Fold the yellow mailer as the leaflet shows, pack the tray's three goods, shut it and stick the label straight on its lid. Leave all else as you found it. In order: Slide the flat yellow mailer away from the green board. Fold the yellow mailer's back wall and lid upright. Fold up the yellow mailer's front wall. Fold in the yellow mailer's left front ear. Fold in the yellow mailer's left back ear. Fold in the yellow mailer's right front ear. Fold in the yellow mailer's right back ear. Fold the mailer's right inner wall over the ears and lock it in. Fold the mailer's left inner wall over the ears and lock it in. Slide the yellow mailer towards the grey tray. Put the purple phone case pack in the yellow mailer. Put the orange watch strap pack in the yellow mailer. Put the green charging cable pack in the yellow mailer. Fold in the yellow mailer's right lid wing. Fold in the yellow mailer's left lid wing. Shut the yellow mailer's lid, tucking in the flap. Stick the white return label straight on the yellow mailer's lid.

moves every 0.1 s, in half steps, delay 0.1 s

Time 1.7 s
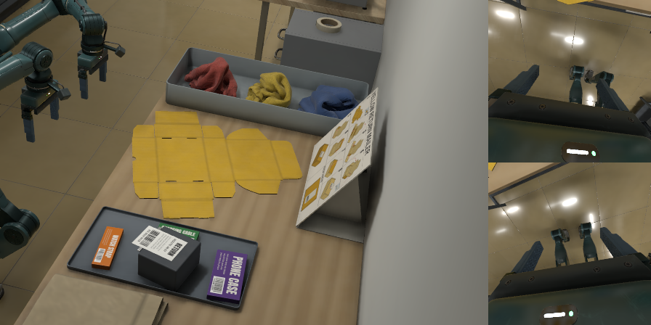C536 R397753612500600501471501404110e351711554 L417766690500600500471500404110e381723755

hold
R500494500 L500494500
R500480500e500482500 L500482500e500482500
R500464500e500464500 L500464500e500464500
R500452500e500454500 L500452500e500454500
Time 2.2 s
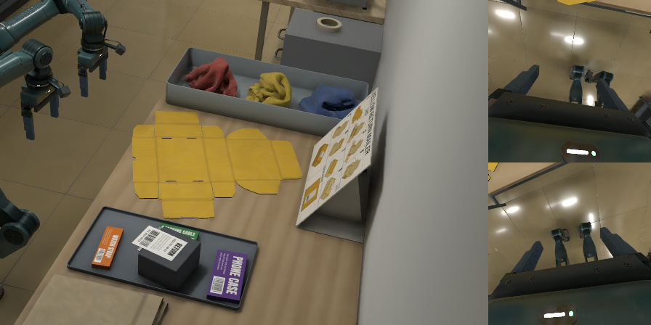C536 R397751612499600501471500404110e351710554 L417765690500600500471500404110e381721755

R500448500e499454503 L500446500e499454498
R500454500e499458503 L500454500e499458498
R500464500e500462500 L500464500e500462500
R500468500e501462497 L500468500e501464502
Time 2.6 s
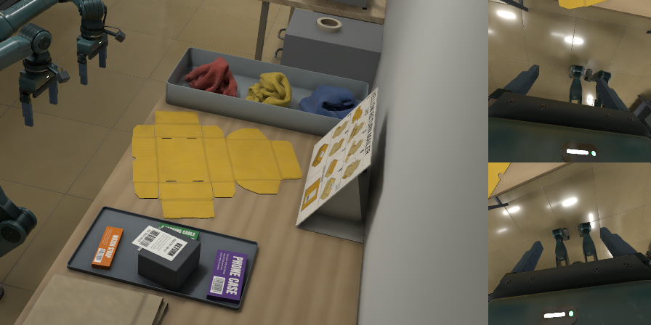C536 R397740612500600501471500404110e351700555 L417753690500600500471500404110e381712755

R500476500e503468496 L500476500e501468502
hold
R500500500 L500500500
hold
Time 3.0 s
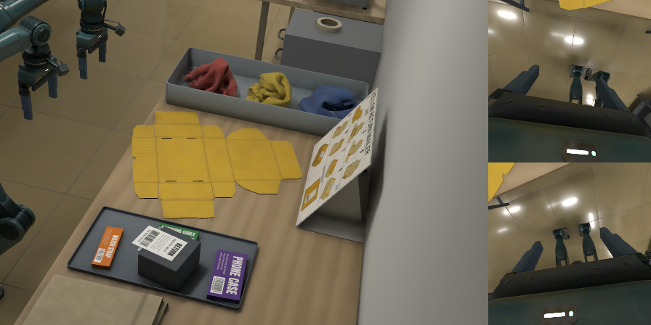C536 R397736612500600501471501404110e351694554 L416749690500600500471500404110e381705755

hold
hold
B501501501
B504504504
B509510509
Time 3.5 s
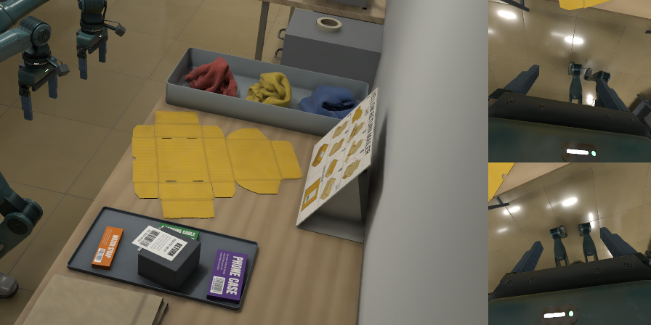C536 R397736612500600501471501404110e351694554 L417749690500600500471500404110e381706756

B515516514
B521522519
B525527524
B528531527
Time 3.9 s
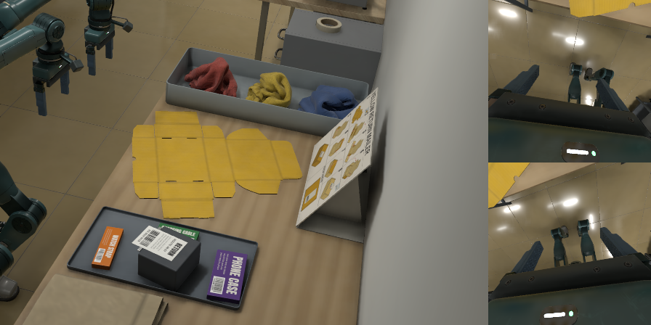C536 R406736620500600501475501403110e362694561 L422749699500600500474500403110e385705763

B531534530
B533536531
B534537533
B533536532
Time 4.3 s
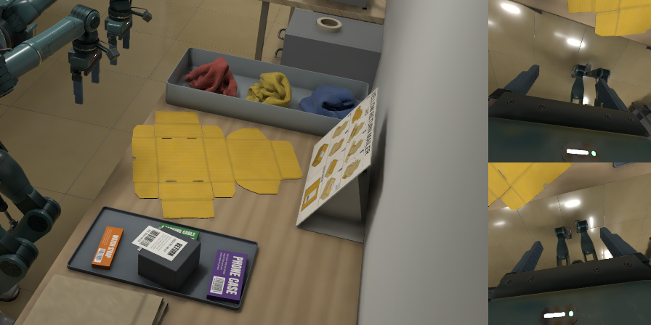C536 R422736637500600501482501402110e387694577 L433749716500600500482500402110e391705780

B532535531
B530533529
B527530526
B523526523
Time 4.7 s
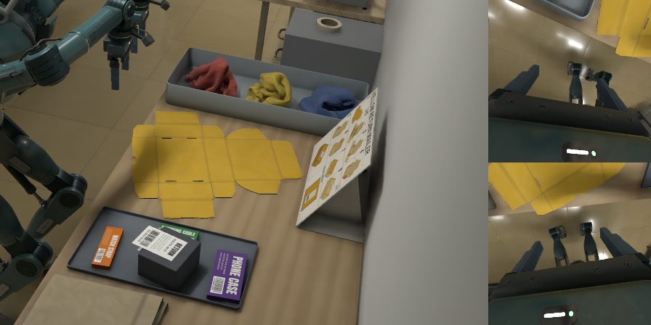C536 R442736660499600501492500400110e411694596 L444749740500600500491500400110e396706799

B519520519
B514515514
B509509508
hold
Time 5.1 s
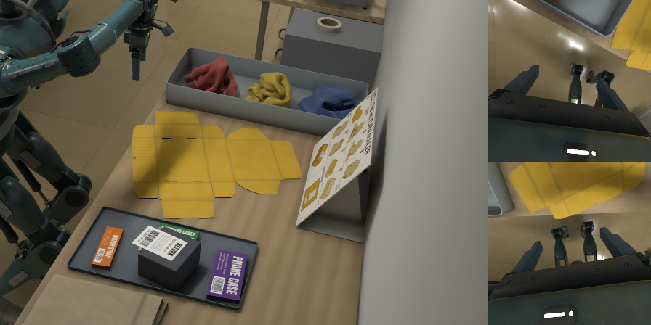C536 R454736677499600500499500400110e425694609 L451749757500600500498500400110e399706811

hold
R502502492500502500460 L502500495502500499460 B500500500
R529518469504516498460 L523512479504498495460
R558534442504534495460 L548524458509494491460
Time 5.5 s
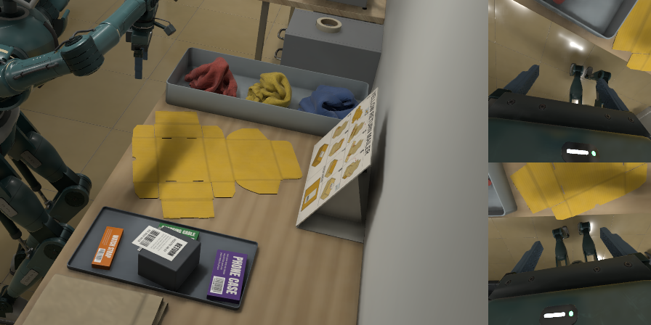C536 R454736678499600500499500400108e426694610 L451749758500600500499500400109e399705811

R576544417506546494460 L563528439514492488460
R585544405510552493460 L569528429516492487460
R592548396509560491460 L574530426515490485460e576474417
R598550391509564491460 L578532422516490483460e574478404
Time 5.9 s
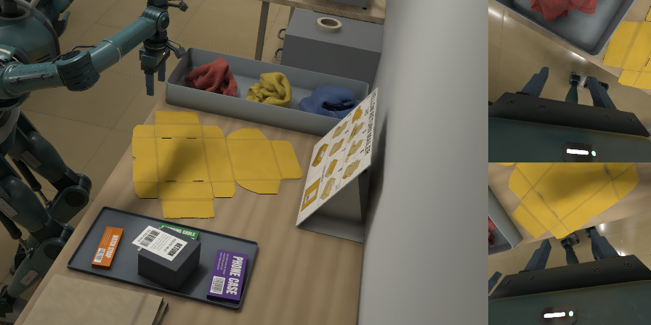C536 R467743665503600504473505404076e425701598 L461754749506600508503507400077e412701800

R598550391510564490460e488530461 L582532420517490482460e571488396
R599552388510566490460 L584534419517490482460e569500386
R599554393508564489460 L580536421516490483460e561510386
R598558395508562489464 L579538424516490483463e553520383
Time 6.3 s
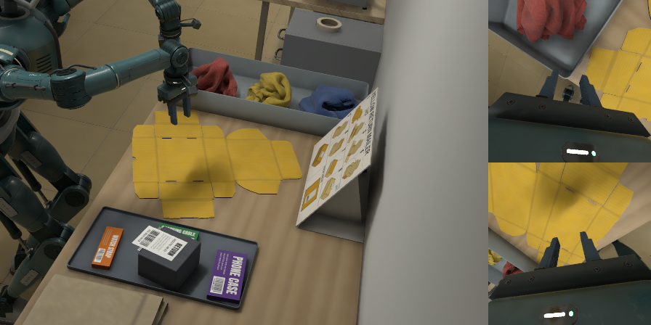C536 R488754641512599508432514428040e423708590 L478761732517596521512519403041e427698778

R592560405509556491500 L577540432515490485500e543530386
R586562415507550492500 L572544439513492486500
R576562434505540493500 L562546451511494487500
R566564449503532494500 L555548464510496490500
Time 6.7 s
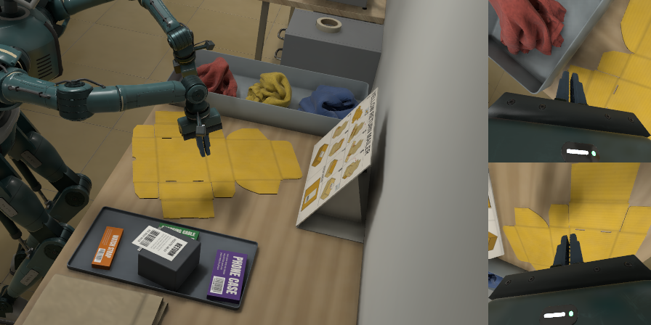C536 R510769617522597506408523469000e426716591 L496771714526590534523529407001e437705754

R552566470502520495500 L545552478505496493500
R539568488501510497500 L536558490503498496500
R528570501 L527566499
R519568506 L520568503
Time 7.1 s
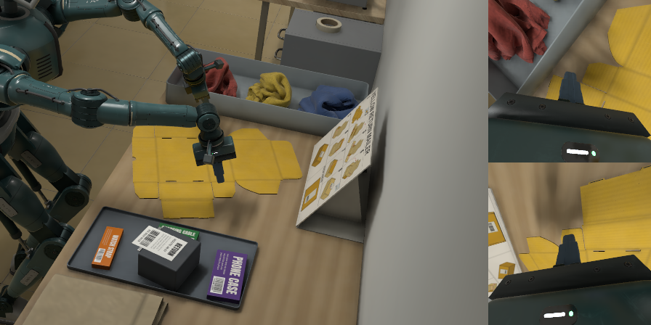C536 R520781609525597504404526485000e433726599 L505780708529587539527532409000e440716740

R511548503 L511548503e502524487
R505520504 L505522502e499506494
R502504504 Le500502500
hold
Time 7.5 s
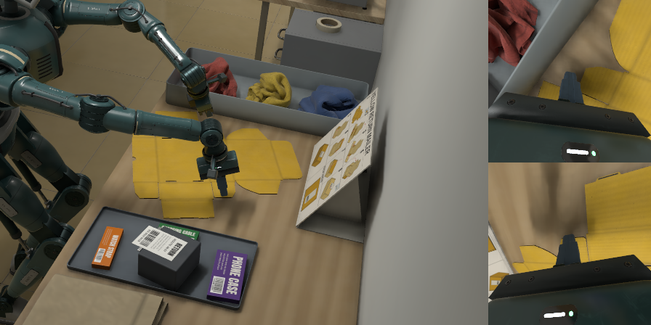C536 R524793609525597504404526486000e435732604 L509792709529587539527532409000e441722737

hold
hold
R492514489 L493522495
R485528481 L486540491
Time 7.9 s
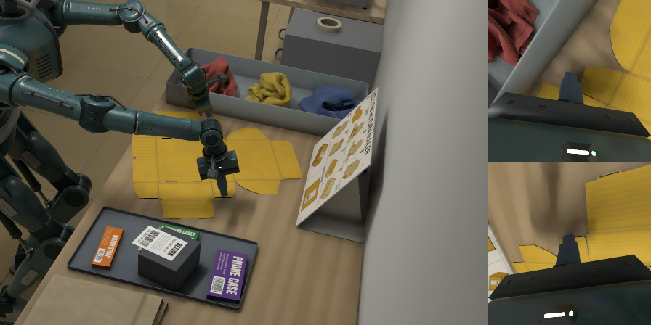C536 R524794609526597504404526486000e435732604 L509793709529587539527532409000e441723737

R487532484 L489540492
R495522496 L498524496
R500512500 L500512500
R500510500 L500510500500502500500
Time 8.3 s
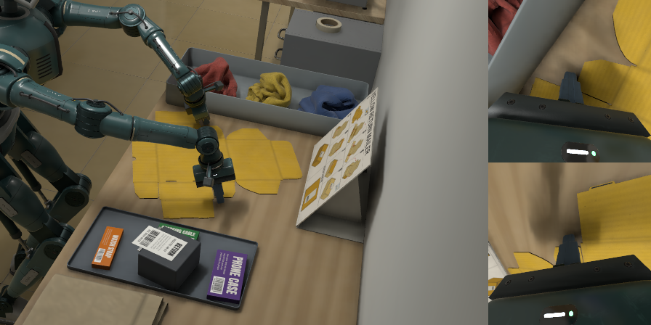C536 R522798606526596504405526486000e434734600 L507799707530587539527532409000e441726737

hold
hold
R487506498 L488506499
R473504496500502500500 L478502496
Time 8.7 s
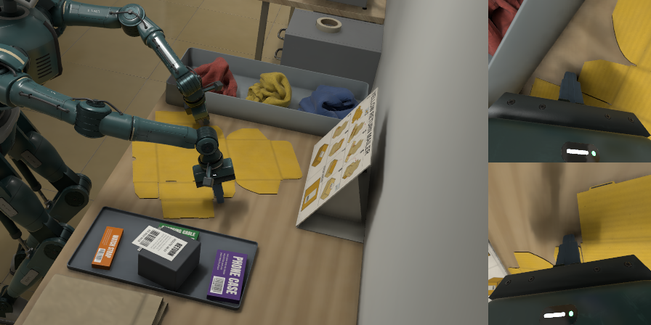C536 R522798606526596504405527486000e434734600 L507799707531587539526532409000e441726737

R453502493501504502500 L469502494499502503500
R440502494501506502500 L471502493499508503500
R430502492501512502500 L476502493501514502500
R419502493501518502500e447470435 L479502491500518500500e498476513
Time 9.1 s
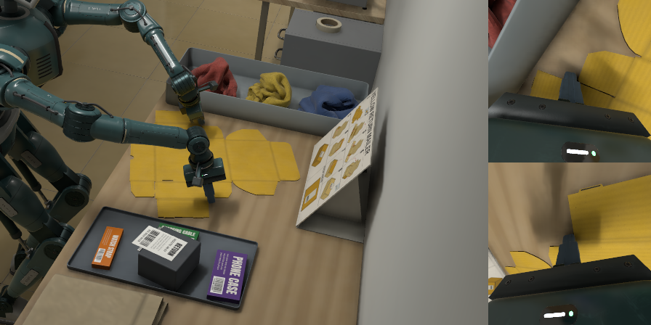C536 R514798606527596503404527488000e427731589 L502799706531587538524532408000e441723740

R412504492501522502500 L482502492500520500500e498478513
R406502494501522502500 L481502490499522503500
R402502495501522502500 L481502490499524503500
R406502498501522502500 L481502490500524500500
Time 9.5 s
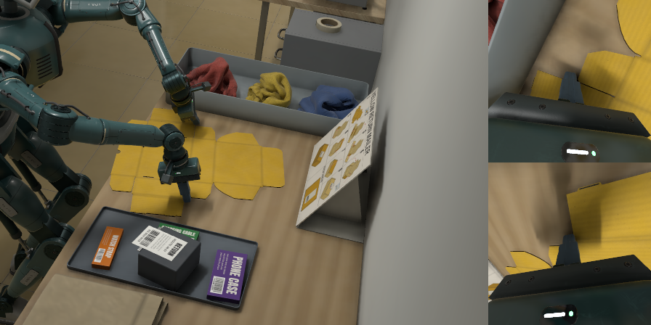C536 R495798604527596499404527503000e415725576 L498799705536587534511532406000e441719744

R411502500501520502500 L480502492500522500500
R419502500501518502500 L481502494498518501500
R431502503501514502500 L481502499498512501500
R444502505500508500500 L479502502501508502500
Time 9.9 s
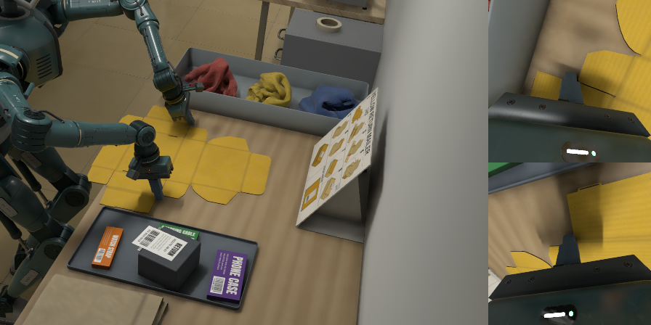C536 R476799604526596495405527518000e402725566 L494799703542587527495532405000e440716748

R455502506 L473502505501504502500
R469498505e486494494 L472500508
R487488500e492490498 L486490508
R501476497501500502500 L501478506
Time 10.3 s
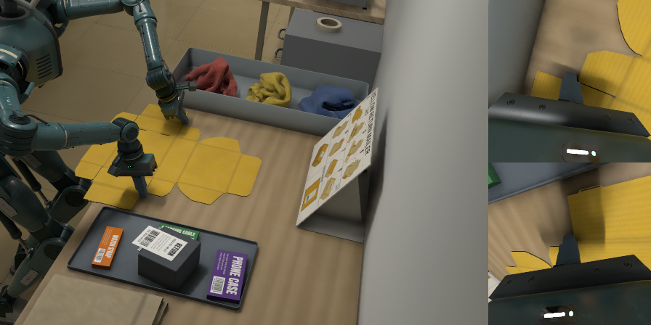C536 R466799605526596494406527521000e396725563 L489799704542587525491532406000e440714751

R506478494 L508476502
R504486495 L505484502
R504494498
hold
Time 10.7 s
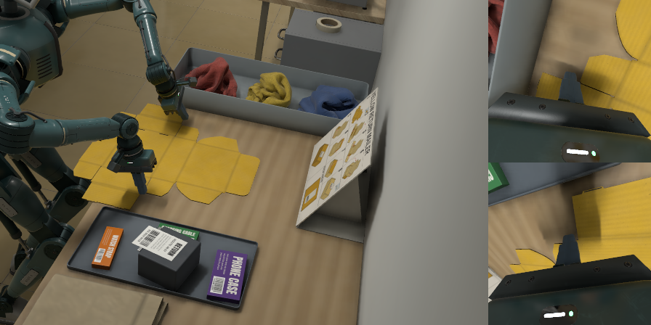C536 R466795604525597494406526521000e395724563 L489795705542587526492532406000e439712752

hold
hold
R514496497508500502500 L463488477482508500540e490476528
R527494495514498506500 L421476454463516504540
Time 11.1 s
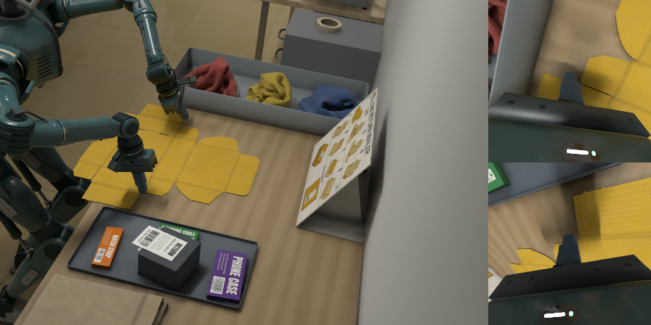C536 R467794604525597495406526522000e395724563 L488795705542588524491530405000e439712752

R533492494517496507500 L400470445459518504540
R536492492520496508500 L394474441462518505540
R538494491522498507500 L393484444475512504540e491486514
R536496492521498505500 L393498448489504501540e500484475
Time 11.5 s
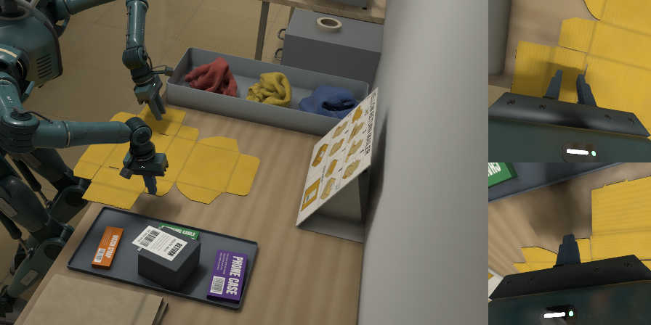C536 R474792602520597510404518523000e397724564 L467788693540591493478503402033e436707764

R536498492521498505500 L391508449496500502540e506490443
R537500494520498508500 L393514453498498501540
R538504498520498508500 L406518460500498500533
R539504502520498508500 L427520469
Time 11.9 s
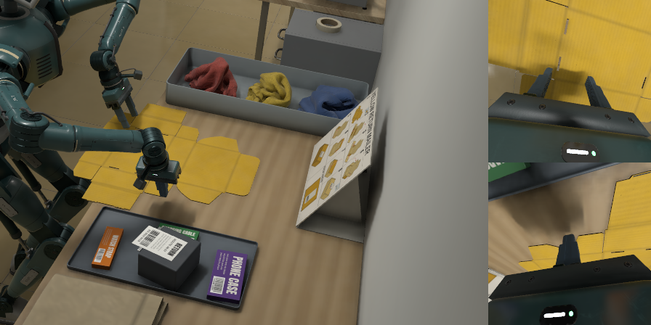C536 R482792601515596525403510523000e402725566 L443790683540591491478500402069e437704754

R538504500520498508500 L456522478501498502500
R532504501517500507500 L484524488
R524504503514500504500 L498526492500498500500
R517502502508500502500 L502528495500498500500e504512486
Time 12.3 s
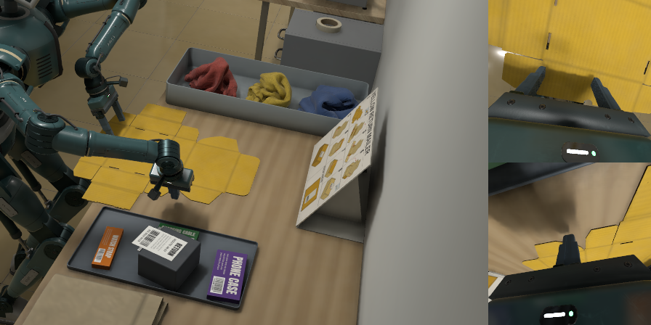C536 R490793601510592539403501523000e410729571 L436795679540591492480501402088e438707745

L504530498500498500500e504514486
L506530499e505516493
L506530499
L506530499
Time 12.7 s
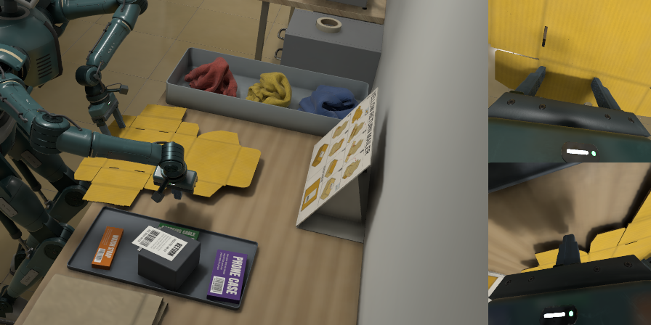C536 R491793601510591541403500523000e413730573 L436801678540591492481500402088e439711742

L506524499
R500500500502500499500 L504516500
R501500502508500498500
R504500512520500496500 L500504500
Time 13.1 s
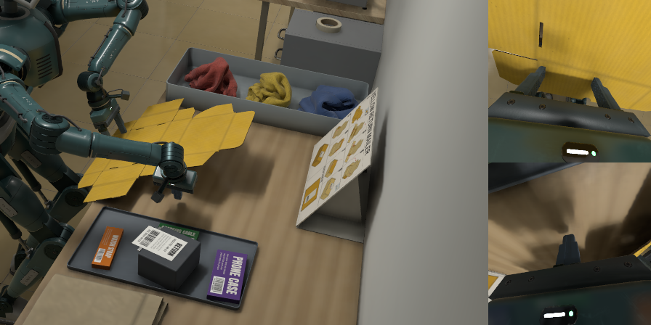C536 R491793601510590542403500523000e413730573 L437806678540591492481500402088e440714741

R509502543547500491500
R514504577571500485500
R519502594582500484500
R521496595577500484500
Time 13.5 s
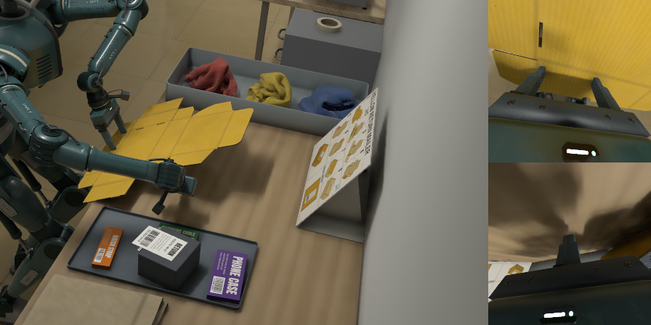C536 R494793613517566573403500523000e412738572 L437806678540591492481500402088e440715741

R514496560549502490500e509546518
L500498500
R501498502504500498500 L496482502
L496462500499500498500
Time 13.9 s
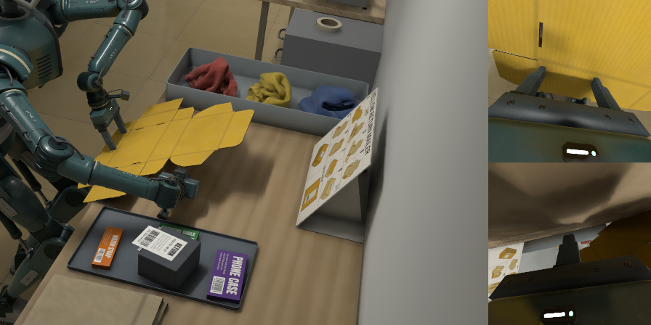C536 R497792623521541589403500523000e413748576 L437805678540591492481500402088e440715741

L506442486497504486500e488458495
L520432465495510473500e483454477
L537446428492516464500e484472449
L551470405490518460500e488496431
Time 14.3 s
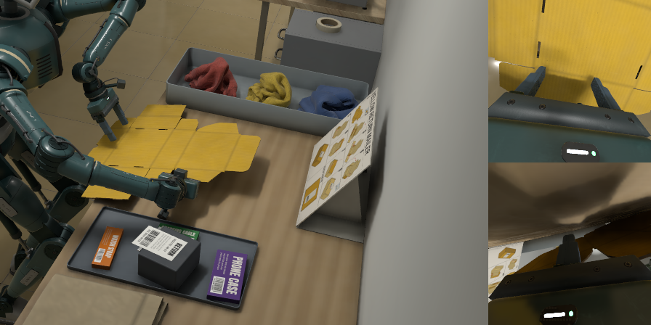C536 R497792623521540589403500523000e413748576 L438794675549587488477500403088e437707740

L555488412490516469500
L553500438494510480500
L543516466497506490500
L529530487
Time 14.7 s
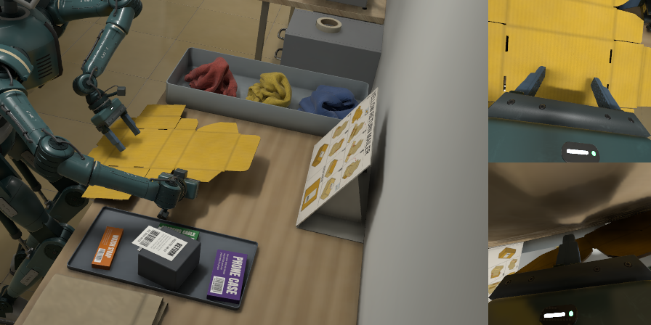C536 R497792623521541589403500523000e413748576 L451791656565572477466500406088e436708728

L514536497e511538499
L504534500e514542509
L501528502e510536506
L499526503
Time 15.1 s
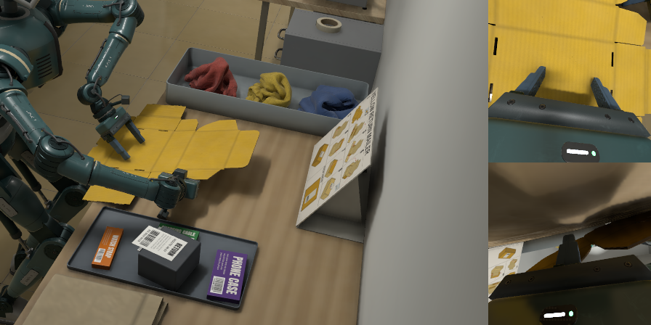C536 R496792623521541589403500523000e413748576 L454797655566571476465501406088e438715727

L499526503
L499528503
L499528503
hold
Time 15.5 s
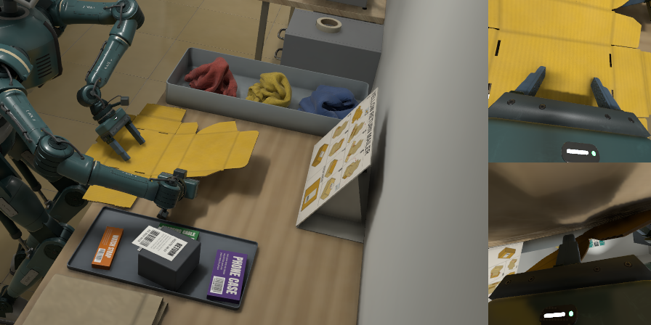C536 R496792623521541589403501523000e413748576 L454798655567570475465500406088e438718728

hold
hold
hold
R506472503513496500500
R506446506528490497500
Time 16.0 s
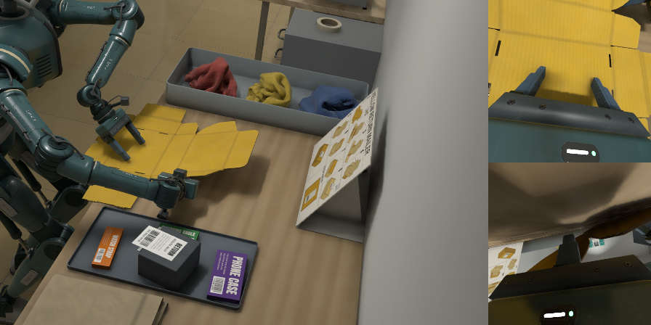C536 R496792623521541589403501523000e413748576 L454798655567570475465500406088e438718728

R488432511532484496500
R464430513530480500500
R447434515523476501500
R436444516516474505500
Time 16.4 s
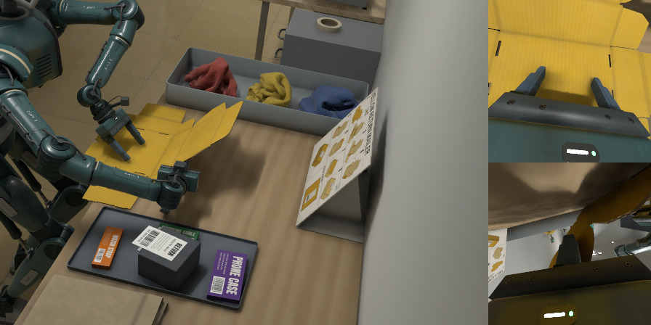C536 R494781624514523596401500514000e414749577 L454798655567570475465500406088e438718728

R427458516508474507500
R420470516502476508500
R416490517493478513500e465476469
R417508519486480516500
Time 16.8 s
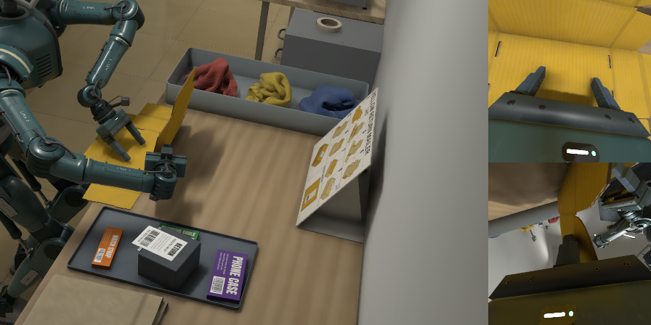C536 R478769629493514599400495494000e408747571 L454798655567570475466500406088e438718728

R429536520476484519500
R441560518467488520500
R464574513458490518500
R482582509455488517500
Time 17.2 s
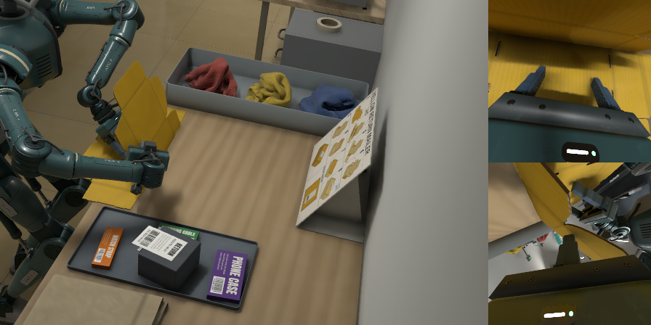C536 R462775633479528594403480485000e402743567 L454798655567570475466500406088e438718728

R492570506464490513500
R493556504475494509500
R489548501482498505500
R479540502489498506500
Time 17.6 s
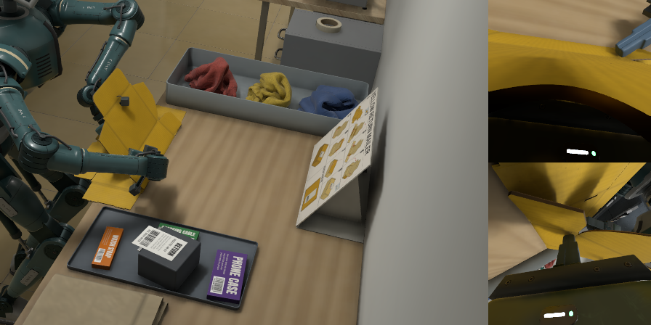C536 R460787635471549582406467486000e407742569 L454798655567570475466500406088e438718728

R477536503491496505500
hold
R483530502496496505500
hold
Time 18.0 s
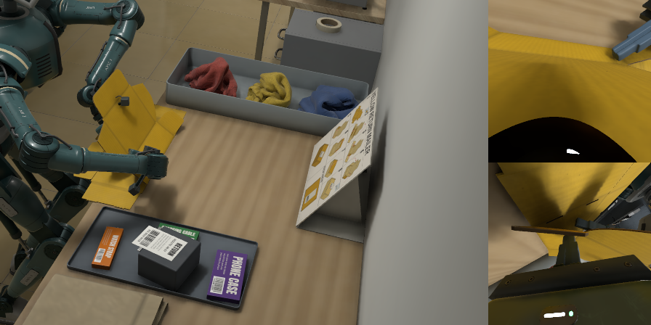C536 R459788635471552580407466488000e407742569 L454798655567570475466500406088e438718728

hold
hold
hold
hold
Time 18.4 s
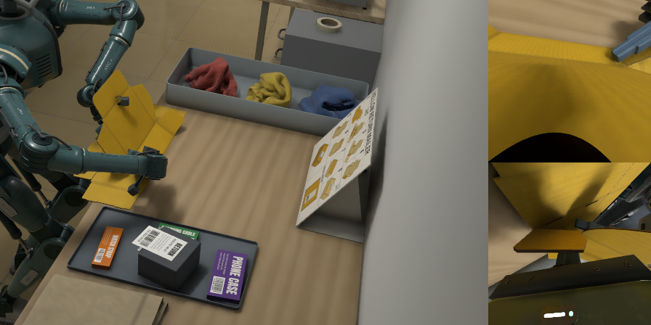C536 R459789635470551580407466487000e406742569 L454798655567570475466500406088e438718728

hold
hold
R489524501
hold
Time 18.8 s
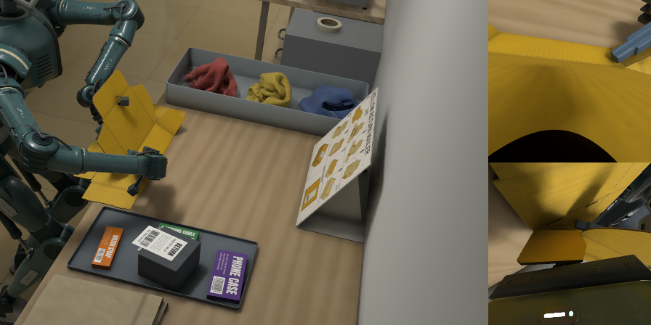C536 R458789635470551580407466487000e406742569 L454798655568569475466500406088e438718728

hold
hold
hold
R504494495507498496500
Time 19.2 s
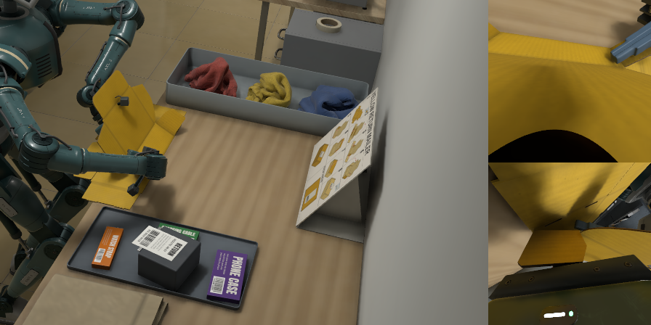C536 R458789635470552580407465487000e406742569 L454798655568569475466500406088e438718728

R518466491516500492500e499492498
R532444483521506484500
R538438478520510482500
R546450467511510483500
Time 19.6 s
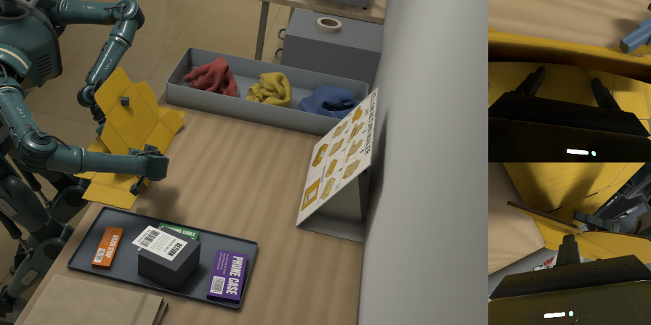C536 R461783633474546585405473486000e405741568 L454798655567570475466500406088e438718728

R553464458502510483500
R554480448492512484500
R551492443484516486500
R551508439478520489500
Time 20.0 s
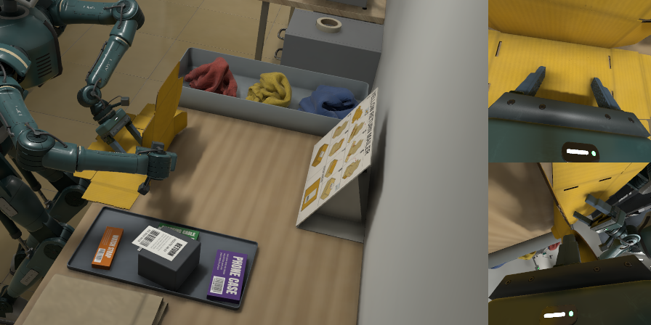C536 R470774626485545588402484492000e405739568 L454798655567570475466500406088e438718728

R547520434476520490500 L497522504
R520514431470516482500 L498512501
R485500429461508473500 L496500502504498507500
R454488443447496465500 L492480506504498507500
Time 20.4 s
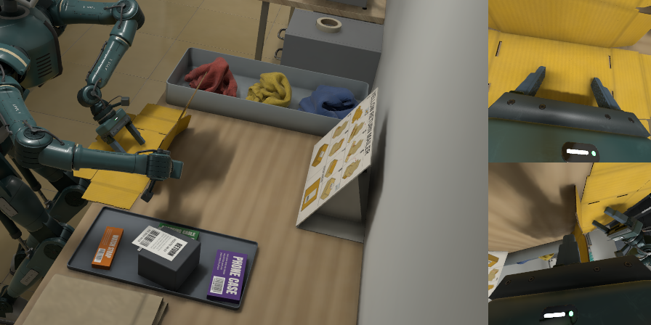C536 R479776611504562578400496508000e403736566 L454798655567570475466500406088e438718728

R437488470441484461500 L483462518503496510500
R432496500446468458500 L454456550507490521500e496454539
R434508526454452461500 L424462579510486531500e495452555
R442518540459440465500 L411474588508486528500e497468554
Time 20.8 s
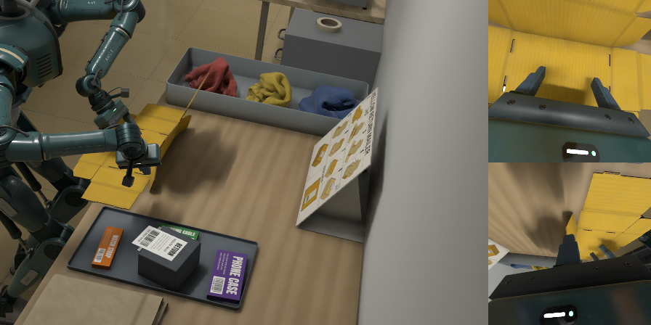C536 R467774603519585549403525493000e384731558 L449791660560577480469500405088e438712733

R453518548463434470500 L419486582506486520500e498480544
R466522555464434479500e520492508 L449496550504492512500
R479524563460434485500e551486516 L482500517
R489524574454432490500 L499502503501498502500
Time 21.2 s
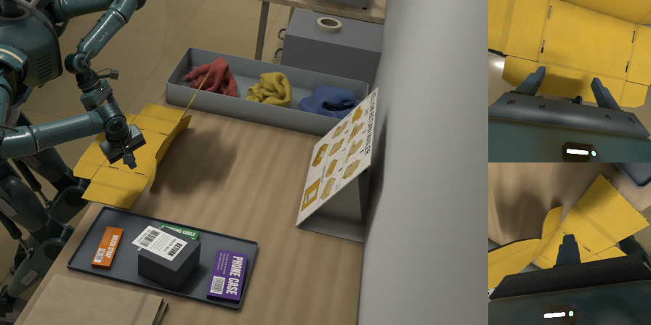C536 R457778613520593531426535443000e382731558 L433787676550586488477500403088e438706742

R495524580450432495500
R498522576453440498500
R498518564461450498500
R498510539477470499500
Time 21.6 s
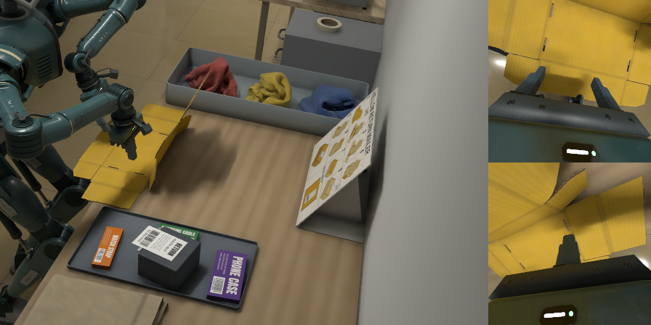C536 R456783628516598509460514409000e403728566 L433787676549586489478500402088e438707742

R500506516491488500500
hold
R500502500500500500500
hold
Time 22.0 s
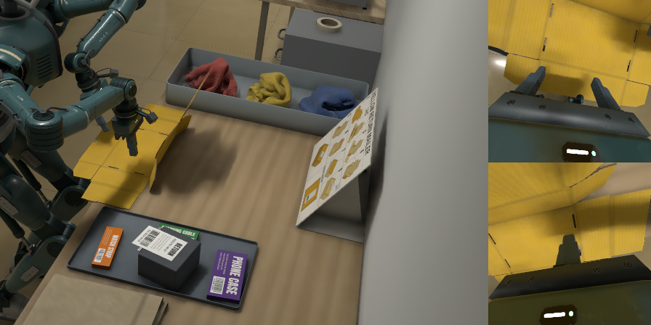C536 R455785635515599497478500402000e410727572 L433787676549586489478500402088e437707742

hold
R500500500 B499500499
B493500489
B483501471
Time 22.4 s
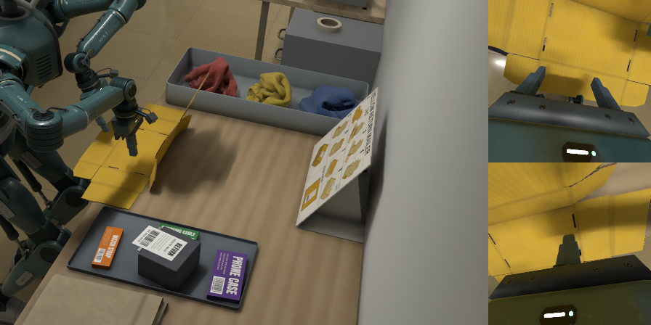C536 R455785634515599497478500403000e410727572 L433787676549587489478500402088e437707742

B473502455
B469502450
B473501457
B483501473
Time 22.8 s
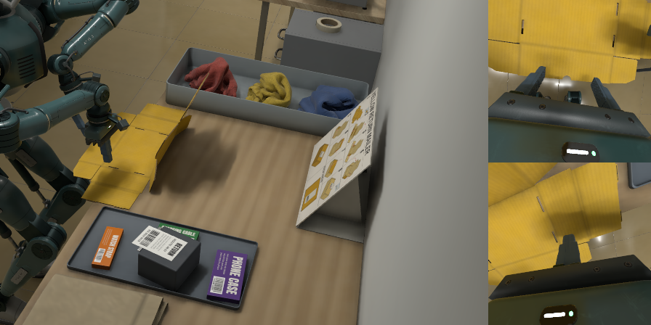C536 R436785623515599495465500406000e386727566 L419787667547586483466500406088e433707733

L503502501
hold
hold
hold
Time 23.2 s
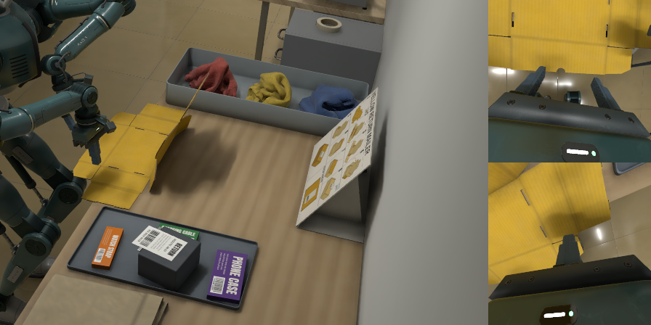C536 R431785620515599494462500407000e376727565 L415787665547586481463500407088e430707729

hold
hold
R538508529501494502540 L504504516498496501460
R577514559500488504540 L507508535496492502460
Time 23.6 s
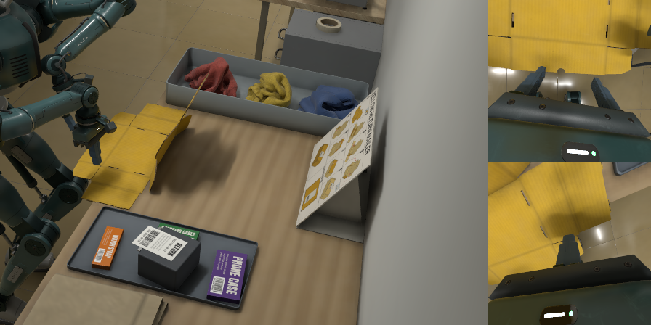C536 R432785621515599494463500407000e376727565 L416787665547586481463500407088e431707729

R598518577500484504540 L511510546496488502460
R600518578502484504540 L511510546496488502460
R588522567502486504540 L509514543496488500460
R571522548500490504540 L507518535496490500460
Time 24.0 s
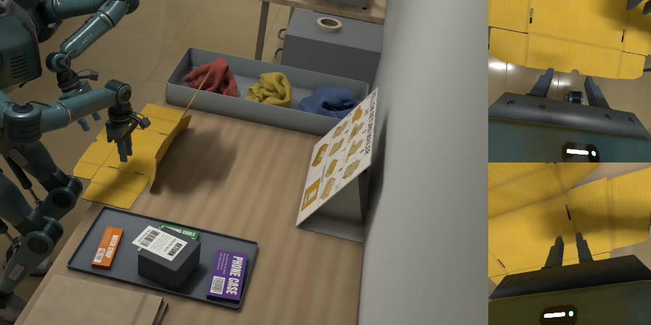C536 R453789636511599497474500404029e395728580 L418789675547587483471497404055e432708737

R548524526502494504540 L499528519496496502460e504512507
R530524509502498504540 L489538506498500501460
R516526500501500502536 L487552498498500501467
R509526500501500502500 L491558496
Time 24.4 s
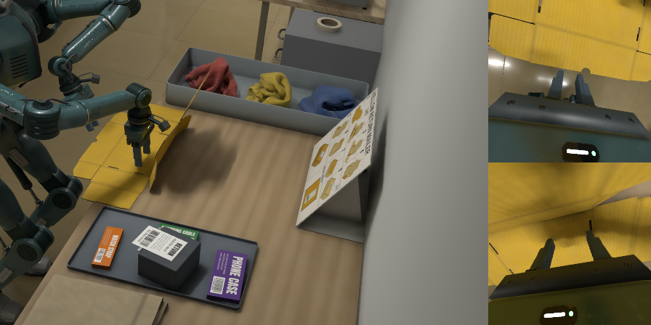C536 R462794641507600498477500403065e404731590 L417797678547586482474494404019e434711739

R506528499 L497554495
R503530501 L502544495500502500500
R500528500 L505526497
R498532501
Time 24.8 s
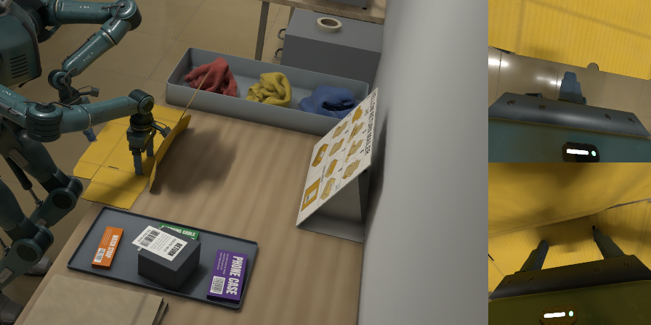C536 R463798641507600499477500403087e405734591 L417807677547586482473494404000e435721735

R498534501
hold
R497534499
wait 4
L506502499
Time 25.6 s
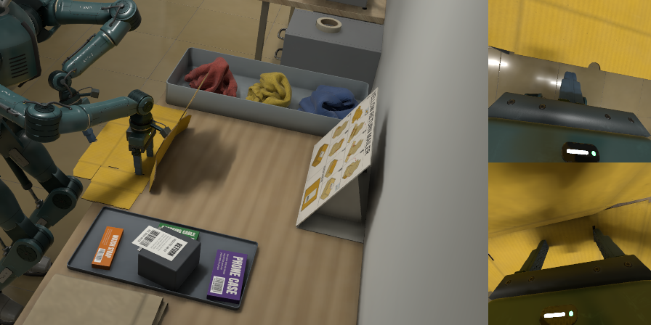C536 R463798641508600499477501403087e405734591 L417807677547586481473494404000e435721735

hold
hold
hold
L514500497
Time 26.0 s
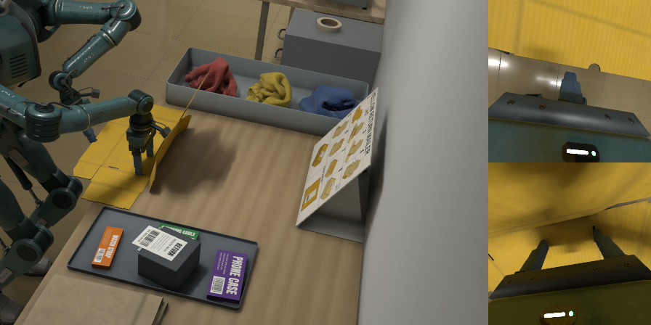C536 R463798641508600499477501403087e405734591 L417808677547586481473494404000e435722735

L527496495e498488508
L524476494e498470513
L516454496e494460519
L518444495496502500500e495458532
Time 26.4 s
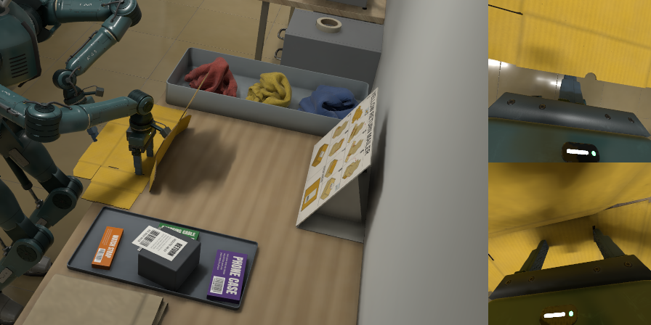C536 R463798641508600499477501403087e405734591 L421804676547587482473494404000e435719737

L530446493491504500500e494462548
L542448494488508502500e493468563
L551454493483510502500e491476577
L555460498481510503500
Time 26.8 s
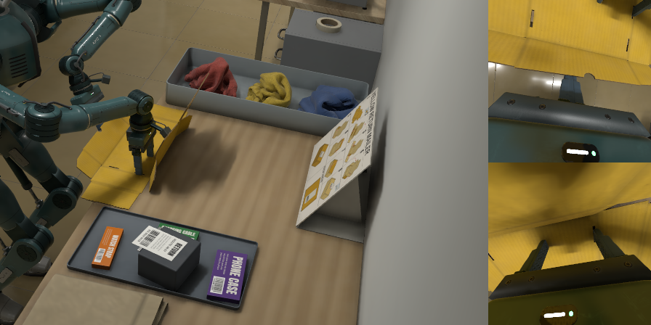C536 R463798641508600499477501403087e405734591 L426792675544586473469487406000e434711746

L558468498481510503500
L563478496481510503500
L566490492483508502500
L565508490489506501500
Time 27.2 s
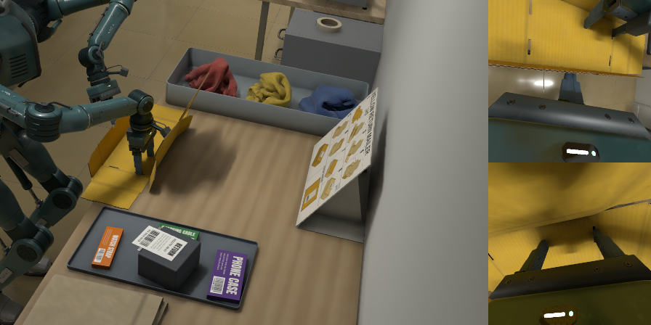C536 R463798641508600499477501403087e405734591 L437787675539582459463473411000e432710763

L562522489e504514503
L553534490500500500500e508514489
L543540491
L531538495
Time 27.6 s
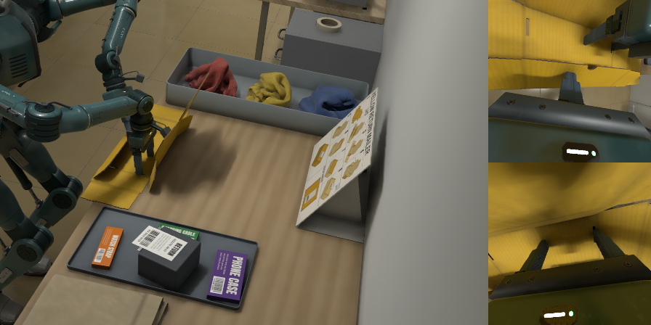C536 R463798641508600499477501403087e405734591 L448791672538581455461470413000e432713765

L523534497
L520532499
L517528498
hold
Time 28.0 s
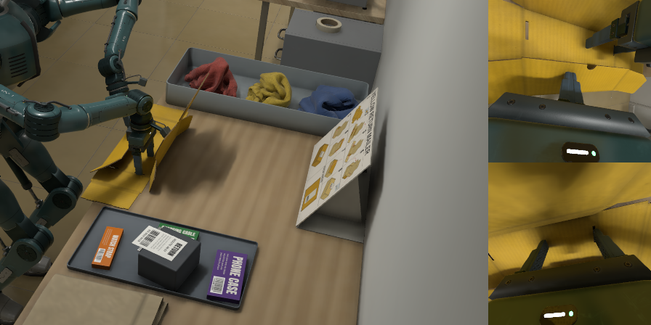C536 R463798641509600499476501403087e405734591 L449792672538580454461470413000e433716764

L511520499
L496498502
L479476507
L458470511e490472510
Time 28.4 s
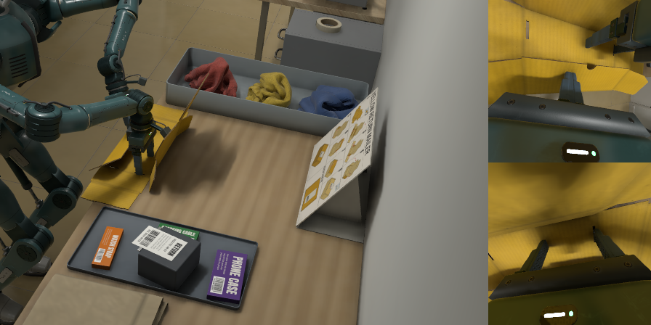C536 R463798641508600499477501403087e405734591 L448791672538581455461470413000e433715764

L443476512503498501500e493474504
L435494510511494499500e500480475
L436506512515490499500e505484454
L446512531508490511500
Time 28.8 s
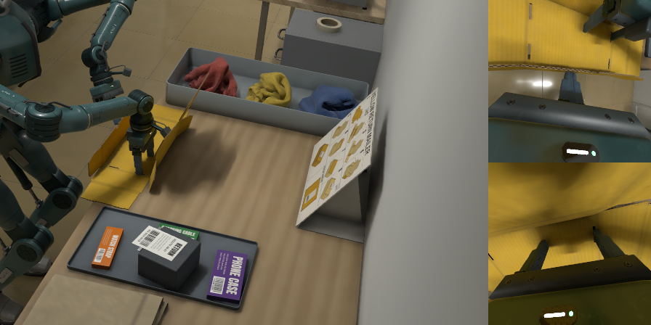C536 R463798641508600499477501403087e405734591 L436787675540583461464475410000e432710764

L464512556497490529500
L484516581490488544500
L503520591485486553500
L516536582486486550500
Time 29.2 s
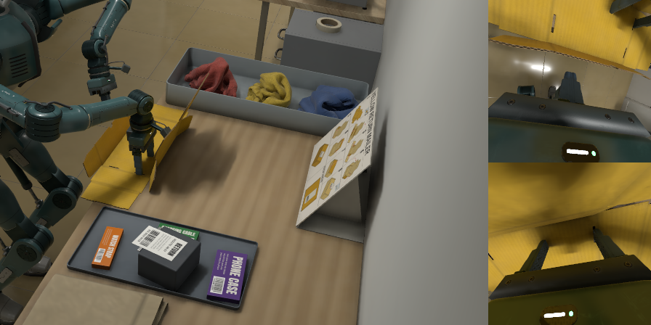C536 R463798641508600499477501403087e405734591 L429789686527589462476468408000e429711775

L521550566491484543500
L515540537496490527500e483522532
L508518514499496512500
L504504503
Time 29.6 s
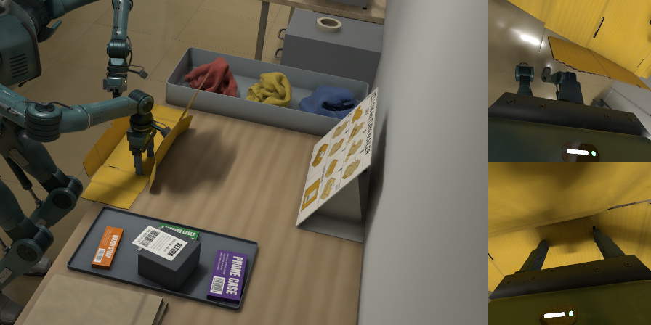C536 R463798641508600499477501403087e405734591 L432797700503590457497457410000e420719792

hold
hold
hold
L532502508501498506500
L561502517501496511500
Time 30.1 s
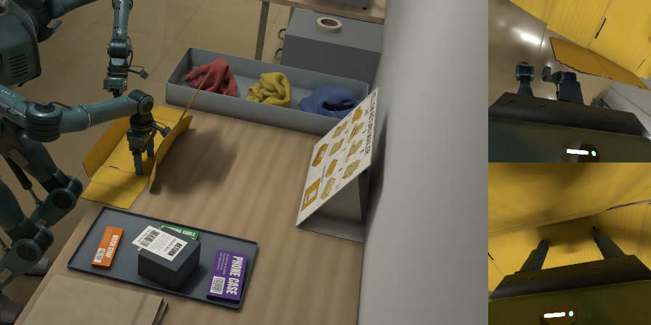C536 R463798641508600499477501403087e405734591 L433797701503590457497458409000e420718792

L574500515500494518500
L572496507501492522500
L567494485503492523500
L557494463506492524500
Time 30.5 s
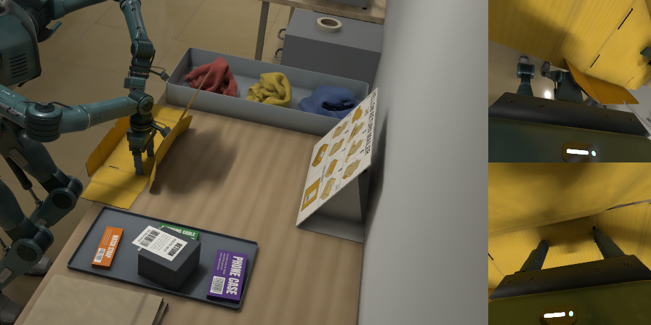C536 R463798641508600499477501403087e405734591 L448796703492591458508459409000e422721791

L540494443506496524500
L521498432506498524500e542504414
L495506430512500518500
L475512436516502512500
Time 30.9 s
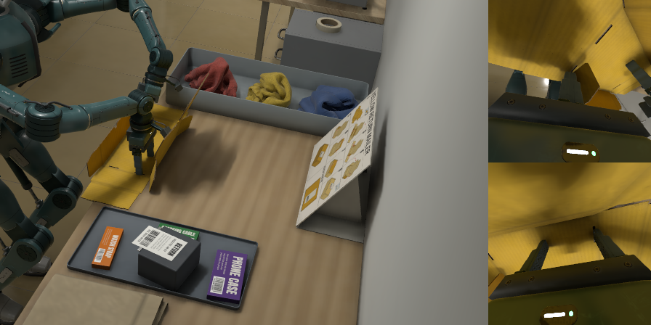C536 R463798641508600499477501403087e405734591 L454795690477590463517466407000e431723775

L468514453513502507500
L473512476508500502500
L484508491504500500500
L498504501
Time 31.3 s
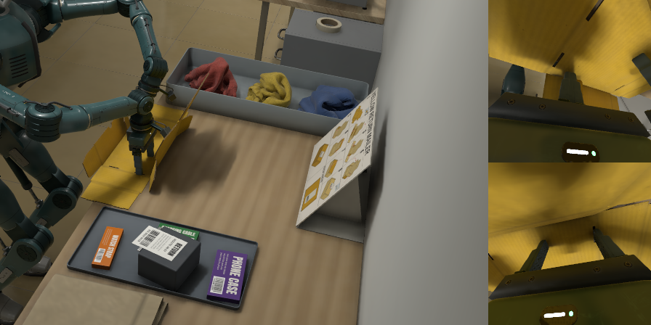C536 R463798641508600499477501403087e405734591 L448797682473592471517475405000e434722763

L525496516494492497500
L547488536489480492500
L545484555489470492500e474486570
L535482565493460495500e466480577
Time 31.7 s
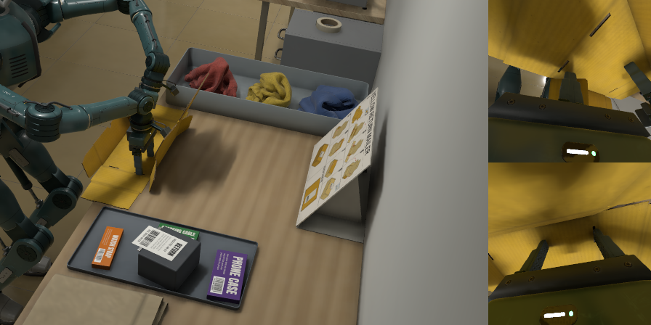C536 R463798641508600499477501403087e405734591 L453795687480591464525470408000e433722769

L542480562496442505500e466482568
L559476555497426515500e474484545
L581472545497422520500e484486525
L597474537494428519500e496492505
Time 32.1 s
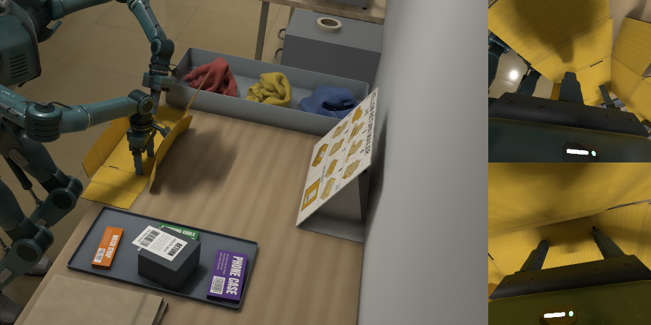C536 R463798641508600499477501403087e405734591 L462791699492590456559469426000e427718782

L606480529490446512500
L612484519487466505500
L611490495486480499500
L600496471486488496500
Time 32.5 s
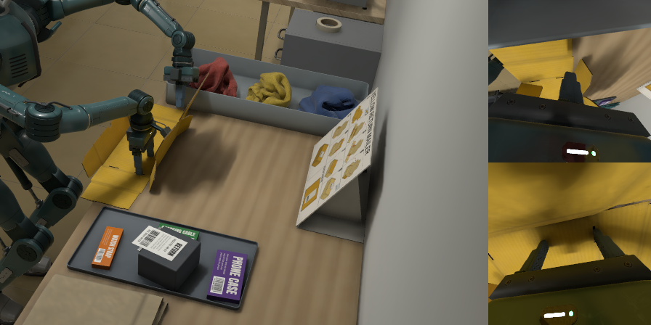C536 R463798641508600499477501403087e405734591 L487785706504585448587472461000e427719781

L571504455485494490500
L542510455484498486500e512522476
L523508467487498489500
L511504483493500495500
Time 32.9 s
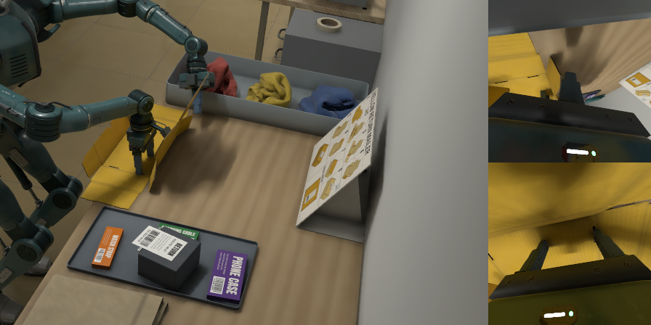C536 R463798641508600499477501403087e405734591 L499785697512578439587462468000e432726772

hold
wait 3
L504504498
L502506499
L502508499
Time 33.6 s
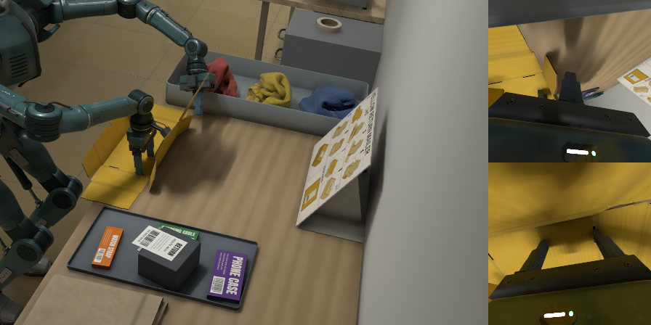C536 R463798641508600499477501403087e405734591 L500785696513577437586460469000e433727772

hold
hold
hold
L488510482495498496500
L471514470493496490500
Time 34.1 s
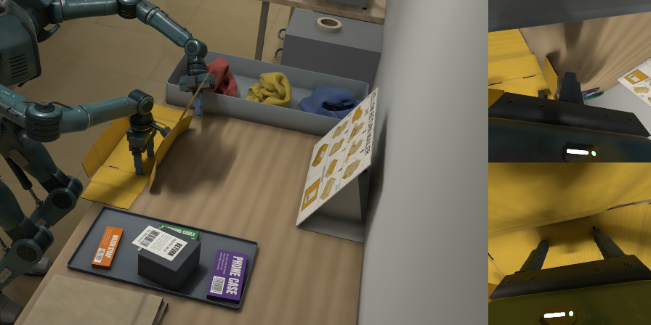C536 R463798641508600499477501403087e405734591 L500786696513577437586460469000e433727772

L452512491501498488500
L442506519511502487500
L434512517514512479500e475454538
L432516500514522470500e479456525
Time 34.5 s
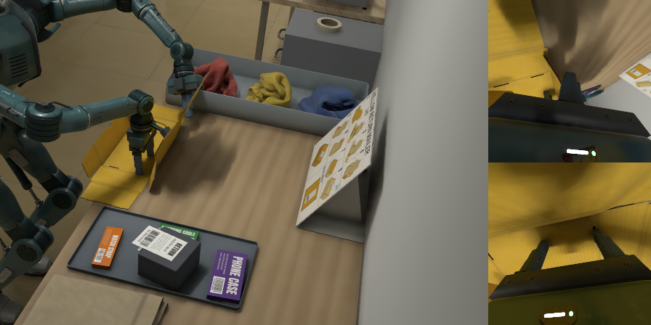C536 R463798641508600499477501403087e405734591 L490787695520576438583453469000e429723780

L440522480514532467500
L453528466515538469500e505494488
L467530454514542470500e514514479
L480526450511544469500
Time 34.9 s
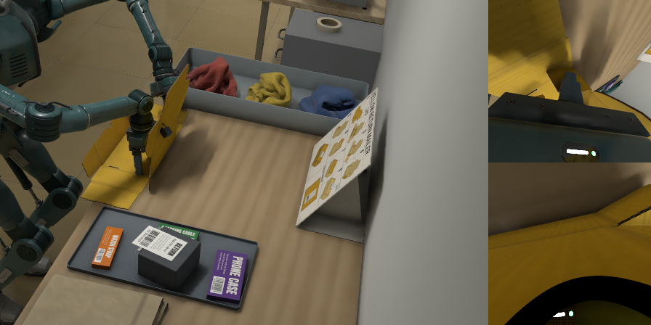C536 R463798641508600499477501403087e405734591 L478790693525576440564440451000e427717782

L490520451510544468500
L497516456510544468500
L506514460511542469500
L512512464512540471500
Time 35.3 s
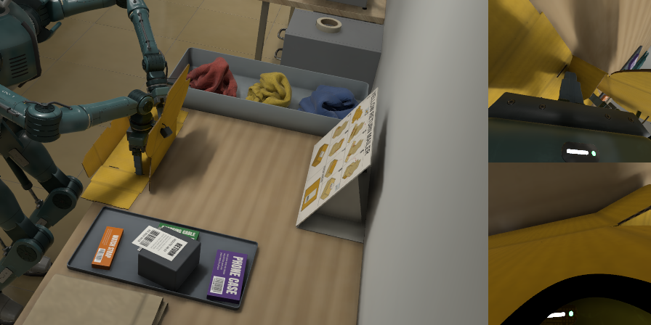C536 R463798641508600499477501403087e405734591 L473795682524575438524434429000e430721776

L517510468511534474500
L519510476508526477500
L513506486505514488500
L504502500
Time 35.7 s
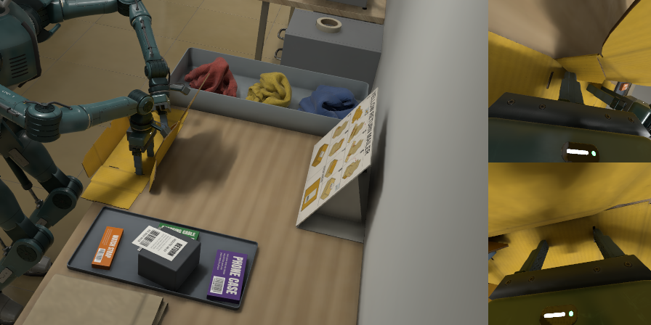C536 R463798641508600499477501403087e405734591 L476797675523575438491438422000e433725771

L489494526507500505500e493478513
L481486553515498508500e484462529
L491486568518496513500
L500490577520494521500
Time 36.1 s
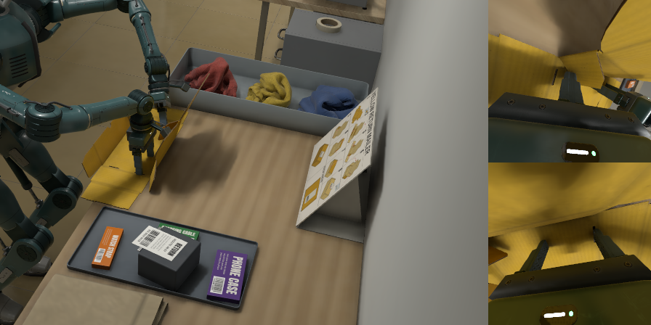C536 R463798641508600499477501403087e405734591 L474795681522578442491442419000e431721774

L493484576520482528500
L482476568519468531500
L484484542512474523500
L493494517506488511500
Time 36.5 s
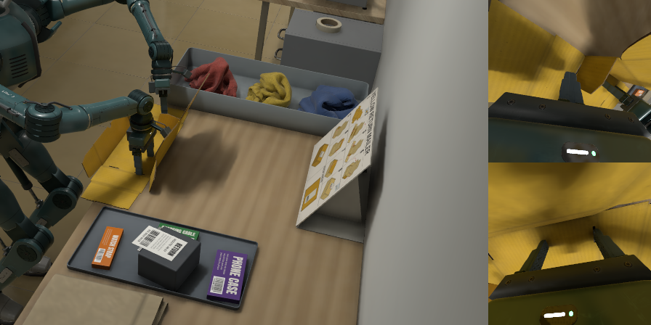C536 R463798641508600499477501403087e405735591 L472792695514588454507453412000e427717781

hold
hold
L502504499501500502500
hold
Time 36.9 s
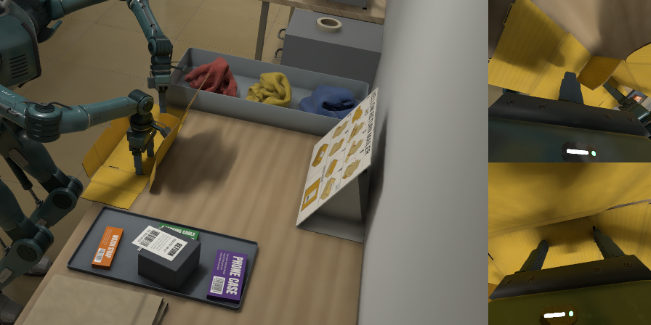C536 R463798641508600499477501403087e405735591 L470790699512590459518457411000e427716782

L504500498501498502540e500488496
L502484499506486508540
L498466501512472514540
L496458500515462519540
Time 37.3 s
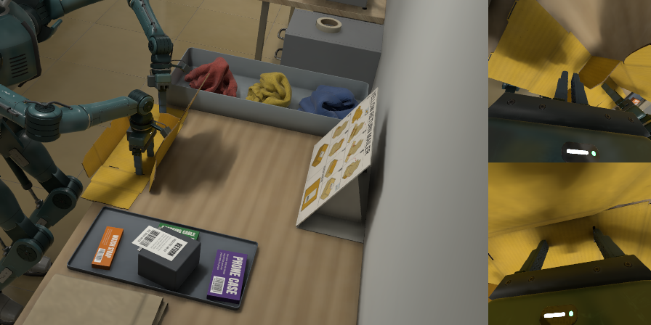C536 R463798641508600499477501403087e405734591 L470787699511592462526461412013e427713780

L494456501516458521540
L495464498517456518540
L493474495517454516540
L490482485517446516540e500458445
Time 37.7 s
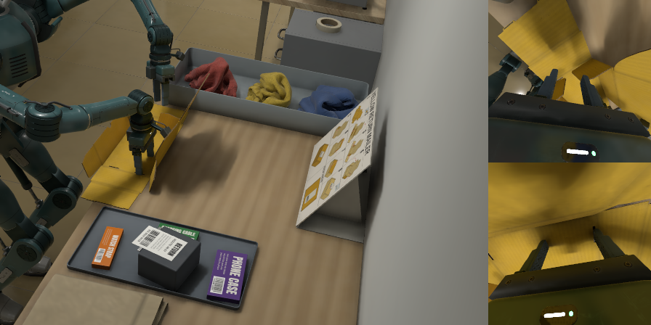C536 R463798641508600499477501403087e405734591 L468778699507597477557477421049e426704774

L486484478519438515540e502464440
L484488470518434513540e507482442
L484490466516436512537
L488494470515448510500
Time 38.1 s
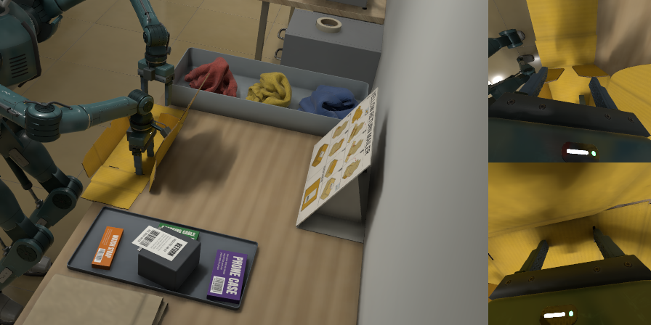C536 R463798641508600499477501403087e405734591 L464775694504600493588493453085e427698762

L492498477511462508500
L495506487505478504500
L500514496
L504522498
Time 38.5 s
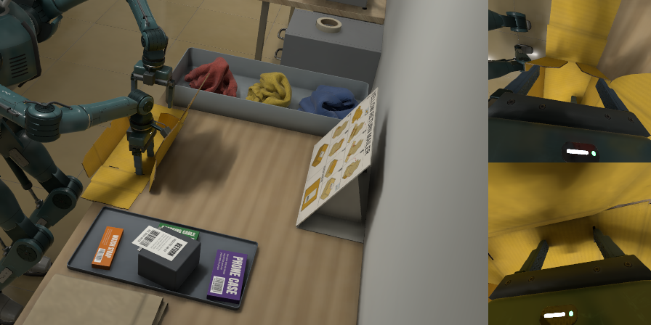C536 R463798641508600499477501403087e405734591 L462774690500600500597500476108e428696753

L504528498
L502530499
L503530501
L503530501
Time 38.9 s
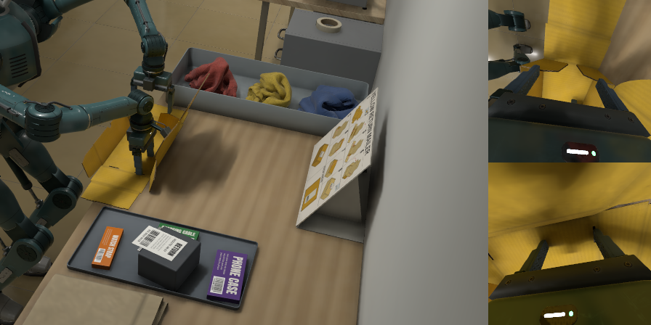C536 R463798641508600499477501403087e405734591 L462780690500600500597499475108e429698752

L500532500e504508491
L500534500
hold
hold
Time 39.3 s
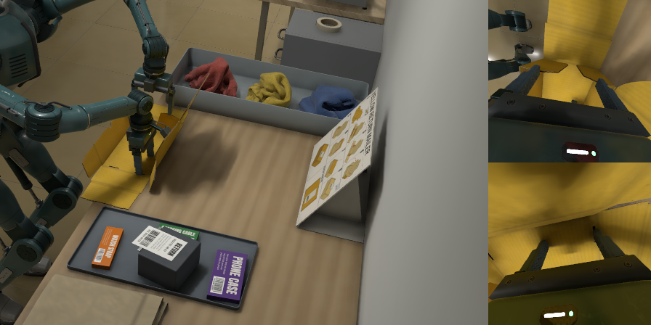C536 R463798641509600499477501403087e405734591 L462780690499600500597501475108e429699751

hold
R496534500498500505460 L503532501500500496460
R496534500498500505460 L504534500500500496460
R496534500499498503460 L504532500500500496460
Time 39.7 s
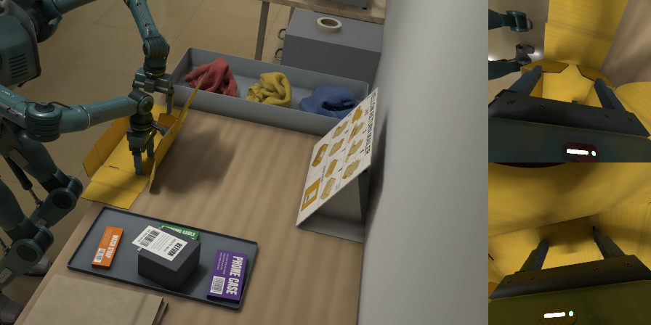C536 R463798641508600499476501403087e405735591 L462780690498600500597502475101e430700751

R496536500499498503460 L504530498500500496460
R497534506499498503460 L502528499500500496470
R497530504499500503460 L502524499
R495514503499502503460 L502524499
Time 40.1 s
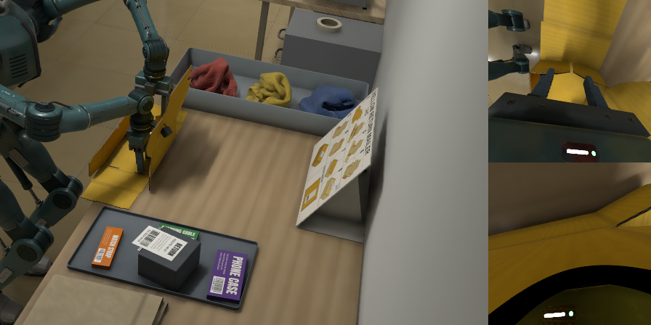C536 R463798641508600498477500403057e405734591 L463783689500600500597500475057e430700751

R491490505502502504460 L510526497
R478460496506504499464 L511530499
R464430488513508495500e459464445 L509532500
R439426471523512492500e430470415
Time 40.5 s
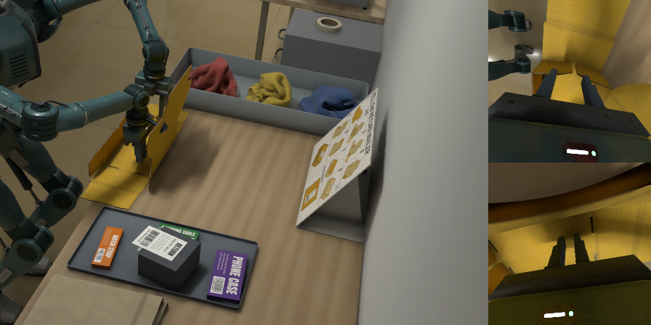C536 R459792642509600501474504403013e403733589 L463783689499600500597501475048e430700751

R419430459531514490500e400480397 L508532498
R407442452533514489500
R397460455532514492500
R391490470529512496500
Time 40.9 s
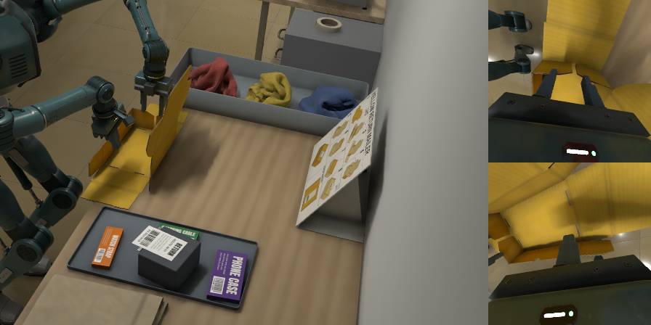C536 R443779634518597518467523408000e383728569 L463783689499600500597501475048e430701750

R389520482527510499500
R421548497519506501500
R463566506511504503500
R488574511506502503500
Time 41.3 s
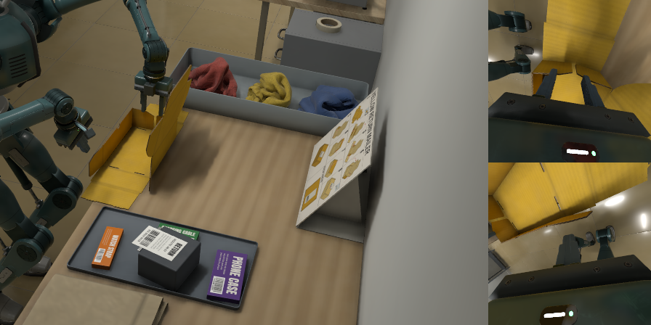C536 R421783631523591534462541417000e358733558 L463783689499600500597501475048e430701750

R498570510
R502546508
R504522503
R504508500
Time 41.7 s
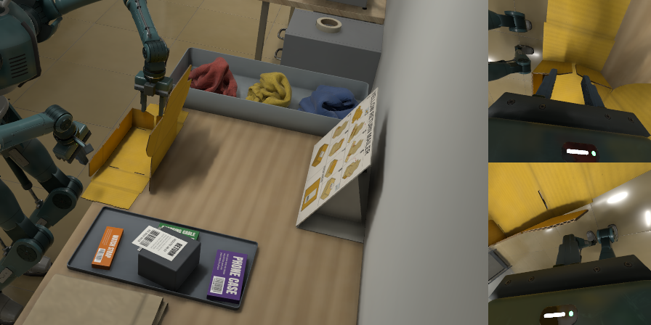C536 R420795633522591536461542418000e358737558 L463783689498600500597502475048e430701750

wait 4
R504504500
R508506498
hold
hold
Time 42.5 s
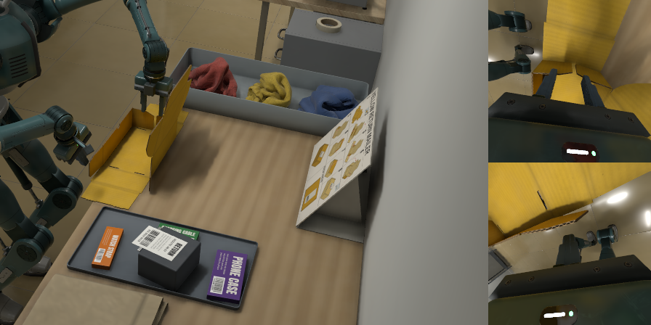C536 R420795633522591536461542418000e358737558 L463783689499600500597502475048e430701750

R507502496503502501500
R524502481504506507500
R545502465506510515500e515492503
R557500463508510519500
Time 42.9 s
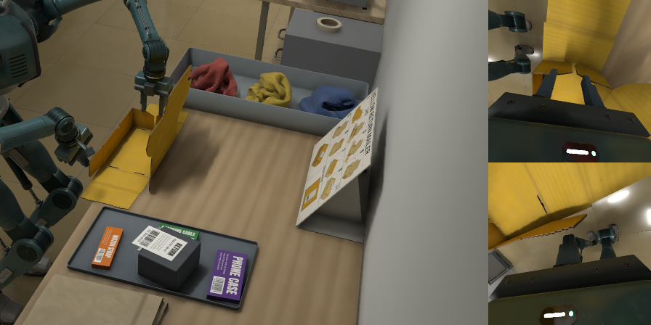C536 R422796631521591537458542420000e358737558 L463783689499600500597501475047e430701750

R560498472509510520500
R565496490506508520500
R566496510504506520500
R560494532504502520500
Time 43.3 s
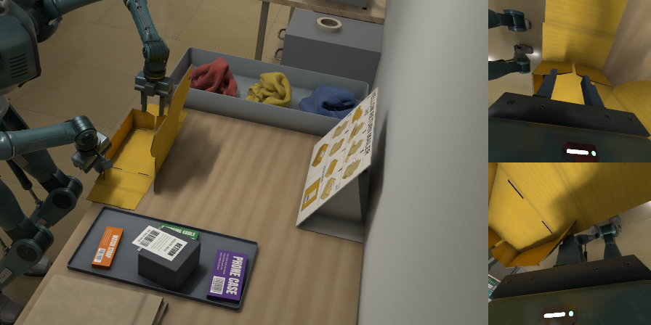C536 R434795625511591541447540425000e367737561 L463783689499600500597501475047e430701750

R548498547505500522500
R527506558500500521500
R510510565493500517500
R493512556490498512500e546492535
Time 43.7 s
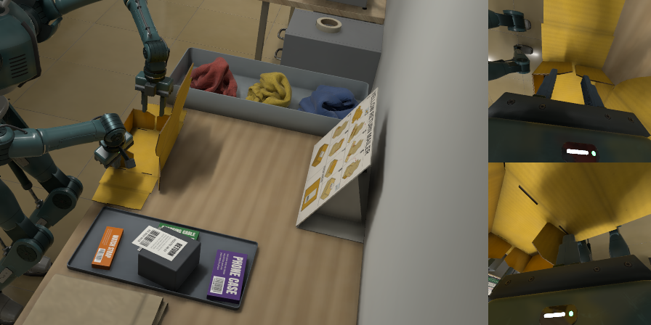C536 R443794634496590543440533427000e383738569 L463783689499600500597501475047e430701750

R483514541493498508500
R487512523496500505500
R497506504
R515496476503510494500
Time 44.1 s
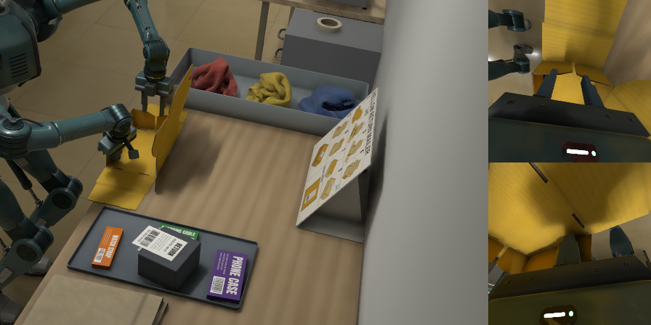C536 R441796643490592538439524425000e390737575 L463783689499600500597501475047e430700750

R526488450507520487500
R514486433508528489500
R504484427505536493500
R514472416502554495500
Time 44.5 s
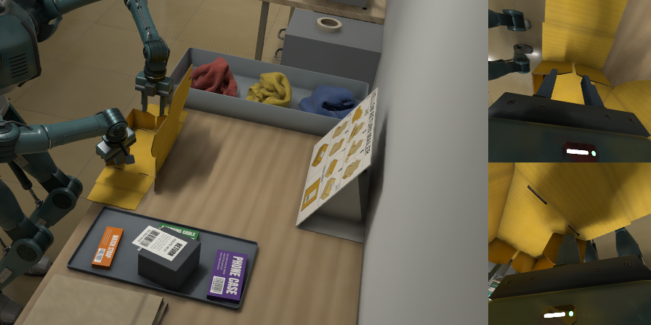C536 R444793634501591541432531434000e382736569 L463783689499600500597501475047e430700750

R532462403500570500500
R554468406505566504500
R572478414511556508500
R587488433517544511500e533496514
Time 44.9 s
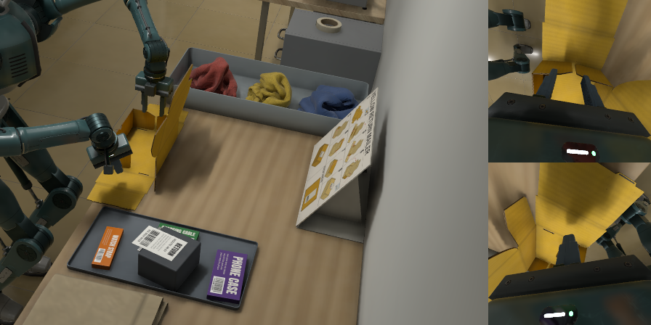C536 R449786615520590538410533470000e371734562 L463783689499600500597501475047e430700750

R596496451524532512500
R600500474528526510500
R592504494529526507500
R568508516530522505500
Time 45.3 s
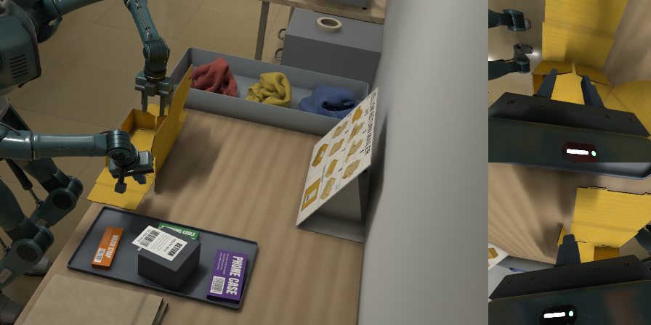C536 R466784604524585546404528498000e381735568 L463783689499600500597501475047e430701750

R543510529530518502500
R525510525523512501500
R511506512
hold
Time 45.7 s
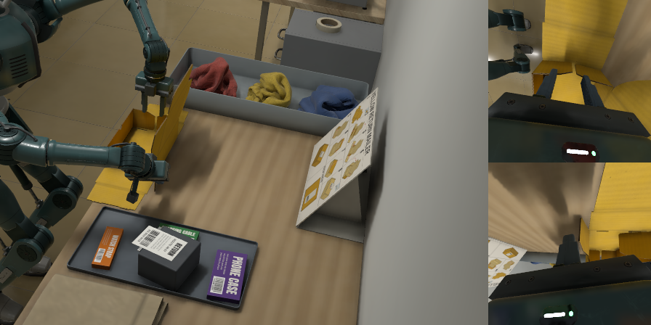C536 R478785607530574561405523520000e388740573 L463783689499600500597501475047e430701750

R503502501500500500500
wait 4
R503504501
hold
hold
hold
R497510520509498491500
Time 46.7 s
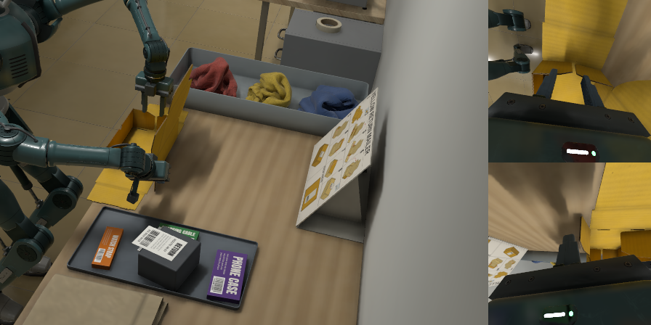C536 R479785608530573561405523520000e388740573 L463783689499600500597501475047e430701750

R487512534511494478500
R471510522493492470500
R461502507473492462500
R457500505463490461500
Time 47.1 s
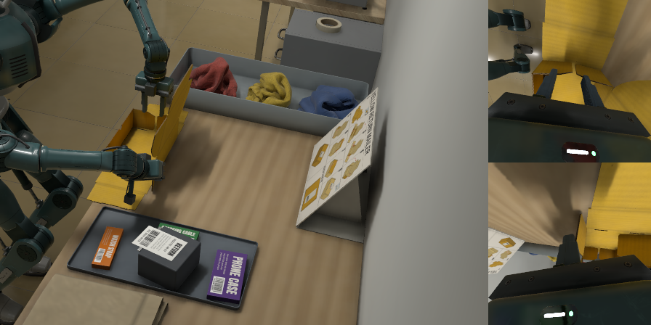C536 R476786612536567564407532519000e381743568 L463783689499600500597501475047e430701750

R459502508462486463500
R462506518464482467500
R460512528462478468500
R470516537463474470500e482486492
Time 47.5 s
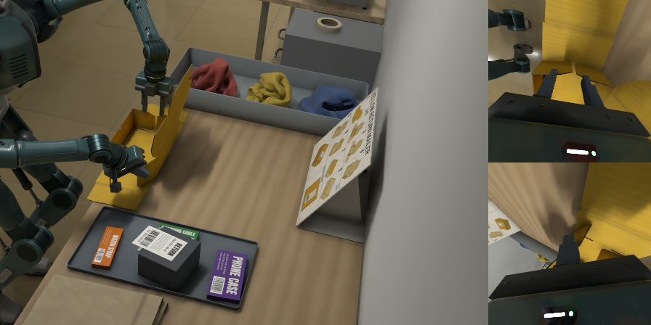C536 R466786614553571547421562495000e368740562 L463783689499600500597501475047e430701750

R480520540466470475500
R493524542466466479500
R502524546465464485500 L504532503501500497500
R508522550465462489500
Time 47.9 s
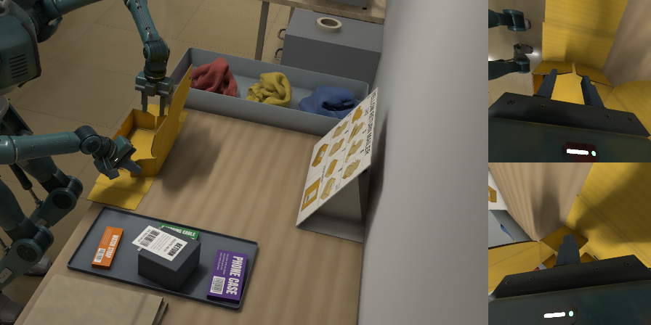C536 R461789622558571540437570466000e368738561 L463783689499600500597501475047e430701750

R514518552466458491500
R521516543467460493500
R526514536468466492500
R528514528472472490500
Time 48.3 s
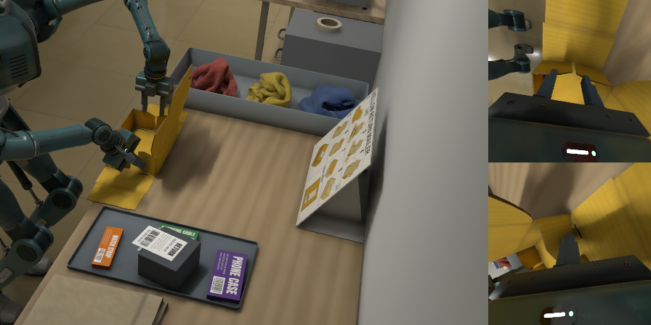C536 R463793633552577537461560430000e378738566 L463783689499600500597501475047e430701750

R526514518480480492500
R517510507489488497500
R506504499
R483494482504502507500
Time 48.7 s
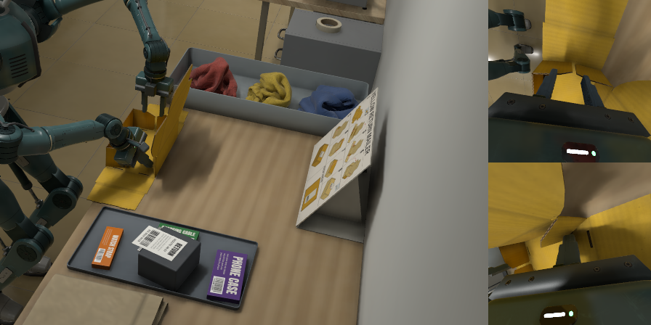C536 R468795637550580532476549416000e385738571 L463783689499600500597501475047e430701750

R466484462508504516500
R465486444510506522500
R474490434508510528500
R470484435505522536500
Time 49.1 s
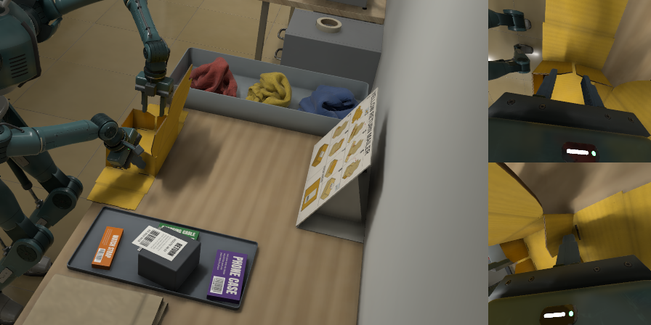C536 R462793630544583535470550419000e379736567 L463783689499600500597501475047e430701750

R465478446503532539500
R475484466501526527500
R492494486499512512500
R501502497
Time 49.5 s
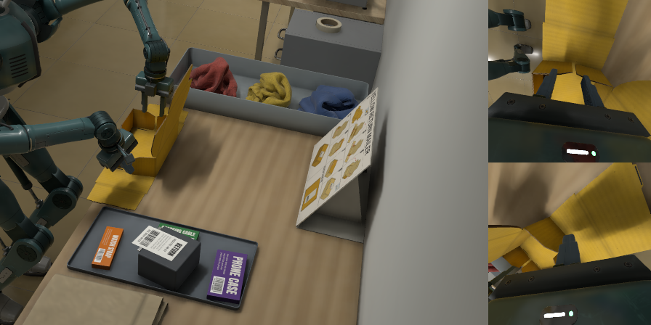C536 R455788619530590532446543428000e375733564 L463783689499600500597501475047e430701750

hold
hold
R451502476501492502540e451494476
R401500451503486501540
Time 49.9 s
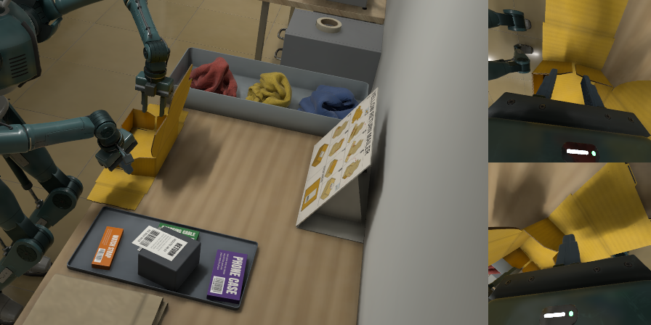C536 R453788619528591532445542428000e375733564 L463783689499600500597501475047e430701750

R383502429507490501540
R391512420514496501540
R414528410522500499540
R435544408529504498500
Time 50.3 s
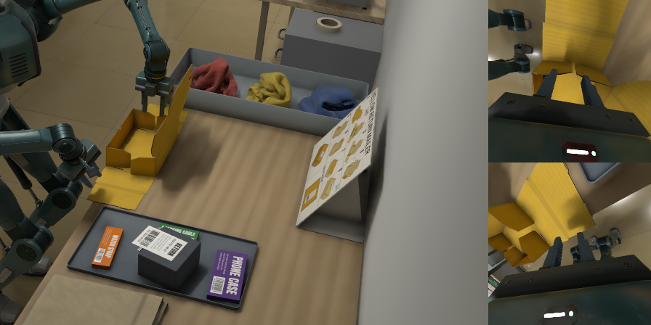C536 R429789603527588540449548429034e349733556 L463783689499600500597501475047e430700750

R462562420527504499500
R484568440521502498500
R497550465512500498500
R501522486504500500500
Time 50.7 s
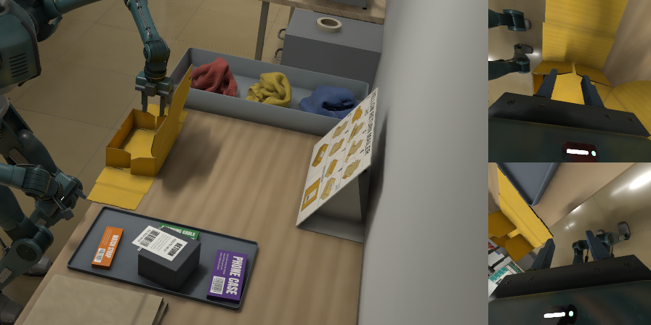C536 R421801588530578555449562440060e335734556 L463783689499600500597501475047e430700750

R503508496
hold
hold
R503502501
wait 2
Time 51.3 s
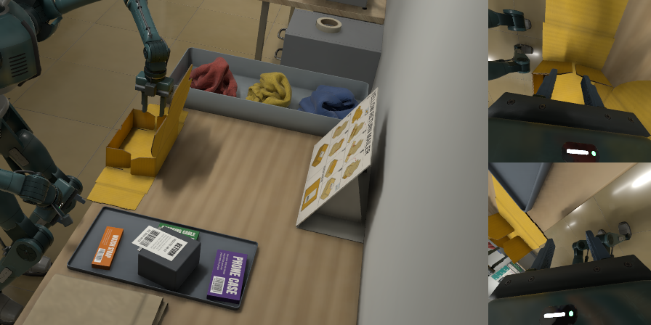C536 R421803587530578555449562440060e335735556 L463783689499600500597501475047e430700750

R503500501
hold
hold
hold
R508526502
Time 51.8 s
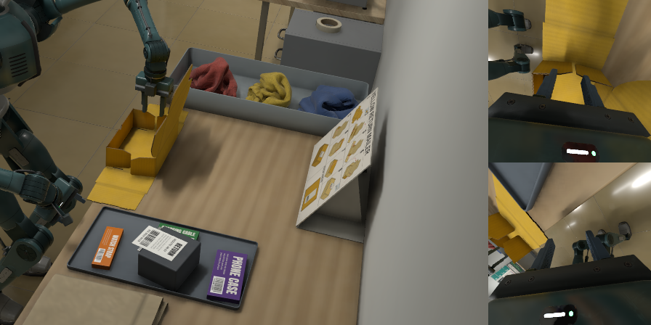C536 R421802587530578555449562440060e335735556 L463783689499600500597501475047e430700750

R511546508
R513534520
R512504530498500501500
R512468532494500501500
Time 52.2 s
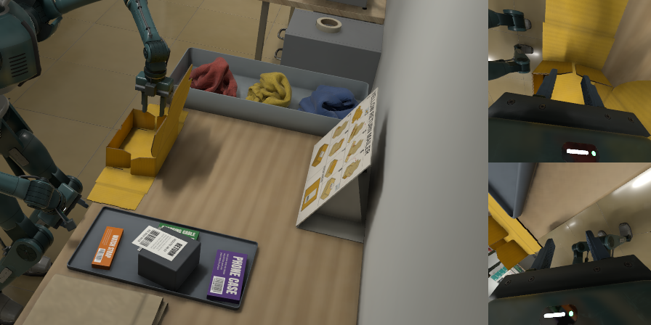C536 R423808590530578555449562440060e338736556 L463783689499600500597501475047e430700750

R515442524488500502500
R521418532480498504500
R528410544473494505500
R532408547465488503500
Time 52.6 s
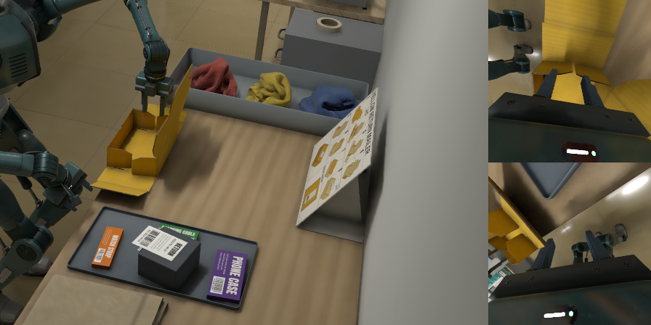C536 R426795596528584546448554433059e338734556 L463783689499600500597501475047e430700750

R531412549457482500500e571476505 Le502508499
R533420557450472500500e595464513
R537424564445464502500e621454526
R539440572448464505500e632450543
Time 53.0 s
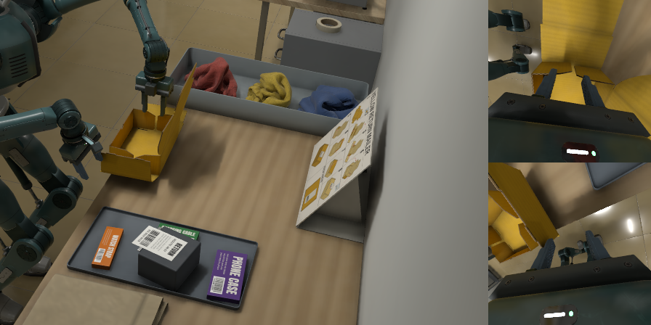C536 R431776607522595520461528412059e353730557 L464783689500600500597500475049e430700750

R542454579454470504500e631450559
R543472577471480502500e606462559
R542490570486492499500e576474550
R545512560494498494500
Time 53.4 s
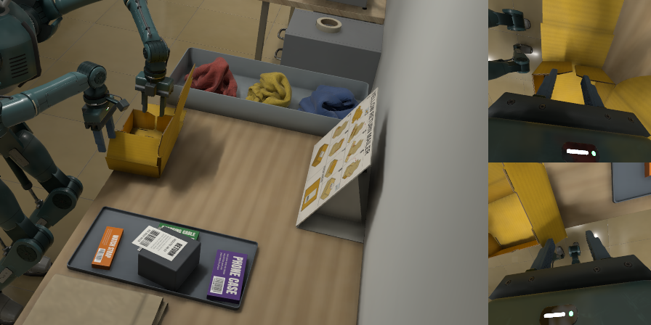C536 R439767623518598497478501402060e379720568 L463783689499600500597501475047e430700750

R549532553497498490500 L502532504
R549548544499500485500
R543560534496500480500
R537570519495500473500
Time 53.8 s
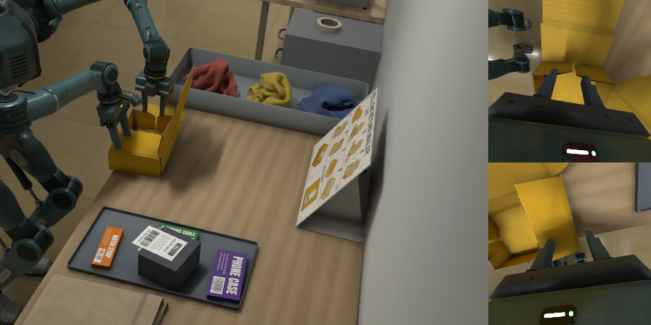C536 R449774634526596494478500402060e390720576 L463783688499600500597501475046e430700750

R536572504495500469500
R536574483495500469500
R540560472495500473500
R527542474496500484500
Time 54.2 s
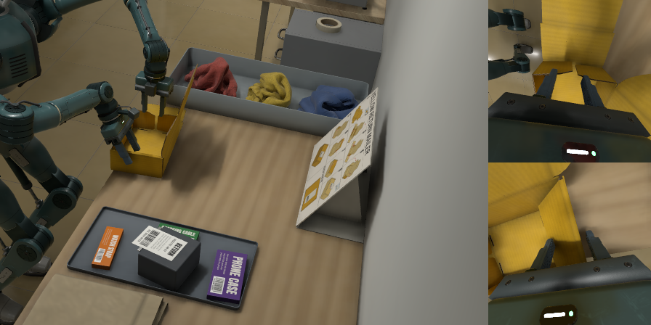C536 R456788633547588490479501402060e392727576 L463783689499600500597501475047e430700750

R517530484496500493500
R509520491
R504512495
R503508496500502500500
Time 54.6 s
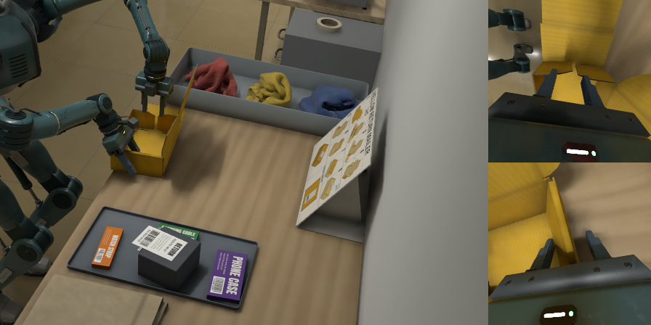C536 R459793630552585489479500402060e391731575 L463783689499600500597501475047e430700750

hold
hold
R504504498
R504504498498498501460
R504504500498494501460 L502524504
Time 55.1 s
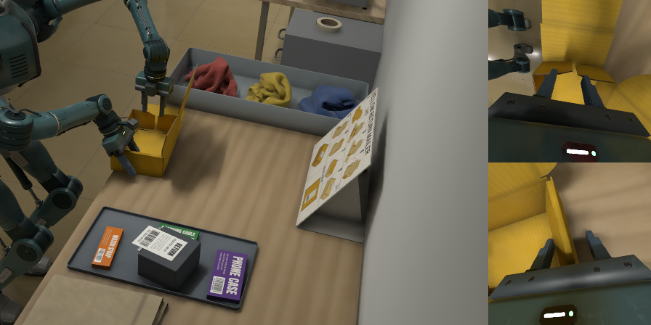C536 R459793630552585489479500402060e391731575 L463783689499600500597501475047e430700750

R505504502500490500460 L502516504
R505502502500490500460 L502508504
R505500502500492500500 L504502503
L504500503
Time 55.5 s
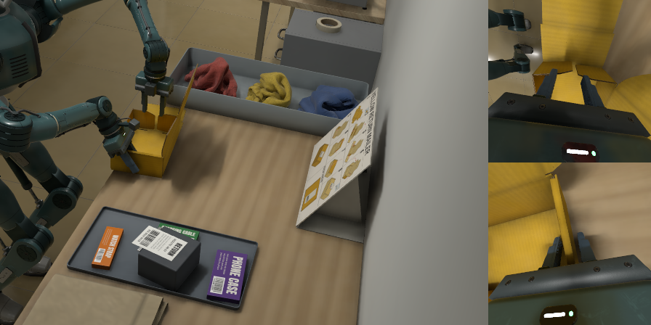C536 R459794631552585492485500401026e390732574 L463783689499600500597501475047e430700750

hold
L500502500
R501500502500498500497
hold
R499502503500500500500
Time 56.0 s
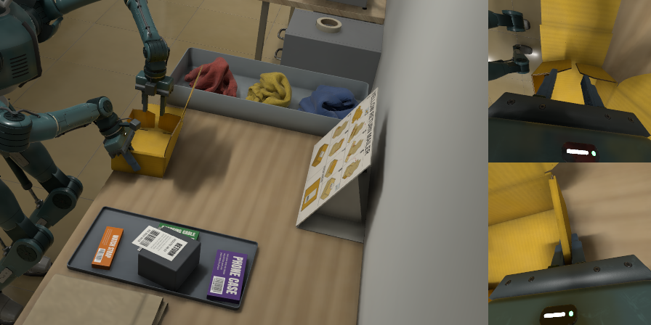C536 R460794630552585493486500401009e390731574 L464782689500600500597500475047e430700750

R499510503
R499522503
R500532500
R498540501
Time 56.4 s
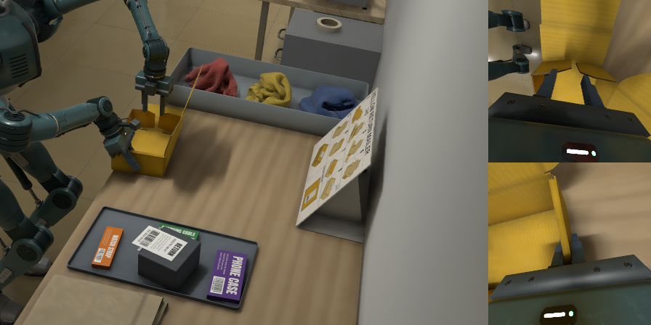C536 R460794631553585493486500401009e390731574 L463782689500600500597500475047e430700750

R498542501501500502504
R498540501501500502500
hold
hold
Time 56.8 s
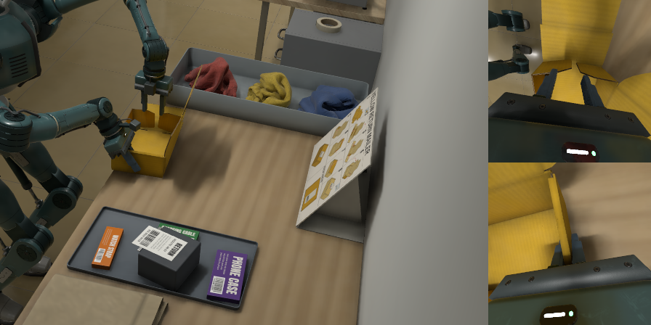C536 R460795631553585492486500401010e390732575 L463782689500600500597500475047e430700750

hold
hold
R500532500500500500490 L502482499500500500514
R500530500 L501466502499504498500
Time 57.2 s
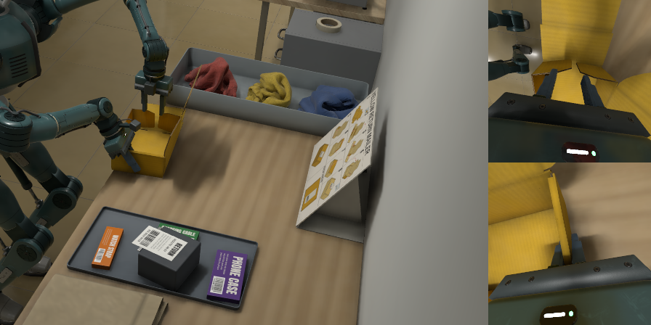C536 R460795631552585492486500401009e390732575 L463782689500600500597500475047e430700750

R500526500 L499476512494522494500
R500522500 L496504522493542490500
L490522537487566484500e488504575
L485528549482584478500e480514603
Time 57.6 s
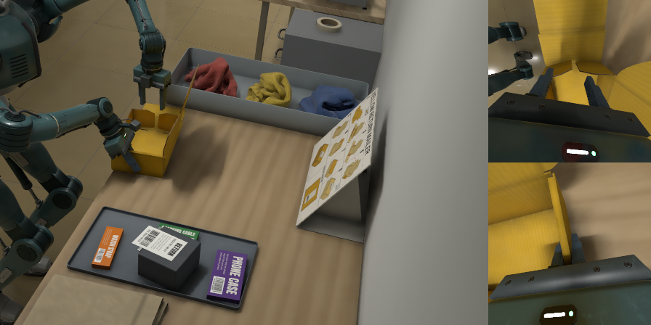C536 R460795631552585492486500401009e390732575 L462779692505600495589493455061e428698757

L481532562477592474500e470536631
L478536569475590475500e462572645
L478538573475574479500e448586641
L480536581474554485500e432582627
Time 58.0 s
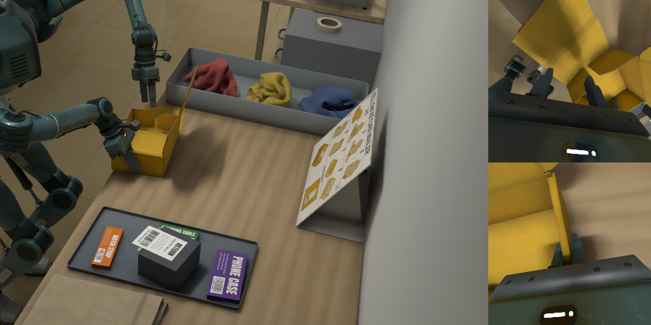C536 R460795631552585492486500401009e390732575 L458785704513596474546471416061e422706783

L478532591471526493500e412570615
L480532599473504501500e402560597
L489538594474496507500
L498548585477496508500
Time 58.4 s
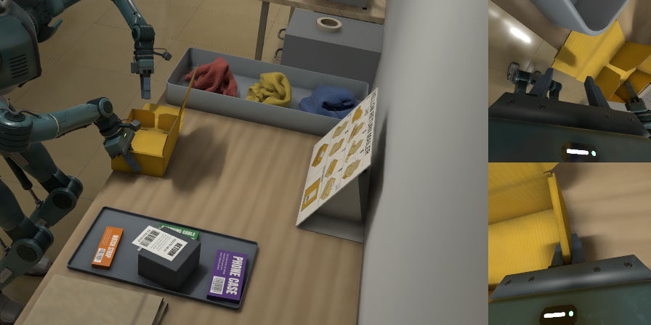C536 R460795631552585492486499401009e390732575 L453792726511586450524449418061e405722808

L505556565480498504500
L508558545483500502500
L509540525
L506518511496500502500
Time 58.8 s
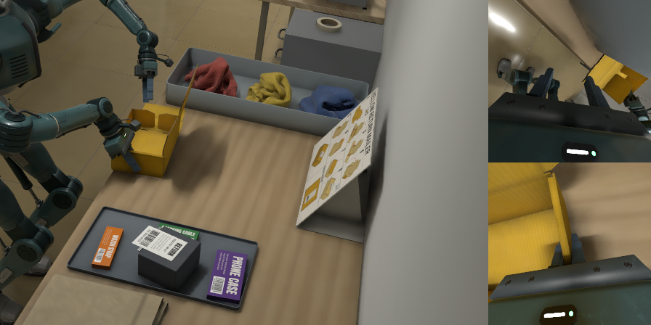C536 R460795631552585492486499401009e390732575 L454804739510578438527438426061e395731816

hold
hold
hold
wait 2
L500500500
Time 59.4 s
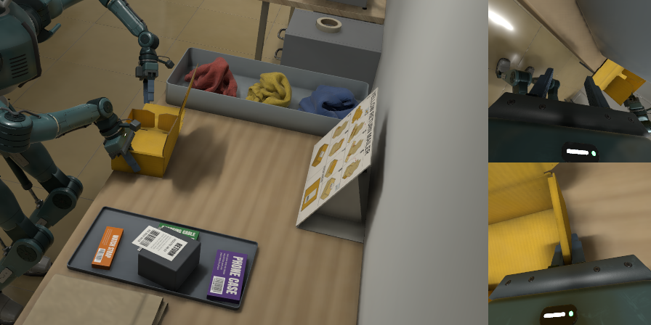C536 R460795631552585492486499401009e390732575 L454804740509577437528438427061e395732816

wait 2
L502502499
hold
L502506499
L505526493
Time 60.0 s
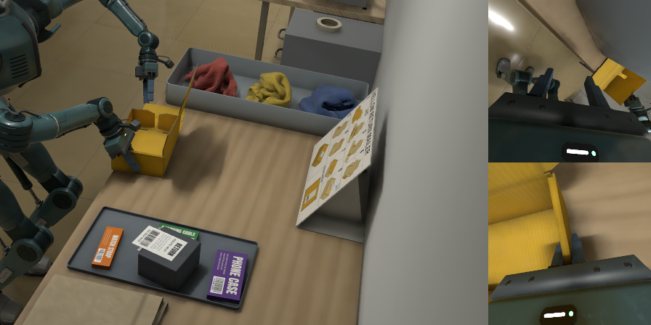C536 R460795631552585492486499401009e390732575 L454804740509577437528438427061e394732816

L510542485
L506530474
L503504467502500499500
L499472469506500499500
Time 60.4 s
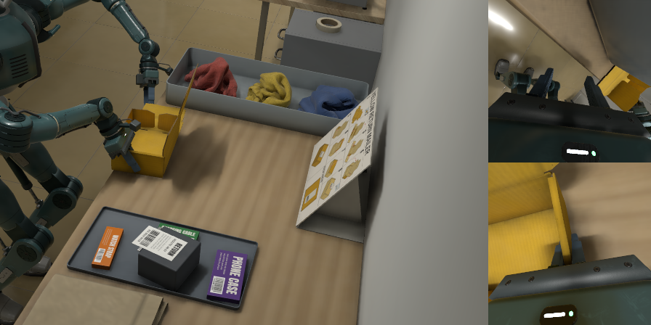C536 R460795631552585492486499401009e390732575 L455810736509577437528438427061e399733813

L501444472512500498500
L501420459520502496500
L502408449529504496500
L505410450535508493500
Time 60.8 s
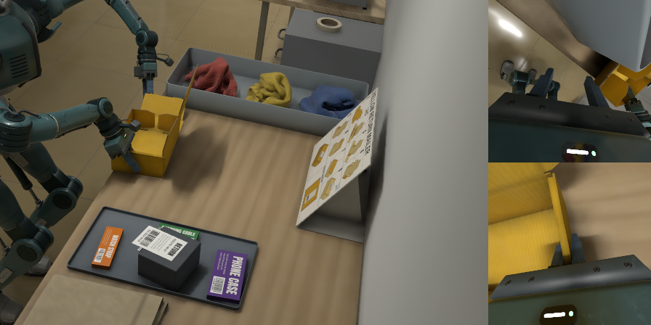C536 R460795630552585492486499401009e390732574 L455797730511584446526446420060e400728812

L508412446539516488500
L510418438546528484500
L512424430552534483500
R499522503502498499500 L515438422552534486500e572412371
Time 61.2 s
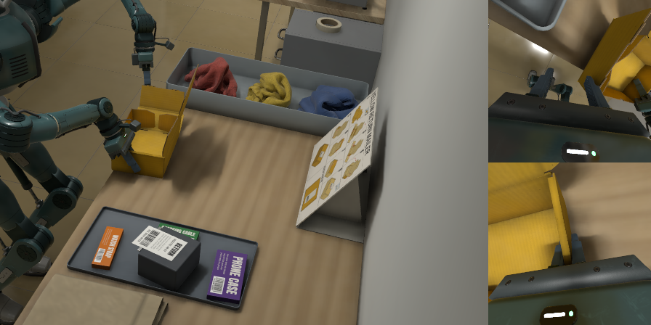C536 R460795630552585492485499401009e390732575 L456778718513595472508471405060e412714801

L514454416544530490500e559426364
L511470415530522493500e544452379
L507488419515510494500e529476405
L512510425504504491500
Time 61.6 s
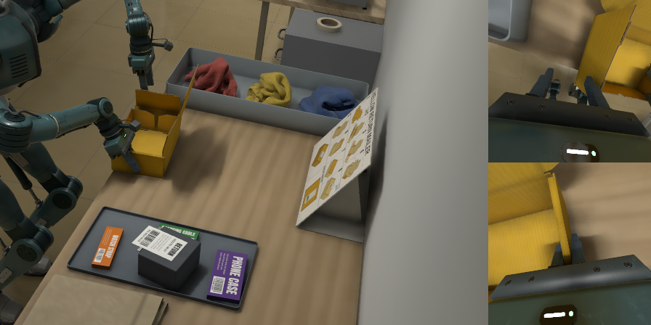C536 R460795630552585492485500401009e390732575 L458769700517598496488498401060e424699774

L520530431501500488500
L524548444499500485500
L527560454496500480500
L531568472496500471500e512514464
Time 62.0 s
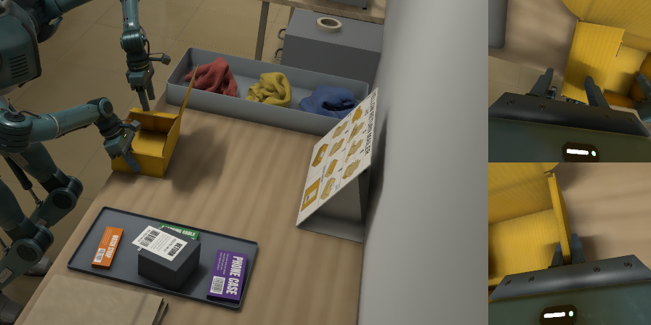C536 R460795630552585492486500401009e390732574 L461776687527596497487500401060e429700759

L535570488496500466500e510514472
L541564505496500468500e510520485
L544556515498500474500e511526494
L534542516498500483500e510528506
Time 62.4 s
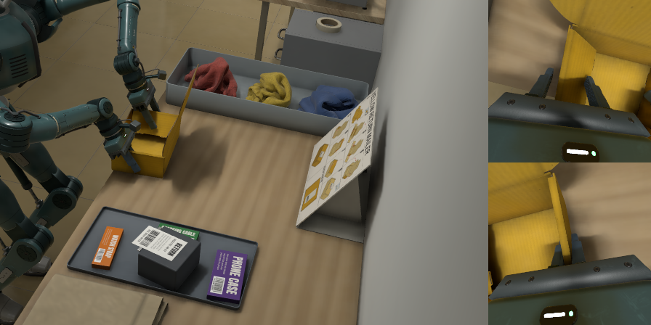C536 R460795630552585492486500401009e390732575 L468790685547588493486500401061e431704753

L517528511e508526507
L507516505501498497500e506522508
L505512502e506520506
hold
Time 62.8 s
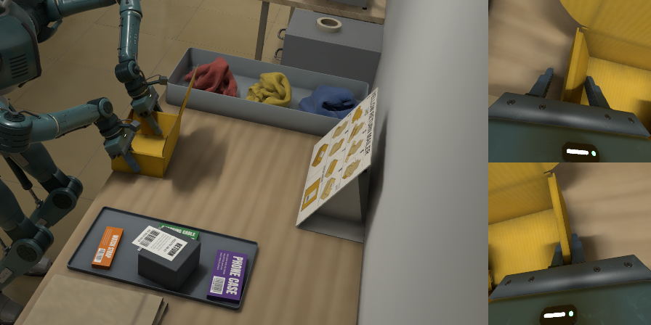C536 R460795630552585492486500401009e390732574 L471795686552585493487500401061e433709754

hold
hold
L503502501500500500460
L503502501500500500460
L503502501500500500460
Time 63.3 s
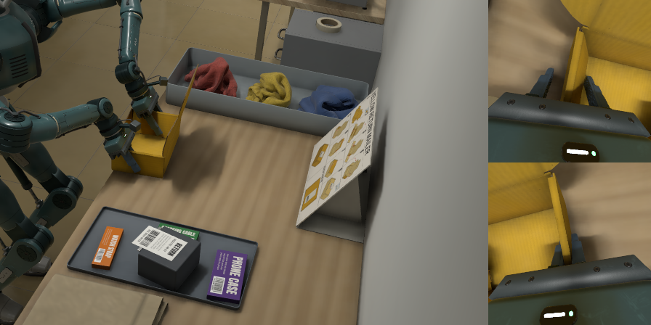C536 R460795630552585492486500401009e390732574 L471796686552585493487499401055e433711755

R499522503 L503502501500500500460
L503500501500500500466
hold
L503502505
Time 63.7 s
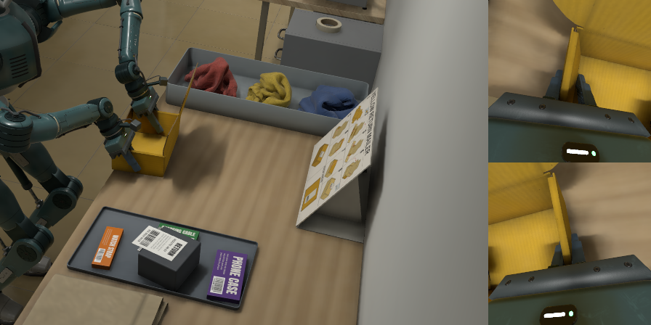C536 R460795631552585493487500401009e390732575 L471795686552585492487499401026e433711755

hold
hold
L500506491503502501500
L500516491
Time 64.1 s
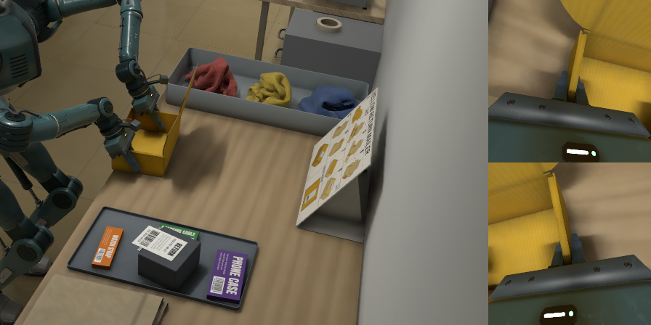C536 R460795631552585493486500401009e390732575 L472795688553585493487499401010e433711756

L498526492501502502497
L498538492
L498546492
L498546492
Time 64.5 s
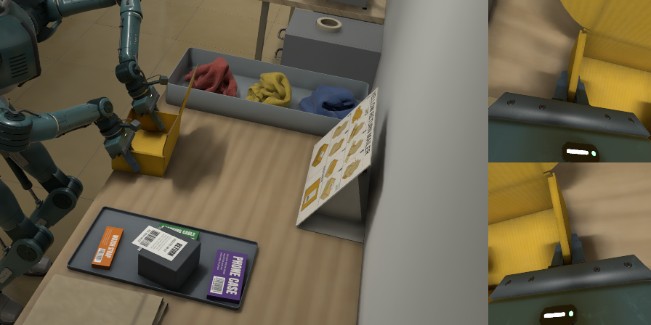C536 R460795631552585493486500401009e391732575 L472795688553584493487500401010e434711756

hold
R499518498 L498538492
R499516498 L498530492
R499508498 L498520492
R499502498e499492498 L498512492e504512491
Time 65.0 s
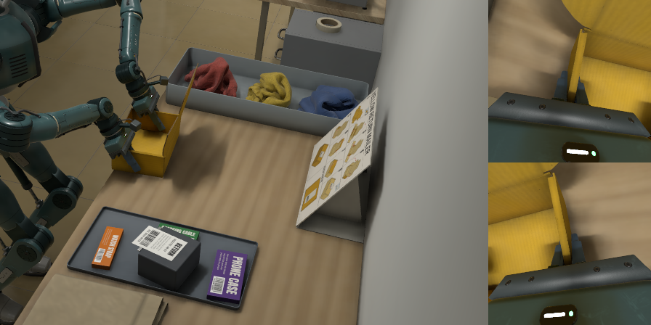C536 R460795631552585493486500401009e390732575 L472796688553584493487500401010e434712756

R499500498 L498510492e502500490
hold
hold
hold
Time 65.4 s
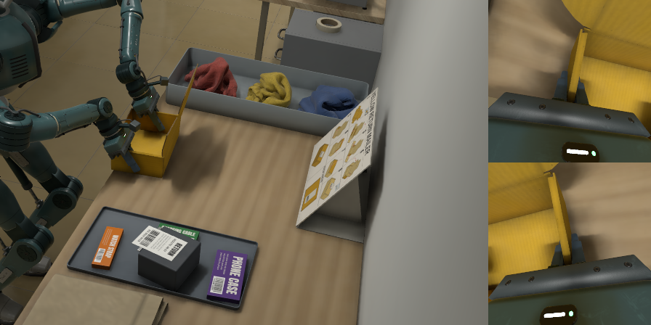C536 R459795630552585492486500401009e390731574 L472796687552585492486499401010e433711756

L500508496500500500495
L500504496
hold
L500502496
hold
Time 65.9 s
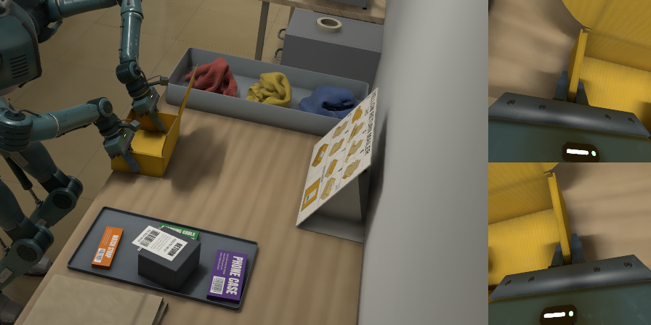C536 R460795630552585492486500401009e390731575 L472796687552585493487500401009e433711756

hold
L500514496
L500526496
L498538496
L498548496
L498550496
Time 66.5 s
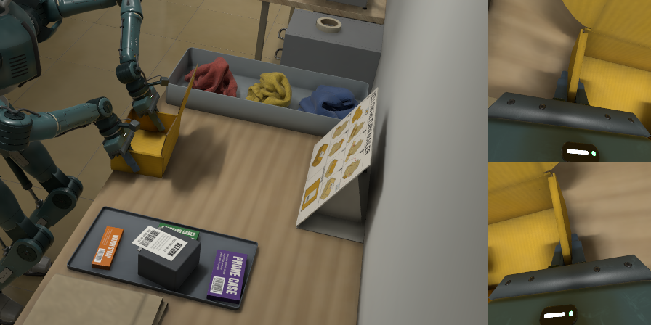C536 R459795630552585492485500401009e390731575 L472796687552585492486499401009e434712756

L498546496
L499538498
L499530498
L498522496
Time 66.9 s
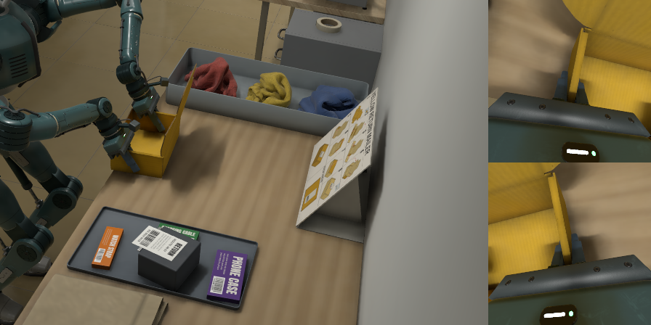C536 R459795630552585492485500401009e390731575 L472796687552585493486500401009e434712756

L500514496
L500510496e502498490
L500506496
hold
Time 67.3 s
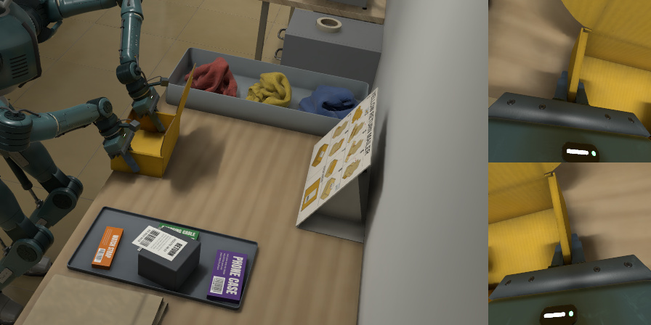C536 R459795630552585492486500401009e390731575 L472796687552585493486500401009e434711755

hold
R487500514501500497500 L489506508499502498500
R471500527502504499500 L478506518499506498500
R465500532500504500500 L476506522499506498500
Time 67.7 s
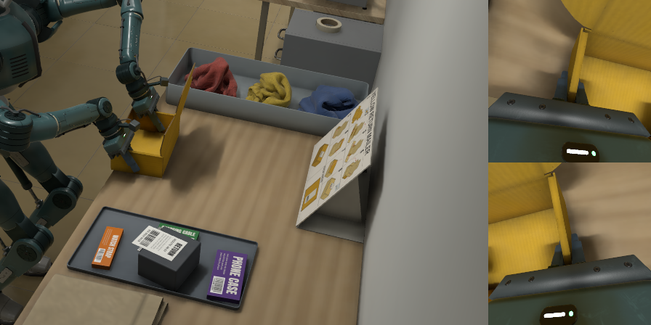C536 R459795631552585492485500401009e390731575 L471796688552585493486500401009e433711756

R472500528500504500500 L480506518499506498500
R481500519 L485506510
R489500513 L489506506
hold
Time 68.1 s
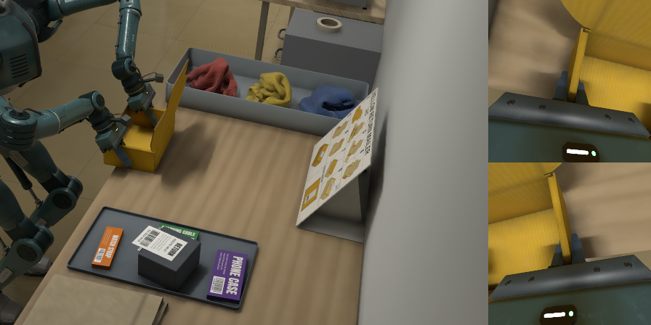C536 R453795636552585489482499402009e392731576 L467796692552585491482500402009e432710762

hold
hold
B501499501
B503496502
B506491504
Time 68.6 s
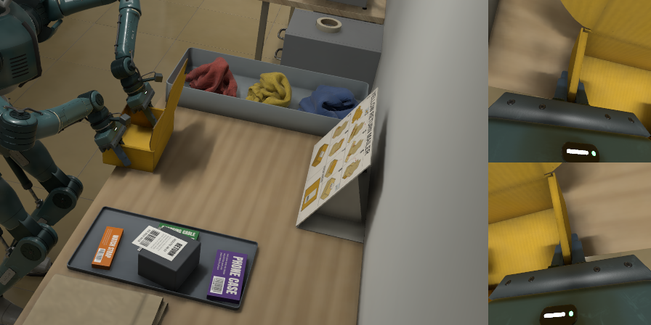C536 R452795637552585490482499402009e393731576 L466796693552585491483500402009e432710762

B509486505
B512481507
B515478509
B517474511
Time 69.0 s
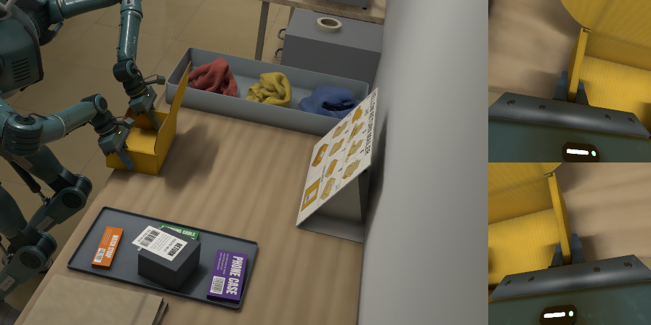C536 R456795632552585491484499401009e397731571 L469796688552585492484500401009e434710757

B519471513
R501500502502500499500 B521468514
B522466514
B523465515
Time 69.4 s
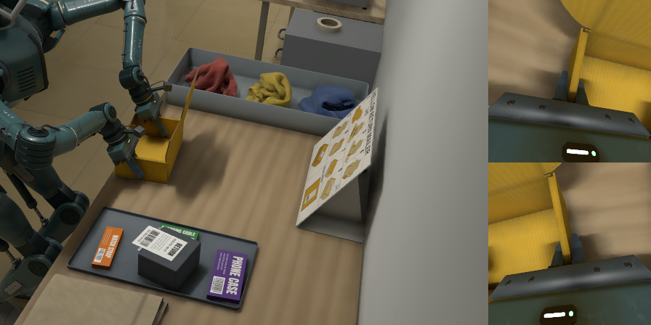C536 R465795622552585493487500401009e408732560 L476796679552585494488500401009e437710748

B525463516
B525463516
B525462516
B524464515
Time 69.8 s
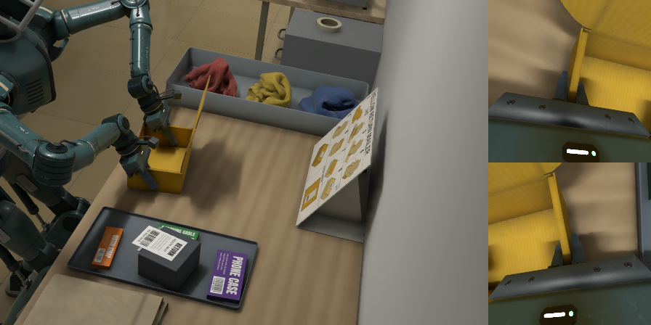C536 R474795612552585495491500400009e421732546 L483796670552585496492500400009e442710735

B523465514
B522467514
B520469513
B518472512
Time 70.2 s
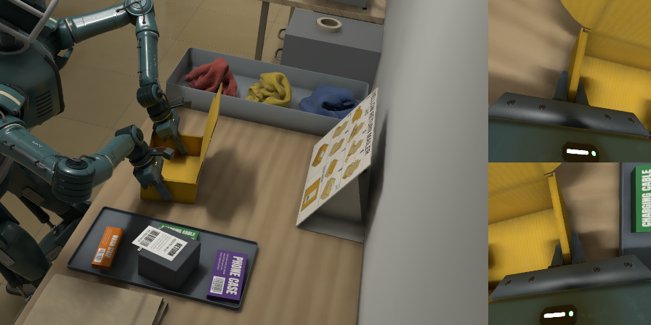C536 R487795600552585498496500400009e435732533 L492796658552585499497500400009e448710723

B516476511
B513480509
B511483507
B508488505
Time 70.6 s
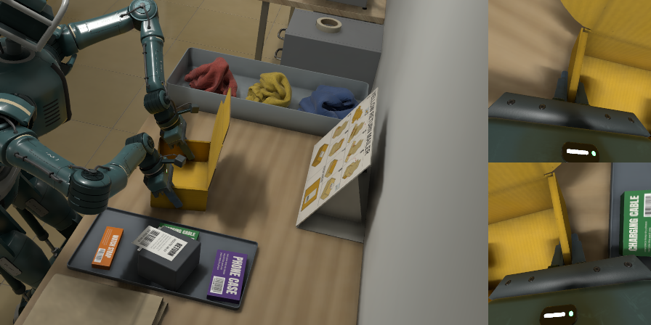C536 R494795594552585499499500400009e446732525 L498796652552585500500500400009e452710715

B505493503
hold
hold
R501500502502500499540 L502506495499502498540
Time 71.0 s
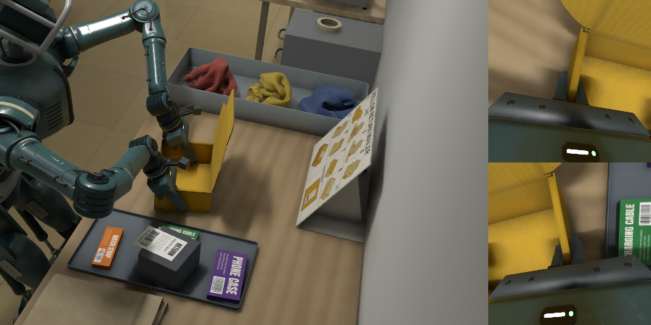C536 R496795592552585500500500400009e449732522 L500796650552585501501500400009e453710712

R501506502502498499540 L501512497501502497540
R501512502501498497540 L501520497500500496540
R502520499499500498540 L500526500
R502524499 L500532500
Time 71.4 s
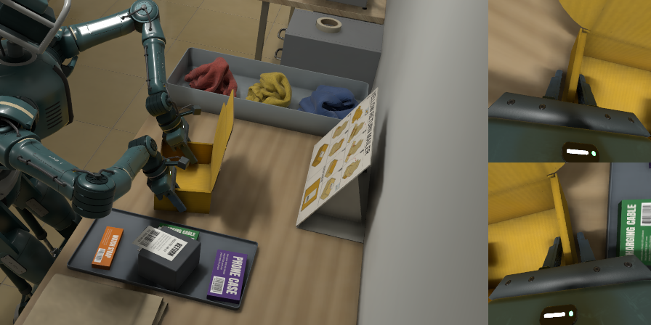C536 R496795593554584501501500400034e449732522 L500796650553585500501499400033e453710712

R502524499500500500500 L500532500
R502524499
hold
hold
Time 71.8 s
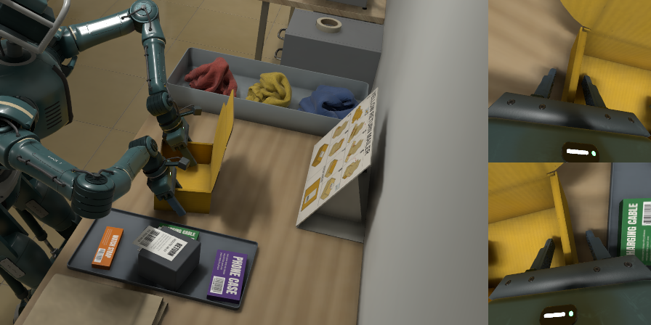C536 R496795593552585502501501400060e449732522 L500797650552586499500499400051e453711712

L503530501
hold
L503530501503500494500
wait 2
R504506498 L503516501
R501488497 L501498502
R485460497498502501500 L488472502503500496500
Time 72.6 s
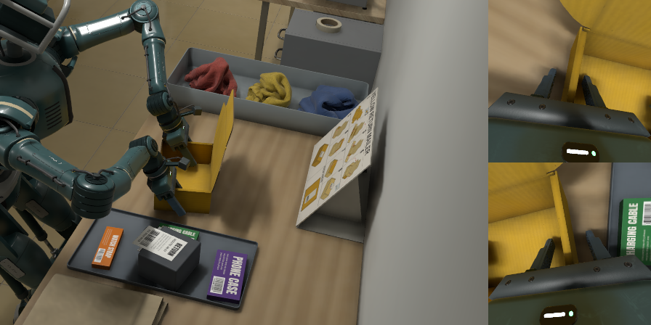C536 R496795593552586502502501400060e449732522 L500797650551586499500499400051e453711712

R467432493500502509500 L471444502499498503500e481460510
R472412481506510524500 L465430503494496510500e471452522
R490408464511522542500 L465432507484490517500e464466539
R507436444514542552500 L473442517465476523500e454492570
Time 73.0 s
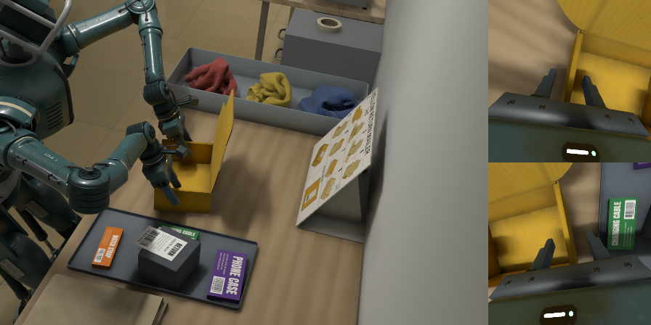C536 R491782591544590502498503400060e446725519 L495787650548588499501498400051e449704715

R517468425511562551500 L479448525446464526500e443514589
R528488408508578545500 L487448527443458528500
R541494399505590536500 L495446525446458531500
R563500405504594520500 L504442520453460534500
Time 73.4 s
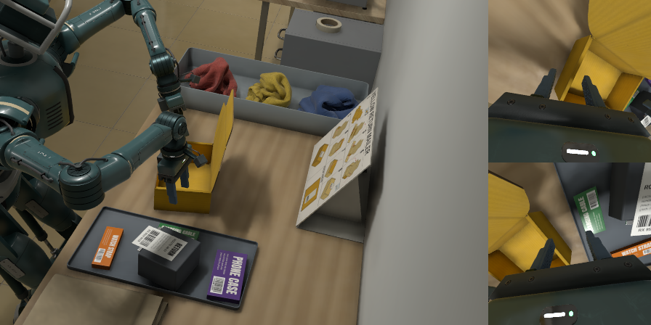C536 R494773576510599500456505410060e443721516 L490774655533592478528468409051e438705732

R582502420501594506500 L511440517455462535500
R598504434498592501500 L517442516462464534500
R608506443497588499500e540496554 L519450515467468531500
R606506452499580498500 L522452511468470533500
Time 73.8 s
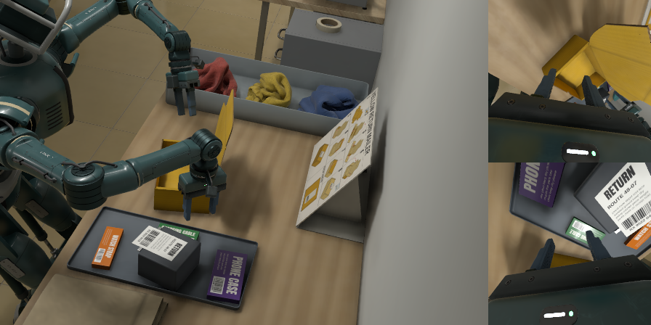C536 R510772558500600500408500460060e446722520 L492761659520588456561454435051e432710740

R596506463498568496500 L528448510466468538500
R572522473498550496500 L536448508465464546500
R536554487498524496500 L547454502468464551500e532498471
R513566495 L560456498468466555500e549504456
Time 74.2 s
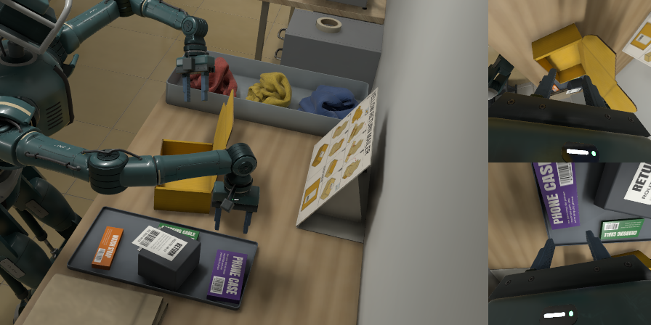C536 R529775550499600501400499509060e456724534 L498750662508579439586464464051e433712740

R504542498 L573460493470468559500e566532442
R501512502 L579466492472468558500e576550430
L572478486476474549500e566544424
L557488479481480537500e552534427
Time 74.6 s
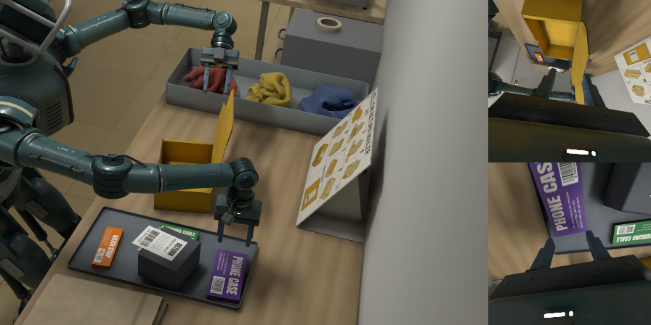C536 R530783549500600500401500512060e457727535 L511742661495566425599495489051e447717727

L530508463491488521500e530536454
R500500500 L508526455e514532484
L497524465
L498512483
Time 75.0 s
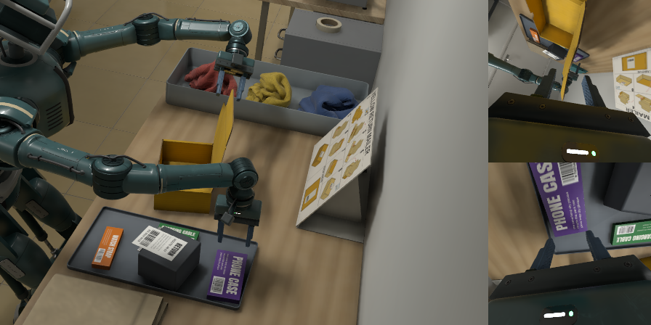C536 R530784549500600500401500512060e456728535 L521741655490556418598519501051e454724717

L500504496
hold
L500502500
hold
hold
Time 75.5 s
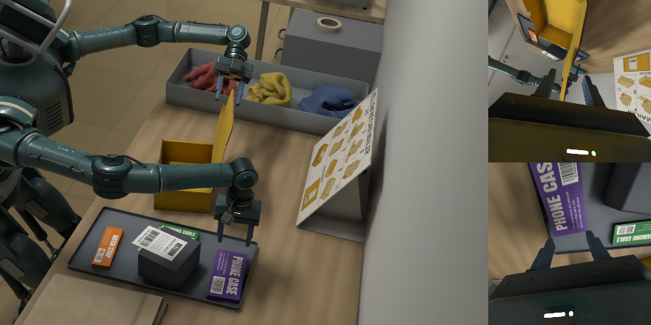C536 R530784549501600500401501512060e456728535 L520744651490556418598518501051e454725717

hold
hold
R497498499 L500498500
hold
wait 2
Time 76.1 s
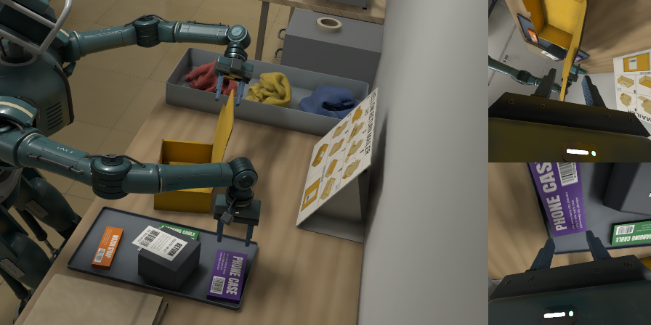C536 R530783549501600500401501512060e456727534 L520744651491556418598518501051e454725717

R498518501500502500527
R496536500
R496544500
R496540500
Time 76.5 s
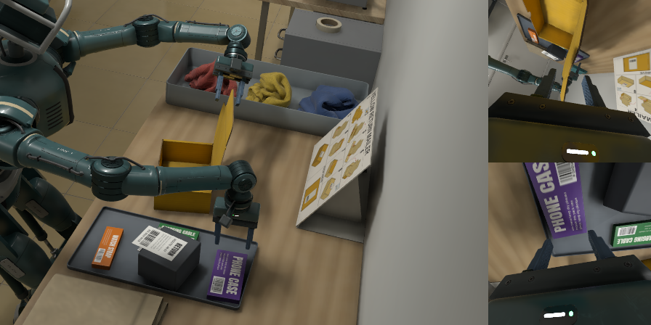C536 R529787549500600500401501513073e456729534 L520743651490556418598518501051e454725717

R498532501
R497526499
R496520500
R496516500
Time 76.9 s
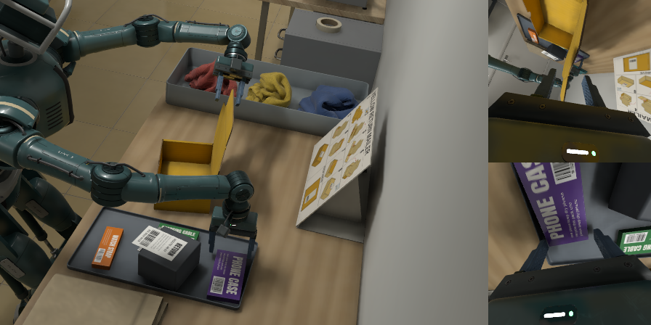C536 R529794549500600500401500513087e456732533 L520743651490556418598518501051e454725717

R496514500
L500502500
hold
hold
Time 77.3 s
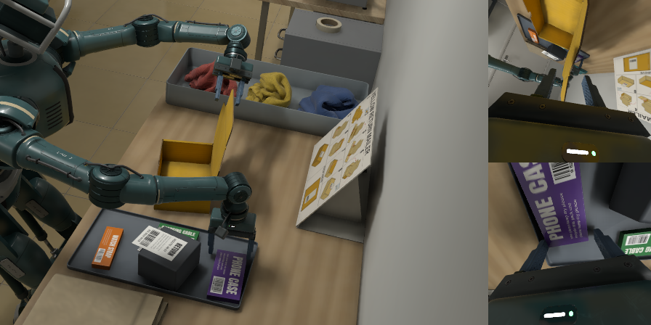C536 R529795549502600500401502513088e455733532 L520743651490556418598518501051e454725717

R496512500500500504480
hold
hold
hold
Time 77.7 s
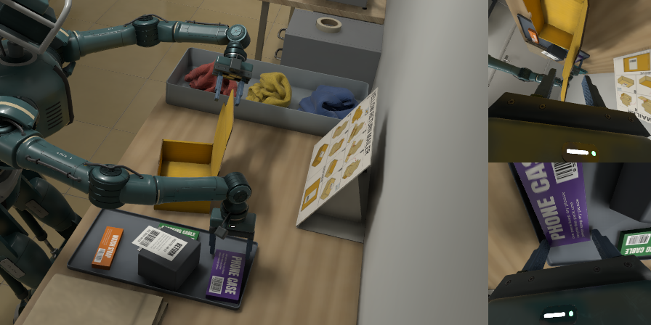C536 R529795549503600500401503513078e455733532 L520744651490556418598518501051e454725717

R496514500498500505500
hold
hold
hold
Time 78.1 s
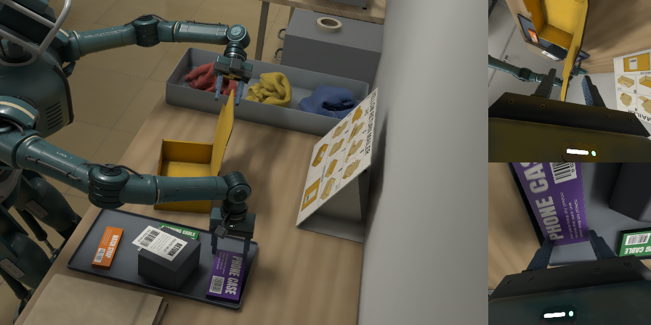C536 R529795550503600499401503513070e455733532 L520743651491556418598518501051e454725717

R496508497
R496482497
R497448499
R498402501
R493384504
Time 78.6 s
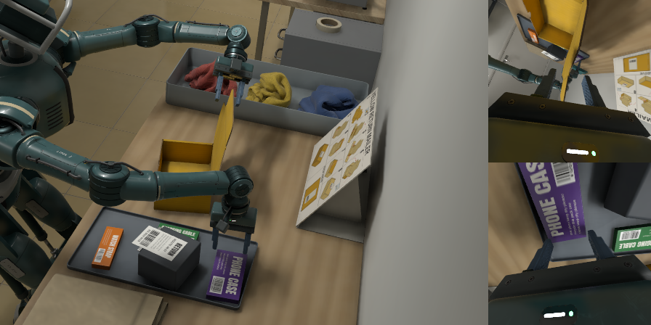C536 R528787549501600499401501513068e455730532 L520744651490556418598518501051e454725717

R463416515501498502500
R427466530501496502500
R401492544500494500500
R386498559500492500500e451488438
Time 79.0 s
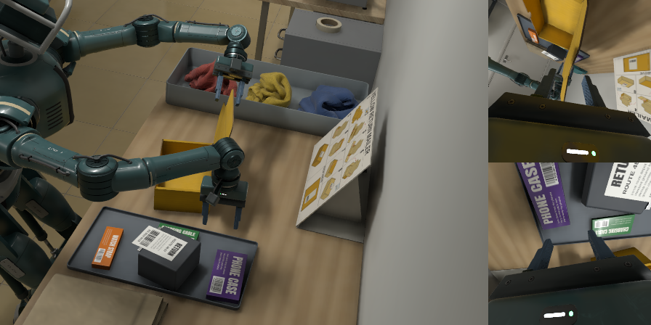C536 R520773553501600499401501511068e451722526 L520744651490556418598518501051e454725717

R388500571501490502500
R415502586501490502500
R447502608501492502500
R467502633501494502500
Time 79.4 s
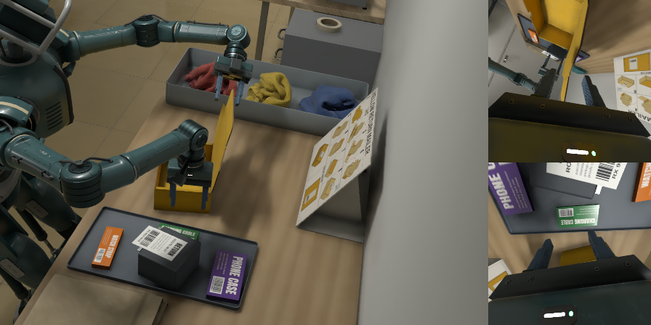C536 R498772571502600499400502504068e444720517 L520743651490556418598518501051e454725717

R479504647501494502500e555488586
R484502653501494502500e556488604
R485502655503496501500e551490618
R489504649
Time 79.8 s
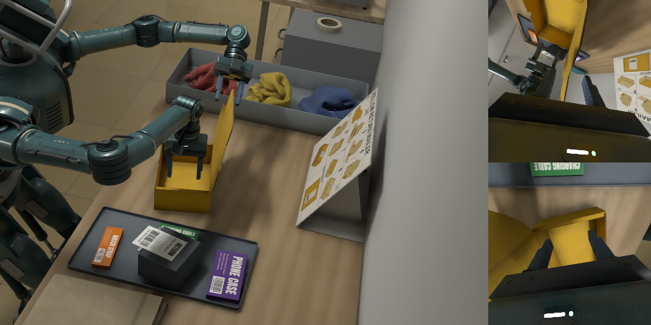C536 R494772602500600499400500500068e455718535 L520744651490556418598518501051e454725717

R493508640502498499500
R496520624
R497536601
R499560557
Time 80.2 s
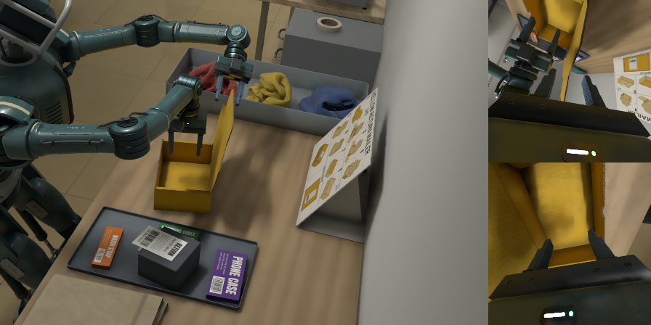C536 R493774628500600499400500499068e463719561 L520744651490556418598518501051e454725717

R501576522
R502580504
R501570502
R500548500
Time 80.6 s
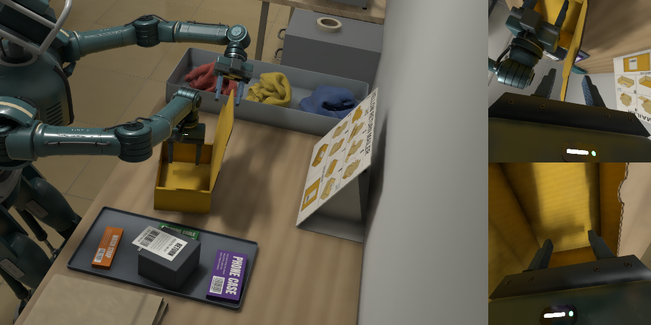C536 R493791637500600499400500499068e464726568 L520744651490556418598518501051e454725717

R499528498
R502514499
R502504499
hold
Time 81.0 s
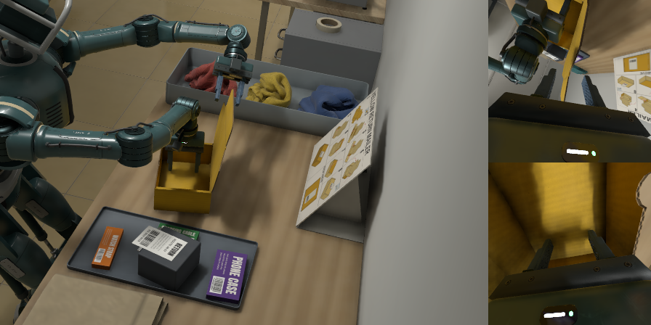C536 R493797637500600499400500499068e464730569 L520744651490556418598518501051e454725717

hold
R499462498500500500521
R501422493
R503394467
R503396437
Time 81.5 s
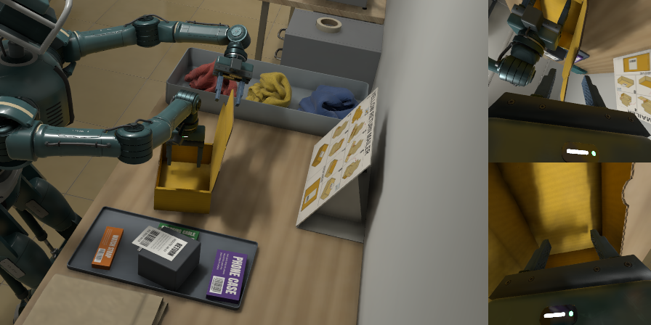C536 R493788636501600500400501499081e464726567 L520744651490556418598518501051e454725717

R505428411
R505470395
R506492372498502501500
R510498357498504501500e462496386
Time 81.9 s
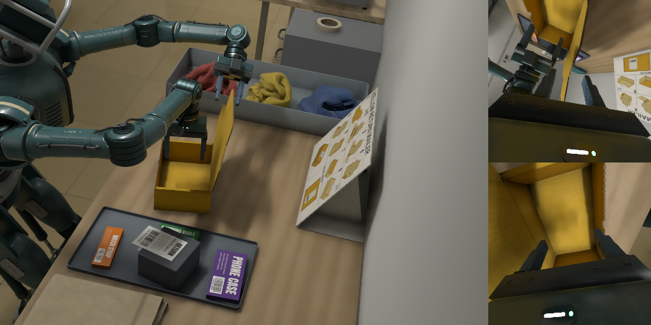C536 R493773618501600500400501499089e461718551 L520744651490556418598518501051e454725717

R512498348499506503500
R515498345
R518500347498506501500
R522500354498506501500
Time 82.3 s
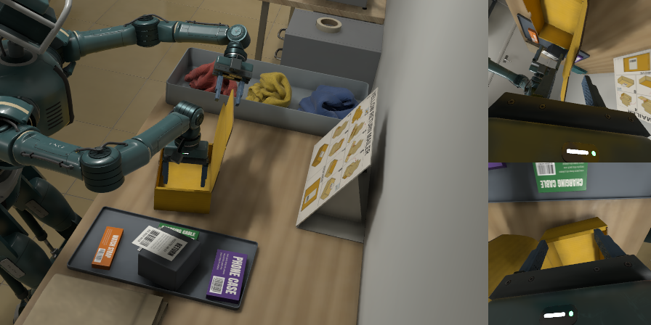C536 R495772586500600500400500502089e451719526 L520744651490556418598518501051e454725717

R545500358498506501500
R570502363498508501500
R587504379497508499500e505504504
R596504395499508498500e527500529
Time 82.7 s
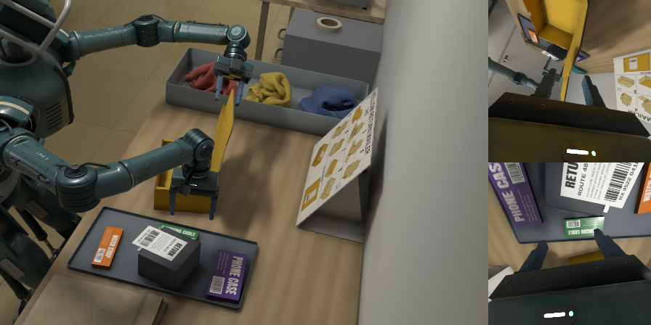C536 R504772555500600500400500507089e442722515 L520744651491556418598518501051e454725717

R594502409499506498500
R584506428497506499500
R566522449
R537556476
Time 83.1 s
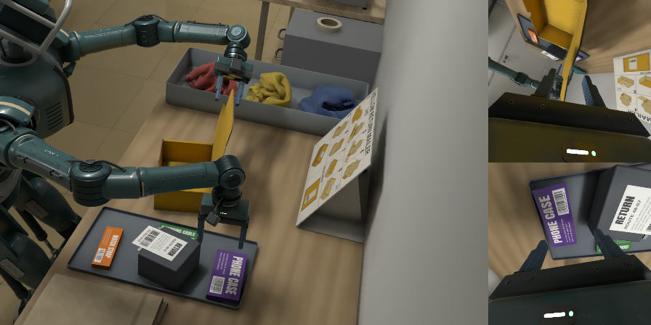C536 R523773535500600500401500512089e449723524 L520744651491556418598518501051e454725717

R516578496
R506572503
R502550504
R499528503
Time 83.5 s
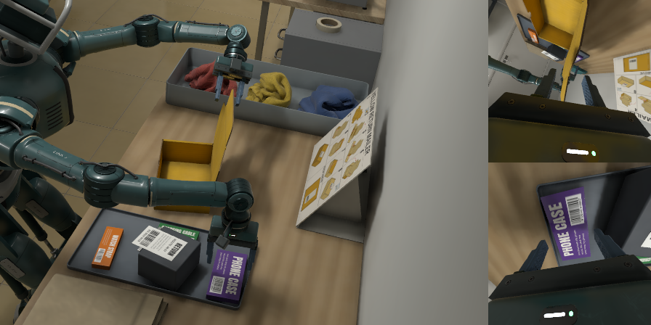C536 R528787531500600499401500513089e453730528 L520744651490556418598518501051e454725717

R500512500
hold
R501502502
hold
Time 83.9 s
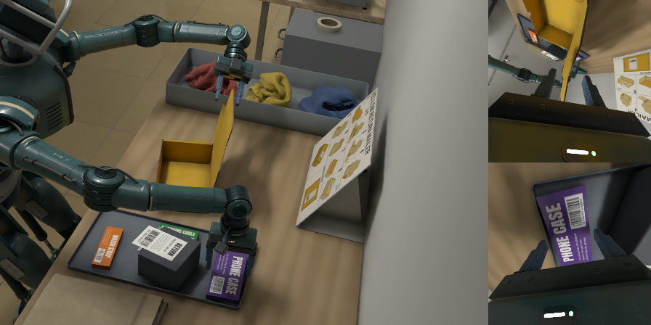C536 R528791531500600499401500513089e453731528 L520744651490556418598518501051e454725717

hold
R502498529
R503498557500502500500
R503498569
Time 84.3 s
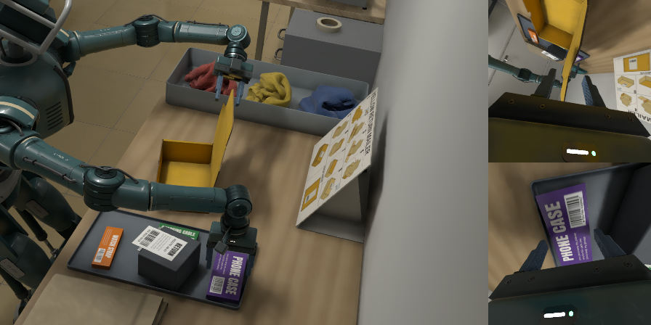C536 R528791532500600499401500513089e453731529 L520744651490556418598518501051e454725717

R502500560
R504506550
R505512536
R502518517
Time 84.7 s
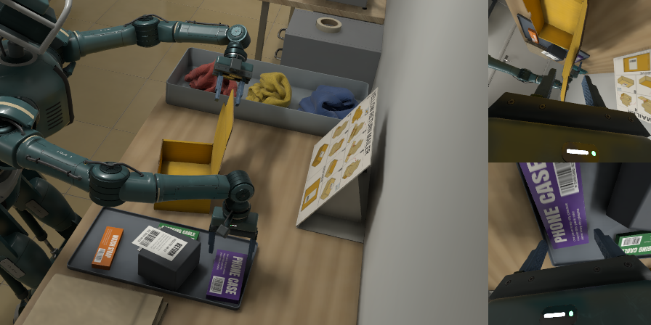C536 R529791547500600499401500514089e456731533 L520744651490556418598518501051e454725717

R500522504
R498522501
R498520501
R498512501
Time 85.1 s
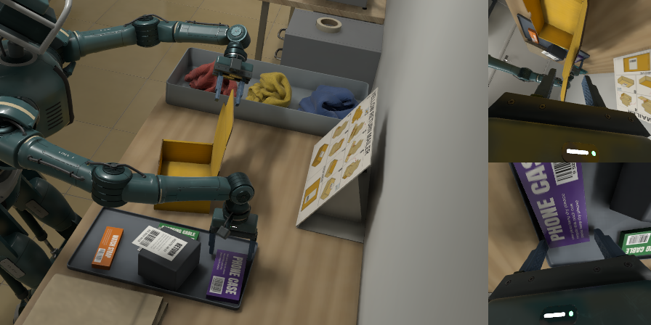C536 R529795549500600499401500514089e456733534 L520744651490556418598518501051e454725717

hold
hold
R499500498502500499477
hold
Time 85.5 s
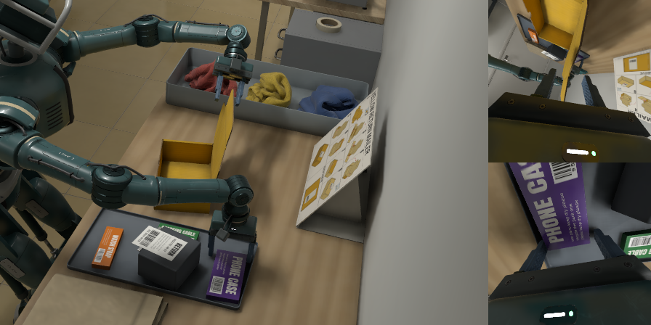C536 R529797549500600499401500514089e456734534 L520744651490556418598518501051e454725717

hold
hold
hold
hold
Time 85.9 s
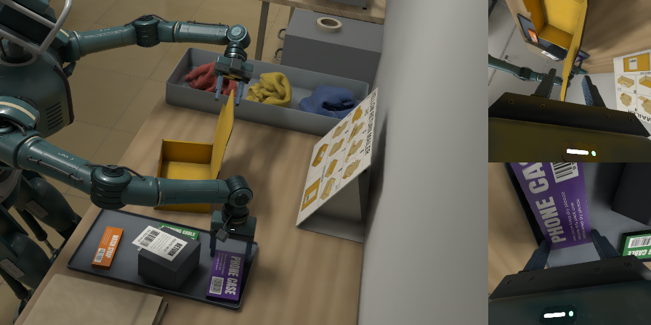C536 R529797549501600500401501514078e456734533 L520744651490556418598518501051e454725717

R500494500
R502464499
R502428499
R501398502
R500392500498502501500
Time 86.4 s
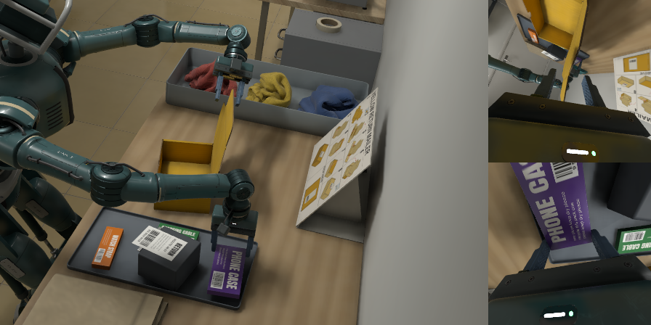C536 R529789549501600500401501514078e456731533 L520744651490556418598518501051e454725717

R500426500
R500470500
R500494500
hold
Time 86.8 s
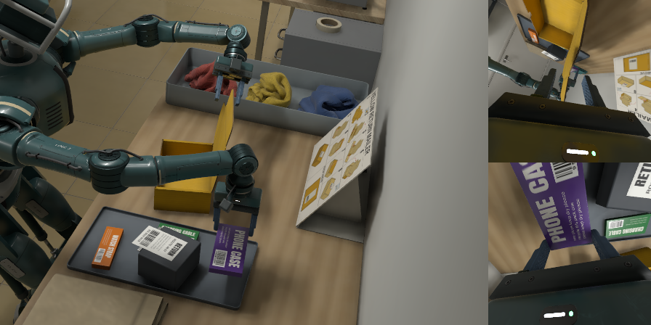C536 R529774549500600499401500514078e456723534 L520744651490556418598518501051e454725717

hold
hold
R466498516500496500500
R430498530500494500500e460486433
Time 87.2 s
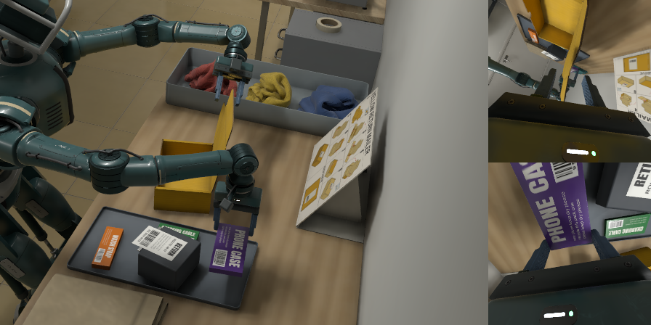C536 R528773549500600499401500514078e456723534 L520744651490556418598518501051e454725717

R412496535500494500500
R398496547501494502500
R383496565501490502500
R397496580501490502500
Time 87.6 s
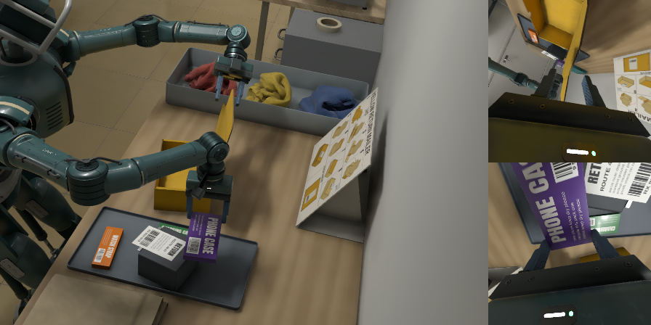C536 R512773557501600499400501510078e447721520 L520744651490556418598518501051e454725717

R434498597501492502500
R462500620501492502500
R475502640501492502500e552486576
R483500650e556484597
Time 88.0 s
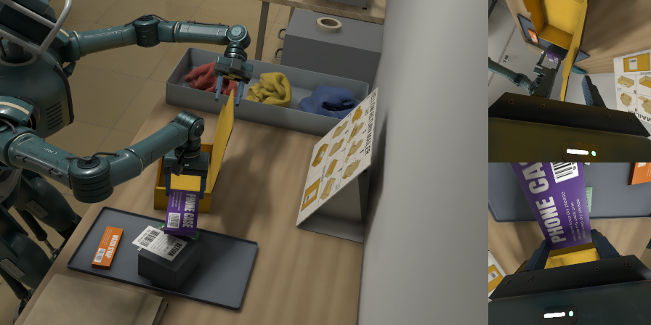C536 R496772578501600499400501503078e447720522 L520744651490556418598518501051e454725717

R486500657502496499500e555492611
R489502653502496499500e546494620
R492504647500496500500
R495512627
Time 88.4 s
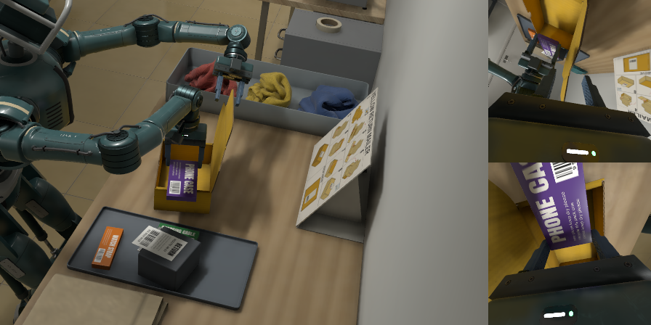C536 R493773615500600499400500499078e459718545 L520744651490556418598518501051e454725717

R497522613
R498544578
R498570539502500499500
R501580511
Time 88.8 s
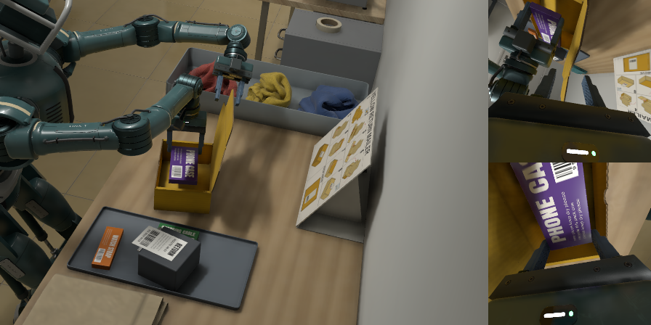C536 R493780636500600499400500499078e463721567 L520744651491556418598518501051e454725717

R501578502
R500562500
R499542498
R499520498
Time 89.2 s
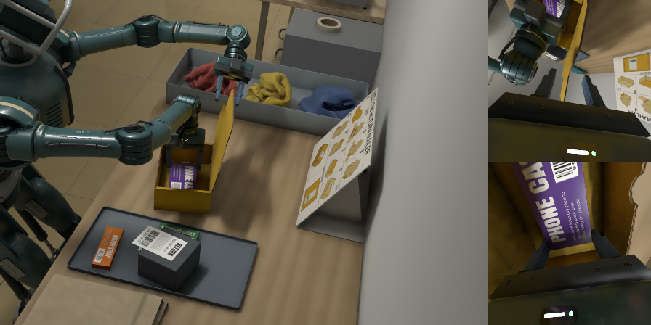C536 R493795637500600499400500499078e464729569 L520744651490556418598518501051e454725717

hold
hold
R502500499500500500516
hold
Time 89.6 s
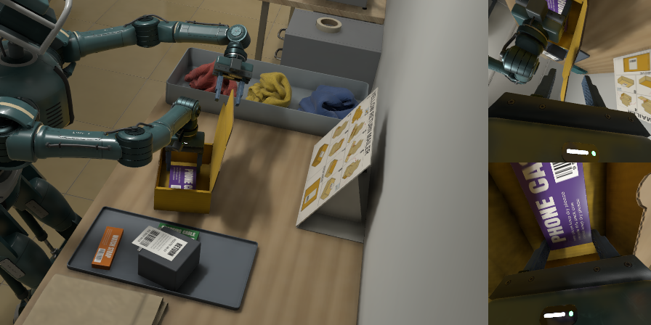C536 R493797636500600499400500499078e464730569 L520744651490556418598518501051e454725717

R500500500
hold
hold
R500480500
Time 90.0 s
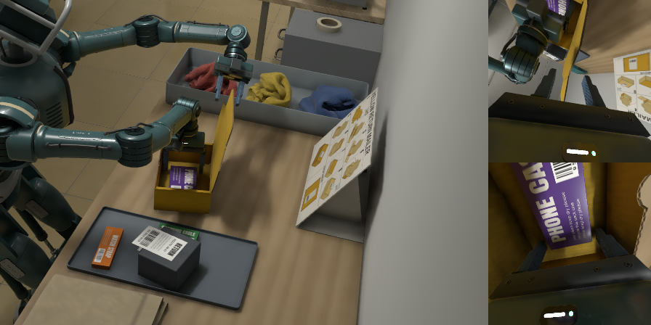C536 R493797636500600499400500499094e464730569 L520744651490556418598518501051e454725717

R500448500
R502414487
R501390468
R496404441
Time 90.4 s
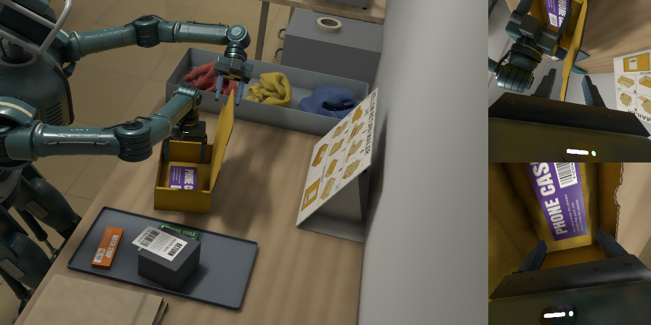C536 R493783634500600499400500499094e464725567 L520744651490556418598518501051e454725717

R488450418500500500500
R474482392503502501500
R456494367505504502500e459494356
R441496352505504502500e438498345
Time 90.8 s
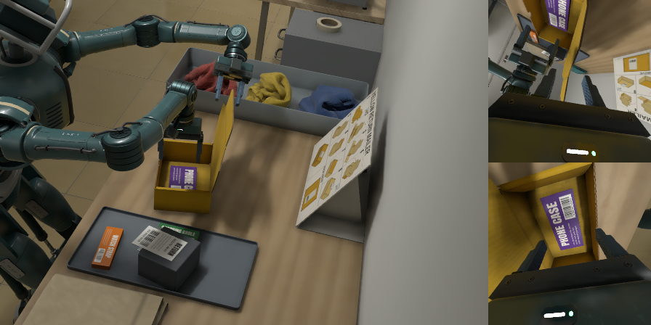C536 R488773615501600501400501499094e460718549 L520744651490556418598518501051e454725717

R431498342505504502500e413506340
R427500342507504501500
R423502344508504502500
R417502349511504503500
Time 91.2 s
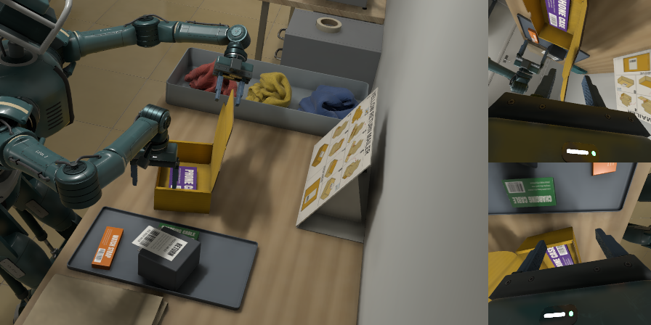C536 R473772582502600507400502503094e442720515 L520744651490556418598518501051e454725717

R414504356514504501500
R414506364514506501500
R425508386513506502500
R445520418508504502500
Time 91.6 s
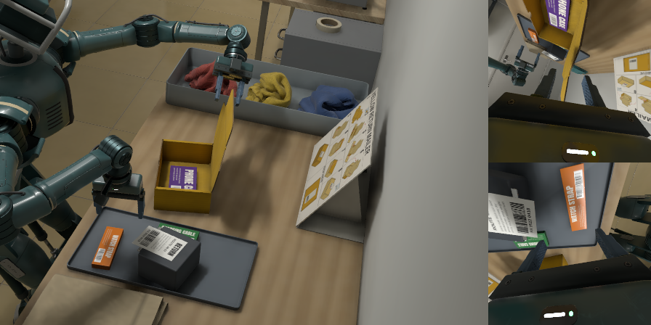C536 R455773552502598517400501507094e405729493 L520743651490556418598518501051e454725717

R473548458
R491560487501500502500
R500542500
R500518500
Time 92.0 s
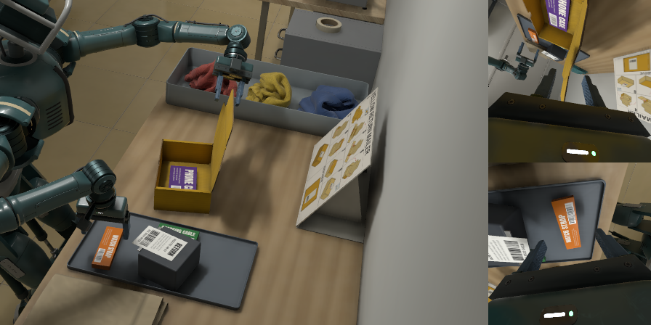C536 R450782544502598521400500507094e388733491 L520744651490556418598518501051e454725717

hold
hold
hold
R499520498500502500462 L498510483
R500540496500504500500 L496522468
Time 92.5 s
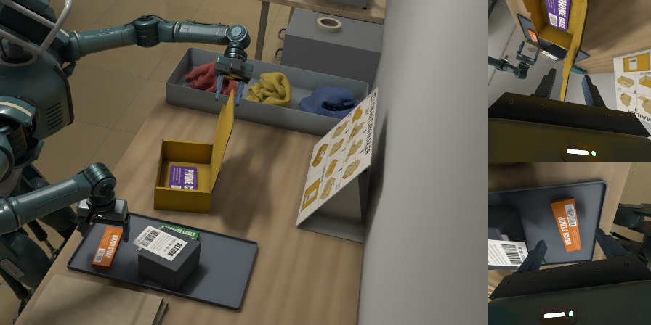C536 R450783544502598520400500508094e387733491 L520744651490556418598518501051e454725717

R500548496500504500500 L497528456499500498500
R498542496 L496528454
R497532499 L495524462
R500524500 L497518472
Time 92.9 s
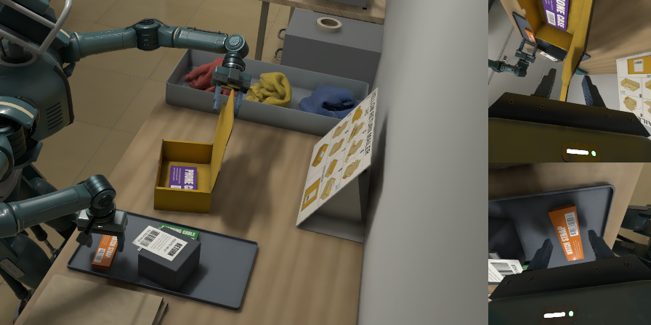C536 R450792544502598520400500510064e387733491 L519749643491556418599517501051e455728716

R500516500 L499512480
R500510500 L499508489
L499504494
L499502498
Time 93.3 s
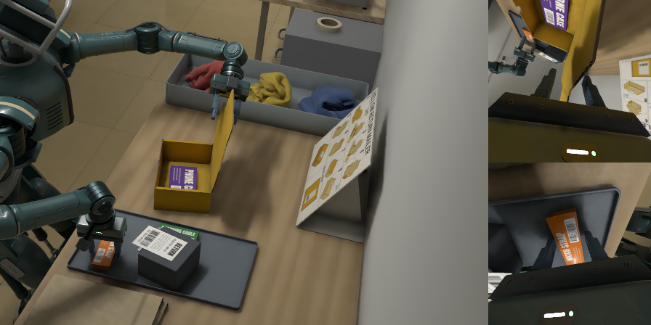C536 R450796544502598520400500510056e387733491 L519752638491556417599517501051e456730715

L500500500
hold
R500500500500500500477 L500500500500500500460
L500500500500500500460
L500500500500500500460
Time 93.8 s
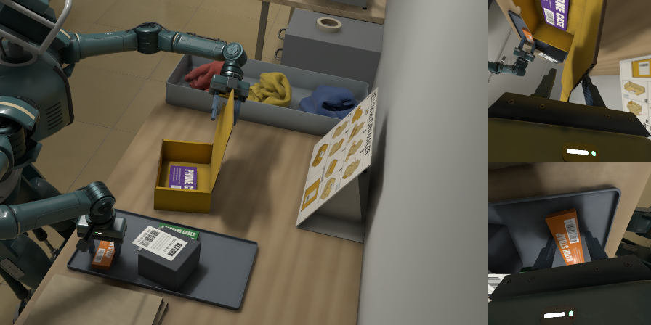C536 R450796544502598520400500510051e387733491 L519752638491556417599517501050e456730715

L500500500500500500460
hold
hold
hold
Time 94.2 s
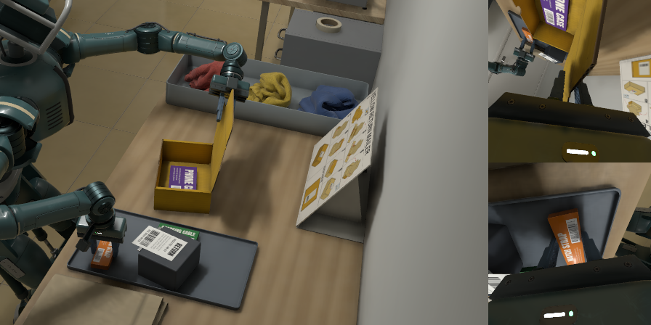C536 R450796544502598520400500510043e387733491 L519752638491556417599517501014e456730715

hold
hold
hold
R500494500
R500468500
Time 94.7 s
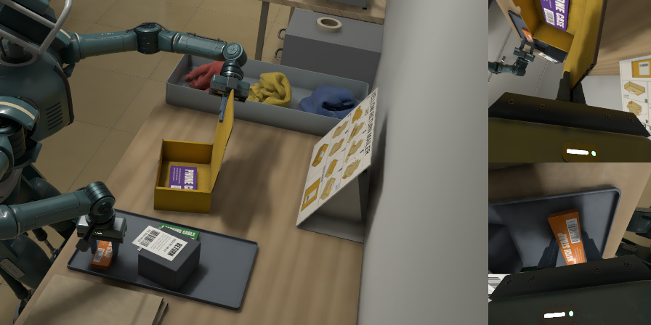C536 R450796544502598520400500510043e387733491 L519752638491556417599517501003e456730715

R502434499
R503400501
R504388507 L498500501501500497500
R517422532 L487498500501500488500
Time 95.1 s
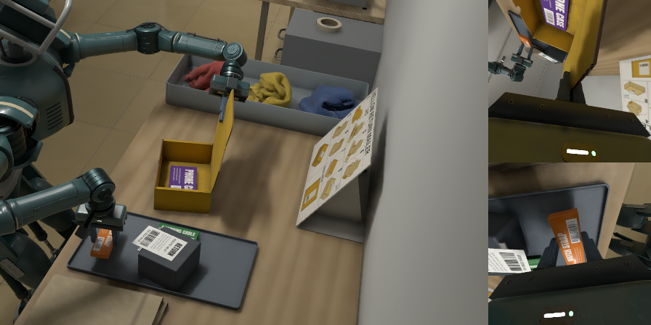C536 R450786543502598520400500510043e386733491 L519752638491556417599517501003e456730715

R538468566500498500500 L478498501500500479500e476492544
R566492610500494500500e640466529 L482498500501500486500e481492533
R588498644500492500500e677454555
R599498651500492500500 L500502500500502500500
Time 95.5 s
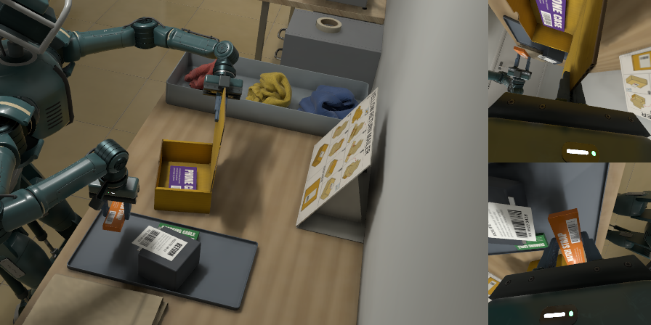C536 R458773557502598520400500508043e405729493 L515751638498557418600507502003e452729721

R601500648502492499500
R610502634503492496500
R611504622501492497500
R577508620502494499500e587494612
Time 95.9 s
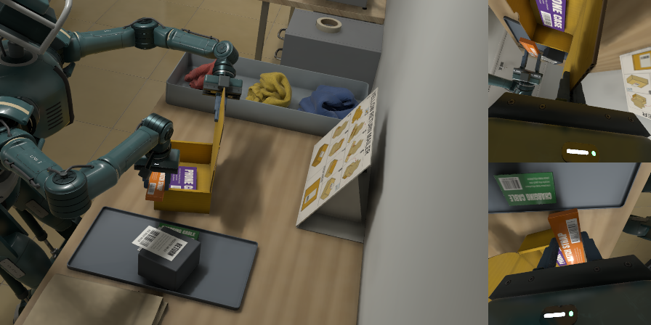C536 R480772588500598520400500502043e441722514 L515752638497556418600507501003e452729721

R536516619e561494597
R511534594
R504552566
R499570537
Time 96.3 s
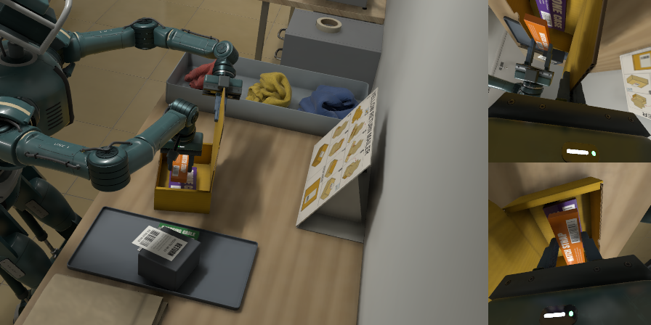C536 R491776611499598520400500499043e456722535 L515752638497556418600507501003e452729721

R499576514
R499556503
R500532500
R500514500
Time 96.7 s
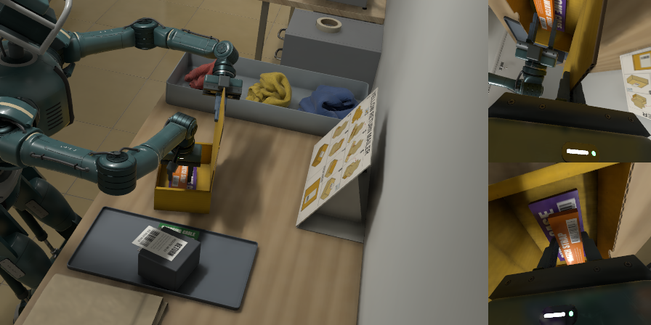C536 R491790616500598520400500499043e458729539 L515752638497556418600507501003e452729721

R499508498
R499504498
hold
R500502500
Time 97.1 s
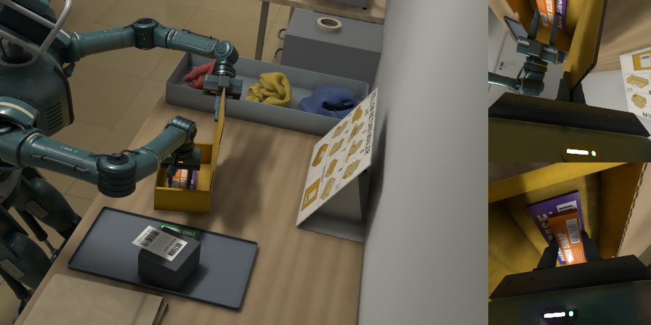C536 R491793616500598520400500499043e458730539 L515752638497556418600507501003e452729721

hold
R500502500500500500519
hold
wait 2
R500494500
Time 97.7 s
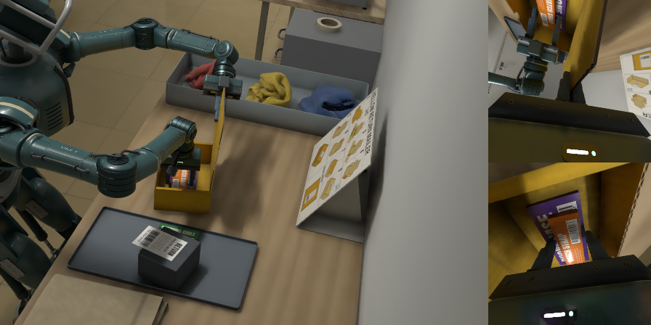C536 R491793616500598520400500499062e458730539 L515752638497556418600507501003e452729721

R500472500
R501446497
R501420481
R503412460499498498500
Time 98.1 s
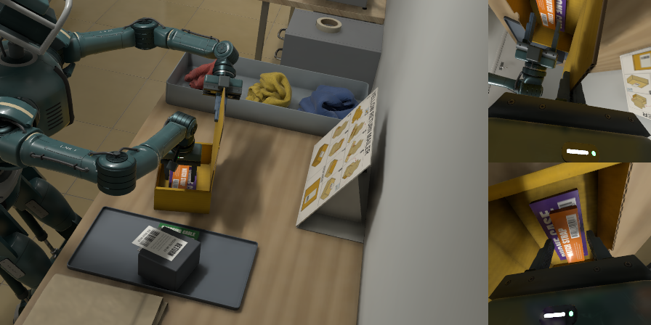C536 R491789616500598520400500499062e458727538 L515752638497556418600507501003e452729721

R504434430492486498500
R505468402485468497500
R509486377475442495500e468484449
R510494366471422493500e466486450
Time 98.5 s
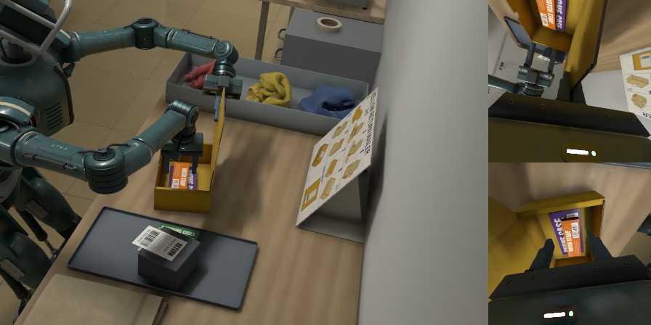C536 R492773602500599515401502487062e453721530 L515752638497556418600507501003e452729721

R511498376478410493500e464494449
R512502396489408497500
R515504413495402498500
R514506424498400501500
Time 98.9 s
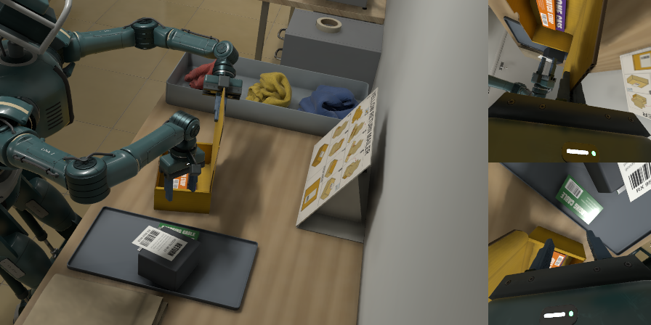C536 R494772576501600501427501431062e445720519 L515752638497556418600507501003e452729721

R512510446498420501500
R507518467498448501500
R503542485498474501500
R500562496
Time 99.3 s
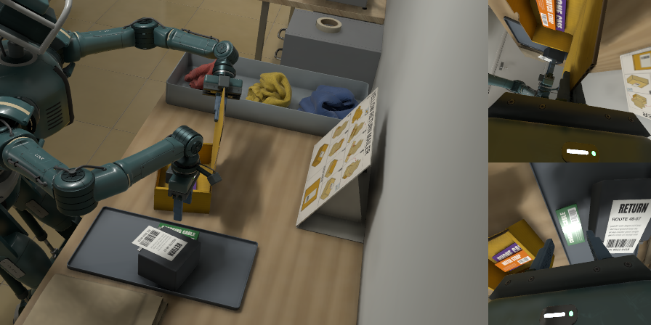C536 R496775564500600501477501403062e441723513 L515752638497556418600507501003e452729721

R500550500
R500522500
R500506500
hold
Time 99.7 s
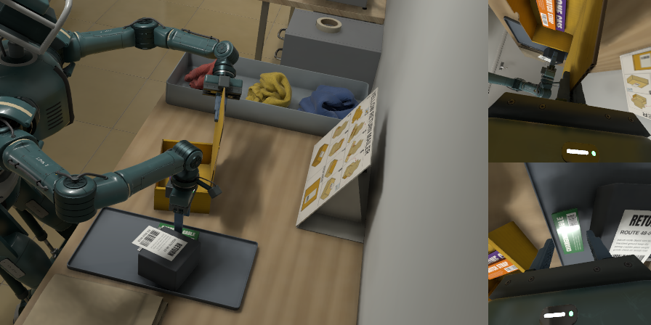C536 R496784563500600500480500402062e441727513 L515752638497556418600507501003e452729721

hold
hold
R499516503
R500534504
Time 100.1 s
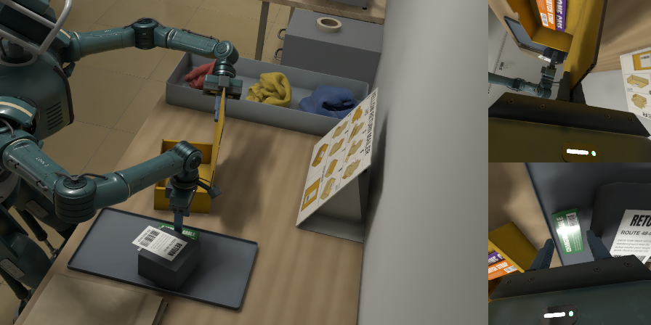C536 R496785563500600500480500402062e441727513 L515752638497556418600507501003e452729721

R500542504
R501538502
R500532500
R500524500
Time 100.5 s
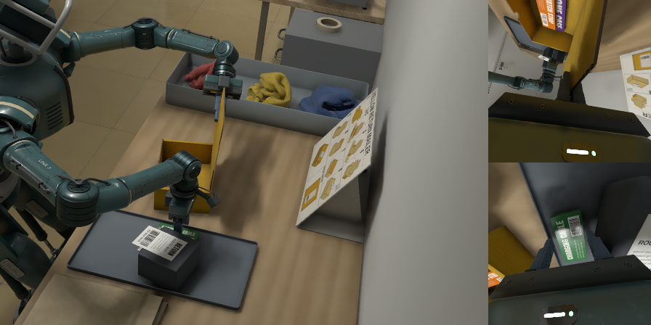C536 R496793564500600500480500402062e442730514 L515752638497556418600507501003e452729721

R500516500e501498502
R500510500
hold
hold
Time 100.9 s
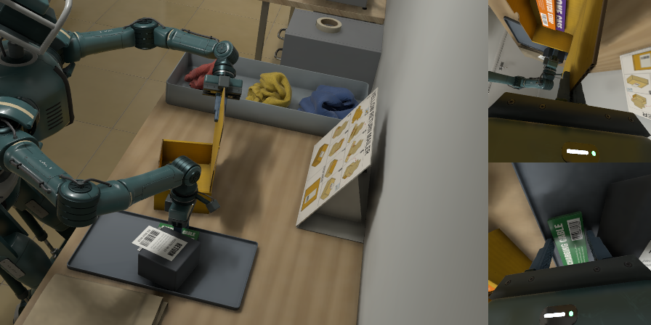C536 R496796564500600500480500402062e442731514 L515752638497556418600507501003e452729721

hold
R500500500502500499481
hold
R500500500500500500500
hold
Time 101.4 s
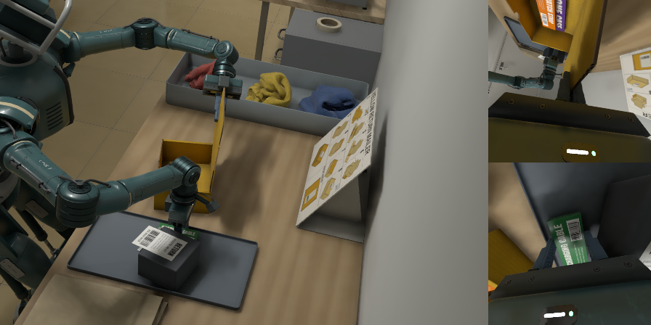C536 R496796564501600501480501402054e442731514 L515752638497556418600507501003e452729721

hold
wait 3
R499486498
R499458498
R500424500
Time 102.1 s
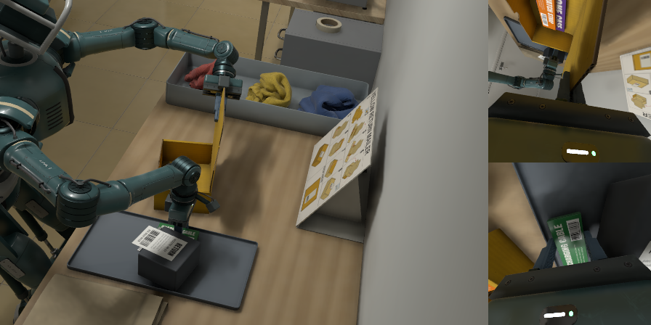C536 R496796564500600500480500402053e441731514 L515752638497556418600507501003e452729721

R501394502
R500398504500508500500
R498438513498520501500
R494474531498546501500
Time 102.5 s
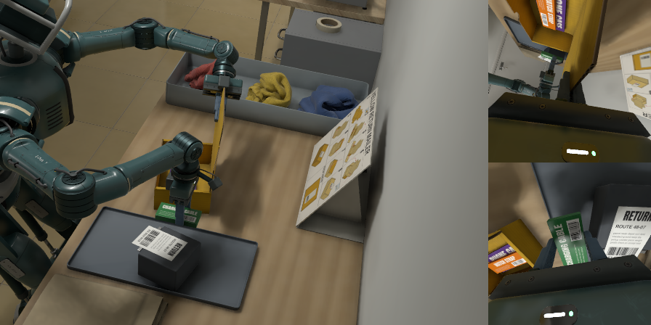C536 R496776564501600501478501402053e441724513 L515752638497556418600507501003e452729721

R490490553500578500500e519484524
R485496574502598499500e528484535
R484498585502604499500e532484544
R486500598502604499500e541486560
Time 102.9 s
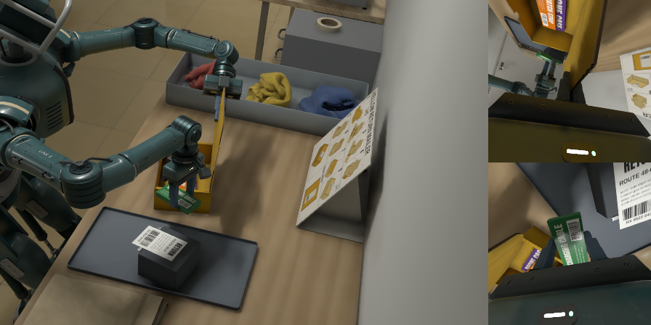C536 R494772575501600500433500426053e445720519 L515752638497556418600507501003e452729721

R487502616502606499500e547486575
R488506622502586499500e546486586
R493510622502550499500
R496520607502520499500
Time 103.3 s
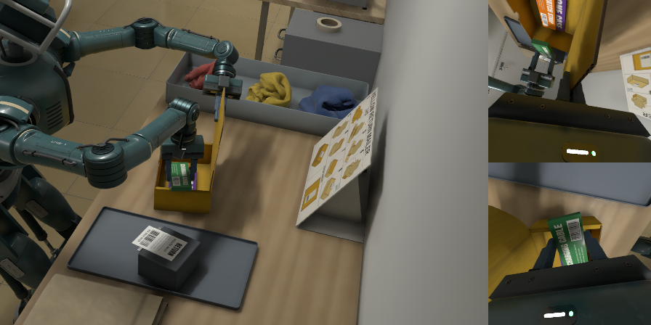C536 R492773598500600499401500489053e455717534 L515752638497556418600507501003e452729721

R496534582
R498550551
R500560525
R499556507
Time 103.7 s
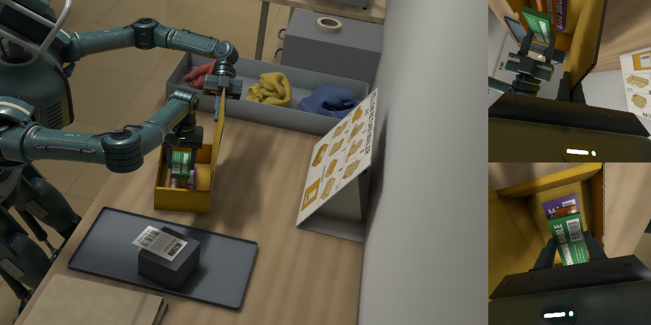C536 R491778616500600499400500498053e461720549 L515752638497556418600507501003e452729721

R500540500500500500500
R500520500
hold
hold
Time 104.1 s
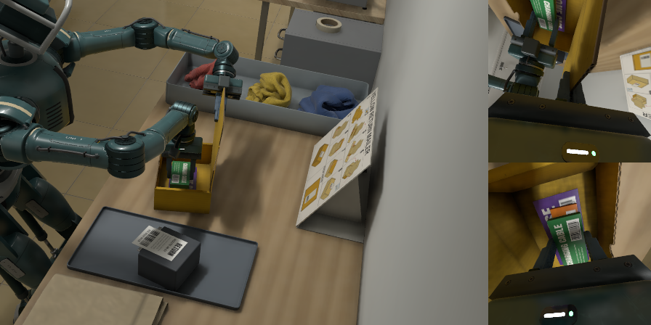C536 R491789618500600499400500498053e462725550 L515752638497556418600507501003e452729721

hold
R500500500500500500516
hold
hold
hold
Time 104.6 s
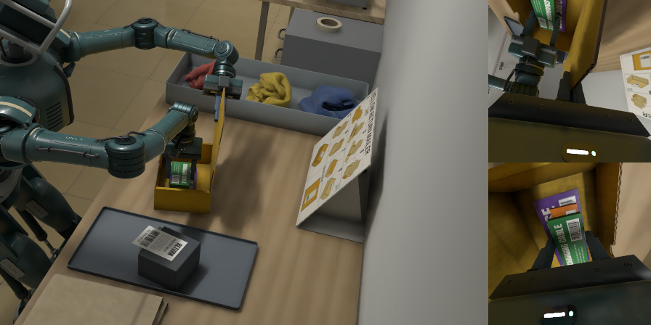C536 R491789618500600499400500498062e462725550 L515752638497556418600507501003e452729721

hold
hold
R500484500
R500456500
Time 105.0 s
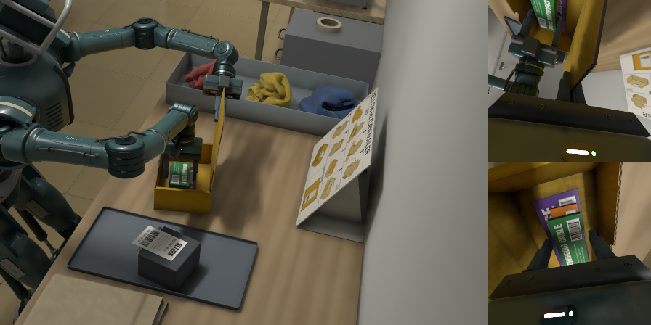C536 R491789618500600499400500498069e462725550 L515752638497556418600507501003e452729721

R501432481
R502422449503500501500
R504426414516500500500
R506446388538500503500
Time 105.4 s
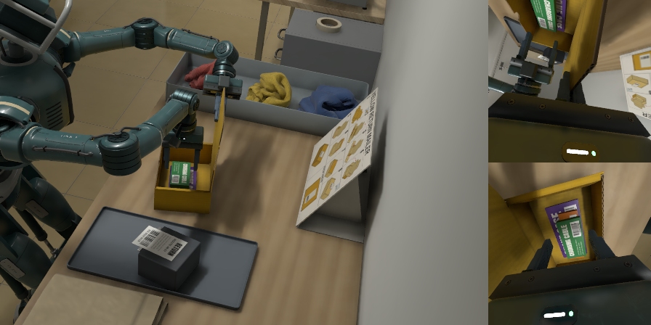C536 R492774611500600502400500498069e459719545 L515752638497556418600507501003e452729721

R510460379556502504500e413534342
R514466382567504503500e395544354
R524466396572508498500
R543466411575518496500
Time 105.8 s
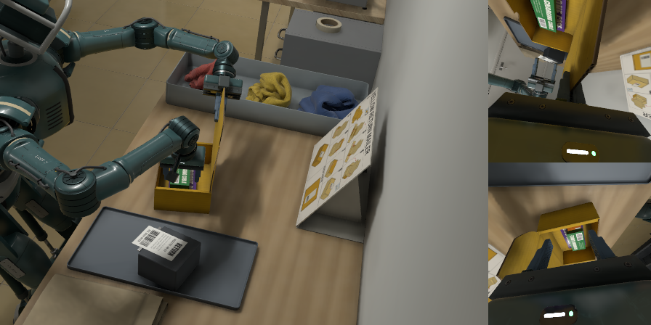C536 R494765585501590544400501500069e442724514 L515752638497556418600507501003e452729721

R564468429571524496500
R582478454564524497500
R600486483555522500500
R622492499548518501500
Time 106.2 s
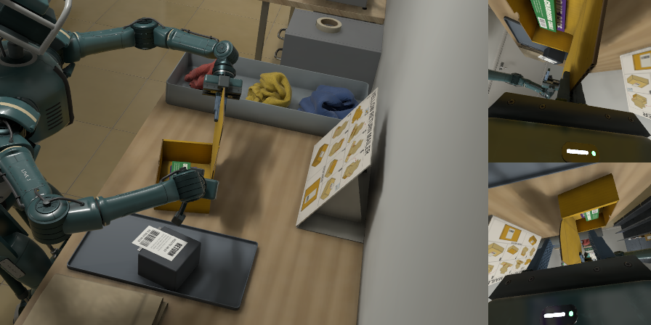C536 R508759572514557581401500517069e429735504 L515752638497557418600507501003e452729721

R615496511538510503500
R579502528522496502500
R542500536510490502500
R519500526503492501500
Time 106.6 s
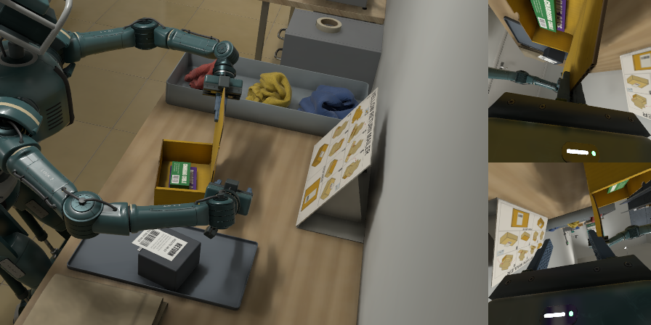C536 R529758575516537592402494519069e444742517 L515752638497556418600507501003e452729721

R506500511
R502500504
R501500502500500500500
hold
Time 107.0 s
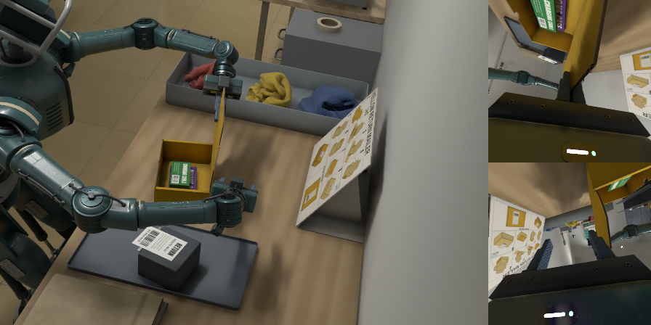C536 R530758577514536592402494517069e448742522 L515752638497556418600507501003e452729721

hold
R480498518502482499481
R461496532502466499500
R451496531502474499500
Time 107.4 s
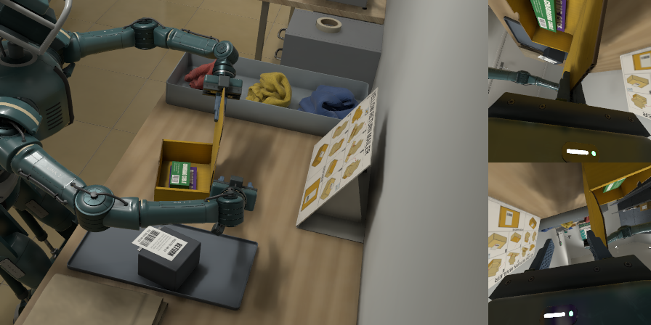C536 R527758580505535594400494508059e449742523 L515752638497557418600507501003e452729721

R445496520500490500500e472498460
R445496520500498500500
R449496532
R459498547
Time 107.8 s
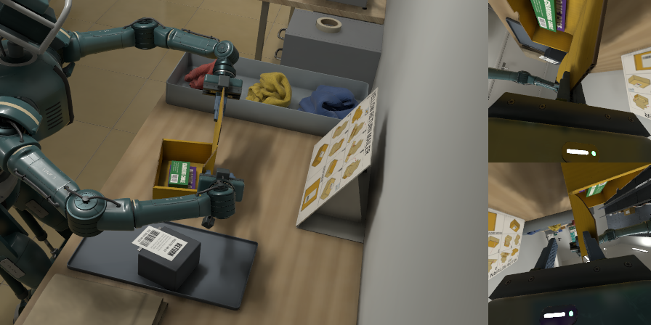C536 R516757585498535594400495500050e445742519 L515751638496556418600507499003e452729721

R471498552
R487498552
R499500548
R503500535
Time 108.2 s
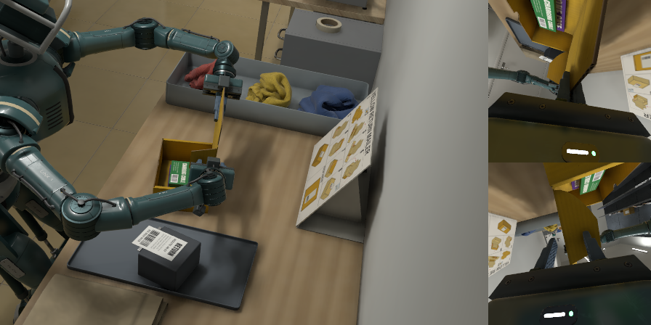C536 R512757595498535594400494500050e443743516 L515752638496557418600507500003e452729721

R503500519
hold
hold
L499500498
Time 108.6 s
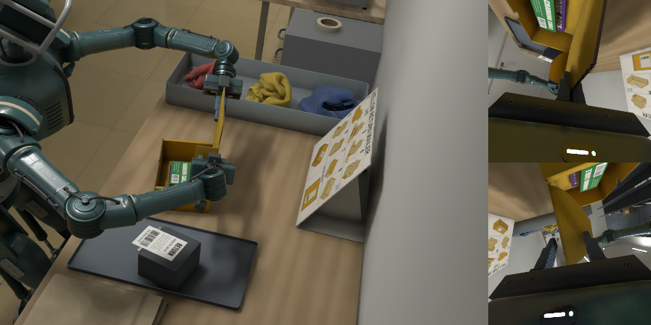C536 R512757599498535594400494500050e445743518 L515752638497557418600507501003e452729721

hold
R502500504500500500460
R506500515500500500460
R510500527502500499460
R509502525500500500462
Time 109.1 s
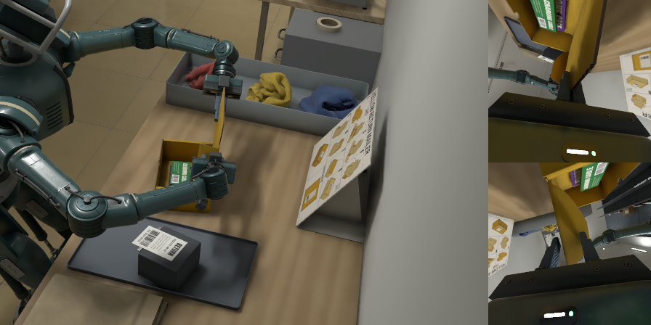C536 R513757601497535594400494499034e446743519 L515752638497557418600507501003e452729721

R506502520
R504500512
R501500506
R500500504
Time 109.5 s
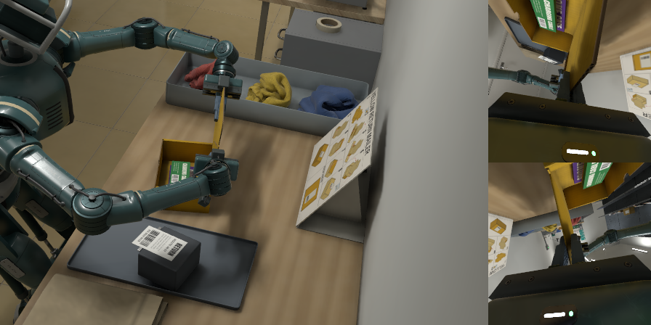C536 R514757604497535594400494499008e448743522 L515752638497556418600507501003e452729721

hold
hold
L501500497500498500540
L501500497500498500540
L500500500502500499540
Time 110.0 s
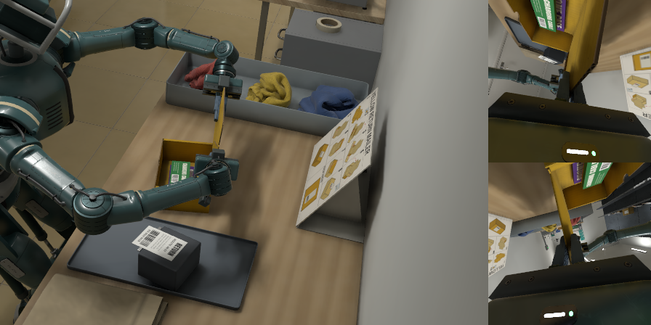C536 R514757604497535594400494499007e448743522 L515752638497556418600507501004e452729721

L500500500500500500532
L500500500
hold
hold
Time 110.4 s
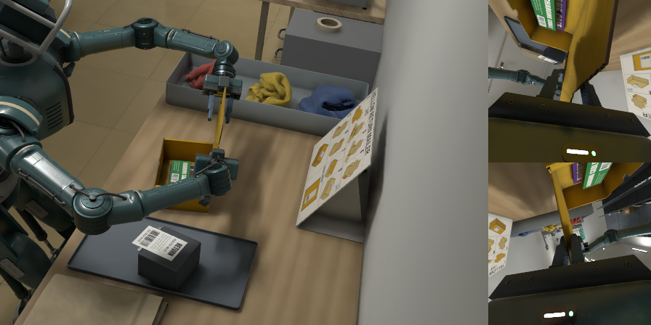C536 R514757605497535594400494499007e448743522 L515752638497556418600507501045e452729721

hold
L500490513
L500472538501500497500
L500458559
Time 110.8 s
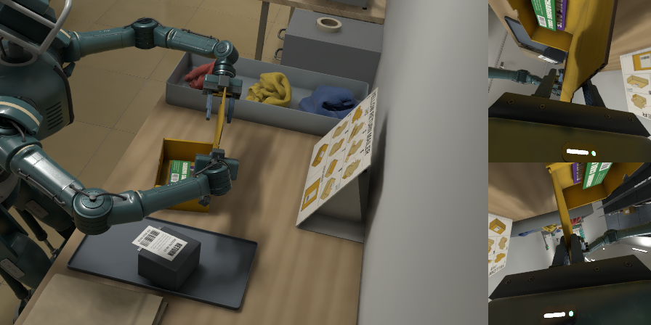C536 R514757605497535594400494499007e448743522 L515751639497556418600507501050e452729722

L501456565
L522470563496494500500
L560494561488482499500
L567528553483480498500e507524496
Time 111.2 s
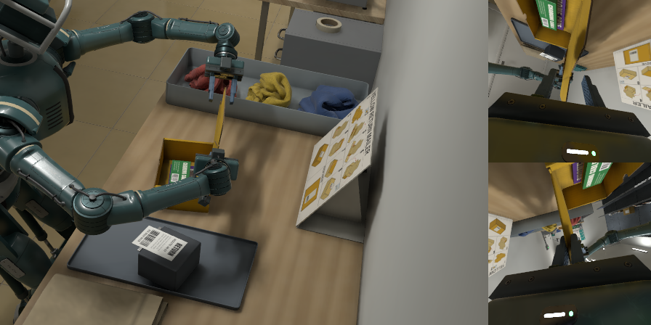C536 R514757604497535594400494499007e448743522 L517743652499556417600506503050e449727726

Re500500500 L540562537477488499500e497556506
L507576521476502497500e494576506
L488570507478516496500e503572489
L472548494483518498500e496558493
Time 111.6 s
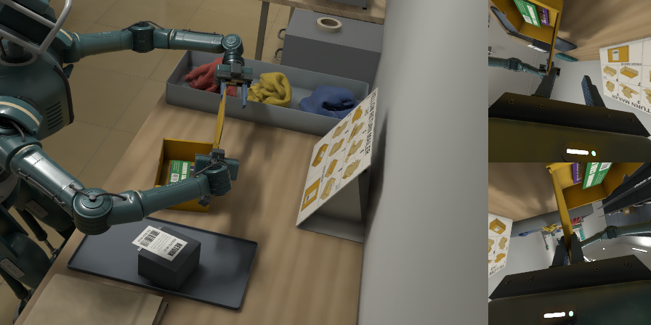C536 R514757604497535594400494499007e448743522 L526753660506542410599506510050e449737726

L458522489e480532522
L448504483e472514540
L447498469500502500500
L459498456
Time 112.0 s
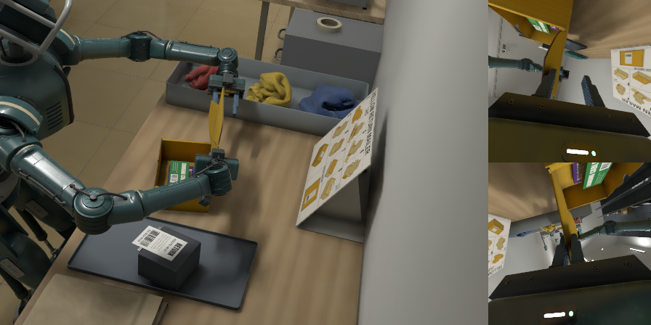C536 R514757604495535594400494497007e448743522 L518759659500535406600505502049e445745730

L467500447
L480500445
L495500448
L504500457
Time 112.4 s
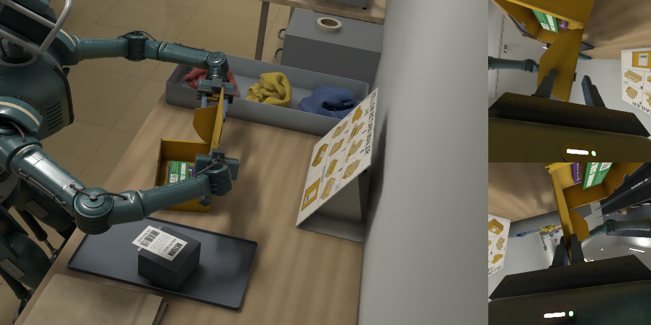C536 R514757604495535594400494497007e448743522 L511759650499535406600505501050e443747732

L504500473
L503500489
hold
hold
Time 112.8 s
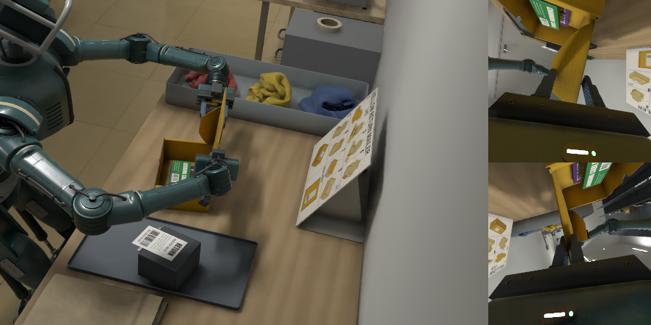C536 R514757604497535594400494499007e448743522 L511759643499535406600506501050e445747729

hold
L507500487500500500460
L512500476500500500460
L511500474500500500460
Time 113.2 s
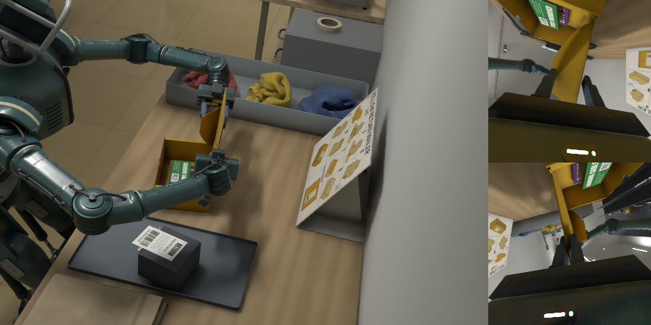C536 R514757604497535594400494499007e448743522 L512759642499535406600506501047e446747728

L506500481500498500462
L503500489
L501500493
hold
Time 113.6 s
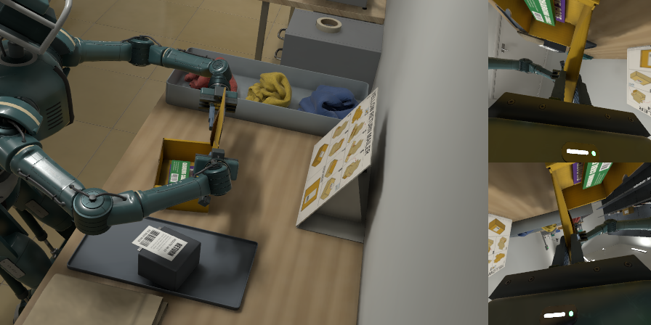C536 R514757604496535594400494498007e448743522 L514759638499535406600506501011e448747725

hold
hold
R502500504500504500533
hold
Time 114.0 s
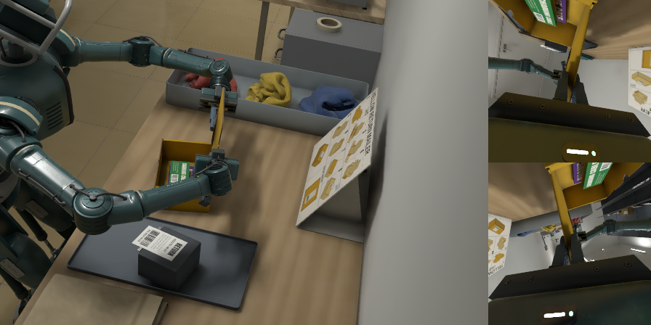C536 R514757604496535594400494498007e448743522 L513759638498535406600506500009e448747725

hold
hold
hold
hold
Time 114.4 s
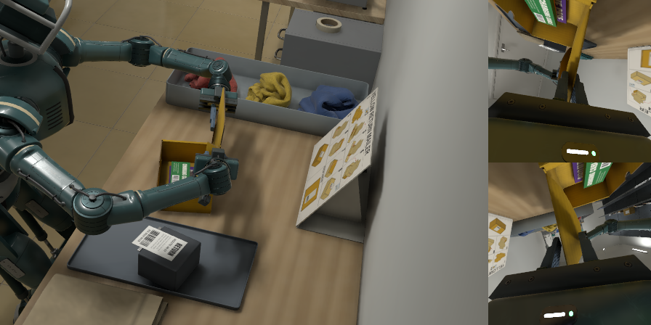C536 R514757605497535594400494499039e448743522 L514759638499535406600506501008e448747725

R500500479
R499500444
R498500415501502502500
R496500403e472490465
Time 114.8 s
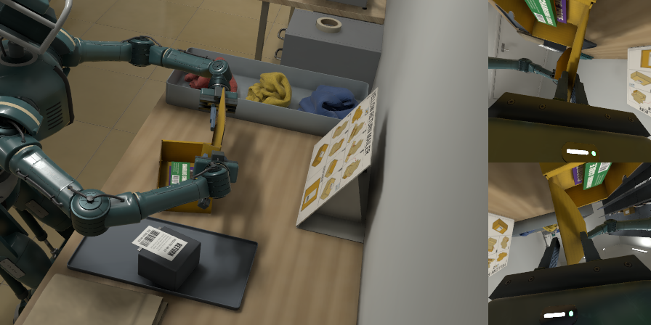C536 R514757599498535594400494500040e446743520 L514759638499535406600506501008e448747725

R490484417490494490500 L496500500502500495500
R483454443473482467500 L488500499501500486500
R475428466456470444500 L479502500500500475500e480502526
R468414478444458430500 L473502501501500468500
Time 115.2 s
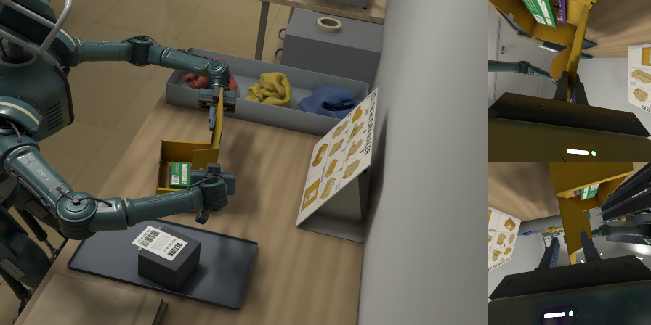C536 R512753582497543590400504495040e441738514 L513759637501535406600501501008e447748727

R466422496441452432500 L469504501501502463500
R463440520444448442500 L466508500501502459500
R462458548446442454500 L469510501501502459500
R459466576443436460500 L470510500500502462500
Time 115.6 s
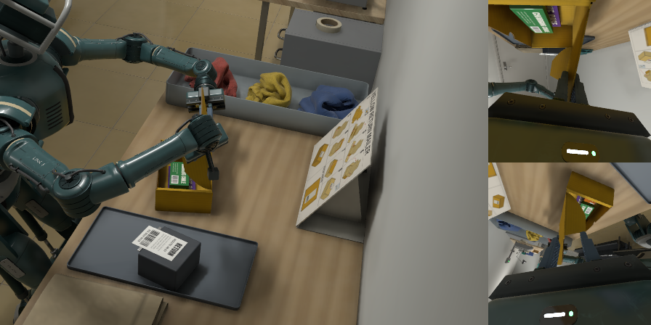C536 R504737581500577564421539453040e442723515 L506760637511534406597474501008e441750734

R462474595445436468500 L475512500500502466500
R469484603451440476500e545438605 L479512500500500470500
R473498610459446483500e541450614 L487510500499500478500
R478508620466452491500e535462629 L494504501
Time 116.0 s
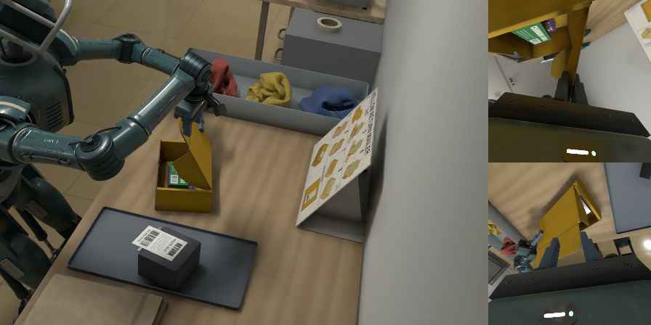C536 R496731600500596527462525411040e452709533 L501762637519530407586450501008e434753739

R481516621470458495500e527472635
R485518612475464495500e511470626
R489514581482474496500e497472592
R495506541492486498500
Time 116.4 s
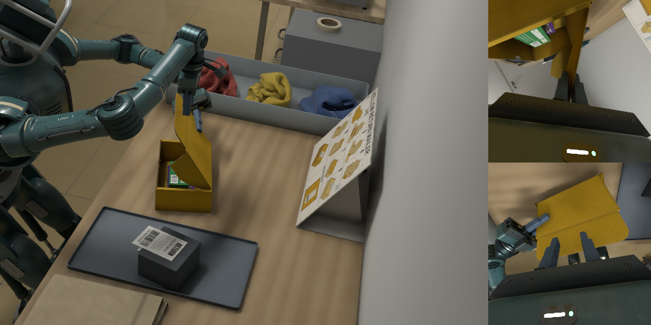C536 R492734625500600504494504400040e458702561 L500763638520529407584446501008e433754739

R499502512
hold
hold
R500500500500500500500
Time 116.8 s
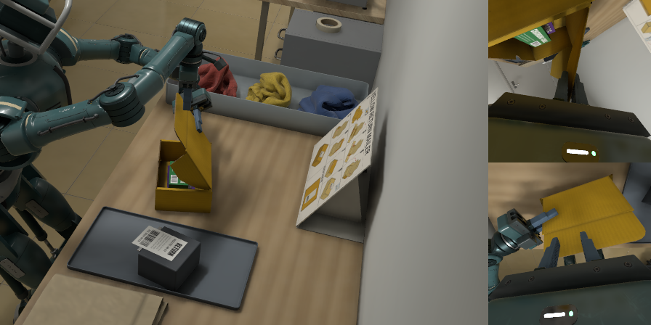C536 R492735631501600500500500400040e457700567 L500763638520529407584446501008e433754739

R500500500
R487510500500498496500 L497502499499500498500
R462526497502492490500 L497502499500500496500
R449542493501492481500 L496504500499500494500
R452552494502496470500 L496504500499500494500
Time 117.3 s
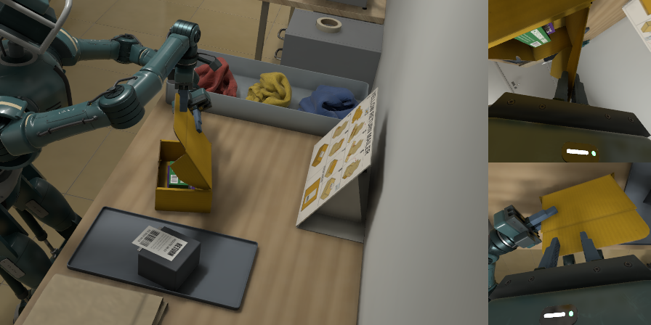C536 R490736631503600500502500400040e457700564 L500763638520529407584445501008e433754740

R460562497503498462500 L497502499500500496500
R468572499502498461500 L500500500499498494500
R472576499502498465500 L497502499499498489500
R470578500501498472500 L491504500499498480500
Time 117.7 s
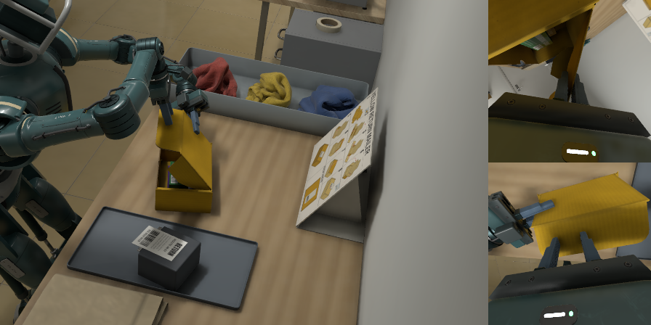C536 R480750630531595502505500400040e456701555 L498764637521529407580440500008e432755740

R479576500502500474500e505508509 L487508500499498473500
R491574500503500471500 L484514500499500469500
R500558500503500476500 L486510499499500473500e481512508
R502536499502500487500 L490506498499502485500
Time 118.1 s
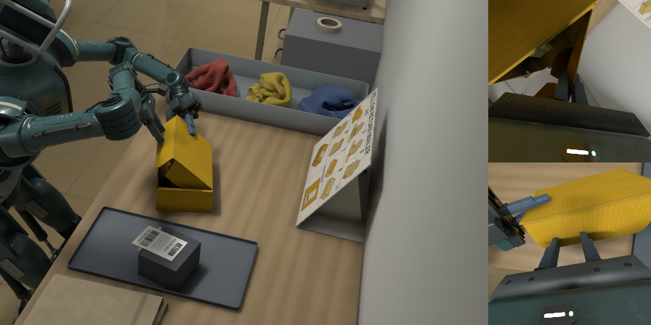C536 R476765630553585503505500400040e457702556 L495767638527525407566425500008e428759742

R503516501500500496500 L495500498499502494500
R504506500 L496500497
hold
hold
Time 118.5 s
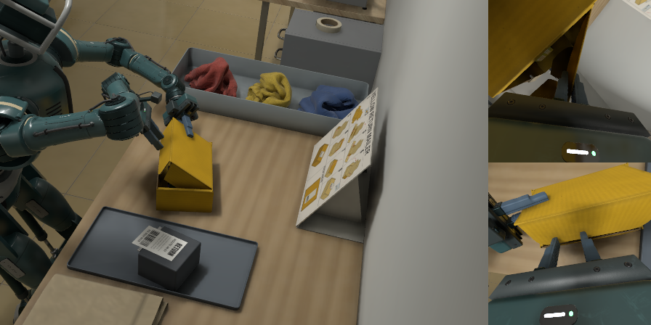C536 R476769630558581503505500400040e458704558 L494768637529522407560420500008e426759743

R512522501502498495500 L492508498500502487500
R517542502502496490500 L486518499500502475500
R513540502501498488500 L483524498501502472500
R507526501501500488500 L483524498503502471500
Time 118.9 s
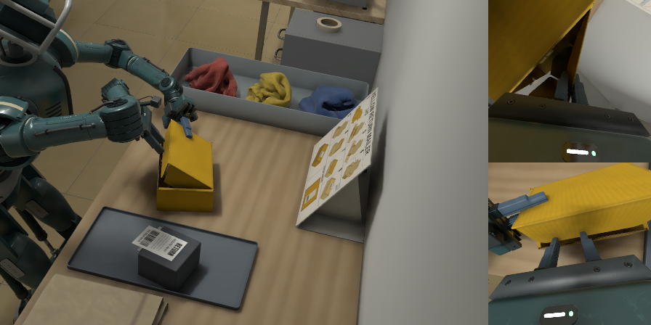C536 R477772630560580504506500400040e459706558 L494769637531520407555416500008e424762743

R499514498501500488500 L485522497503504471500
R493506499502500490500 L486522496502504474500
R483488498499500498500 L489516497501504486500
R477466494499500507500
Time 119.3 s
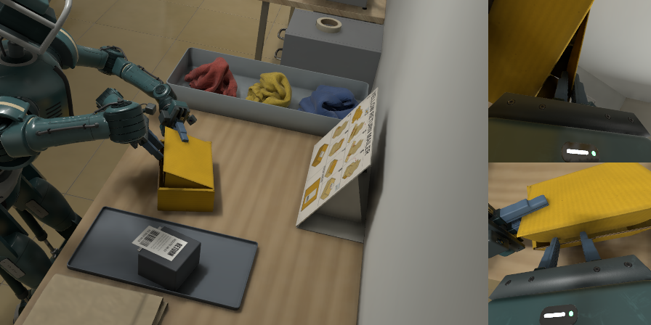C536 R476778630566575505507500400040e460708561 L492774638536514408533406499008e419769742

R484444488500502516500
R499432480496502522500 L499504498
R519442472496500527500
R536464465498500530500
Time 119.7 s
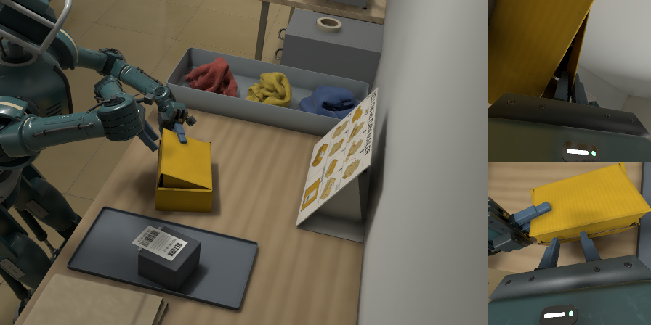C536 R472767627558581504507500400040e457702555 L491774637535513407532405499008e419770742

R564492463497500529500
R581514468498500522500
R555522480498500513500
R522520490498500505500
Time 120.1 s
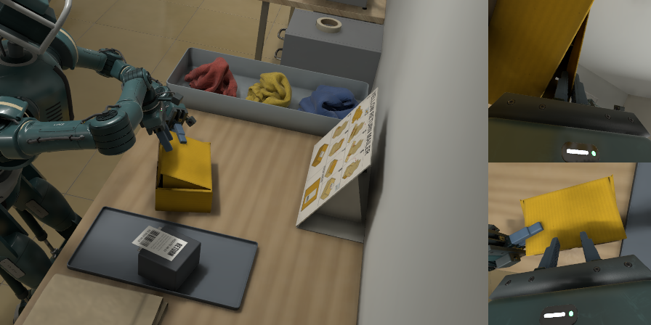C536 R484764620540591503507500400040e455706544 L490774637535513407532405499008e419770742

R505516497
R502510499
hold
R500502500
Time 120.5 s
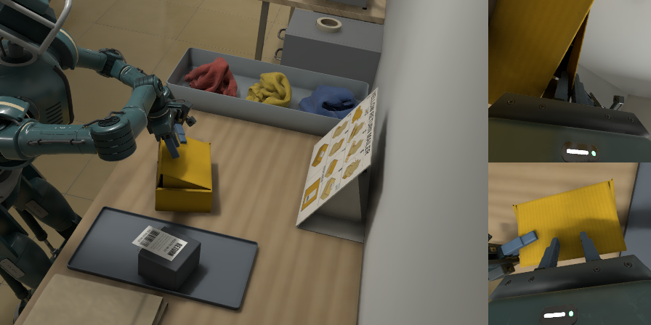C536 R487767619538593503507500400040e456708544 L491774637535513407532405499008e419770742

hold
hold
L500502500502500499516
hold
hold
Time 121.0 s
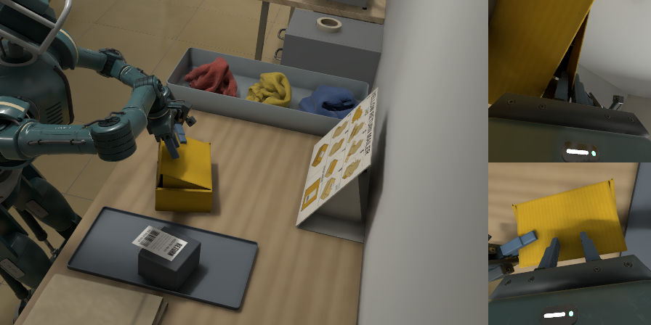C536 R487768619538592503507500400040e456708544 L491774637535513407531405498008e419770742

hold
L498500505
L489496531
L477490562
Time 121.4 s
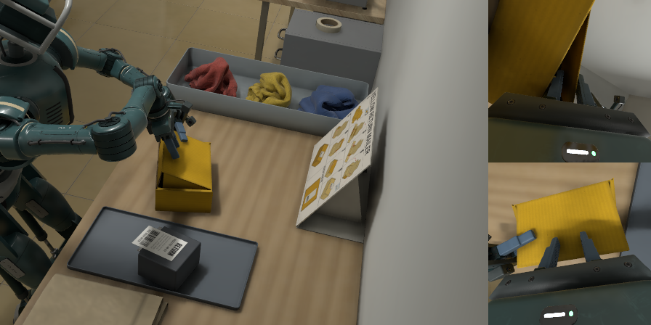C536 R487768619538592503507500400040e456708544 L490775638535514407531405498024e418770742

L467486588
L465486591
R496510500 L477490560
R491518500
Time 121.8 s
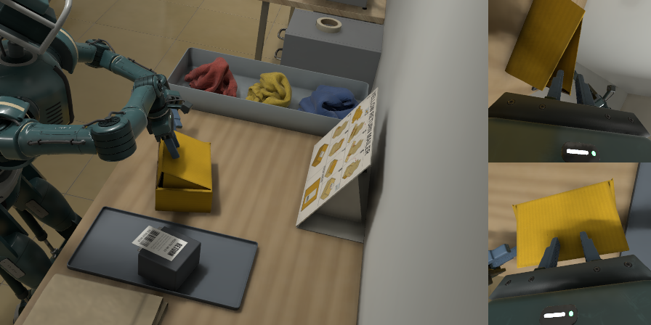C536 R487768619538592503507500400040e456708544 L484772654535514407531405498024e405765750

R488528499501500502500 L500500500
R486530499
R488530499
R493526499
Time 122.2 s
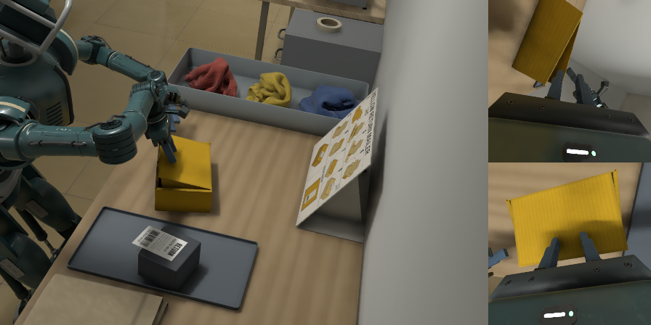C536 R485772619538592503507500400040e457710544 L483772657535514407531405498024e403764751

R496524500
R498522501
R500520500
R500516500
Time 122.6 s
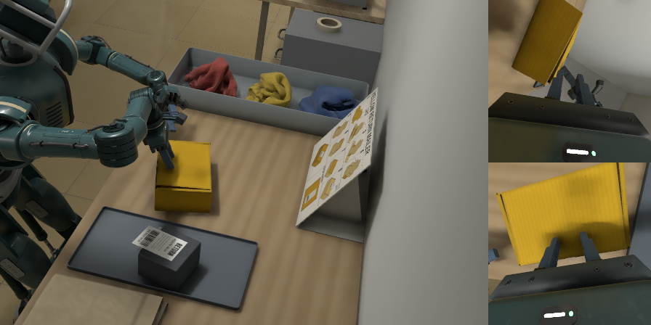C536 R484778619538593503507500400040e458713544 L483772657535514407531405498024e403764751

hold
hold
hold
R500472500500500500496 L503486501499500503476
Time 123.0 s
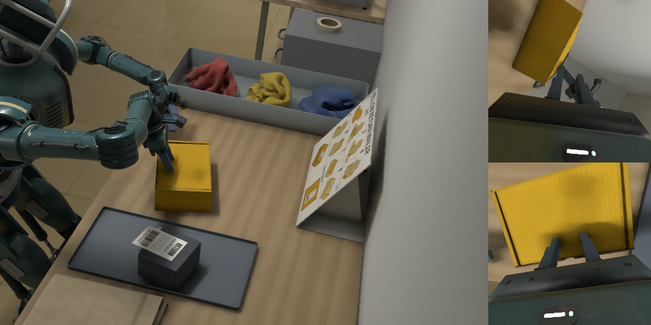C536 R484780619538593503507500400040e458714544 L483772657535514407531405498024e403764751

R503444496502504499500 L510476497500496509500
R505438475507522496500e481466476 L527482490502488529500
R506452452512544493500e477472460 L546496484501480549500
R509468432516558492500e474484451 L559502482503476562500
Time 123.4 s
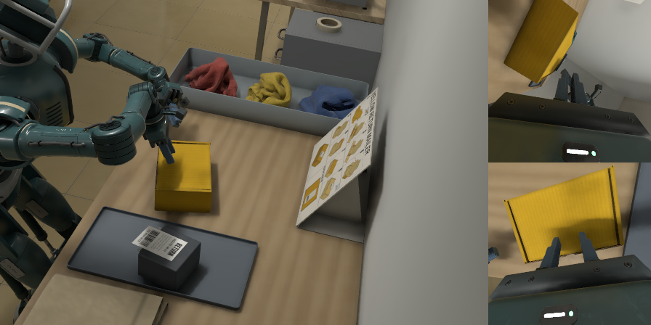C536 R484771617539592502500502400036e456709542 L486769656537517409540409499003e407761752

R510480425519564490500 L559504482503476564500
R507488419522568490500 L560504484504474568500
R508492417523570488500 L567504480505470577500e587454463
R508498414526572484500 L578504476505466586500e600452445
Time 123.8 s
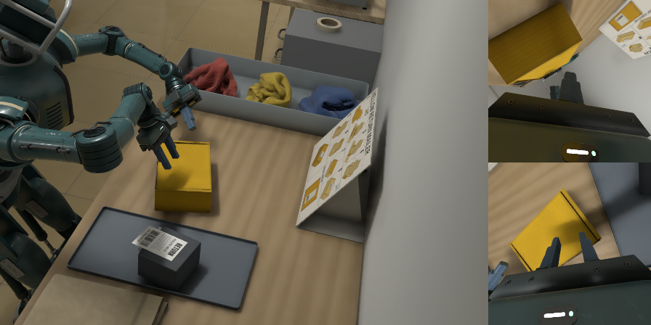C536 R486765601545589496456518412036e449708530 L499770651538538416577437507000e422752748

R511500410531576481500 L577504475505466586500
R510500404534580479500 L569502477505468577500
R510502400537582476500 L544500485502478551500
R510508395538580473500 L517500493
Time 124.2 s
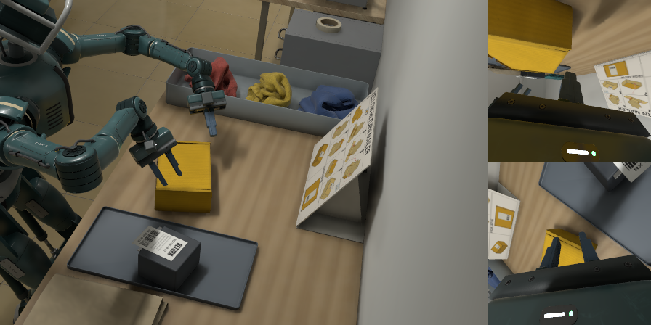C536 R487765584551585488424538447036e441712516 L513771647528560425596485523000e442743734

R509514402540576472500e438536440 L502500499500498504500
R508516409540572472500e439530449
R506514438526548481500e462526471 L500500500
R503506471511522492500e481512485
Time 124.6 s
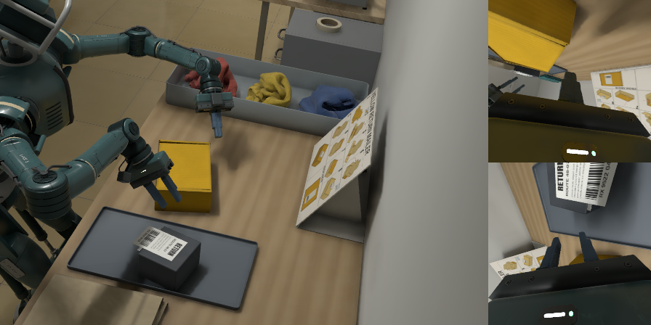C536 R489768560559578478424563517036e427720503 L517771645522565427595500530000e445742731

R501500493503506496500
R500500500
hold
hold
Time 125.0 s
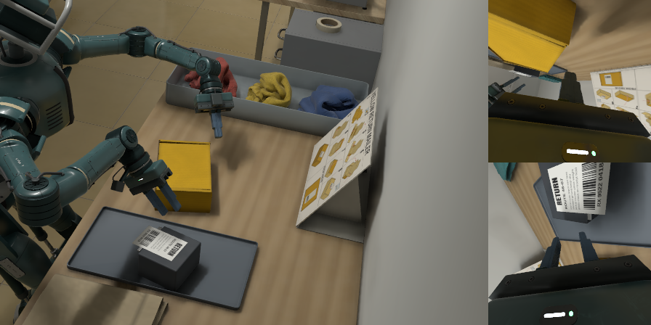C536 R490769556560576476429565528036e425721502 L517771645522565427595500530000e445742731

hold
B494501494
B481503480
B469506467
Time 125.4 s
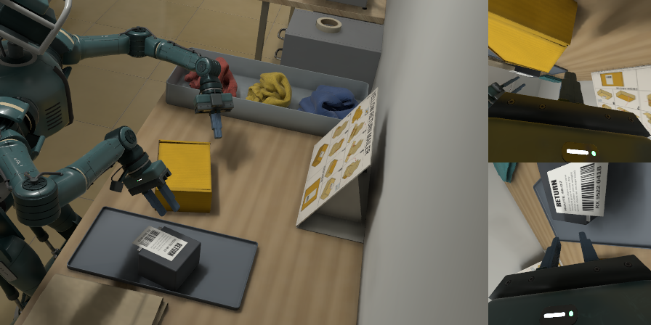C536 R488769555560576476429564528036e423721502 L516771644521565427596500528000e445742731

L495496498501500497500 B466508464
B474506473
L504502503
hold
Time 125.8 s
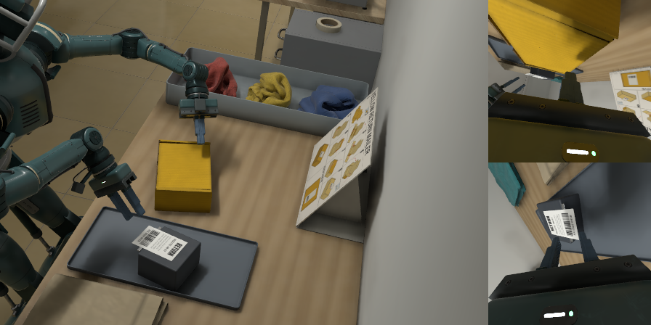C536 R467768548558576470432565534036e399721500 L503770633516565426598499520000e442742726

hold
hold
hold
hold
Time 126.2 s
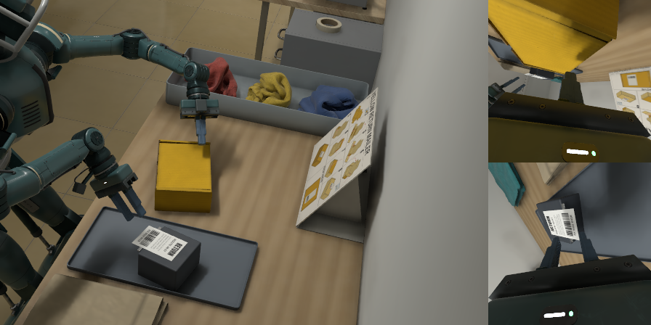C536 R469768548558576470432565534036e399721500 L505770634516565426598499520000e442742726

R502508495
R503516489500502500500
R506522486
R507524487
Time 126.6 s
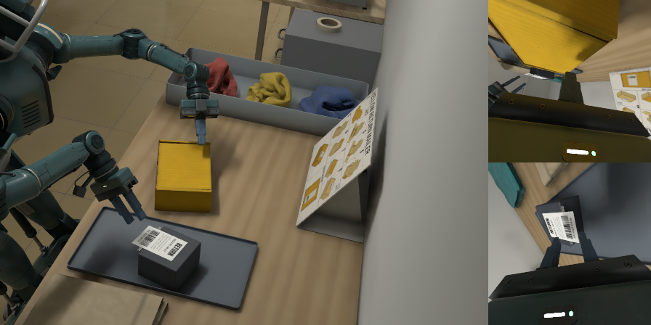C536 R469771546557576470432565535036e398722500 L504771634516565426598499520000e442742726

R512526489
R518526491
R519522492
R515516494
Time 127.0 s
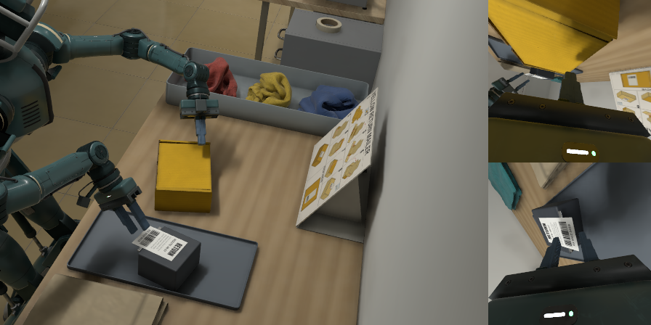C536 R472776544557576470432565535036e398724499 L504771634516565426598499520000e442742726

R510512497
R505508497
hold
hold
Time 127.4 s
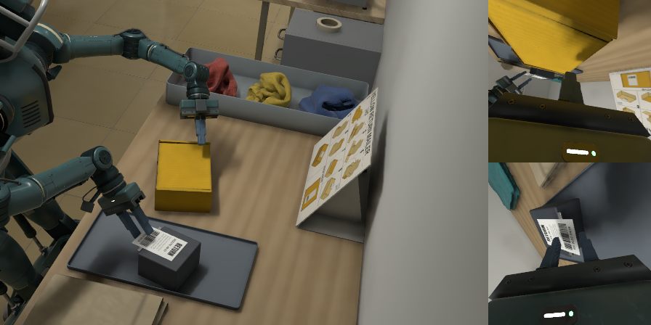C536 R474779543557576470432565535036e399725500 L504771634516565426598499520000e442742726

hold
R506494499501500502464
R511488499
R510486497
R512486496501500497500
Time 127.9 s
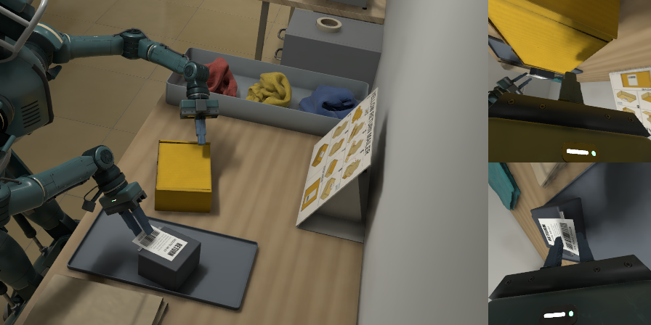C536 R475777543556577470431564535023e399725500 L504771634516565426598499520000e442742726

R511494494
R509500495
R505504497
R504502498
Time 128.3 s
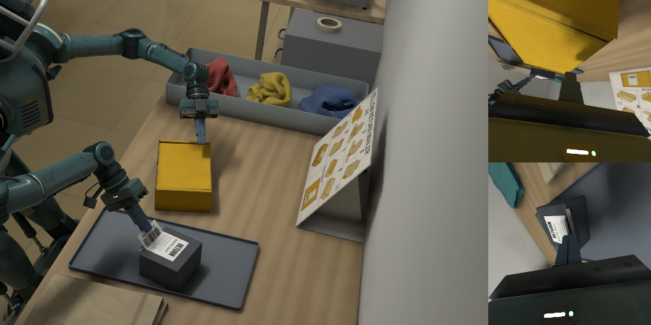C536 R476774543558576470433565535000e399724500 L504770634516565426598499520000e442742726

R509486495
R514466492
R519450490
R519452490
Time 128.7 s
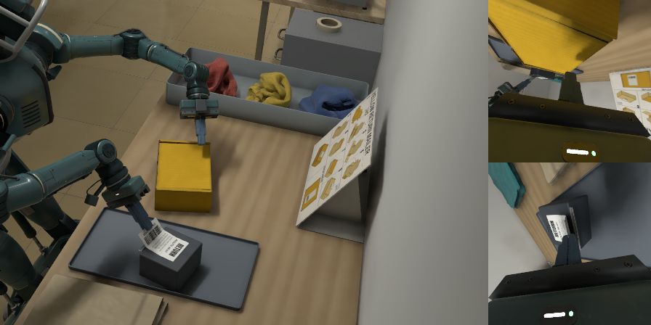C536 R477770542557577471432564535000e399723500 L504771634516565426598499520000e442742726

R516452492e504480507
R515452494e504476507
R515450494
R513452495
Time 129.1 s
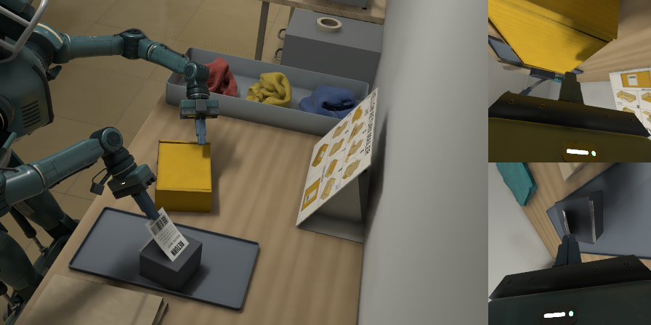C536 R481760540557577471432564536000e399719501 L504771634516565426598499520000e442742726

R510456502
R510464522498496501500
R515476578498484501500
R519488633501474502500
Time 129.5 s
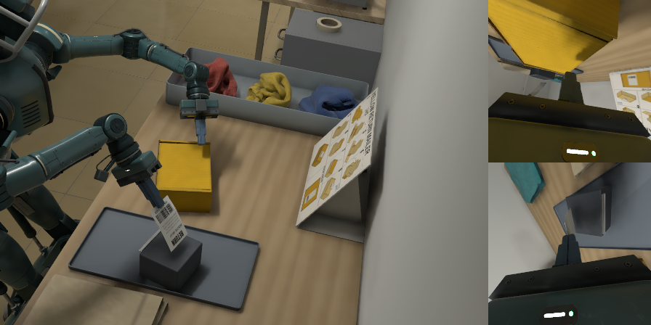C536 R483751541557577472431564535000e401715503 L504771634516565426598499520000e442742726

R517498652502470504500e578468565
R516502645501472502500e572470571
R517500643500472500500e570478576
R519500642500472500500e565484579
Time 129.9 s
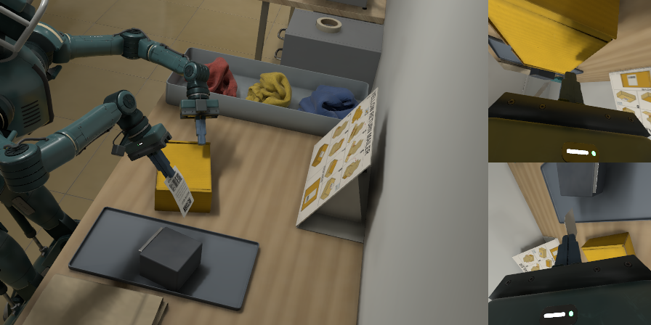C536 R488749571560578483425563520000e417709515 L504771634516565426598499520000e442742726

R518502640502472499500
R517506638501472497500
R517508625501474497500
R514510611501476497500
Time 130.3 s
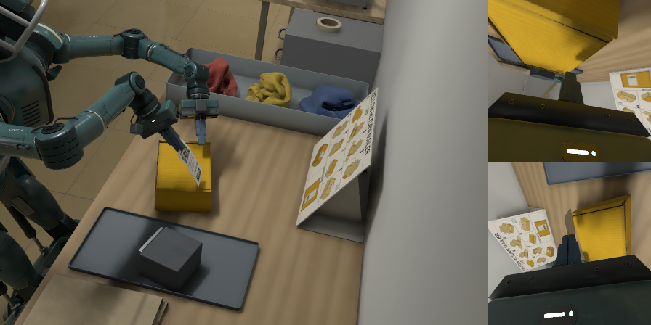C536 R491749598562578495422563506000e431707533 L504771634516565426598499520000e442742726

R508506566501486497500
R503502528501494497500
R502500504
hold
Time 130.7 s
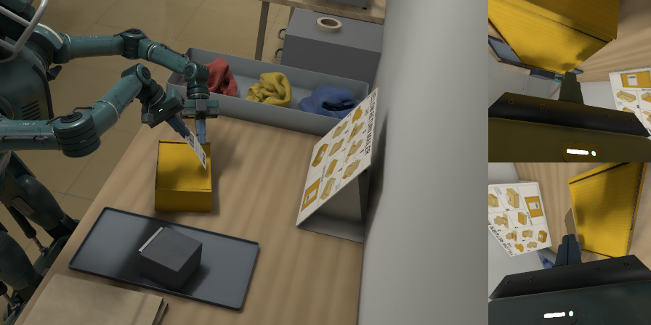C536 R494751617564577503423564496000e436708544 L505771634516565426598499520000e442742726

hold
R499522498500498500500
R496544497
R496550497
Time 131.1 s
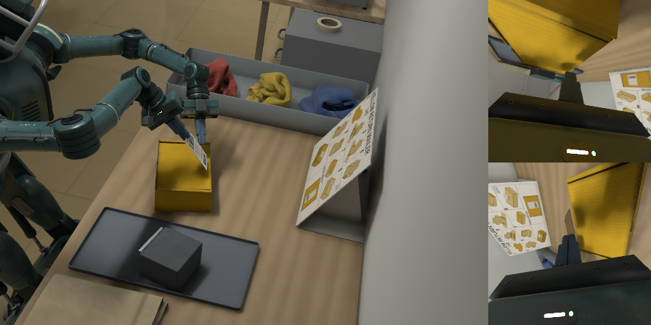C536 R494754617564577504424564495000e436709544 L504771634516565426598499520000e442742726

R496544497
R483540498e502510495
R471536497e500506496
R468536499
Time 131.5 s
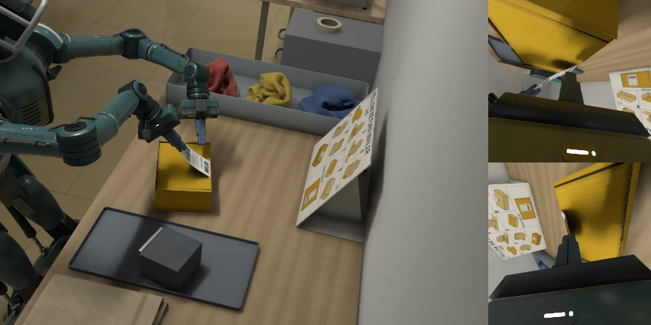C536 R492763616564577504424564495000e437713543 L505771634516565426598499520000e442742726

R470540500501500502500
R477538499
R485534497
R490526498
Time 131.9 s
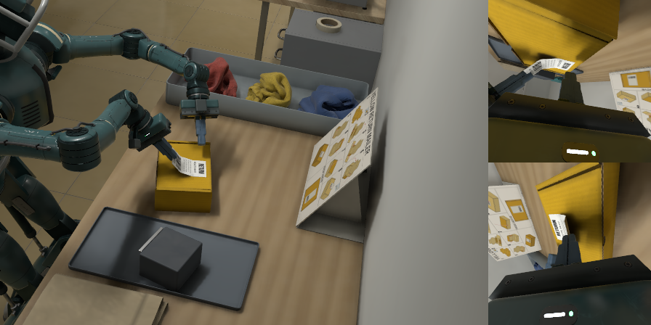C536 R486772616564577504423564495000e437716542 L504771634516565426598499520000e442742726

R493514499
R496506500
hold
hold
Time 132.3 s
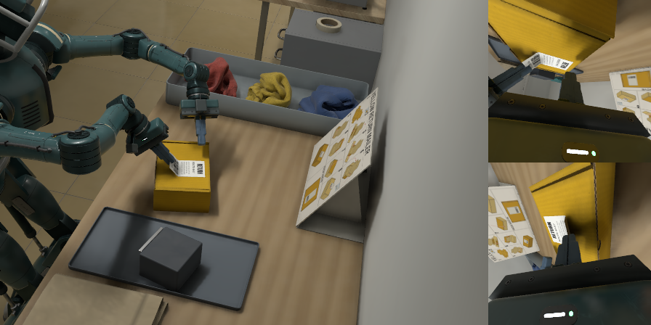C536 R485774616564577504424564495000e438718541 L504771634516565426598499520000e442742726

L503512476
L506526452498502501500
L507534444
L504534457
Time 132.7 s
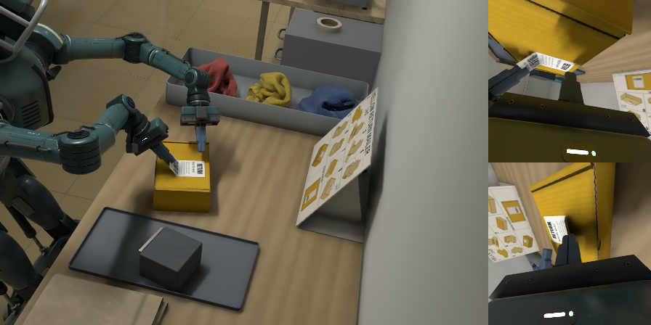C536 R485774616564577504423564495000e438718541 L505774627515565425598500519000e444743723

L502532474
L501532488
L501528497
L499534503
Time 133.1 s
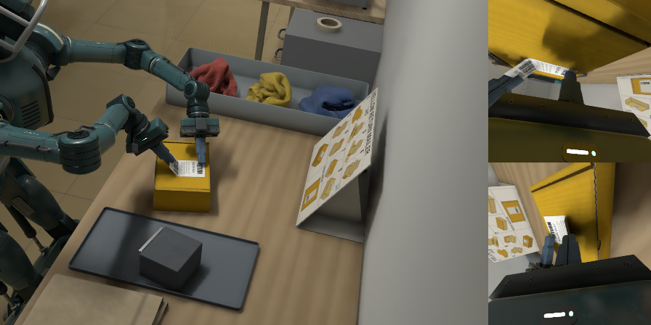C536 R485774616564577504423564495000e438718541 L506779622515563424598499519000e446747718

L499538503
L497540504
L497542504
hold
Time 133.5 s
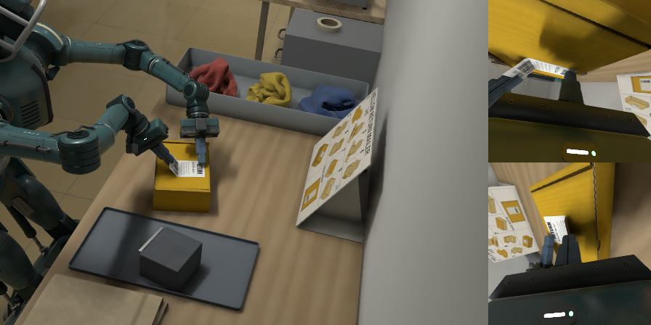C536 R485775616564577504423564495000e438718541 L506779621516562423598498519000e445748718

hold
R503502501
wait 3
R503502501501500502522
hold
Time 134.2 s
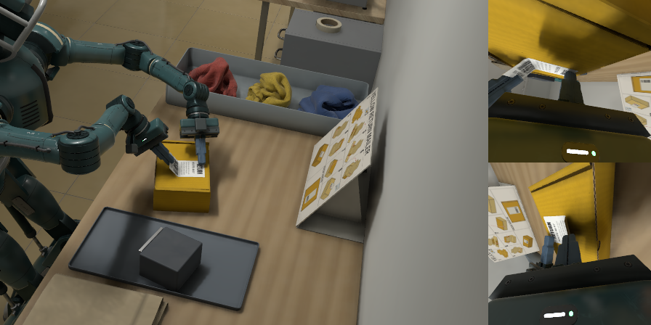C536 R485775616564577504424564495000e438718542 L506779621516561423598498519000e445748718

hold
hold
R502500499
hold
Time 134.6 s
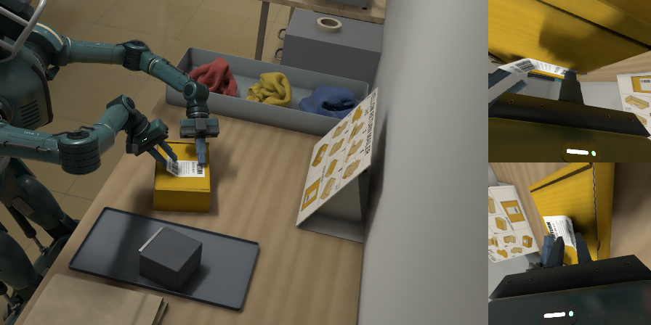C536 R485775616564577504423564495022e438718541 L506779621516561423598498519000e445748718

R499502498
R486500499500500500500
R474498498
R467496497
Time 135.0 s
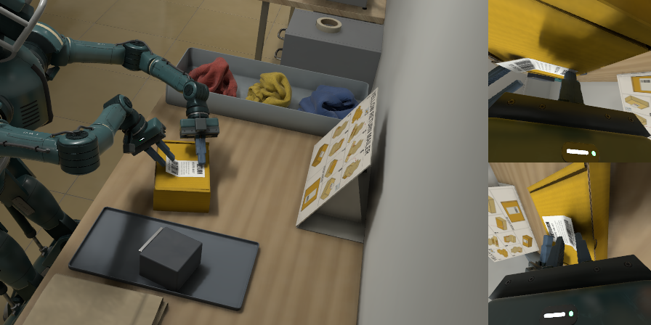C536 R482774616564577504424564495022e438718541 L506779621516561423598498519000e445748718

R483494493
R532486483498502501500
R580486480
R609496492
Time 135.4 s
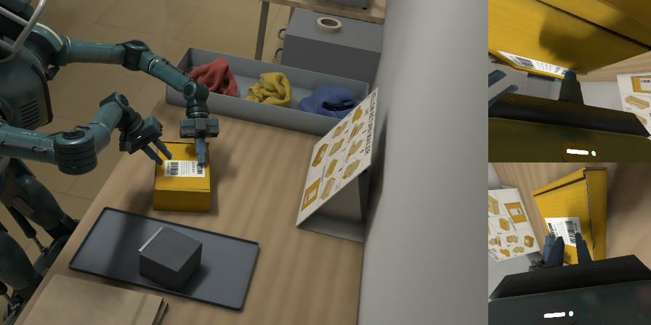C536 R483771613564576503424564496022e437717539 L506779621516561423598498519000e445748718

R610510502
R587520506
R556526504
R533530503e508514514
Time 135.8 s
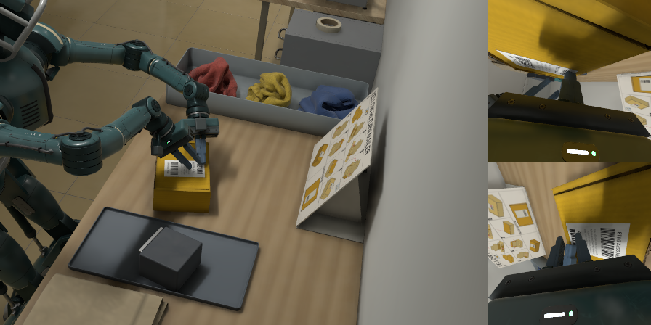C536 R501773613564577503423564496022e439720543 L506779621516561423598498519000e445748718

R514528501e504508507
R496518500
R477510499
R456512498
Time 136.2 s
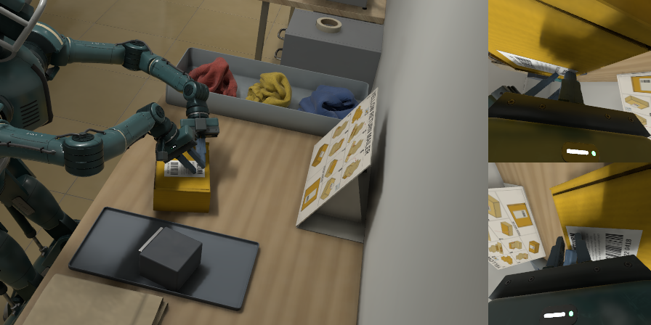C536 R504777613565576503424565496021e440722544 L506779621516561423598498519000e445748718

R442512497
R432512496
R435512496
R446510497
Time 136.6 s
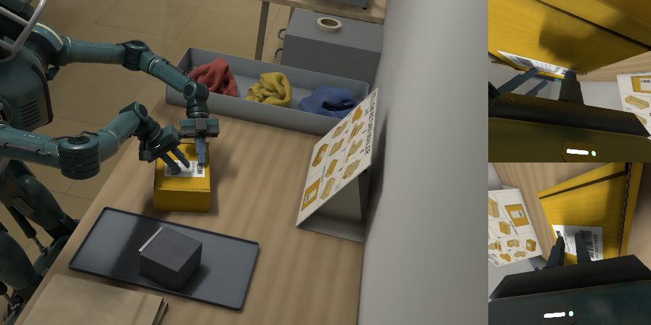C536 R492777612565576503424565496021e438721540 L506779621516561423598498519000e445748718

R460510497
R472510499
R484510500
hold
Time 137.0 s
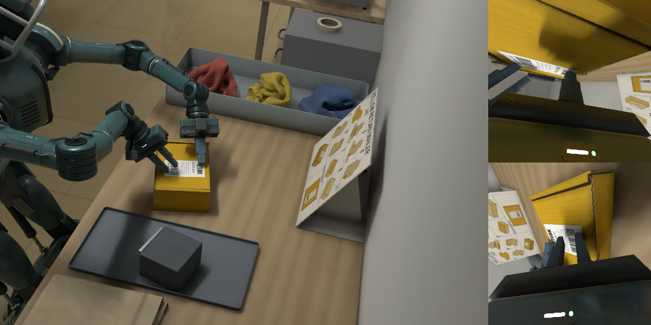C536 R485777612565576503424565496021e437721538 L506779621516561423598498519000e445748718

hold
R491480500500500504539e496478500 L498510508507500505540
R484448495 L494480519507500505540
R470422473 L479448541506500503540
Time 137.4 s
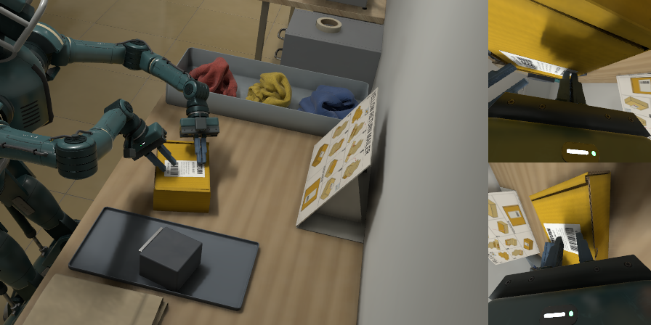C536 R484776612564577503424564496025e437719538 L506779622516562423598499519003e445747719

R450416449500500500500 L459426567503500501540
R439420433 L441434588500500500539
R442432429 L435450591
R462458450 L454468563
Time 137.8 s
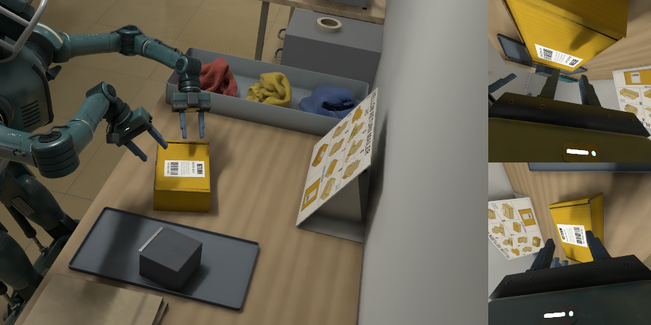C536 R473757601564576504424564496060e428710527 L496765638515564425598500520044e439742731

R483482477 L480486526
L497500506501502502500
hold
hold
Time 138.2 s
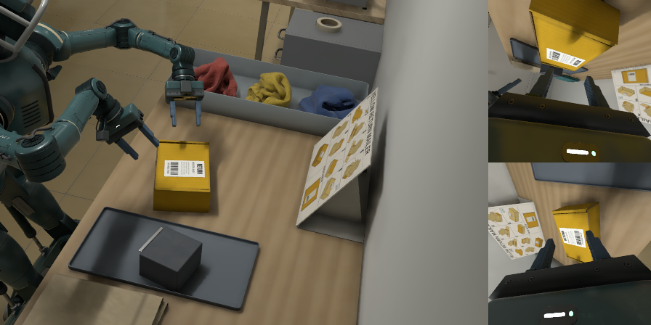C536 R469753596564577504423564496060e422708521 L492762644515564425598500519060e432740738

hold
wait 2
R498502501
hold
hold
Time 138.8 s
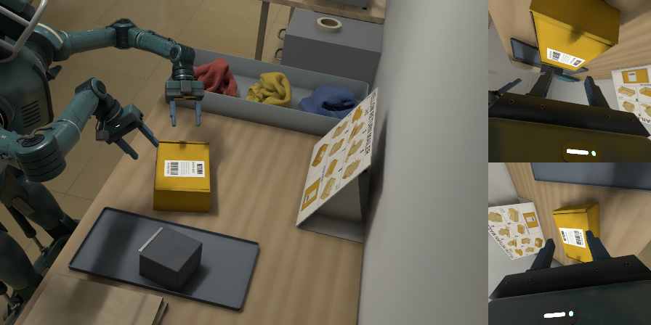C536 R469753597564577504423564496060e422708521 L492762644515564425598500519060e432740738

hold
hold
hold
hold
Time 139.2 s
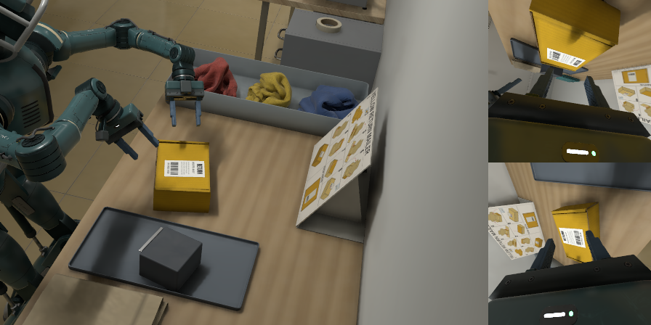C536 R469753597564577504423564496060e422708521 L492762644515564425598500519060e432740738

hold
hold
hold
hold
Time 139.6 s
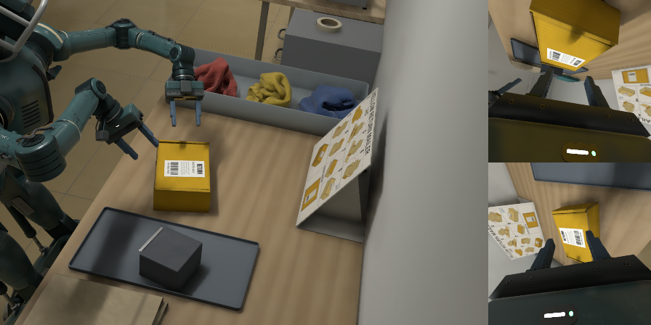C536 R469753597564577504423564496060e422708521 L492762644514564425598500519060e432740738

done
